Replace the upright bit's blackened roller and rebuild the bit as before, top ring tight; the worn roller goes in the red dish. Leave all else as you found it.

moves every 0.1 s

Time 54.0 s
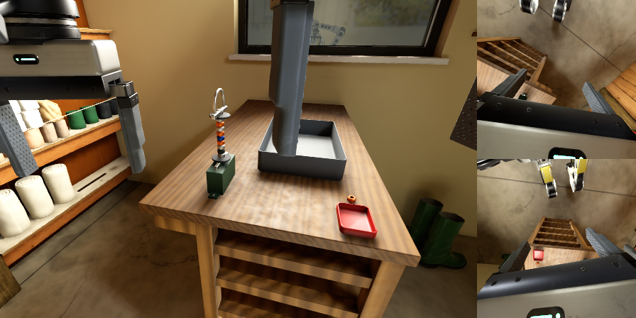C526 R517518286500600500400500494110e585482267 L452536311500600500400500494110e396493267 E496527

hold
R500498500 L500498500
R500491500e500491500 L500492500e500491500
R500483500e500482500 L500483500e500482500
R500478500e500478500 L500477500e500478500
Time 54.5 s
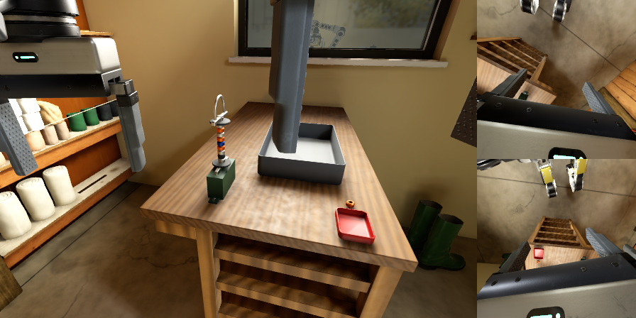C526 R517518286500600500400500494110e584482267 L452536311500600500400500494110e396493267 E496527

R500474500e499478500 L500474500e501478500
R500475500e499479500 L500475500e501478500
R500479500e500479500 L500478500e500479500
R500480500e500479500 L500480500e500479500
R500480500e500479500 L500481500e500480500
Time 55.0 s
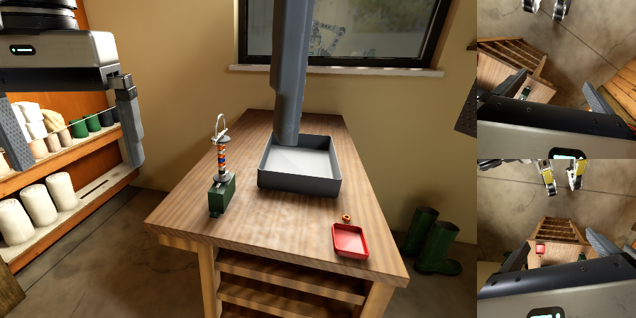C526 R517517286500600500400500494110e584482267 L452535311500600500400500494110e397493267 E496527

R500482500e500480500 L500482500e499480500
R500486500e502481500 L500486500e499481501
L500494500
hold
hold
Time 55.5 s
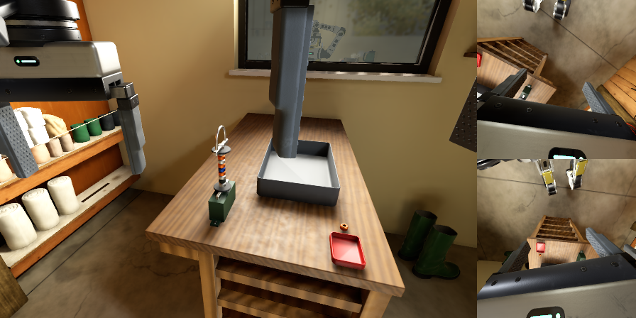C526 R518518286500600500400500494110e585482267 L452537311500600500400500494110e396493267 E496527

hold
hold
B500500501
B500500510
B500500526
B500500542
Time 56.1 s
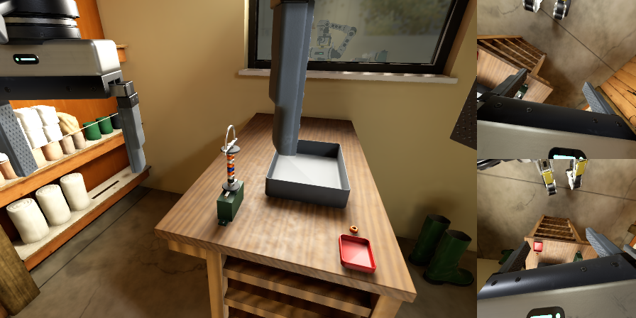C526 R517518286500600500400500494110e585482266 L452536311500600500400500494110e397493269 E496527

B500500549
R499500500 L499500499 B500500547
B500500535
L500499500 B500500517
L501499501 B506500511
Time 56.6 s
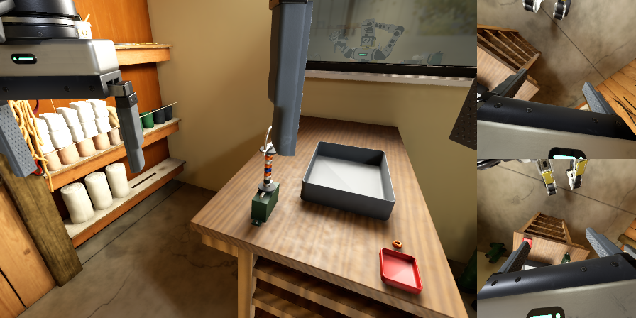C526 R517518286500600500400500494110e585482267 L452536311500600500400500494110e396493267 E496527

B517500522
B529501540
B538502554
L498501501 B543502561
B543502562
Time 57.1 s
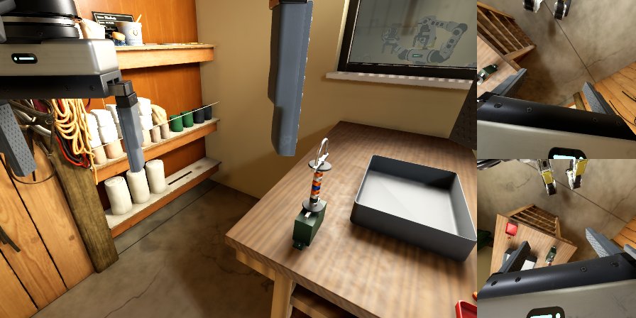C526 R517518286500600500400500494110e586482262 L452536311500600500400500494110e397493267 E496527

B539502557
B532502547
B522501532
B509501513
R502499498 L502499498 B502500496
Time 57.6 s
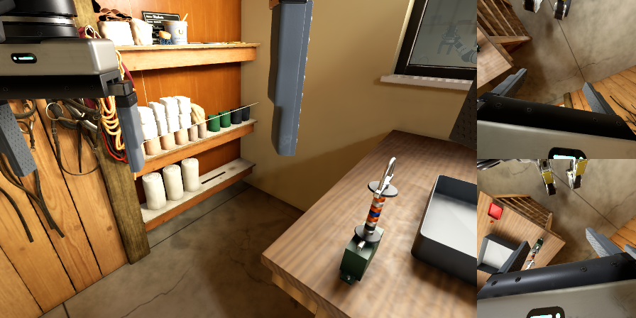C527 R517518286500600500400500494110e584482267 L452536311500600500400500494110e396493266 E496527

L502499498 B503500482
B508500470
B513499458
B517499448
L502500500 B520499440
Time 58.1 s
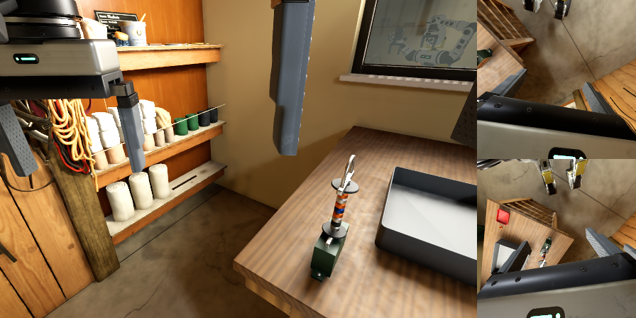C526 R518518286500600500400500494110e584482268 L452536311500600500400500494110e395493264 E496527

R501500500 B521499433
L500500501 B522499428
B523498426
B523498426
L501500500 B522499429
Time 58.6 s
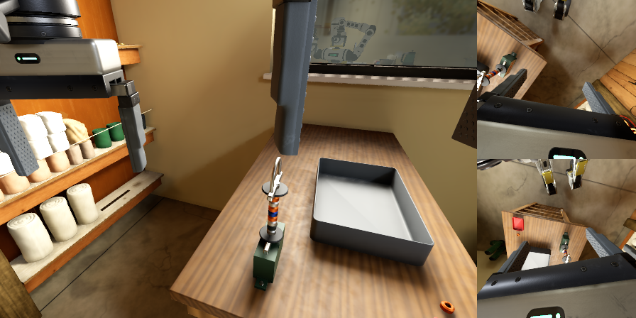C526 R518518286500600500400500494110e583482268 L452536311500600500400500494110e395493263 E496527

B521499433
B519499440
L500500500 B516499448
B512499458
B509499470
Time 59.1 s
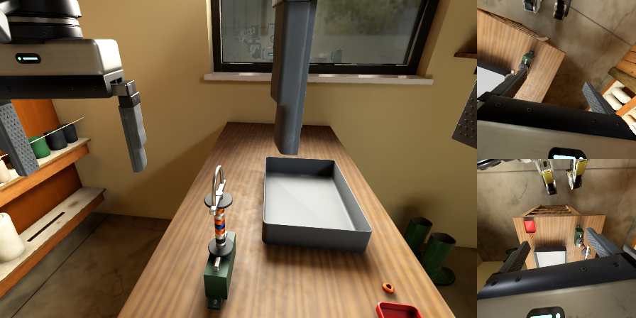C526 R518518286500600500400500494110e585482267 L453536311500600500400500494110e397493267 E496527

R499500499 L499500499 B505500483
hold
L498500499
L499499499
hold
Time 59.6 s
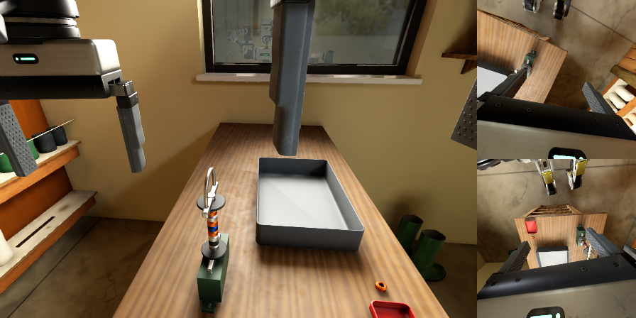C526 R518518286500600500400500494110e585482267 L452536311500600500400500494110e396493267 E496527

hold
hold
hold
E499506
E498517
E497523
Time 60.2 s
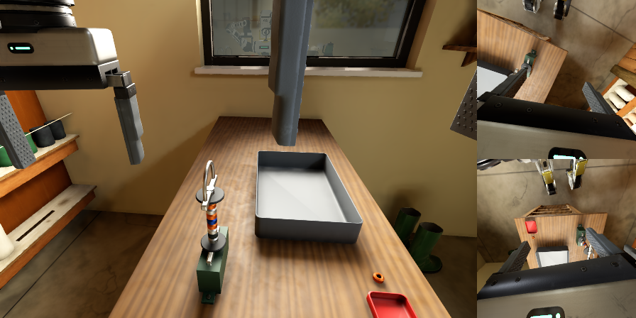C529 R517517286500600500400500494110e584482268 L452535311500600500400500493110e396492267 E496529

hold
hold
hold
hold
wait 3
R504505504500506500462 L505502505500493500500
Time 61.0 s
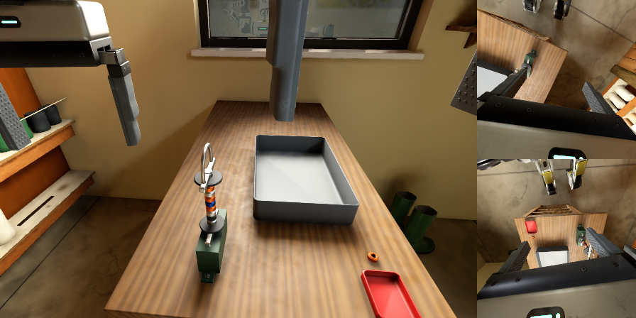C531 R517516287500600500400500493110e584481268 L451534311500600500400500493110e396492266 E495532

R509510510499513501500 L511504510500485500500
R515516517498521502500 L518507516500477500500
R519521522498528503500e517510497 L522508520500472500500
R521524525498532503500e519511496 L524509522500469500500e528491514
R523525526498534503500 L524509522500468500500e530492513
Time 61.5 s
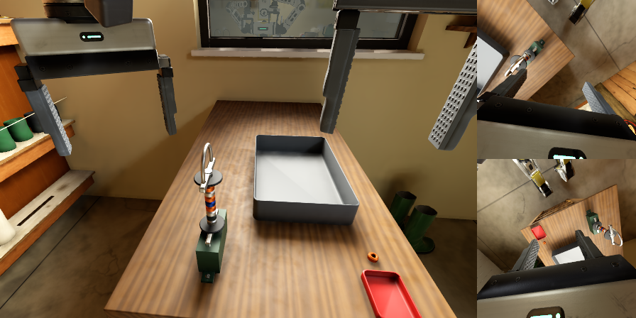C531 R524525295496600498405497530072e592485268 L460537318500600500410500456110e407488273 E495532

R523526526498535503500e520520504 L524509522500468500500e530495513
R523526527498535502500e519521505 L524509522501469500500
R523526527498534502500e516518502 L524509522501469500500
R523525527498534503500e517521503 L523509521500468500500
R523525527498535503500e516521503 L523511521500469499500
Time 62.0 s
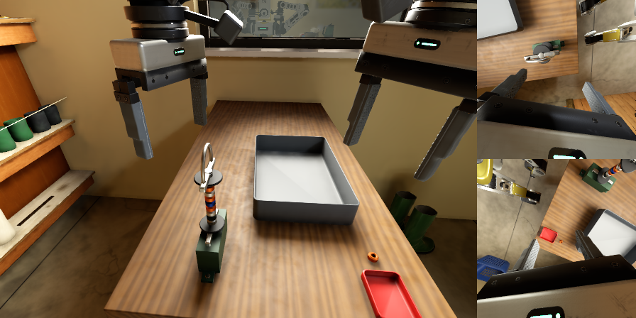C531 R538540311489599499449496586072e602496269 L475543332500600499458499409110e425487280 E495532

R523526527498535502500e513518501 L523514521501471500500
R522526527498535502500e512520503 L516523515501478500500
R523525527498534503500 L509531508500487500500
R522523526499532503500e510518502 L504530504500495500500
R519521523499529502500e507517503 L501523501
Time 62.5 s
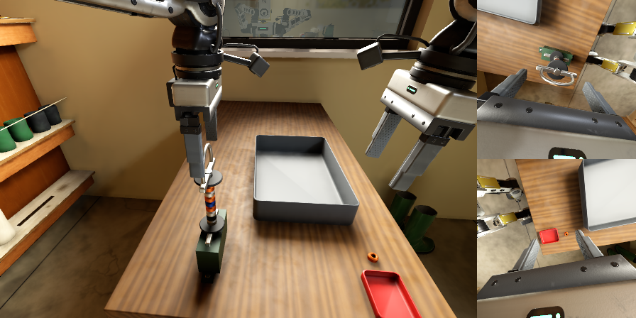C531 R551555326484599503513499599072e609507271 L482556339500600500492499400110e434492286 E495532

R514515516499521501500e504512503 L500513500
R509509511500513501500e502505501
R504504505500506500500e501501500
R501501501500502500500 L500500499
hold
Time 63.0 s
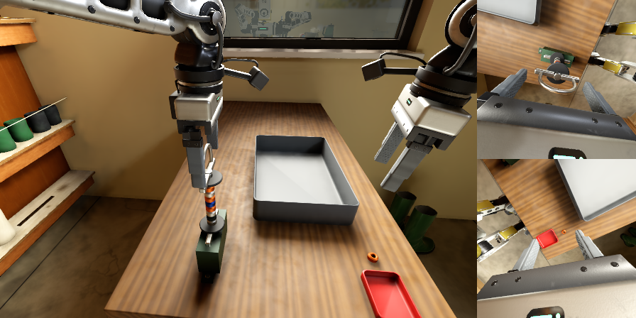C531 R556560331484598506536500593072e610511272 L482560339500600500491500400110e434493287 E495532

hold
hold
hold
L500507499
L500514499500501499500
L500515499
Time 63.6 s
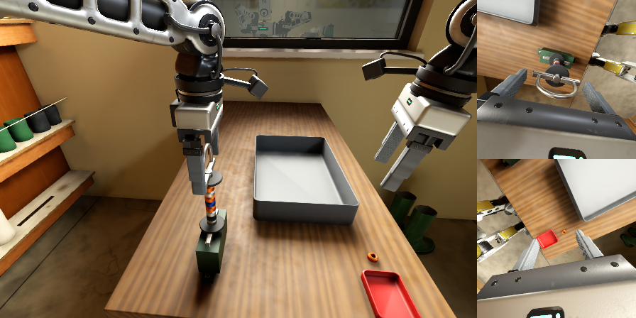C531 R556559331484598506536500593072e610511271 L482563338501600500490500400110e433494287 E495532

L500512500
L500507500
hold
hold
L500500500500500500460
L500500500500500500460
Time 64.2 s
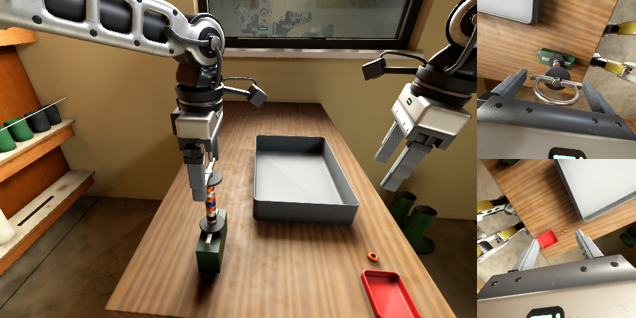C531 R556559331484598506536500593072e610511271 L482566338501600500490500400110e433495288 E495532

L500500500500500500460
L500500500500500500490
L500500500500496500490
L500500500500477500490e500501501
L500500500500457500500e500502501
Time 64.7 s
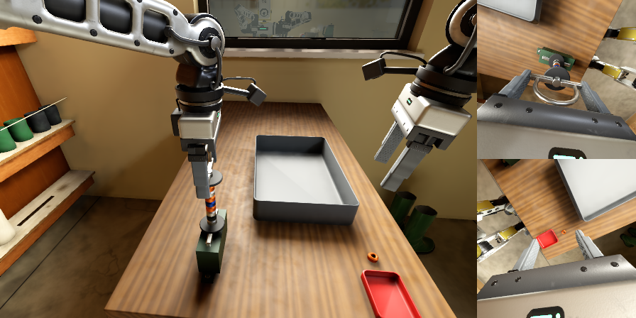C531 R556559331484598506536500593072e610511271 L482566338500600500497500400096e432495288 E495532

L500500500500448500500e501500500
L500500501500446500500e501500500
L500500501500447500500e502499500
L500500501500451500500e501500500
L500500501500469500500
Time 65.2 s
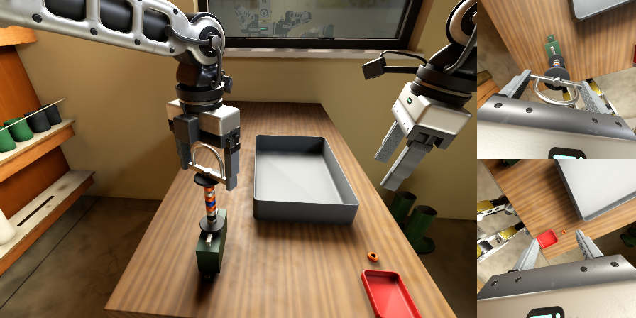C531 R556559331484598506536500593072e610510272 L482566338500600500586500448096e433494288 E495532

L500500501500489500500
hold
hold
L500500500500500500515
hold
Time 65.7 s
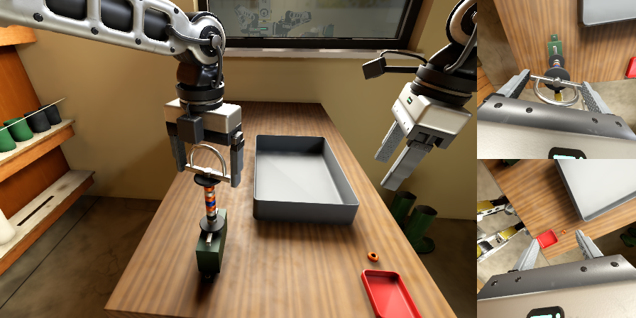C531 R556559331484598506536500593072e610510271 L482566338500600500590500457110e433494288 E495532

hold
hold
L503499505
L509497513
L515498510
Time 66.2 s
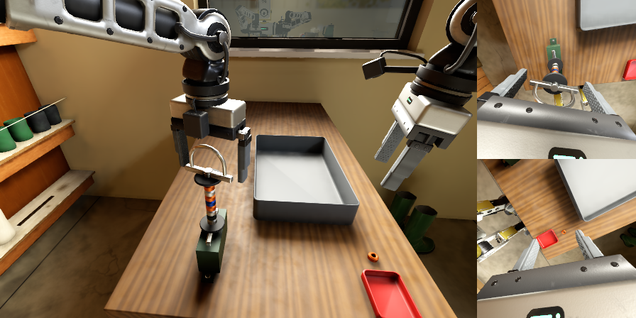C531 R556559331484598506536500593072e610510271 L485565341500600500590500457110e436496289 E495532

L520499498
L513499481500503500500
L496500464501507500500
L495500456500509500500
L510500458499509500500
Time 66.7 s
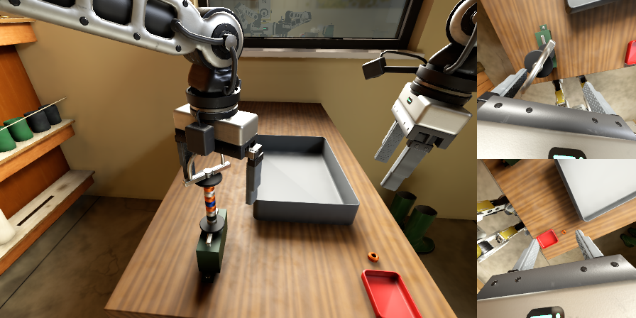C531 R556559331484598506536500593072e610510271 L488565328500600501586500449110e433491285 E495532

L525500473499509500500
L535500491500510500500
L531500510500510500500
L519500526499510500500
L502499533500510499500
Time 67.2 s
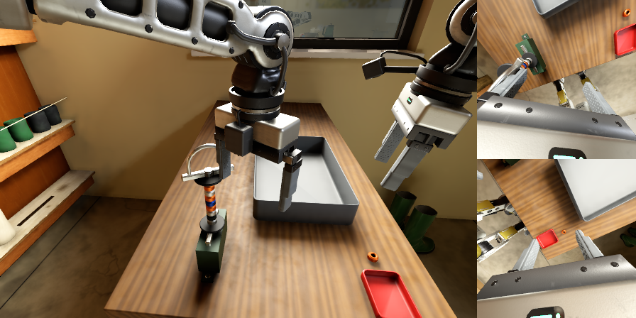C531 R556559331484598506536500593072e610510271 L502564329500600500574500433110e443494288 E495532

L481500531500510499500
L466500518500510500500e478502502
L457500501500510500500
L462500482501510500500
L474500467501509500500
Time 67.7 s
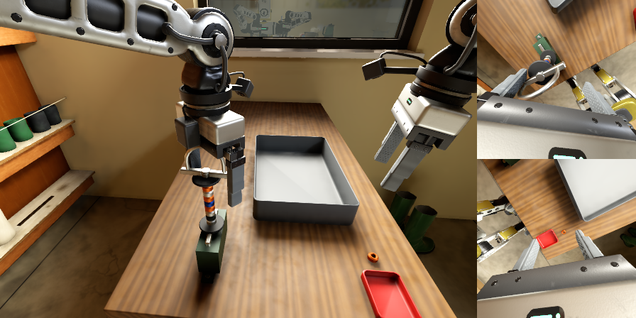C531 R556559331484598506536500593072e610511271 L485565331501600500561500421110e430495288 E495532

L493499460500510501500
L512499463499510501500
L526500477499509500500
L533500494499509500500e526501506
L529500513499510500500e528507511
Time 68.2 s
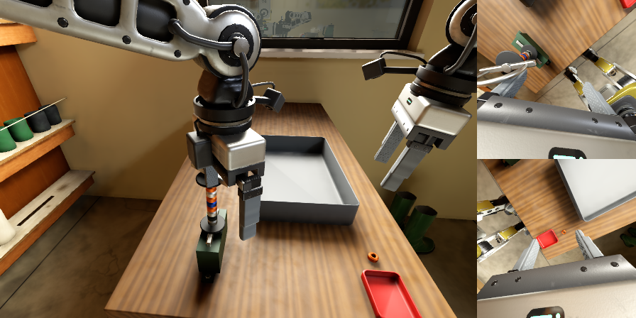C531 R556559331484598506536500593072e610511271 L494564318500600500544500410110e430491285 E495532

L518500529500511500500
L497500535500510500500
L477500532500510499500
L463500519500510499500
L456500501500509500500
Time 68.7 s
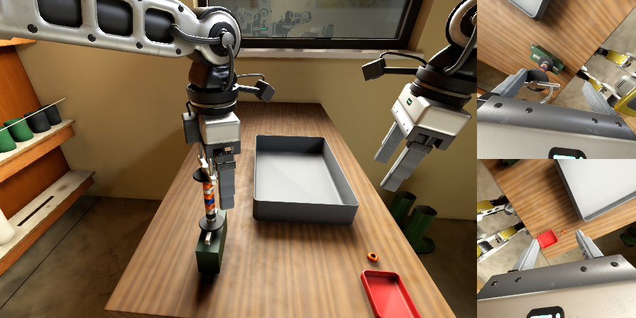C531 R556559331484598506536500593072e610511271 L488564332501600500527500404110e430498290 E495532

L462500482500509501500
L476499467501510500500e468489481
L494499462500510500500e483488484
L513499466500509501500
L527500481499509501500
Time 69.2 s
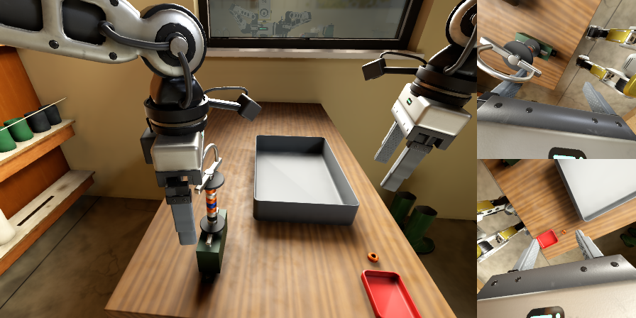C531 R556559331484598506536500593072e610511271 L481564316500600501507501400110e417493283 E495532

L534500500499510500500
L528500518499511499500
L516501532500511500500
L494500537500510500500
R499500500 L473500532500510500500
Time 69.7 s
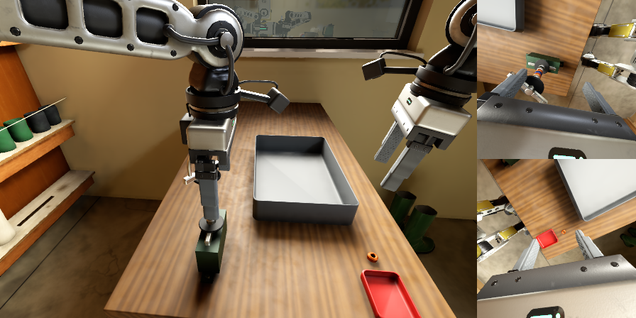C531 R556559331484598506536500593072e610511271 L487564328500600500487500401110e427498290 E495532

L461500518500510500500
L457500501501510500500e466499488
L465500482501510500500
L478499467500509500500
L497499465500509501500
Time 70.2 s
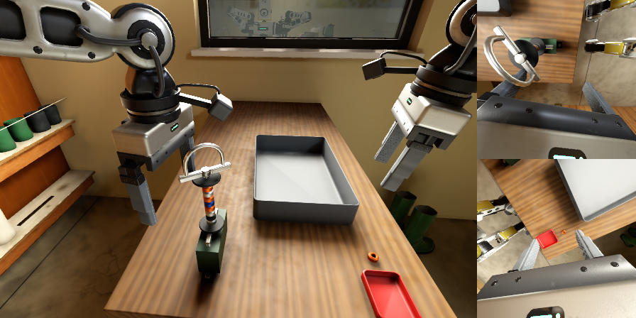C531 R556559331484598506536500593072e610511271 L470564322501600500469501405110e410499284 E495532

L516499470500509501500
L529499486499510500500
L534500505499510500500
L527500520500509500500
L514500528500508500500
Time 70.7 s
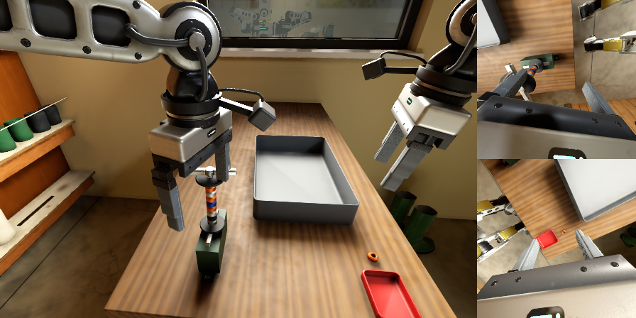C531 R556559331484598506536500593072e610511272 L483563322500600500452500412110e419499288 E495532

L503500529500507500500e513507509
L495501524500506500500e506505505
L498500520
L507500520
L508501519
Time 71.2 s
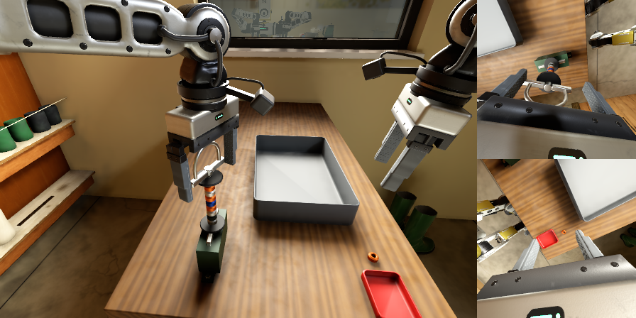C531 R556559331484598506536500593072e610511271 L485564334500600500447500416110e425503292 E495532

L497503516
L490503511
hold
hold
L500500500500501500500
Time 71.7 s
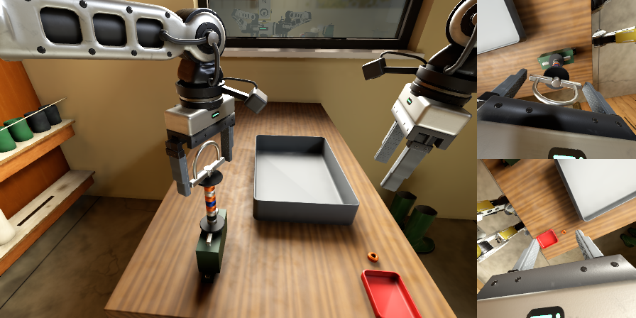C531 R556559331484598506536500593072e610511271 L482565338500600500447500415110e426505293 E495532

hold
hold
hold
L500500500500499500460
L500500501500498500460
L500500501500499500460
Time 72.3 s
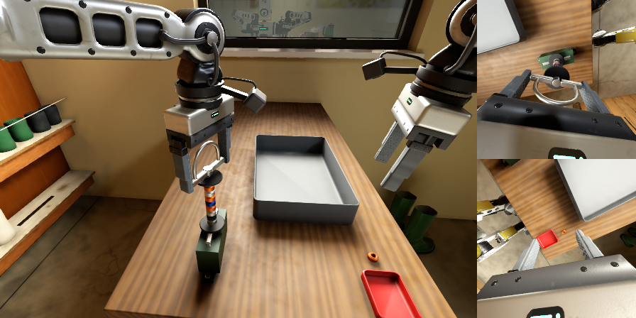C531 R556559331484598506536500593072e610511271 L482565338500600500447500415095e426505293 E495532

L500500500500497500490
L500500500500481500490
L500500500500465500490
L500500501500458500500
L500500501500460500500e505490495
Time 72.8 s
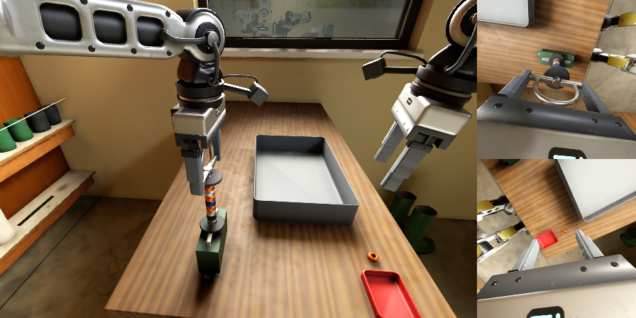C531 R556559331484598506536500593072e610511271 L482565338500600500481500402096e427503293 E495532

L500498501501475500500
L500496500501491500500
L500496500500499500500
hold
hold
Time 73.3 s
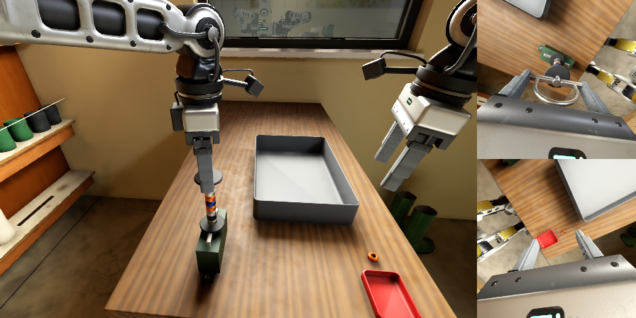C531 R556559331484598506536500593072e610511271 L482563338500600500511500401096e428500291 E495532

hold
L499490499
L496480498
L485481494500502500500
L473488488500505500500
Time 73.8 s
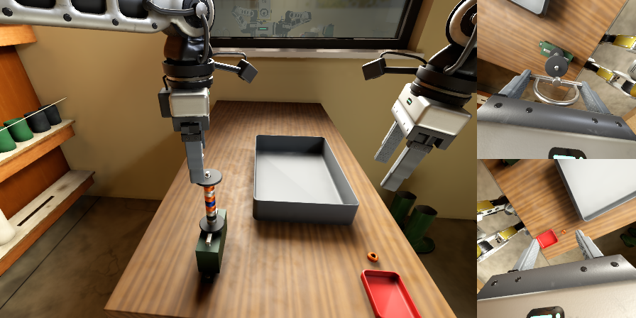C531 R556559331483598506536500593072e610511271 L479558337500600500510500400096e425498289 E495532

L463494483500506500500
R498500500 L457498480500507500500
R488500501500500499500 L455502479499508500500e457500477
R475500502 L455506480499508500500e460503477
R462500503499500498500 L460517482500506500500e464509480
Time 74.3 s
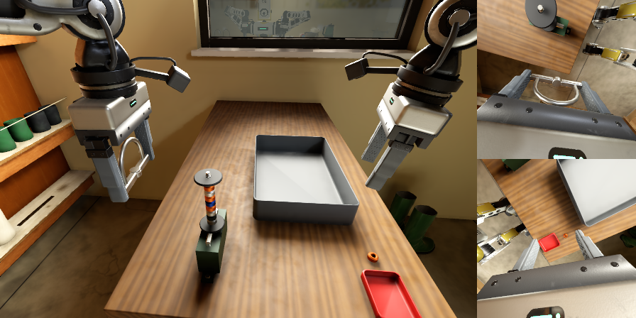C531 R550559332484599506536500593072e607508274 L456557327500600500496500400096e402498278 E495532

R453500504499500498500 L468530485500505501500e470514486
R449500505499500498500 L479540490499504501500e481516496
R448500505499500498500 L490546496e490517504
R449501505 L496549499e496518509
R449500505500500499500 L499550500e499518511
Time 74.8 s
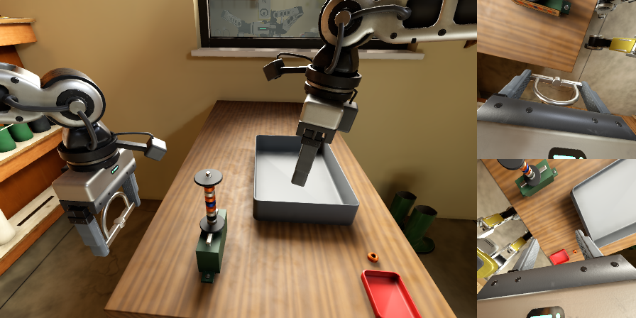C531 R520560335489599504536500593072e586500289 L446583322500600500490500400096e393507277 E495532

R449499504500500498500 L501549500e501518512
R448500504499500498500 L500549500e500525513
R449501505499500498500 L500548500e497531512
R451503505 L500545500e499529511
R458508504500500499500 L500535500e500523508
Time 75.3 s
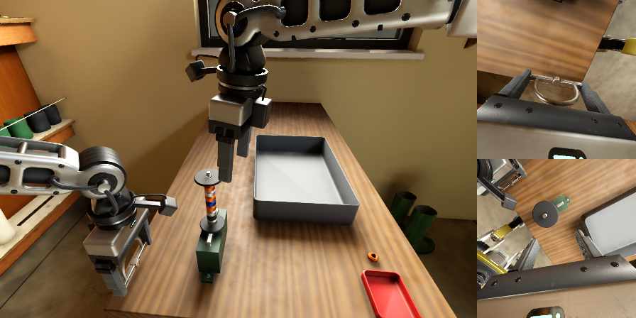C531 R492561337493600502536500593072e560498298 L446609322500600499490499400096e394521284 E495532

R467513503 L500524500e498520504
R476515503 L500512500
R484515502
R492509501
hold
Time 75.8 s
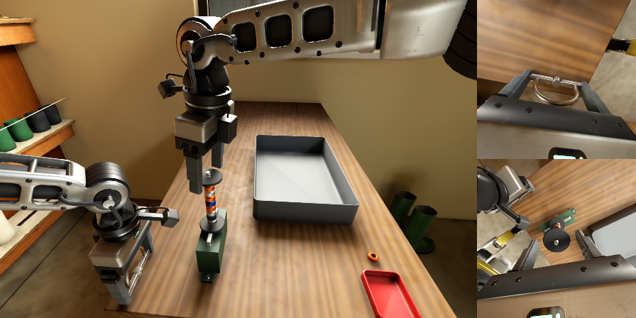C531 R482567339493600502536500593072e548502301 L446614322500600500490500400096e393526286 E495532

hold
R501500500
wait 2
R501500499
R502500499
R502500499
hold
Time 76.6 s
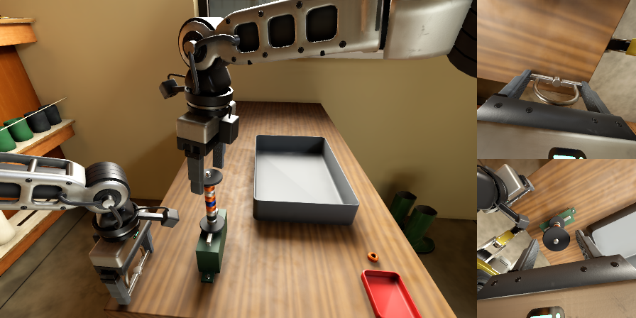C531 R483567338493600503536500593072e549502301 L446614322500600500490500400096e393526286 E495532

hold
R500500500500500500460
R500500500500500500460
R500500500500500500460
R500500500500500500490
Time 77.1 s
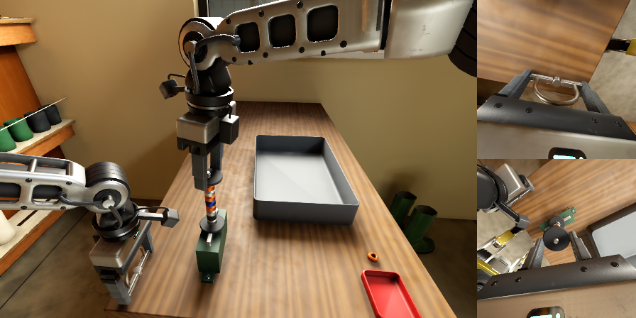C531 R483567338493600503536500593049e549502301 L446614322500600500490500400096e393526286 E495532

R500498500500500499490
R500491500500500499490
R501483500
R506482499
R514486498
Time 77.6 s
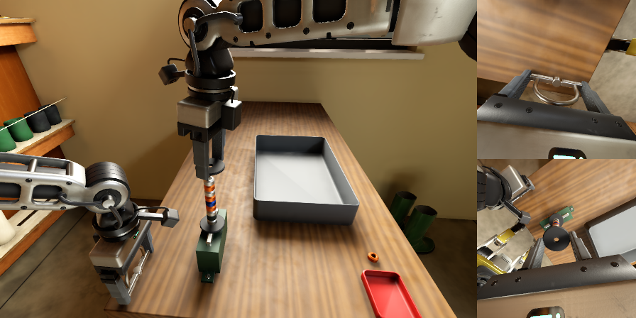C531 R485561338494600503536500593049e549500300 L446614322500600500490500400096e393526286 E495532

R527498496
R538509494
R543517493e541500494
R543522493e539502493
R536530494e532508496
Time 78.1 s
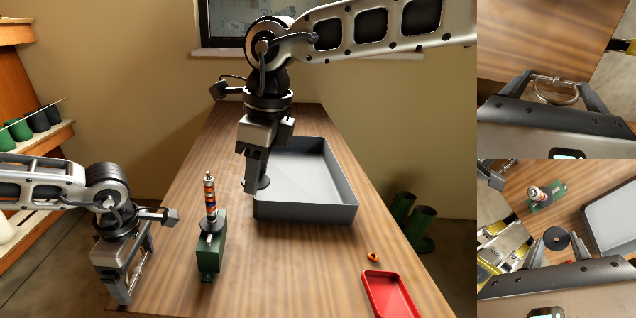C531 R506568335494600503536500593049e568499297 L446614322500600500490500400096e393526286 E495532

R528539496e524513500
R517545498e512516505
R508548499e503517509
R503549499500500500500e497519511
R500549499e494521512
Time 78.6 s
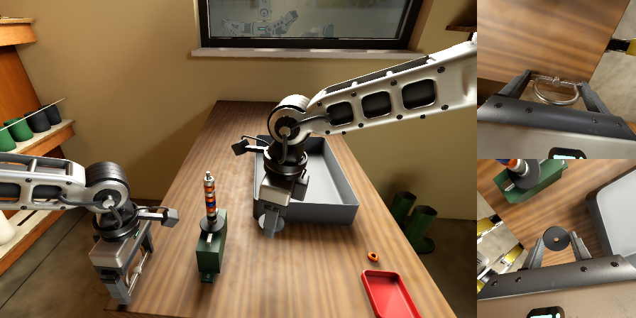C531 R512594333494600502536500593049e574508300 L446614322500600500490500400096e393526286 E495532

R499549500e495527513
R500546501e499531512
R501535501
R500523500
R500514500
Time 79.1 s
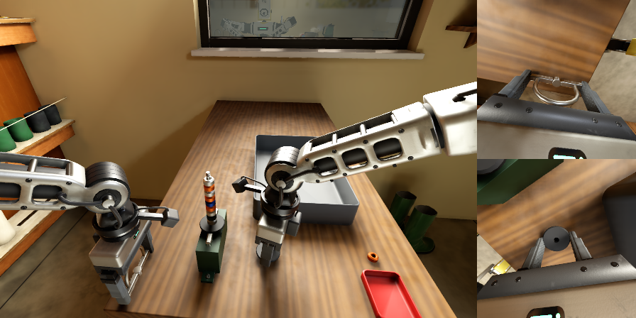C531 R512614333494600502536500593049e572521306 L446614322500600500490500400096e393526286 E495532

R500509500e501509502
R500505500
hold
hold
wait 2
R500502500500500500516
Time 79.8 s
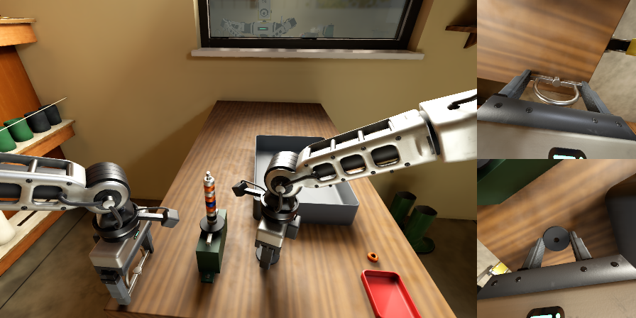C531 R512615334494600502536500593049e572523306 L446614322500600500490500400096e393526286 E495532

hold
hold
hold
R499496497
R499486497
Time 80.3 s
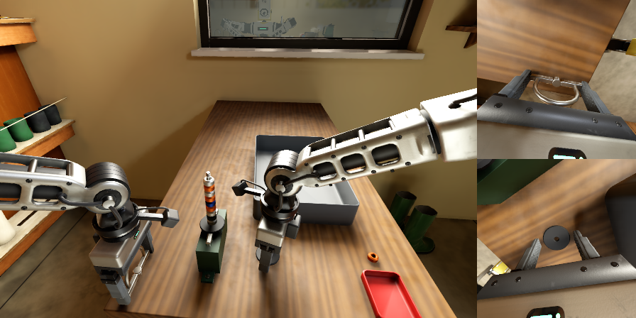C531 R512614333494600502535500594065e572523306 L446614322500600500490500400096e393526286 E495532

R499471500
R499460500
R493456502500497501500
R484457503501494503500
R476459504501492504500
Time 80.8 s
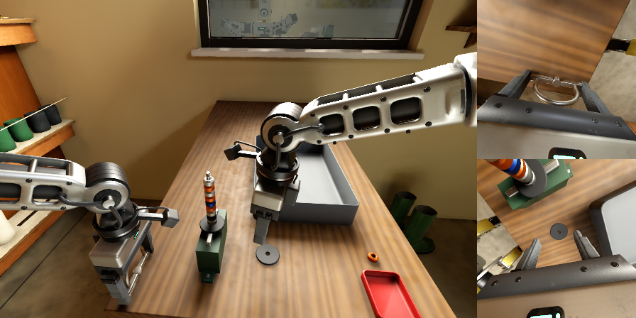C531 R508594334491600503531500595065e574514303 L446614322500600500490500400096e393526286 E495532

R470462505501490505500
R467470505501490505500
R467479505501492504500e478495504
R468489505500495503500e474498505
R470498505500497501500
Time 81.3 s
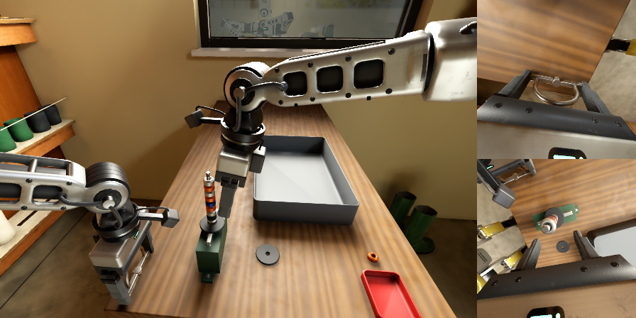C531 R489579337483599502516500599065e564511305 L446614322500600500490500400096e393526286 E495532

R474504504
R478505503
R485504502
R494502500501500501500
R499501500
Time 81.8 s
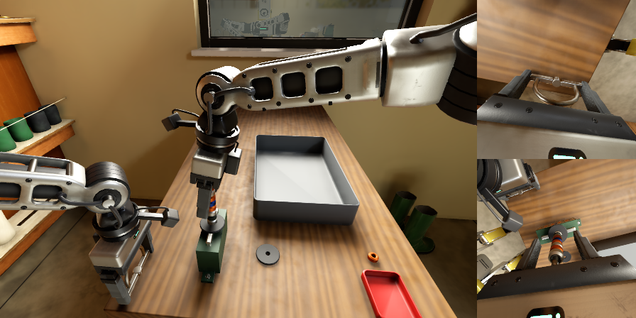C531 R481581338483598503515500599065e554513306 L446614322500600500490500400096e393526286 E495532

hold
hold
hold
R500500500500500500460
R500500500500500500460
R500500500500500500460
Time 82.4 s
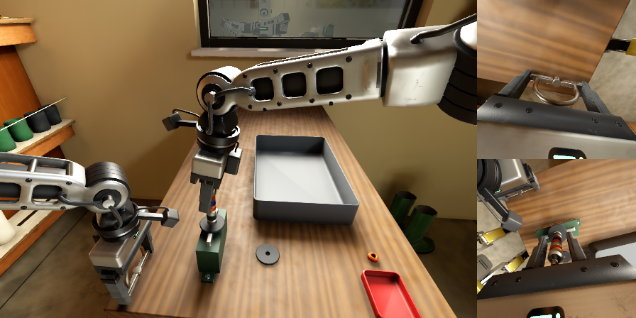C531 R481581339483598503515500599026e555513306 L446614322500600500490500400096e393526286 E495532

R500500499500500500475
hold
hold
R500495500
R500485500
R500471500
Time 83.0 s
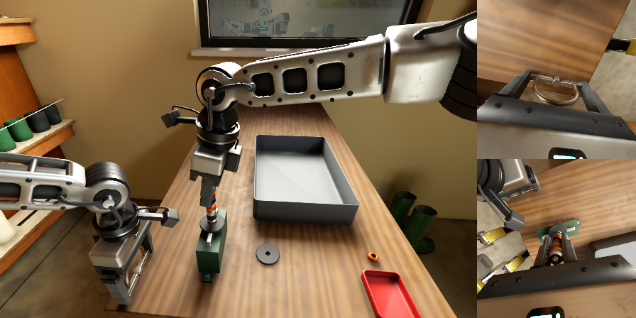C531 R481579338483598503515500599020e555512306 L446614322500600500490500400096e393526286 E495532

R500458500
R501455499
R502461497
R505476489
R511495477e518488492
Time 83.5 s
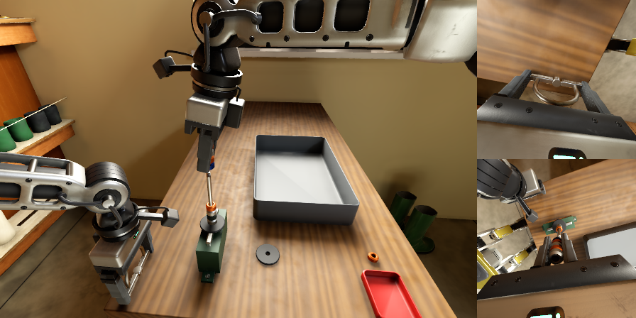C531 R482559336483598503515500599020e556504302 L446614322500600500490500400096e393526286 E495532

R517509467
R521516460
R520525461
R516534466
R511543476
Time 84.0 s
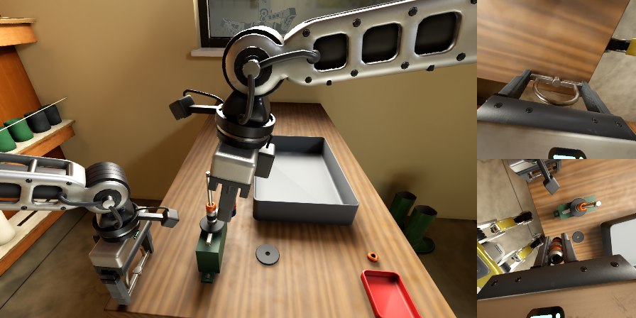C531 R492570317483598503515499599020e570503299 L446614322500600500490500400096e393526286 E495532

R507549487e500513507
R503552495e493516510
R501552498e490520512
R500551500e489521512
R500550500
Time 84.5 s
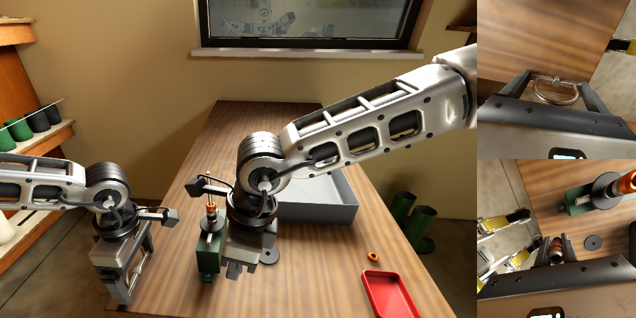C531 R494599313483598502515500599020e567512304 L446614322500600500490500400096e393526286 E495532

R500542500
R500528500
R500517500
R500511500
R500507500
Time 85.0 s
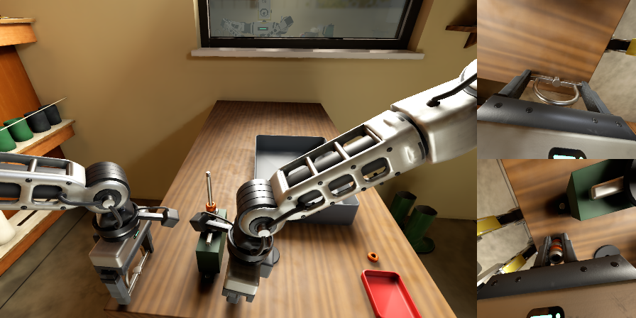C531 R493614313483598503515500599020e563520308 L446614322500600500490500400096e393526286 E495532

hold
hold
hold
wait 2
R501501500500500500520
hold
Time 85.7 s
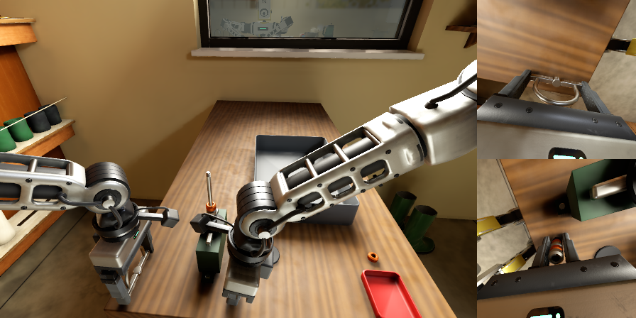C531 R493614313483598503515500599024e563521308 L446614322500600500490500400096e393526286 E495532

R500501500
hold
R500493500
R500482500
R500470500
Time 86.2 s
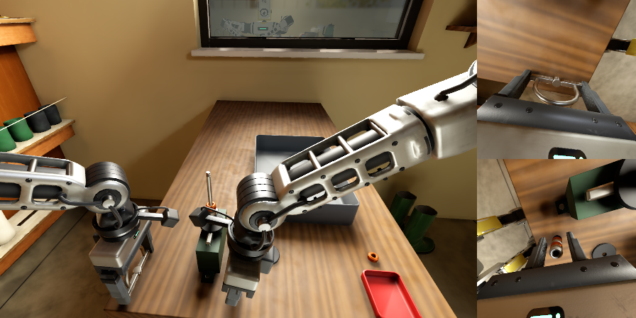C531 R493609313483598503515500599040e564519307 L446614322500600500490500400096e393526286 E495532

R500459501
R501455508500500503500
R501461518501500508500e526489489
R501471528502500513500e529501491
R501479533502500516500e530512493
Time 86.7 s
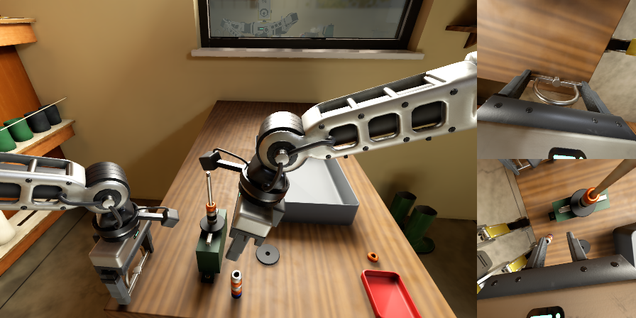C531 R494590320471596505515500599040e576513302 L446614322500600500490500400096e393526286 E495532

R500485535502500516500e525518496
R495488536502500516500e517520499
R487493529502500513500
R478500519501500508500
R474505511
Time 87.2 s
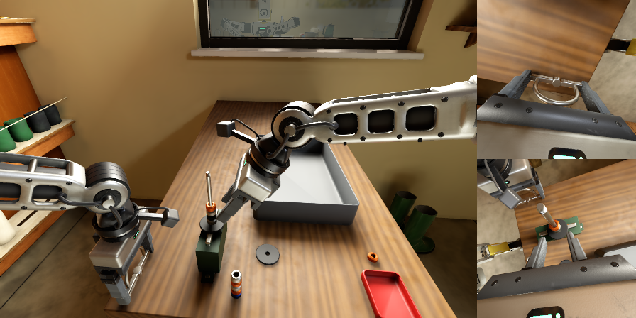C531 R487585337448585507515501599040e581522303 L446614322500600500490500400096e393526286 E495532

R476506506
R484504502
R493502500
hold
hold
hold
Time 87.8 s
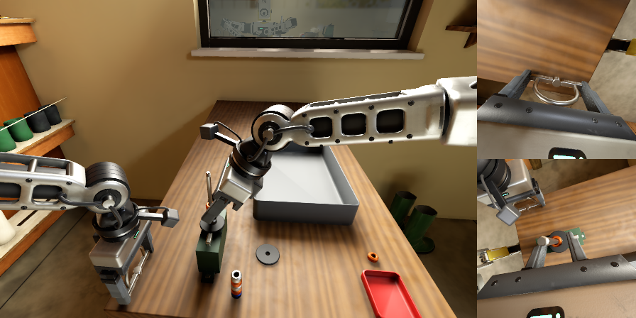C531 R481587338448585507515500599040e574523305 L446614322500600500490500400096e393526286 E495532

hold
R500500500500500501460
hold
hold
R500500500
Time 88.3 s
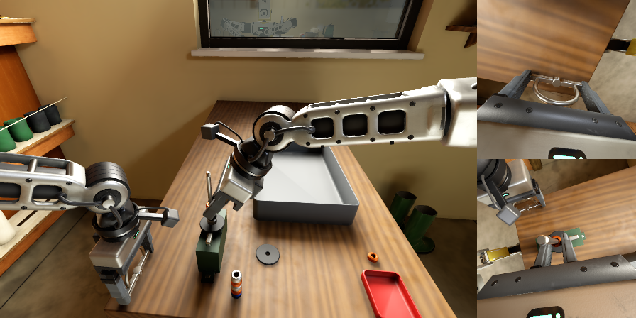C531 R481587338447585508515500599019e574523305 L446614322500600500490500400096e393526286 E495532

R500495500
R500487499
R500474499
R500461500
R500453500
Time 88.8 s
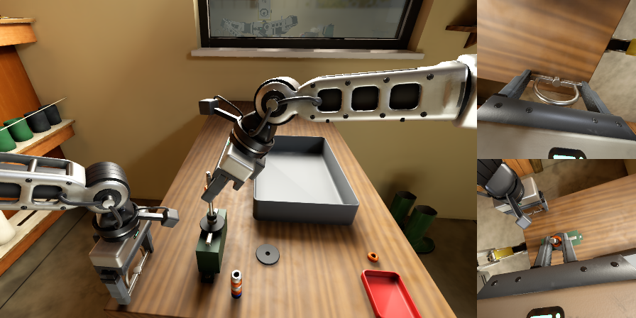C531 R481573338447585508515500599019e575519304 L446614322500600500490500400096e393526286 E495532

R500451500e498477493
R502459499
R506474496
R516493492
R526512487
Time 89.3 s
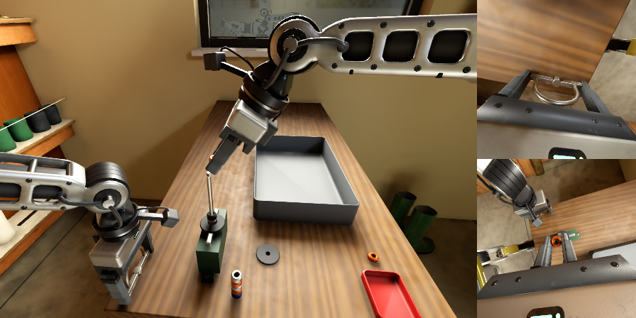C531 R487560335447585508515500599019e579511300 L446614322500600500490500400096e393526286 E495532

R529528486
R525540488
R516547492500500499500
R507551497
R501552499e497517507
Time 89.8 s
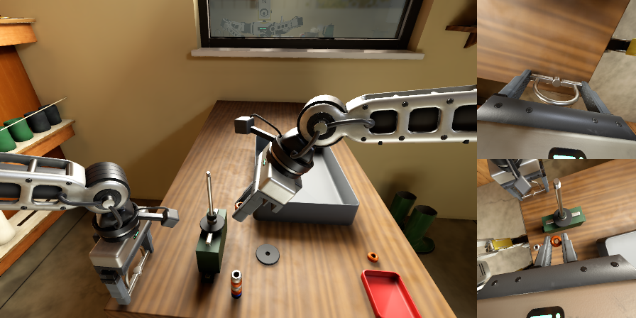C531 R496584331448585508515500599019e589521298 L446614322500600500490500400096e393526286 E495532

R500552500e494518508
R500551500e494520508
R500550500
R500541500
R500528500
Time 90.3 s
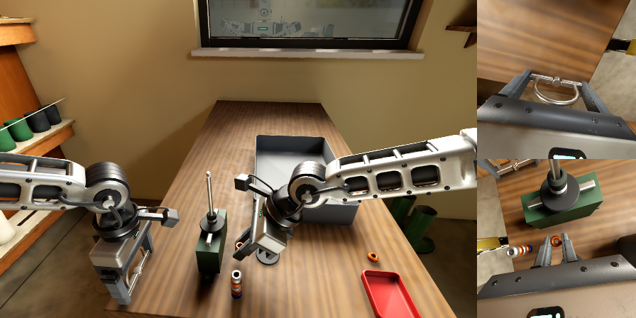C531 R496610331448585507515500599019e586532302 L446614322500600500490500400096e393526286 E495532

R500517500
R501511500
R501507500
hold
hold
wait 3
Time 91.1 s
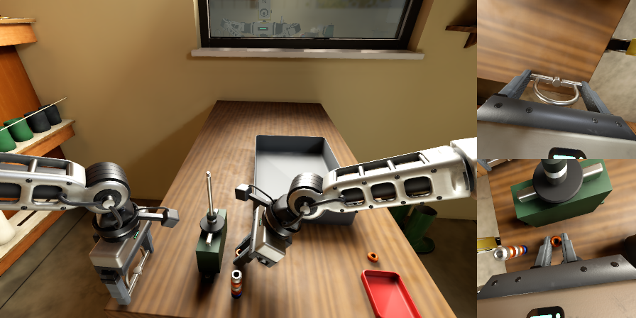C531 R496614331448585508515500599019e585535303 L446614322500600500490500400096e393526286 E495532

R500502500500500500521
hold
hold
hold
R500494501
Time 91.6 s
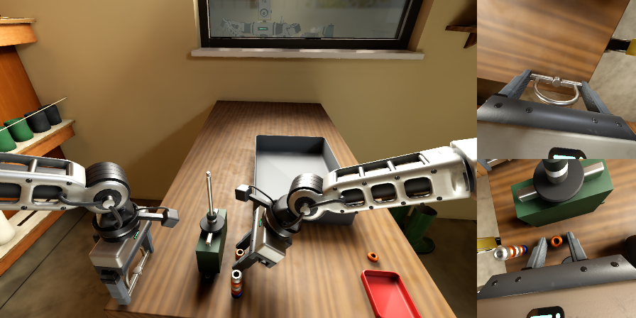C531 R496614331447585508515500599040e585535303 L446614322500600500490500400096e393526286 E495532

R500481501
R500466501
R500453502e507474493
R497451506e502476495
R493458513
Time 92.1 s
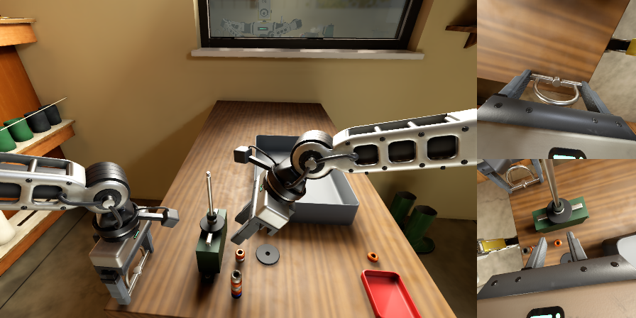C531 R495592333448585508515500599040e587526300 L446614322500600500490500400096e393526286 E495532

R486474515
R476491511
R472503506
R474506504
R482505503
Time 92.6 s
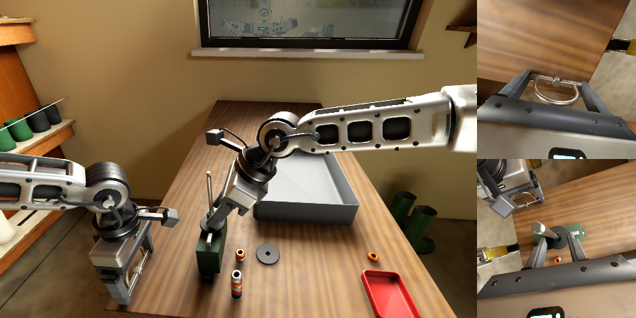C531 R482590338448585507515500599040e576525305 L446614322500600500490500400096e393526286 E495532

R492502501
hold
hold
hold
hold
R500500500500500500460
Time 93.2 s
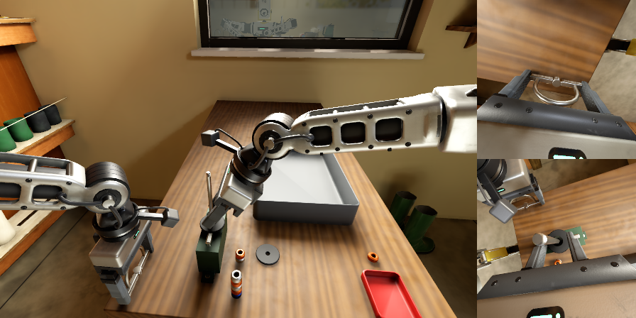C531 R481590338448585508515500599038e574525306 L446614322500600500490500400096e393526286 E495532

hold
hold
hold
R500495500
R500485500
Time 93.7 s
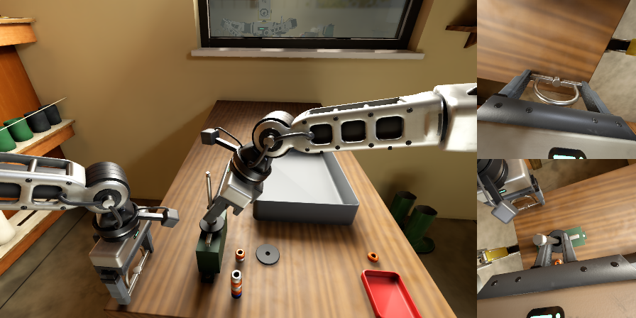C531 R481588338448585508515500599019e574525306 L446614322500600500490500400096e393526286 E495532

R500471500
R500458499
R500450500e501476493
R500447500
R503454498500500500500
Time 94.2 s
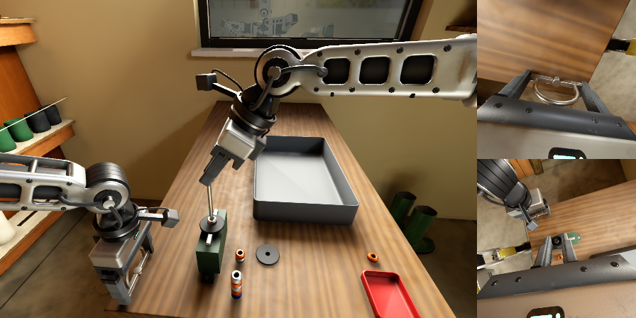C531 R482564338448585508515500599019e575515303 L446614322500600500490500400096e393526286 E495532

R510467496
R522482493
R536496488
R546504485
R551507483
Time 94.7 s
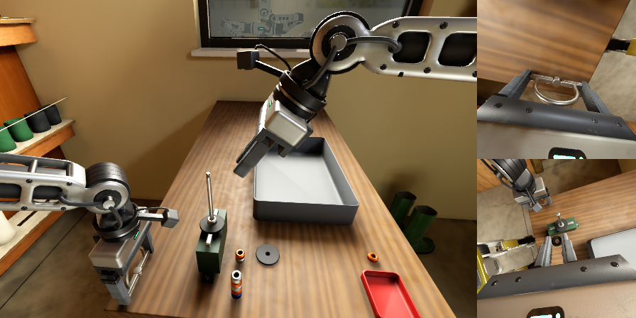C531 R499558332447585508515500599019e589514295 L446614322500600500490500400096e393526286 E495532

R551507482e543511470
R551507482e540513467
R551507483e538515464
R551507483
R551507483
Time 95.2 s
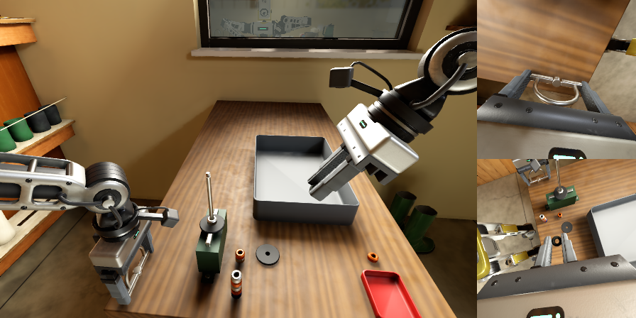C531 R525561323447584508515500599019e612522275 L446614322500600500490500400096e393526286 E495532

R552507482
R552507482
R551508483
R548515484
R543526486
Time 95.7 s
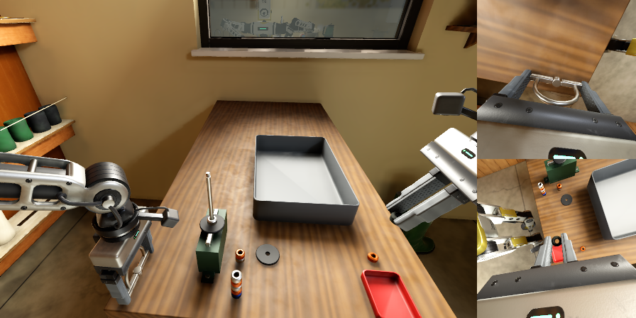C531 R555568312447584508515500599019e623535251 L446614322500600500490500400096e393526286 E495532

R533537489
R521547493
R510552497
R503553499
R501547500
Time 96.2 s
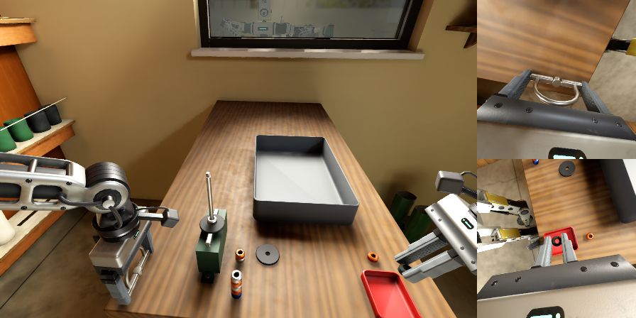C531 R563595309447585508515501599019e625541241 L446614322500600500490500400096e393526286 E495532

R500537500
R500526500
R500515501
R500507500
R500503500
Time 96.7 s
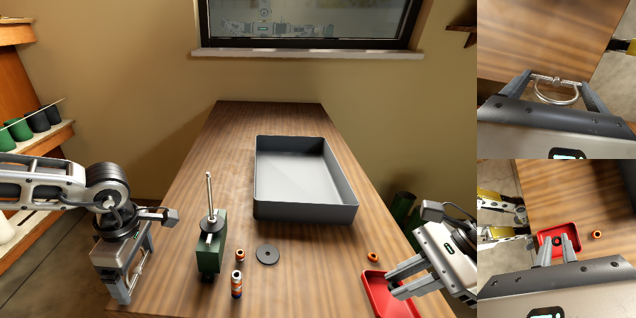C531 R563605309447585508515500599019e625541243 L446614322500600500490500400096e393526286 E495532

hold
hold
R500499500
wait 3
R500510500
R499520499
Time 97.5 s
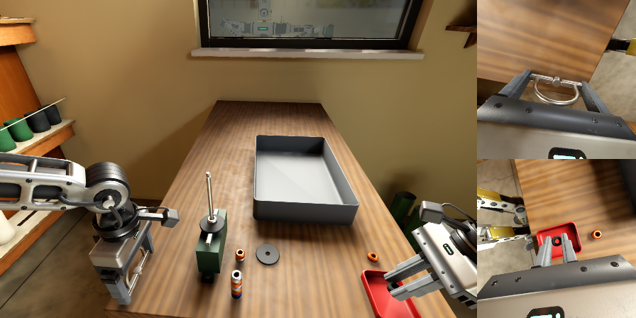C531 R563607310447585508515500599019e625541244 L446614322500600500490500400096e393526286 E495532

R499519499
R500513500
hold
hold
hold
R500502500500500499521
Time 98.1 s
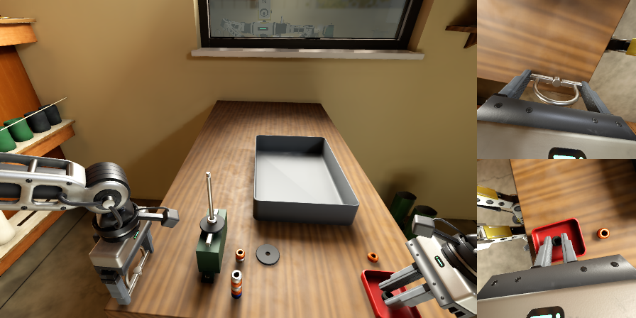C531 R562613309447585508515500599019e624541246 L446614322500600500490500400096e393526286 E495532

hold
R500502500500500500500
hold
R500494499
R500483499
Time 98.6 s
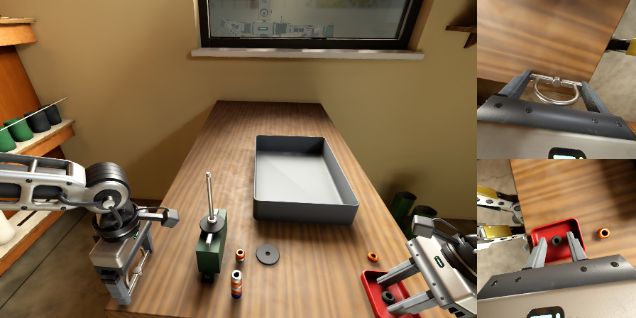C531 R562612309448585508515500599040e624541245 L446614322500600500490500400096e393526286 E495532

R500471501500502500500
R500463503500505500500
R501466506500510500500
R501478509500514500500
R501489510500516500500
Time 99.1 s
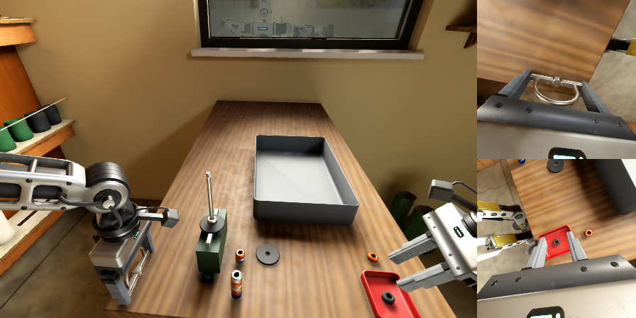C531 R563596312450585516529500596040e625541240 L446614322500600500490500400096e393526286 E495532

R501495510500517501500
R502498511500518501500
R502499510500517500500
R502499510500517500500
R502499510500518500500
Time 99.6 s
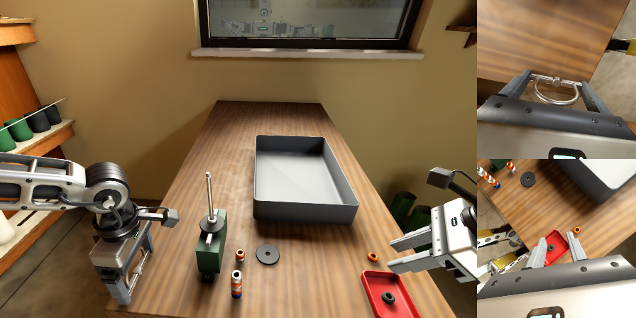C531 R564595317457585531559500581040e625541239 L446614322500600500490500400096e393526286 E495532

R502499510500518500500
R502499510500517500500
R502499510500517500500
R502499510500517500500
R502498509500517500500
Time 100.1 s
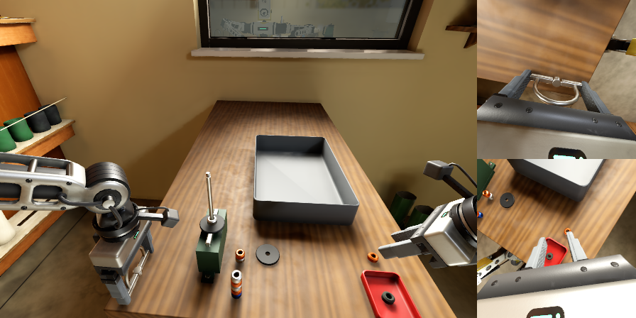C531 R565594323469585543582500557040e625540242 L446614322500600500490500400096e393526286 E495532

R503498509500518500500
R503499509500518500500
R503500509500518500500
R503502509500517500500
R503506509500517500500
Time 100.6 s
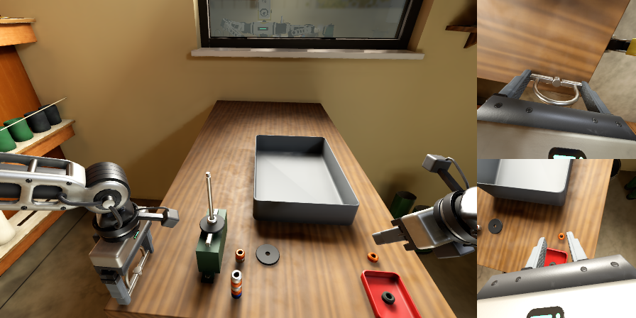C531 R566594328486585551596500527040e624540248 L446614322500600500490500400096e393526286 E495532

R503514508500517500500
R503523507500516500500e496499522
R502527506500513500500e496500519
R501525503e497502514
R500518500500502500500e498502507
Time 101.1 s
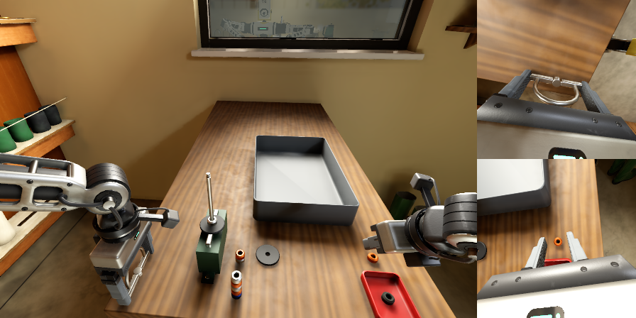C531 R568605332498585553600500503040e622540258 L446614322500600500490500400096e393527286 E495532

R500507500
hold
hold
hold
hold
R499507499
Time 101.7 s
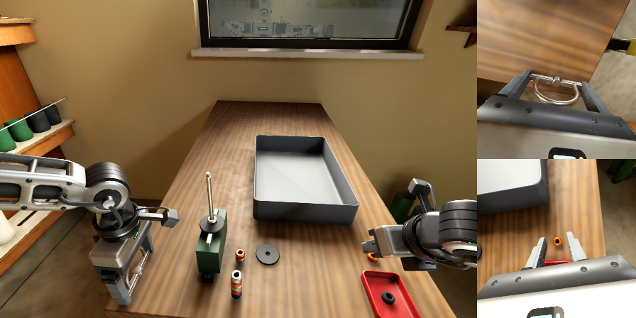C531 R568607332499585553600500502040e622540258 L446614322500600500490500400096e393526286 E495532

R498515499
R499515500
R500511500
R500506500
hold
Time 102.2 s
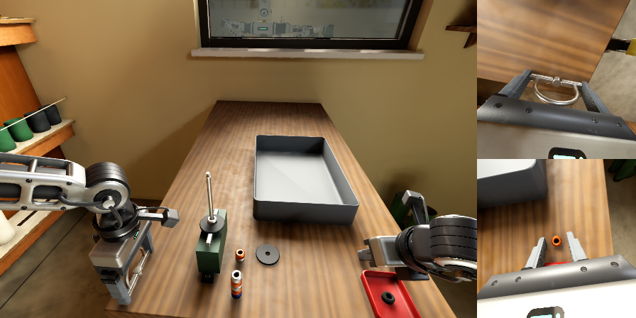C531 R567614331499585553600500502040e621541260 L446614322500600500490500400096e393526286 E495532

hold
hold
R500500500500500500460
hold
hold
hold
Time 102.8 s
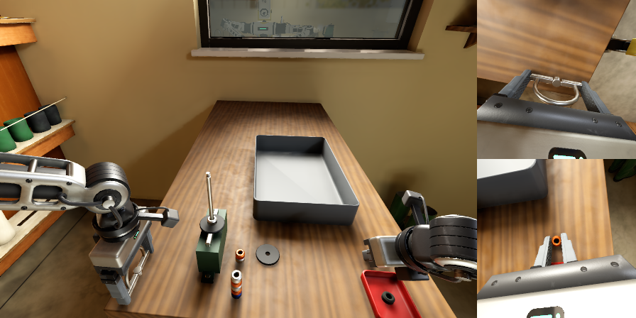C531 R567614331499585553600500502019e621541261 L446614322500600500490500400096e393526286 E495532

R500493500
R500482500
R500468500
R500455500
R500448500
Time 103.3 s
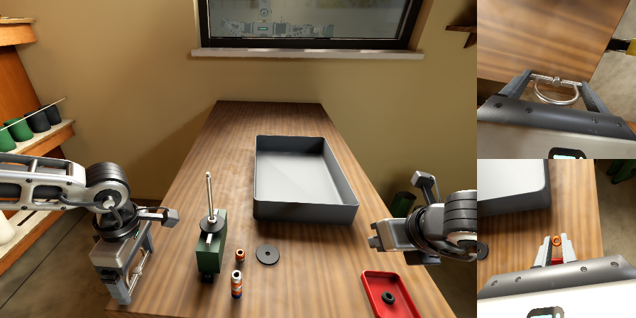C531 R567600331499585553600500502019e622539257 L446614322500600500490500400096e393526286 E495532

R500447500
R495448500500498500500
R488450501500495500500
R479456503500490500500e495484513
R470465504500485500500e493482518
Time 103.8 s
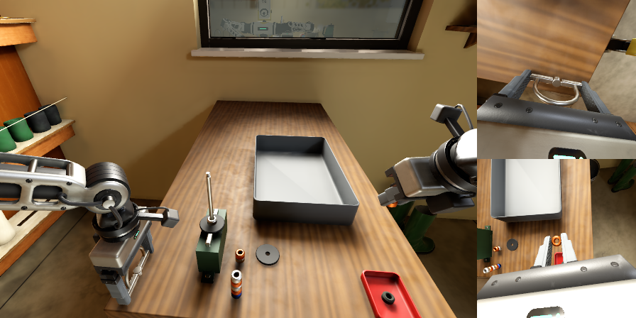C531 R562573332494585553599500511019e621534258 L446614322500600500490500400096e393526286 E495532

R465476504500483500500e491485521
R463486503500482500500e490490522
R463491503500482501500e489491521
R464495503500482501500
R464496503500482500500
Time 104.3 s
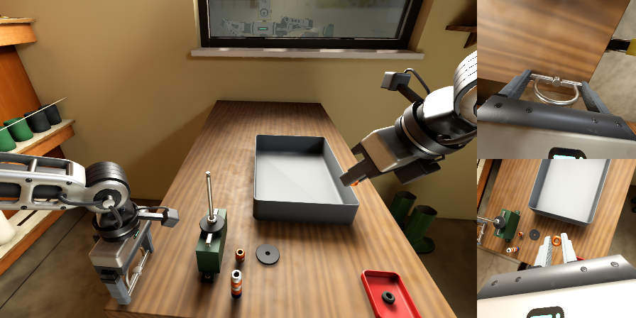C531 R542564334477585548590500543019e616527270 L446614322500600500490500400096e393526286 E495532

R463497503500482500500
R463497502500482500500
R464496502500482501500
R465497502500482501500
R464497502501483501500
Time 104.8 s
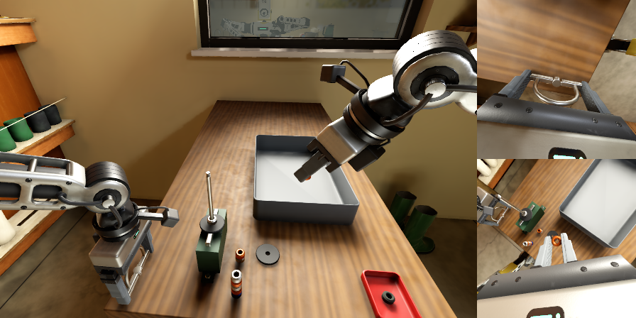C531 R522562335462585537570500572019e607524283 L446614322500600500490500400096e393526286 E495532

R464496502501483500500e479493521
R464496502500482500500e477493521
R465496502500482500500
R465497501500482500500
R465496501500482500500
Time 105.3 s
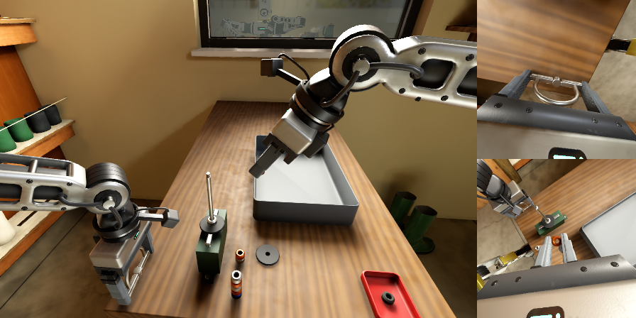C531 R502561336452585522541500591019e594522295 L446614322500600500490500400096e393526286 E495532

R465496501500482501500
R469497501500484501500
R476498501500488500500
R484498501501492500500
hold
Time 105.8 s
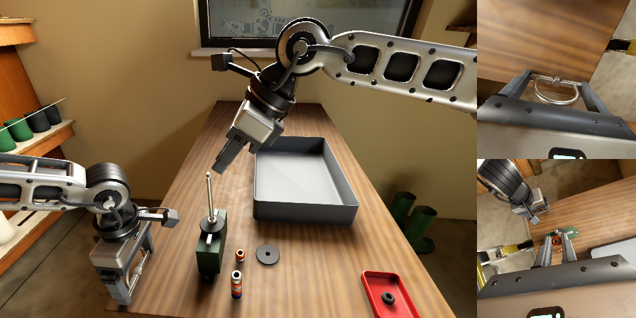C531 R487559337448585508516500599019e581523303 L446614322500600500490500400096e393526286 E495532

hold
R501500500
hold
hold
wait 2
R492500501
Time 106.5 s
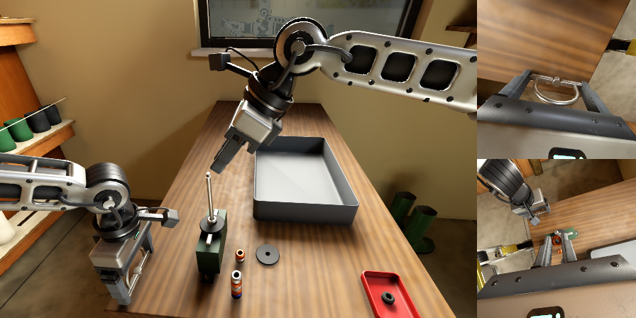C531 R487559337448585509516500599019e581523303 L446614322500600500490500400096e393526286 E495532

R484501502
R486503502
R493505501
R498507500
R500508500
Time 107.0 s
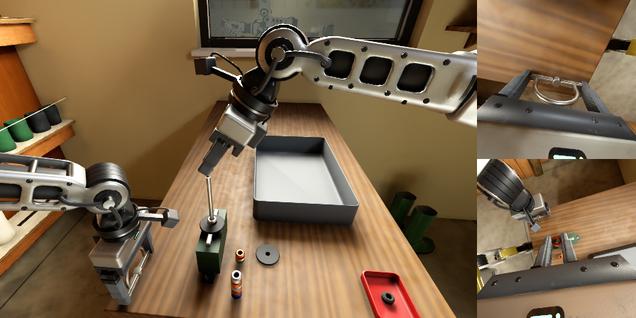C531 R481561338448585509516500599019e576524305 L446614322500600500490500400096e393526286 E495532

R500508501
R501507502
R500505501
R500503499
R500503498
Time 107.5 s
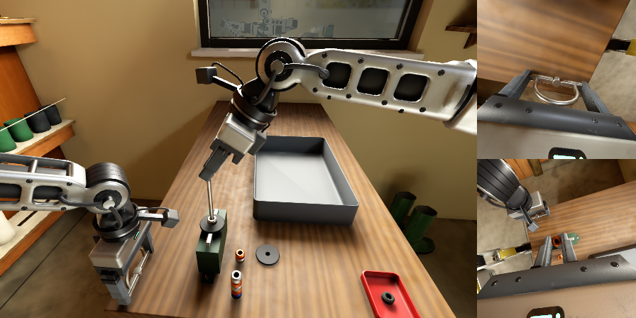C531 R481564338447585509516499599019e576525305 L446614322500600500490500400096e393526286 E495532

R500503497
hold
hold
R500500499
hold
R500502500
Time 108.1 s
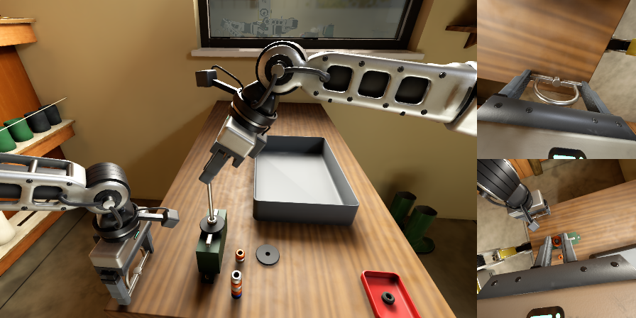C531 R481565337448585509516499599019e577526305 L446614322500600500490500400096e393526286 E495532

R500513500
R500525500e501508501
R500536500e502512501
R500541501
R500539501
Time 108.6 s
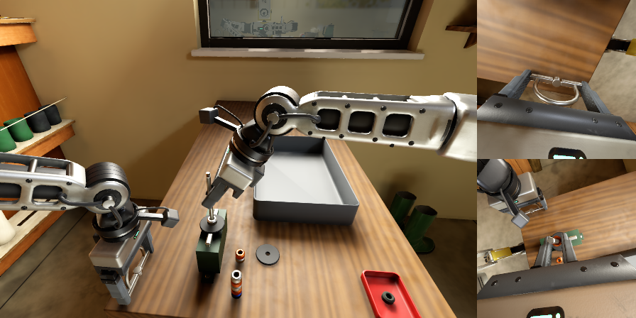C531 R481580338448585509516500599019e577531306 L446614322500600500490500400096e393526286 E495532

R500532501
R500522500
R501512500
R500505500
R500501500
hold
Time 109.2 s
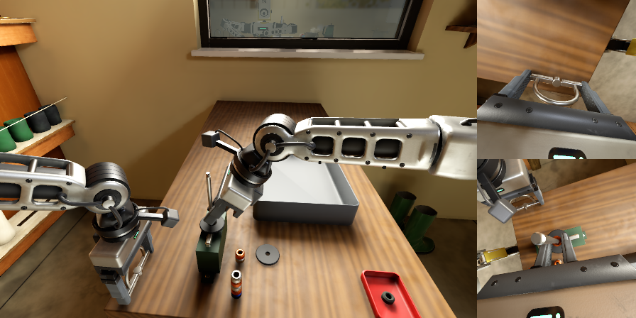C531 R481590338447585509516499599019e577537306 L446614322500600500490500400096e393526286 E495532

hold
R500501500499500500521
hold
hold
hold
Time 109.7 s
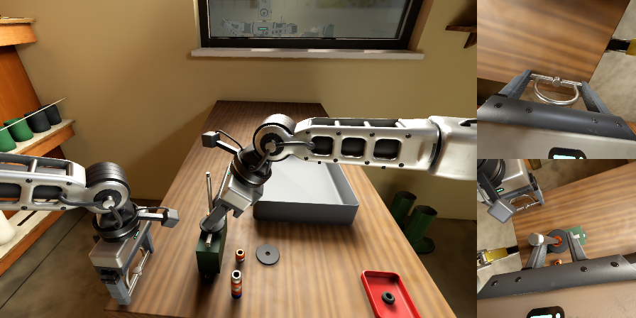C531 R481591338447585508516500599040e577537306 L446614322500600500490500400096e393526286 E495532

R507498499
R520497497
R529497494
R531499491
R524509488
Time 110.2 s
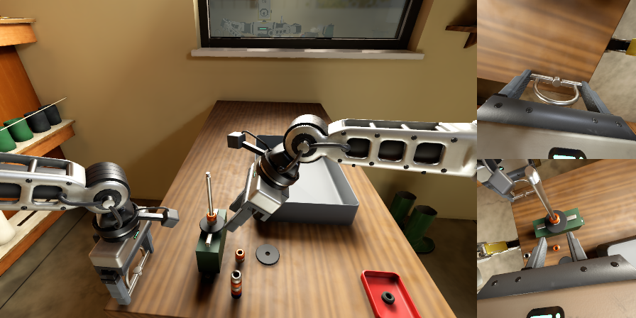C531 R494590335447585508516500599040e587537301 L446614322500600500490500400096e393526286 E495532

R512525486
R503533489
R500531494e498509501
R500521498e498505501
R500509500
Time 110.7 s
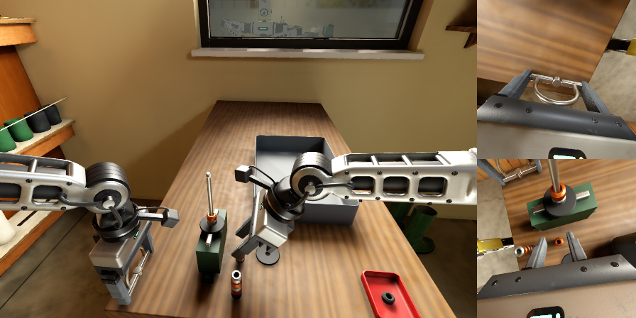C531 R495604331447585508516500599040e590542300 L446614322500600500490500400096e393526286 E495532

R500502500
hold
hold
hold
R500512500
R500523500
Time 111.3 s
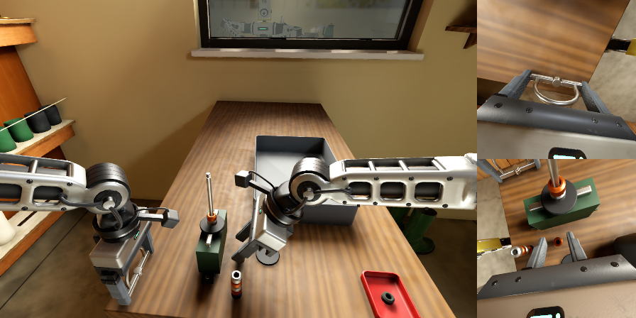C531 R495608331448585508516500599040e590543300 L446614322500600500490500400096e393526286 E495532

R500523500
R500516501
R500509500
R500503500
hold
hold
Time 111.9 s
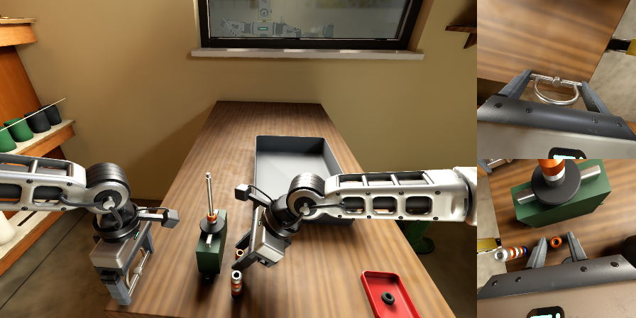C531 R495614331447585508516500599040e588547300 L446614322500600500490500400096e393526286 E495532

R500500500500500500460
hold
hold
hold
R500493500
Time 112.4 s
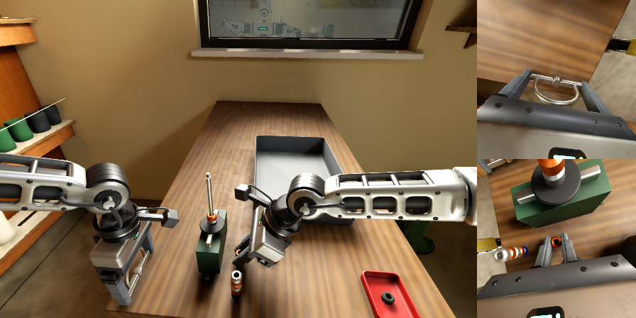C531 R495614331447585508516500599019e588547300 L446614322500600500490500400096e393526286 E495532

R500481500
R500467500
R500455500
R500448500
R500447499e502472498
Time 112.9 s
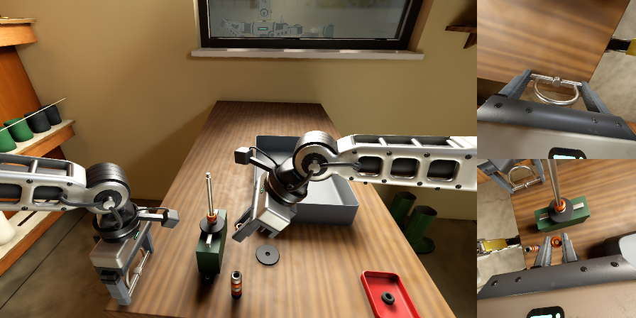C531 R495591331447585508516500599019e591539299 L446614322500600500490500400096e393526286 E495532

R499447500e501474498
R497447501e498478499
R492449506e490478503
R484454511
R480463513
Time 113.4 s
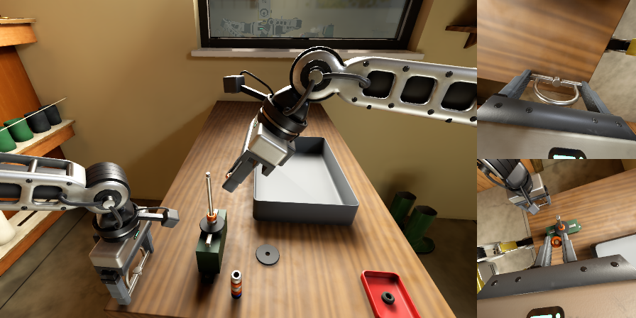C531 R490564334448585508516501599019e587526300 L446614322500600500490500400096e393526286 E495532

R481475512
R487487508
R495495504
R499499501
hold
hold
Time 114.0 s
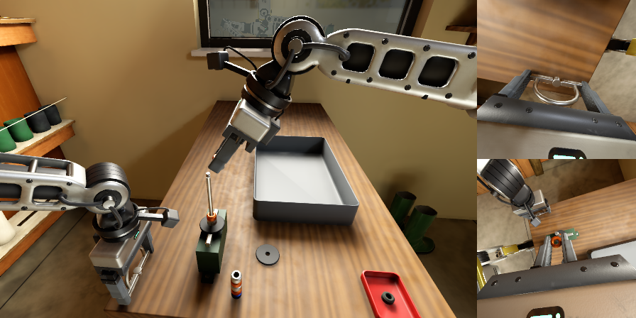C531 R486559337447585508516500599019e580522303 L446614322500600500490500400096e393526286 E495532

hold
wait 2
R492500501
R485501502
R487503502
R494504501
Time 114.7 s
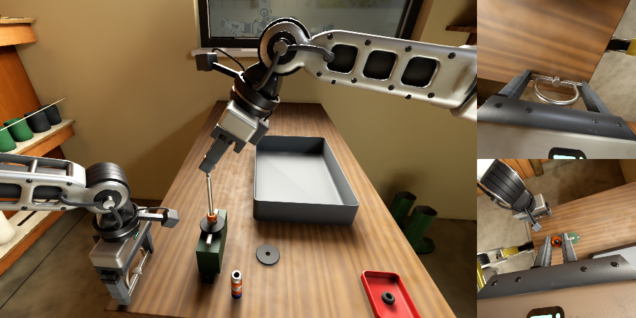C531 R482559338448585508516500599019e576522305 L446614322500600500490500400096e393526286 E495532

R498506501
R500508501
R500508501
R501507502
R501505500
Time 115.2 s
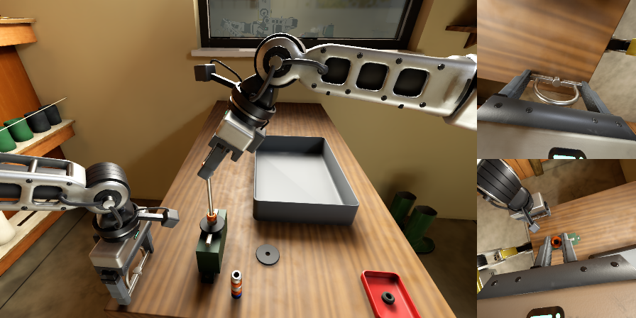C531 R481564338447585508515500599019e576524305 L446614322500600500490500400096e393526286 E495532

R500503499
R500503497
R500503497
hold
R500500499
hold
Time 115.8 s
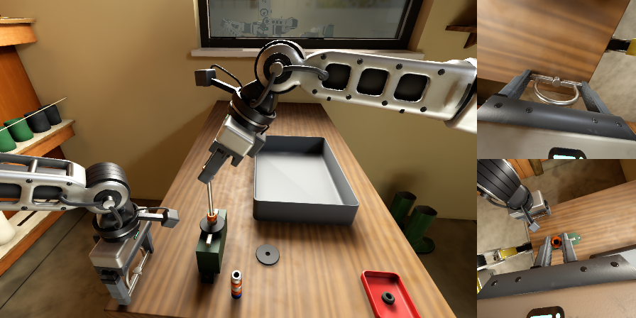C531 R481565337447585508516500599019e576525305 L446614322500600500490500400096e393526286 E495532

hold
R500507501
R500513502
R500510501
hold
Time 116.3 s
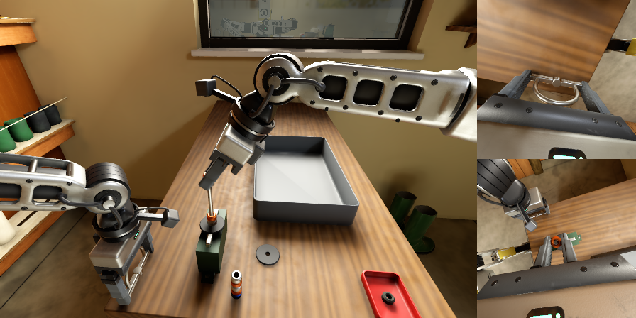C531 R481569338447585508516500599019e576527305 L446614322500600500490500400096e393526286 E495532

R500500500
hold
R500501501
R500509500
R500519500
R500528500
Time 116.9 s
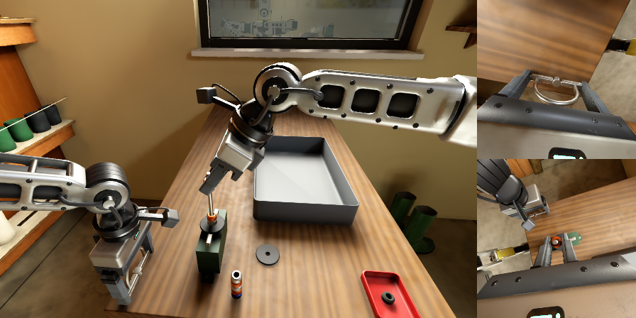C531 R481573338447585508516500599019e577529306 L446614322500600500490500400096e393526286 E495532

R500532499
R500528499e500509501
R500521500
R500513500
R501509500
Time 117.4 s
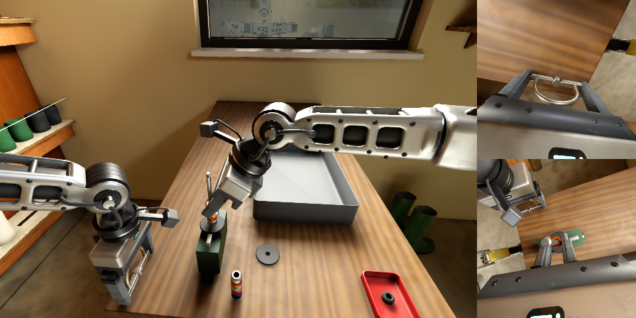C531 R481586338447585508516500599019e577534306 L446614322500600500490500400096e393526286 E495532

hold
hold
hold
R500501500500500499521
hold
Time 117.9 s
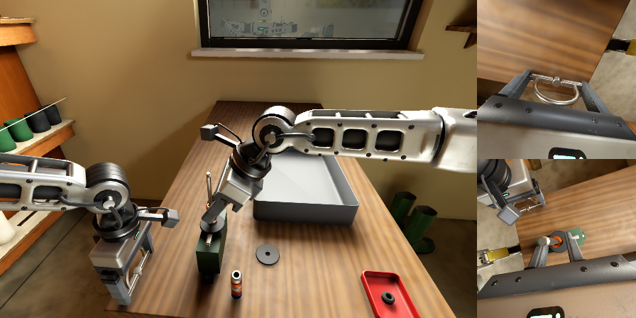C531 R481587338448585508516500599040e577534306 L446614322500600500490500400096e393526286 E495532

hold
hold
R505499499
R515497498
R524496494
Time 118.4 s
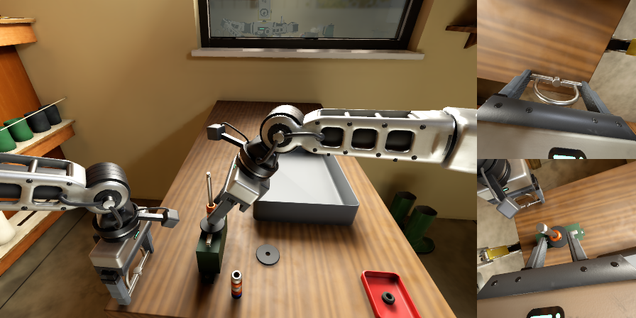C531 R486587337448585508516500599040e579534305 L446614322500600500490500400096e393526286 E495532

R529496490500500498500
R525496483499500493500
R514498474498500488500
R504501468498500485500
R499502466497499484500
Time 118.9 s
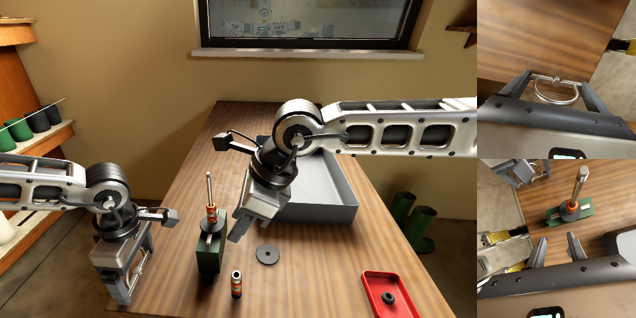C531 R494586324465593506516500599040e584529302 L446614322500600500490500400096e393526286 E495532

R499507468497500485500
R499516471498500486500e477488507
R499521479499500490500
R499521489499500495500
R500515496499500498500
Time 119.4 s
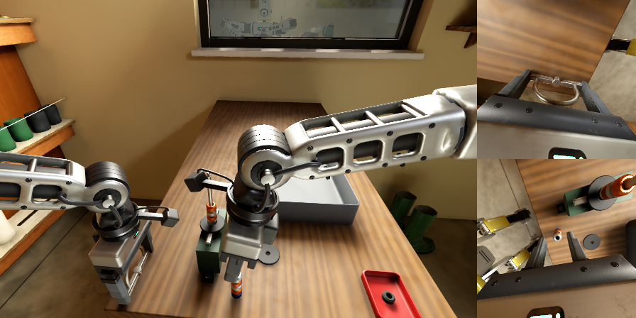C531 R493594313483598503516500599040e574525306 L446614322500600500490500400096e393526286 E495532

R500507500
hold
hold
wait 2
R500511500
R500525499
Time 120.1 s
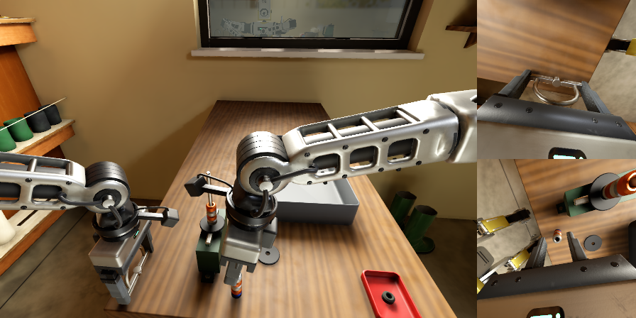C531 R493597313483598503516500599040e573526307 L446614322500600500490500400096e393526286 E495532

R500535500
R500538500
R500530500
R500519500
R500508500
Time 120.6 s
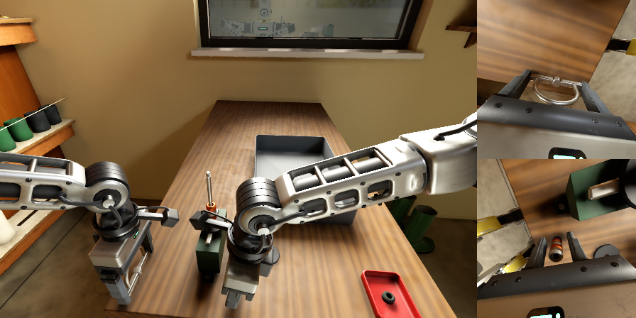C531 R493614313483598503516500599040e571536308 L446614322500600500490500400096e393526286 E495532

R500502500
hold
hold
R500500500500500500460
hold
hold
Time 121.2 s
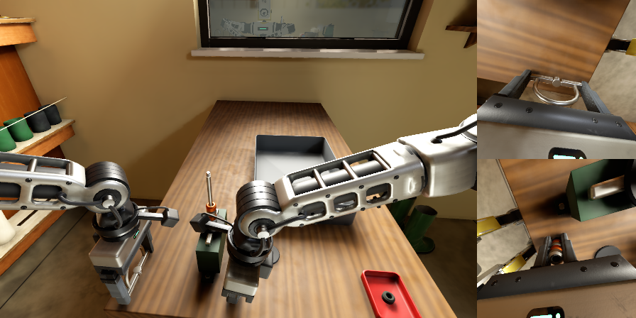C531 R493614313483598503516500599019e571536308 L446614322500600500490500400096e393526286 E495532

hold
R500493500
R500482500
R500468500e505478497
R500455500
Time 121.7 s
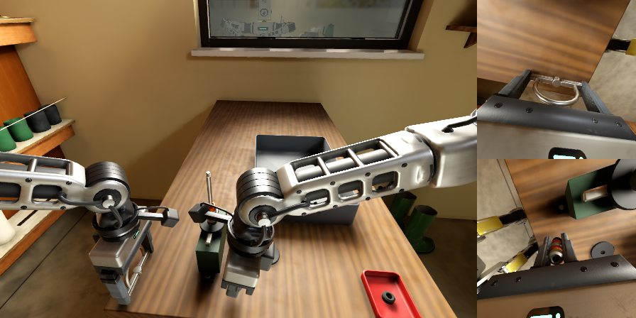C531 R493607313483598503516500599020e572531307 L446614322500600500490500400096e393526286 E495532

R500448500
R500448499
R499448502
R497449508
R494453516
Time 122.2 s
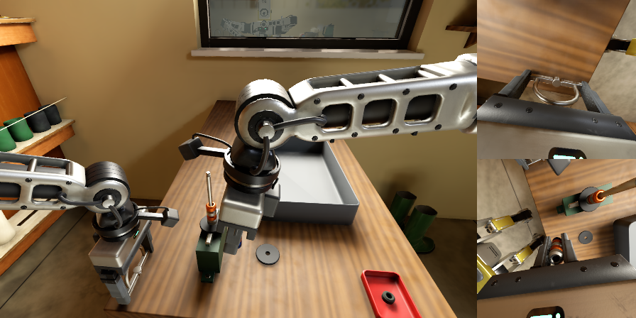C531 R493581314483598503516500599020e574518304 L446614322500600500490500400096e393526286 E495532

R490458526
R486466534
R484475540
R486483538e475495504
R489490529
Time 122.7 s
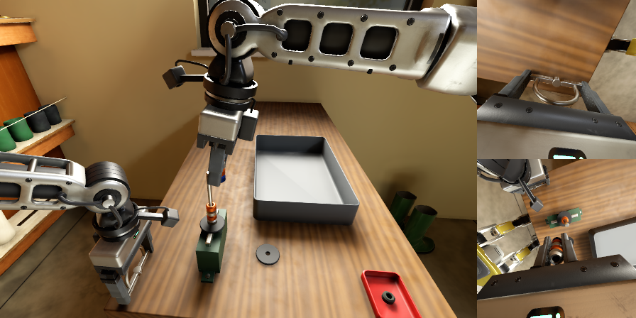C531 R486561333483599502515501599020e563513305 L446614322500600500490500400096e393526286 E495532

R494494517
R498498507
hold
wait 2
R500500500
hold
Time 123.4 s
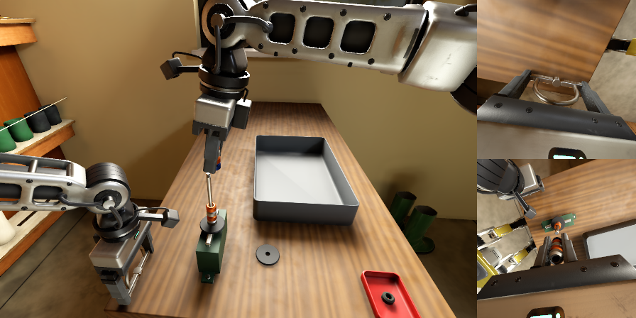C531 R484560337483598503516500599020e559513306 L446614322500600500490500400096e393526286 E495532

hold
R494500501
R490501502
R491503502
R496504501
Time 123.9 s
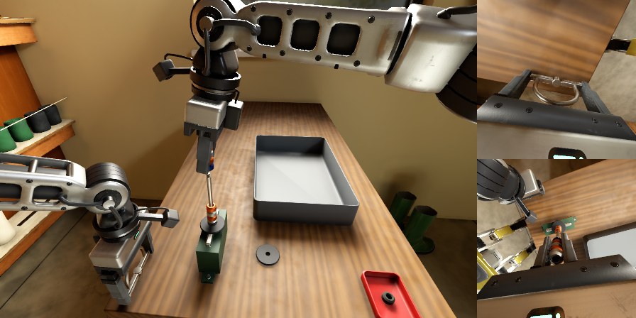C531 R481561338483599503516500599020e556514306 L446614322500600500490500400096e393526286 E495532

R499506501
R500508500
R500508501
R501506502
R500504501
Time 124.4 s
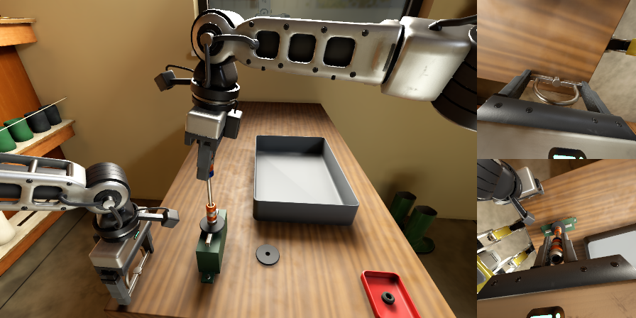C531 R481565339483598503516500599020e556516307 L446614322500600500490500400096e393526286 E495532

R500503499
R500502498
R500503497
hold
hold
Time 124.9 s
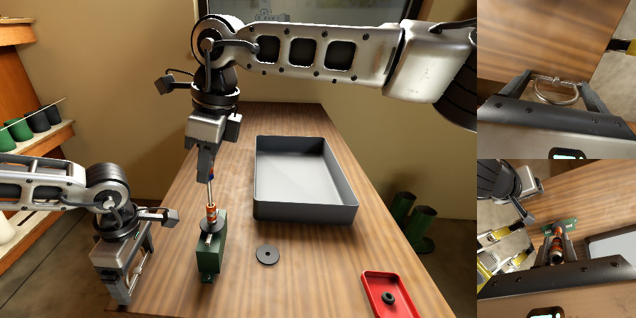C531 R481566338483598503516500599020e556516307 L446614322500600500490500400096e393526286 E495532

hold
hold
R500507500
R500514501
R500516501
R500513500
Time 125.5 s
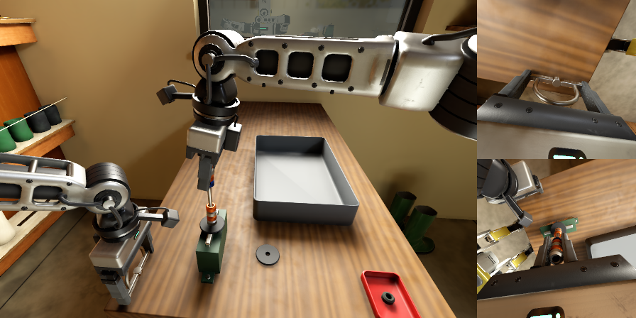C531 R481571338483598503516500599020e557518308 L446614322500600500490500400096e393526286 E495532

R500508499
hold
hold
hold
R500505501
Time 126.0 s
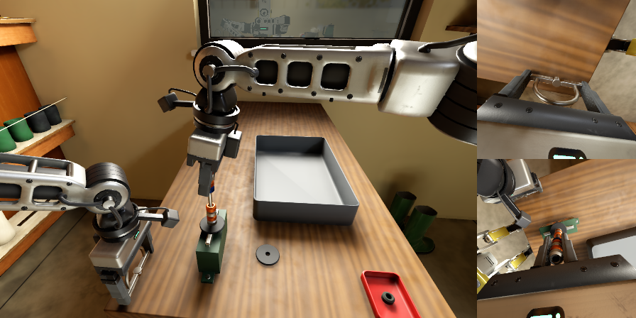C531 R481573338483598503516500599020e557519308 L446614322500600500490500400096e393526286 E495532

R500511501
R501514500
R501513499
R500508499
hold
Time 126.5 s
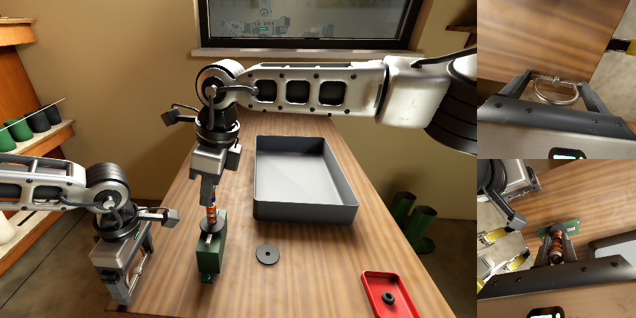C531 R481579338483598503516500599020e557522309 L446614322500600500490500400096e393526286 E495532

hold
R500502500
R500506501
R500507500
R500506500
hold
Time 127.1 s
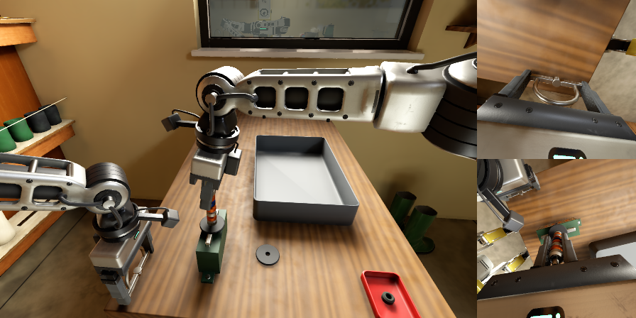C531 R481582338483598503516500599020e557524309 L446614322500600500490500400096e393526286 E495532

hold
R500501500500500500540
R500501500500500500540
R500501500500500500540
R500500500500500500520
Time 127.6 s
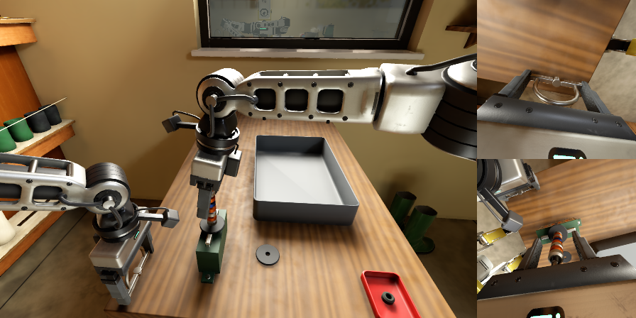C531 R481582338483598503516500599060e557524309 L446614322500600500490500400096e393526286 E495532

hold
hold
R502499500
R510498498
R521497497
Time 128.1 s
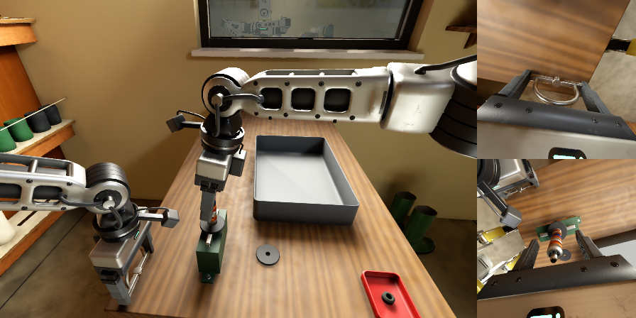C531 R484581338483598503516500599072e559524309 L446614322500600500490500400096e393526286 E495532

R533499496500501499500
R541504494499503498500e536496491
R542514494499507497500
R539524495499510495500
R533533495498511494500
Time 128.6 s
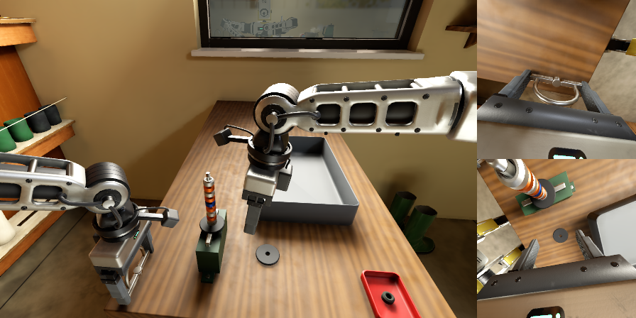C531 R503587335488599504525500597072e576523305 L446614322500600500490500400096e393526286 E495532

R527538496498510495500
R518541498499506497500
R509541499500503498500
R503533499
R501522499
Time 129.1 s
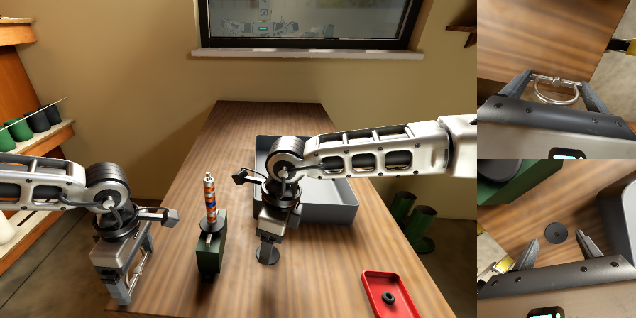C531 R512608334494600503535500593072e579532305 L446614322500600500490500400096e393526286 E495532

R500511500
hold
hold
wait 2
R500505500
R500511499
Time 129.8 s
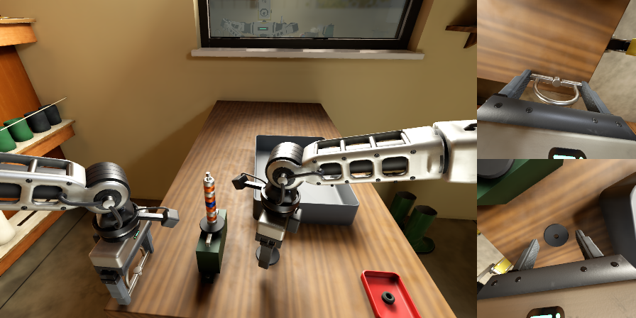C531 R512612334494600503535499594072e579534305 L446614322500600500490500400096e393526286 E495532

R499512499
R499508500
R500504501
hold
hold
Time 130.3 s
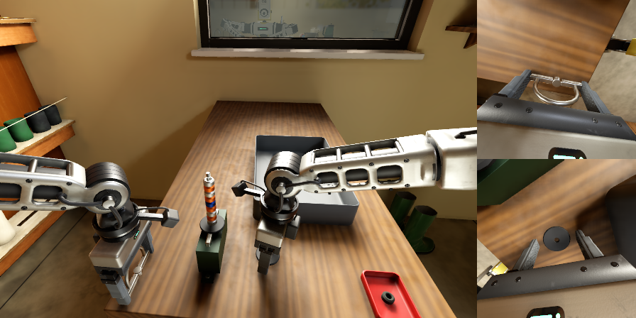C531 R512615334493600503535500594073e578536306 L446614322500600500490500400096e393526286 E495532

R501501500500500500460
R501501500500500500460
R500501500500500500460
R500501500500500500490
R500495500500500500490
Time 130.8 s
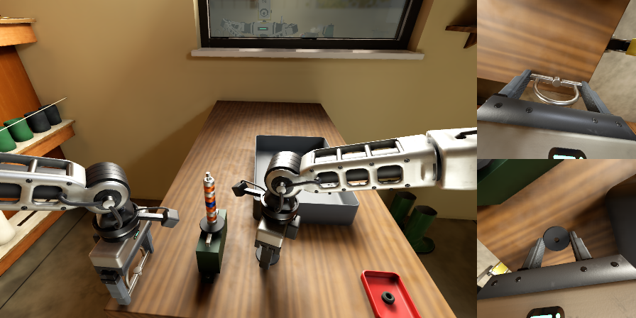C531 R512615333493600502535500594049e578536306 L446614322500600500490500400096e393526286 E495532

R500484500500500500490e501489499
R500470500e504482497
R500458500e504478496
R500451500
R500449500
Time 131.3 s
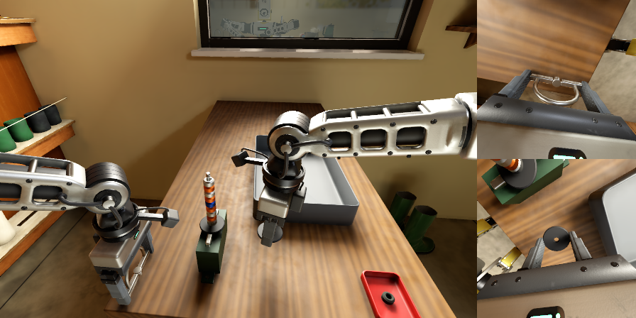C531 R512595333493600503535500594049e580527304 L446614322500600500490500400096e393526286 E495532

R498450500
R494451501
R487453501
R478457501
R469463502
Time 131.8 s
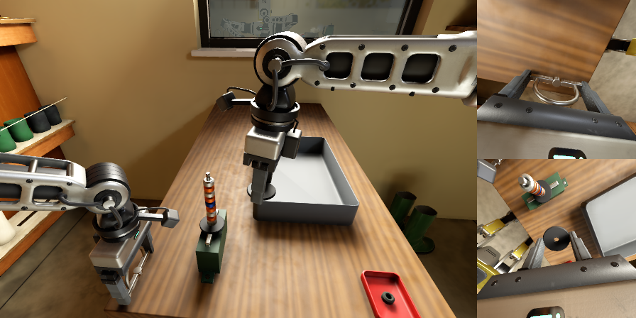C531 R504569334493600502535500594049e576516303 L446614322500600500490500400096e393526286 E495532

R462471503e462483505
R463480502
R472488502
R483494502
hold
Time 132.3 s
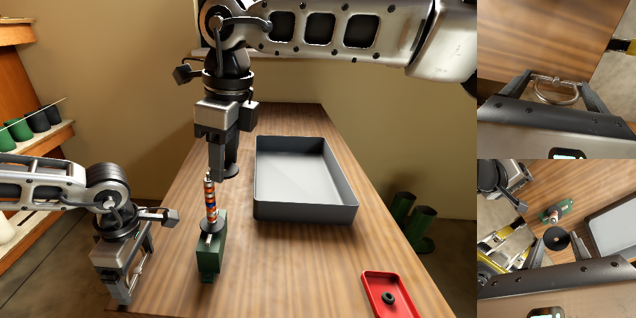C531 R489561335494600503535500594049e559510305 L446614322500600500490500400096e393526286 E495532

R499500500
hold
hold
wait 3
R489500504
R479501507
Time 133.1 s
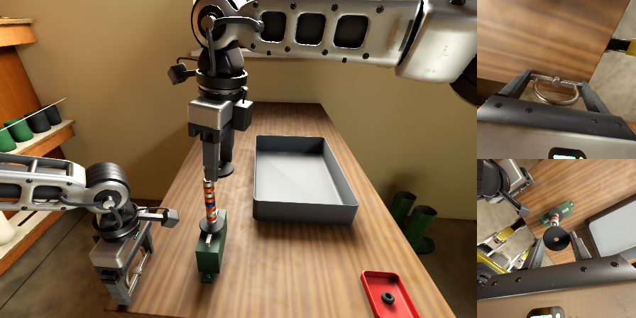C531 R488561336493600503535500593049e557511305 L446614322500600500490500400096e393526286 E495532

R482503506
R491504504
R497506502 L501499500
R499509500
R500509501
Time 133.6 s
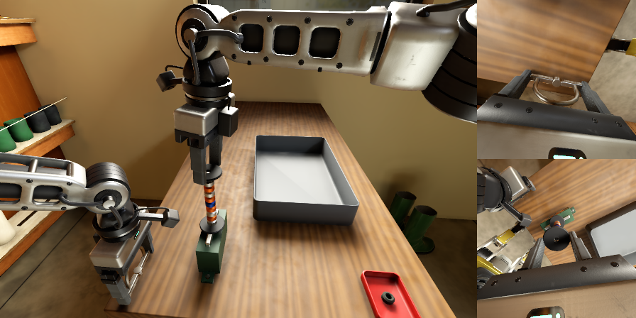C531 R482564338494600503535500594049e552512306 L446614322500600500490500400096e393526286 E495532

R501506502
R501504501
R500503499
R500503498
R500504497
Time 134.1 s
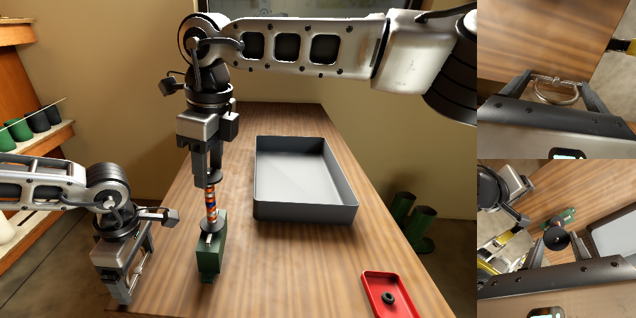C531 R483566338493600503536500593049e552513307 L446614322500600500490500400096e393526286 E495532

hold
hold
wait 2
R500501500
R500502501
R500502501
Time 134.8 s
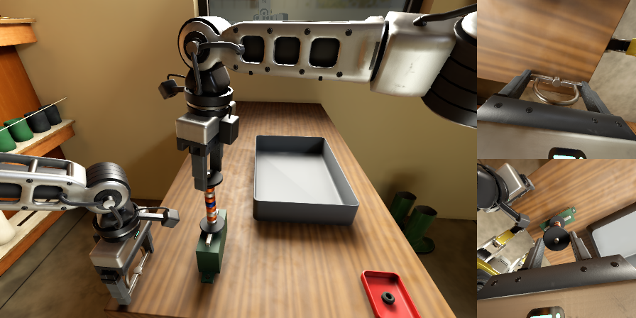C531 R483567338493600503535500594049e552514307 L446614322500600500490500400096e393526286 E495532

hold
hold
R500501500500500500523 L500488500
R502500500 L500475500
R510497496 L500462500
R520492492 L500454500
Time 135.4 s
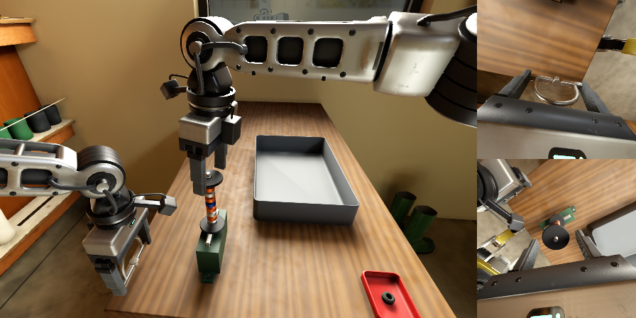C531 R484567337494600502535500594072e554513306 L446604322500600500490500400096e392522283 E495532

R532488489 L501449500
R540486487 L501449500e499478489
R546489490500500501500e545494487 L500449500500500500500e500478489
R548493494 L501449500e501480490
R549497497500500502500 L505450502e506480494
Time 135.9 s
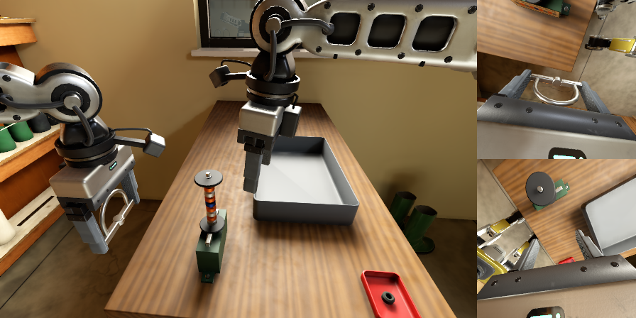C531 R504561332492600503535500594072e577511300 L446578322500600500490500400096e391510277 E495532

R549499499501500502500 L512453505e513480500
R549499500501500502500 L524462511
R549499500500500502500 L535473516
R549500500500500502500 L542486520
R549500500501500502500 L545496521
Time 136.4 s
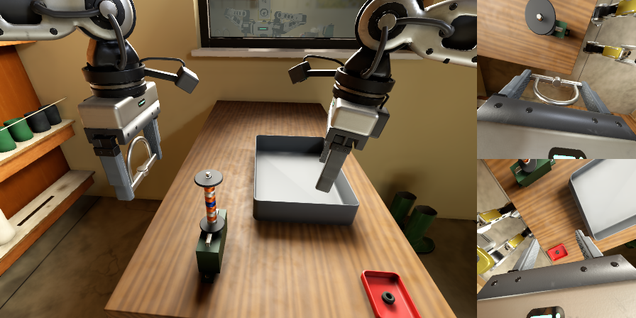C531 R534560331487599505535500594072e600517288 L461557329500600500490500400096e405502284 E495532

R548499499501500502500 L545501520
R545499499500500502500 L543502519e543500518
R535500500500500501500 L534501516
R523500500 L523501511
R511499500500500500500 L510501505
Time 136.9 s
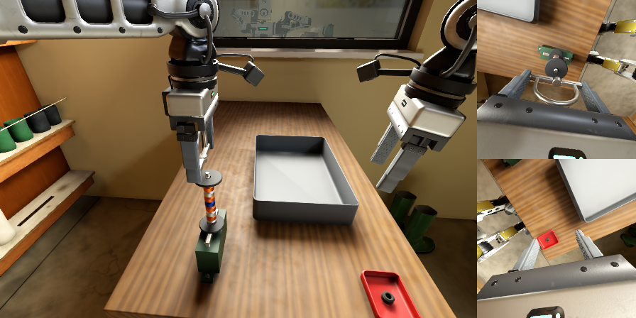C531 R555560331484599506535500594072e611523276 L481558338500600500490500400096e425503292 E495532

L502500502
hold
hold
hold
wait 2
L500505499500501500500
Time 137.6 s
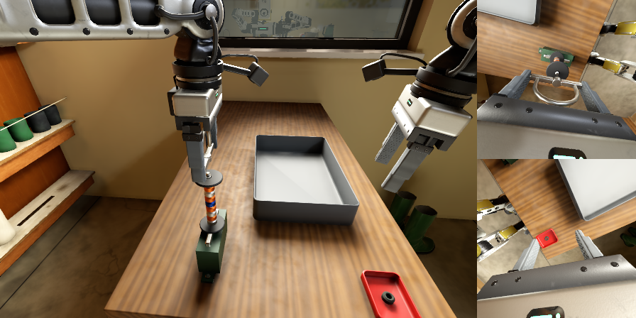C531 R556560331484599506535500594072e612523276 L482558338500600500490500400096e426503293 E495532

L500511499
L500513499500501500500
L501511500
L500509500
L500507500
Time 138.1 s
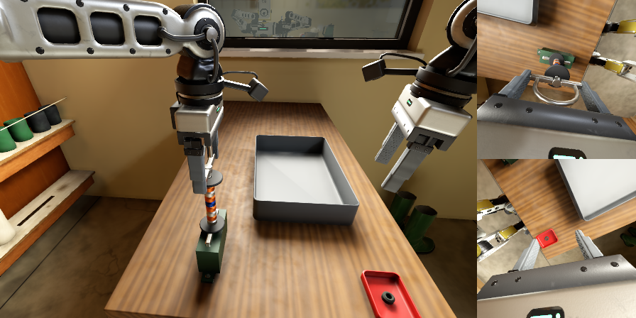C531 R556560331484599506535500594072e612523276 L482564338500600500489500401096e425506294 E495532

hold
hold
hold
L500501500500523500500
L500501500500545500500
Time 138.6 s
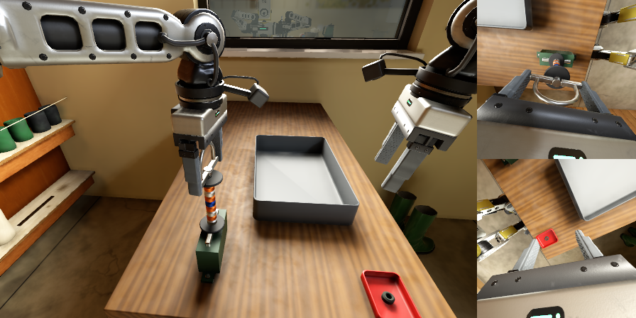C531 R556560331484599506535500594072e612523276 L482565338500600500466500406096e425507294 E495532

L500501500500552500500
L500501499500553500500e497506502
L500501499500553500500
L500501499500550500500
L499501500500531500500
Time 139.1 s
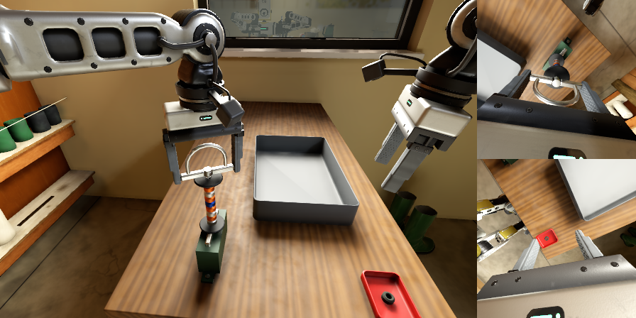C531 R556560331484599506535500594072e612523276 L482565338500600501404500473096e424511296 E495532

hold
L500501499500501500500
hold
L500501499500500500515
hold
hold
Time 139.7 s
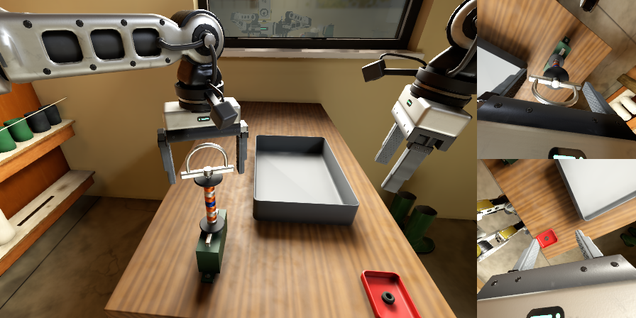C531 R556560331484599506535500594072e612523276 L482565338500600500403500477110e423512296 E495532

hold
L499499502
L496497510
L492495516
L485497508
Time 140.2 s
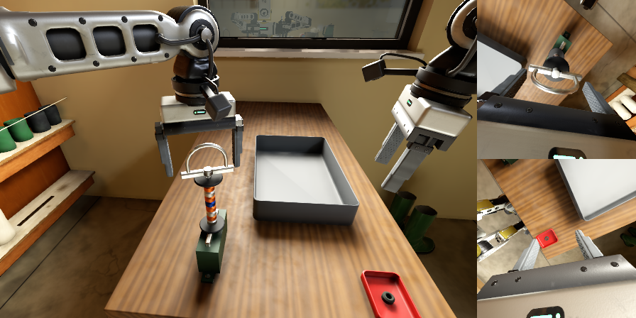C531 R556560331484599506535500594072e612523276 L480564342500600500403500476110e424512296 E495532

L481499494500499500500
L490500474500495500500
L500500458500491500500e479488487
Re500498499 L491500457500490501500
R500500499 L476500467499489500500
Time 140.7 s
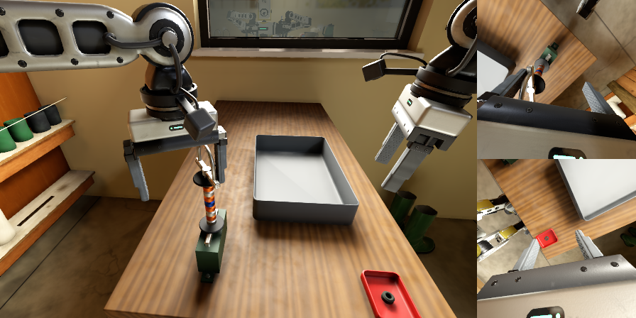C531 R556560331484599506535500594072e611523276 L473564326500600501407500463110e411508291 E495532

L467500486499489500500
L466500505499489500500
L478500522499489500500
L494501532499489500500
L514501531500489500500
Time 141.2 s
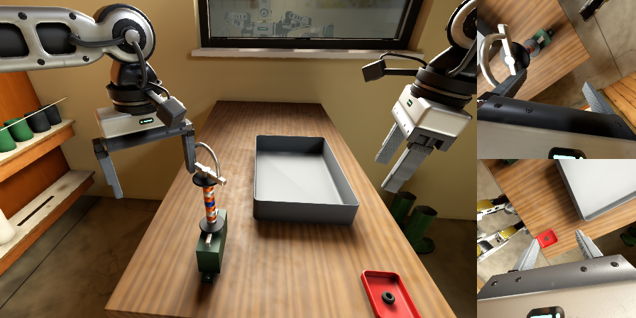C531 R556560331484599506535500594072e612522275 L463564334501600500417500444110e405510288 E495532

L531500521500489501500
L540500503501489501500e533493512
L540500485501489500500e524490505
L528500469500489499500e507489497
L513500459500490499500
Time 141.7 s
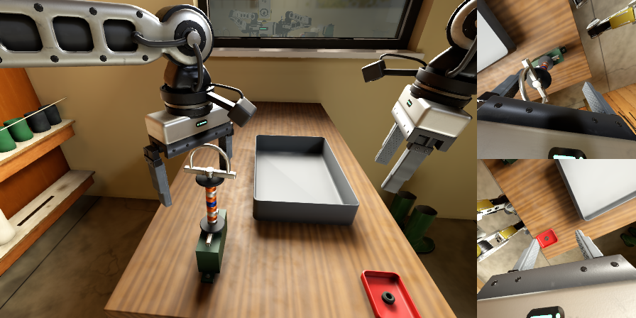C531 R556560331484599506535500594072e612522275 L480564327500600500431500428110e418507292 E495532

L493500462500490500500
L477500471500489500500
L469501488499489500500
L468500507499489500500
L480500525499489500500
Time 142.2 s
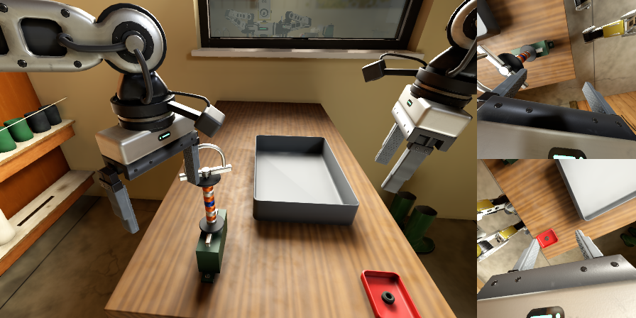C531 R556560331484599506535500594072e612522275 L469564320500600500445500417110e405505286 E495532

L496500535500489500500
L517501532500489500500
L533501523500489500500e537497516
L541501505500489500500
L542500487501489500500
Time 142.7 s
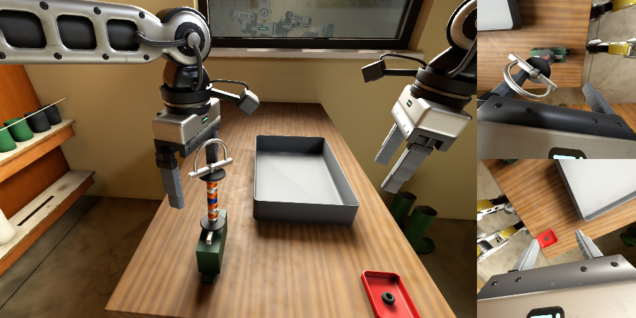C531 R556560331484599506535500594072e612522275 L481565331500600500467500406110e419505292 E495532

L532499470501490500500
L514500461500489500500
L493500464500489499500
L477500474500490500500
L470500493499489500500
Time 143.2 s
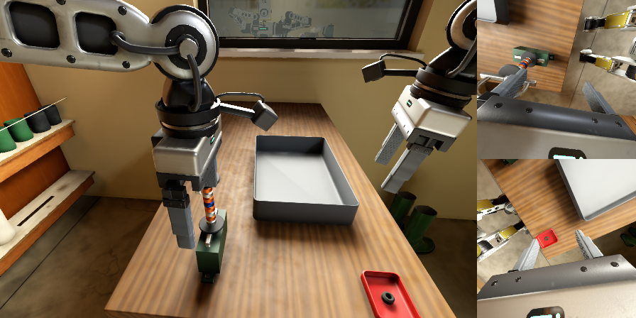C531 R556560331484599506535500594072e612522275 L481564315500600501486501401110e416500288 E495532

L470500511499489500500e480501491
L481501527500489500500e495502499
L498500536500489500500e513505509
L518500535500489500500e529505515
L534501526500489500500
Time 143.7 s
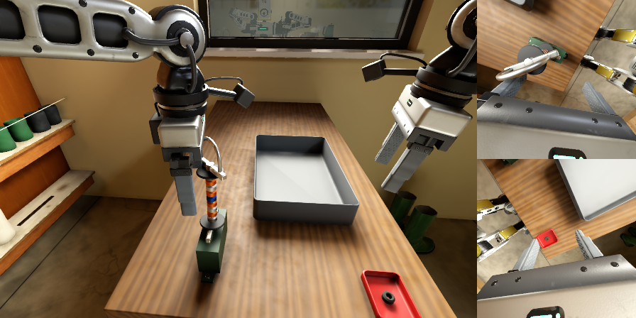C531 R556560331484599506535500594072e612522275 L480564330500600500508500400110e417502289 E495532

L542501507500489500500
L542500489500489500500
L531500473500490500500
L513500465501490500500
L492500467501489499500
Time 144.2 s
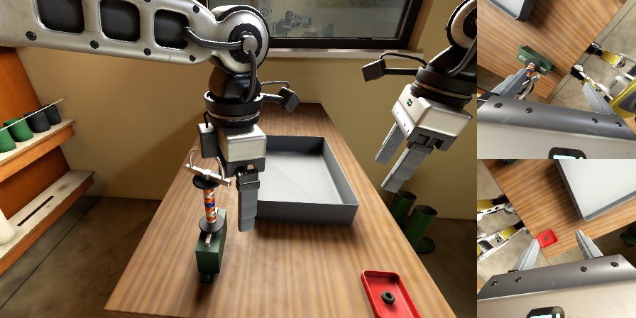C531 R556560331484599506535500594072e612522275 L494564320500600501529501404110e430499291 E495532

L477501476500489499500e475488486
L470500496499489500500
L469500513499489500500
L479500525500490500500
L492501529500492500500
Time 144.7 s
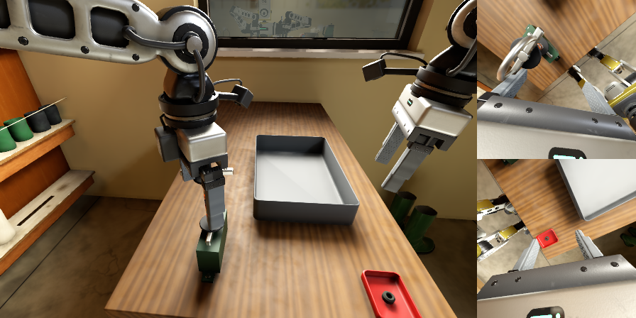C531 R556559331484599506535500594072e612522275 L481564323500600500547500412110e419497287 E495532

L502500528500493500500
L505500522500495500500
L497500519
L490501520500499500500
L497502518
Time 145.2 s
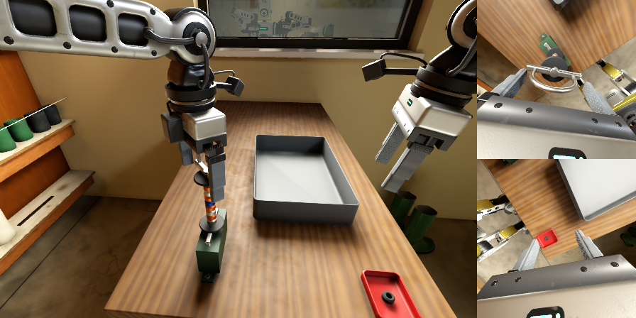C531 R556559331484599506535500594072e612522275 L480565335501600500553500415110e423501291 E495532

L508504513
L510502507
L504501502
hold
hold
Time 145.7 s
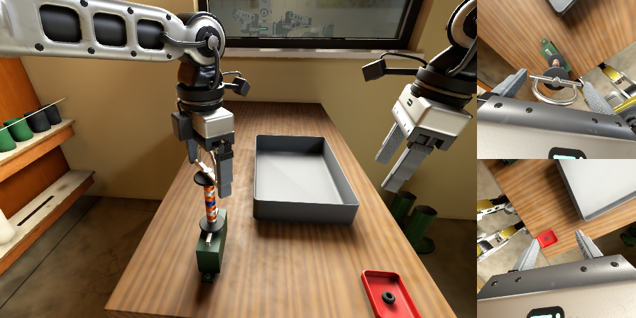C531 R556560331484599506535500594072e612522275 L483566338500600500553500415110e427503293 E495532

hold
L499500501500499500460
L499500501500498500460
L499500501500498500460
L500500501500502501490
L500500501500521501490
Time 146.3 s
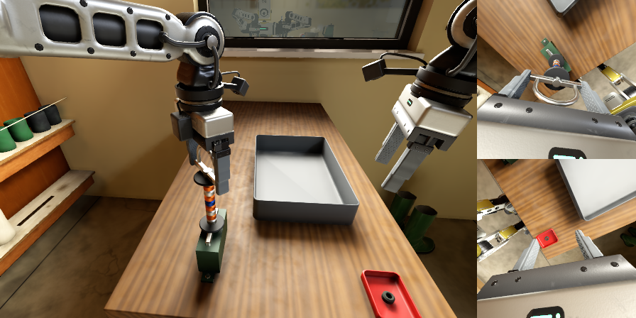C531 R556560331484599506535500594072e612522275 L482566338500600500553500415096e427503293 E495532

L499500500500541500490e497504502
L499500500500550500500
L500500500500547500500
L500500500500529501500
L500500500500511500500
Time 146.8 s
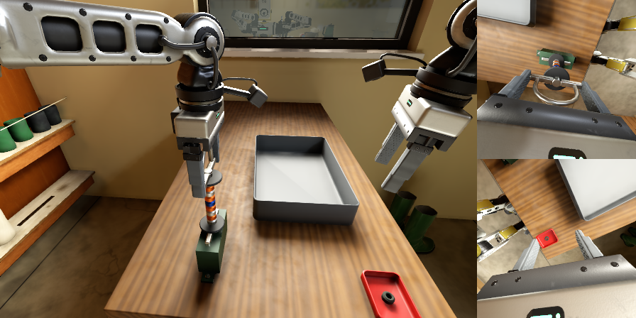C531 R556560331484599506535500594072e612522275 L482566338500600500485500401096e425506294 E495532

hold
hold
hold
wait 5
L501500500500504500515
hold
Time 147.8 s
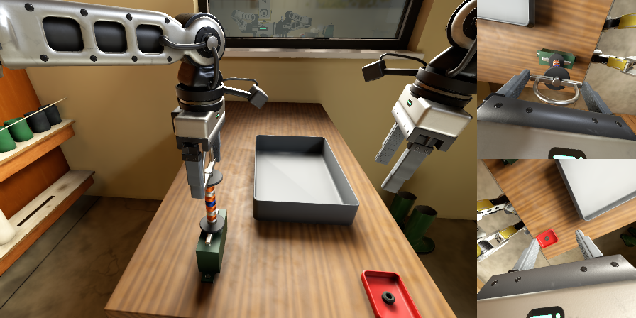C531 R556560331484599506535500594072e612522275 L482566338500600500483500401100e425507294 E495532

hold
hold
L499494500
L499482499500500500500
L500469499500498500500
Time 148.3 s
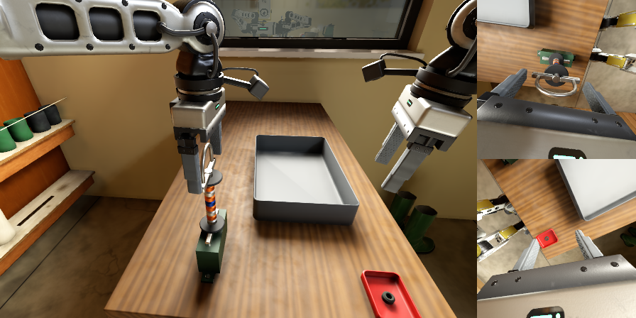C531 R556560331484599506535500594072e612522275 L482562338500600500480500402110e425505294 E495532

L500458500
L494457496500498500500
L483465489
L472474481500499500500e473484482
L465482476e464487478
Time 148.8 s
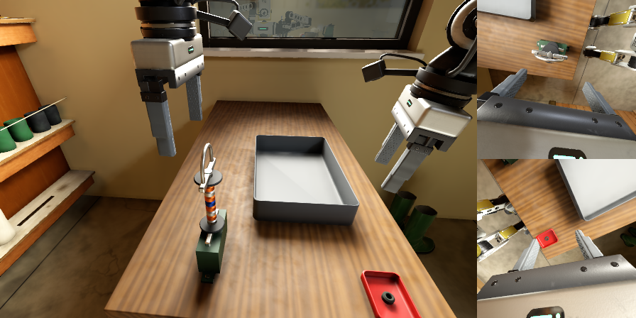C531 R556560331484599506535500594072e612522275 L473542332500600500483500401110e421497287 E495532

L466488477
L474492483
L485495490
L495498496
hold
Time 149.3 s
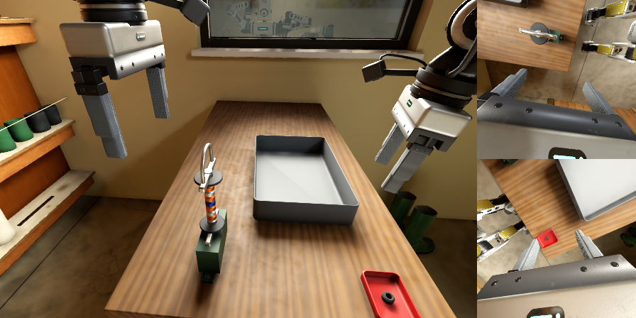C531 R556560331484599506535500594072e612522275 L464538326500600500484500401110e408495280 E495532

hold
hold
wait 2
L499500500
hold
hold
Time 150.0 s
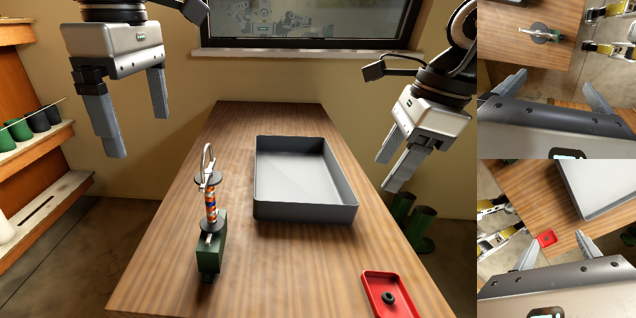C531 R556560331484599506535500594072e612522275 L463538326500600500484500401110e408495281 E495532

hold
hold
hold
hold
hold
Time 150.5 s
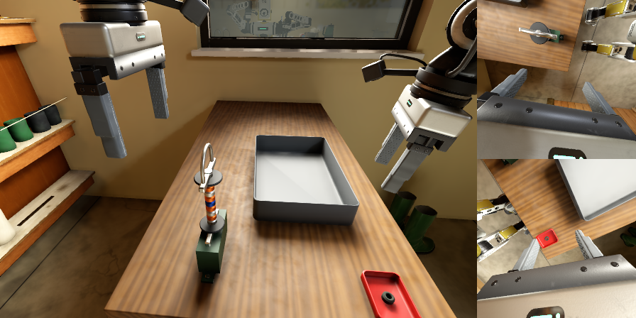C531 R556560331484599506535500594072e612522275 L463538326500600500484500401110e408495281 E495532

hold
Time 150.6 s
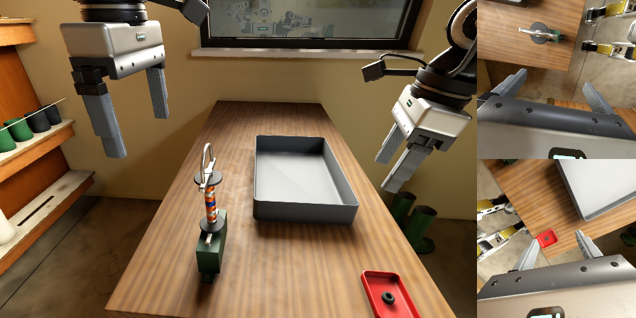C531 R556560331484599506535500594072e612522275 L463538326500600500484500401110e408495281 E495532

hold
hold
hold
hold
hold
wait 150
done
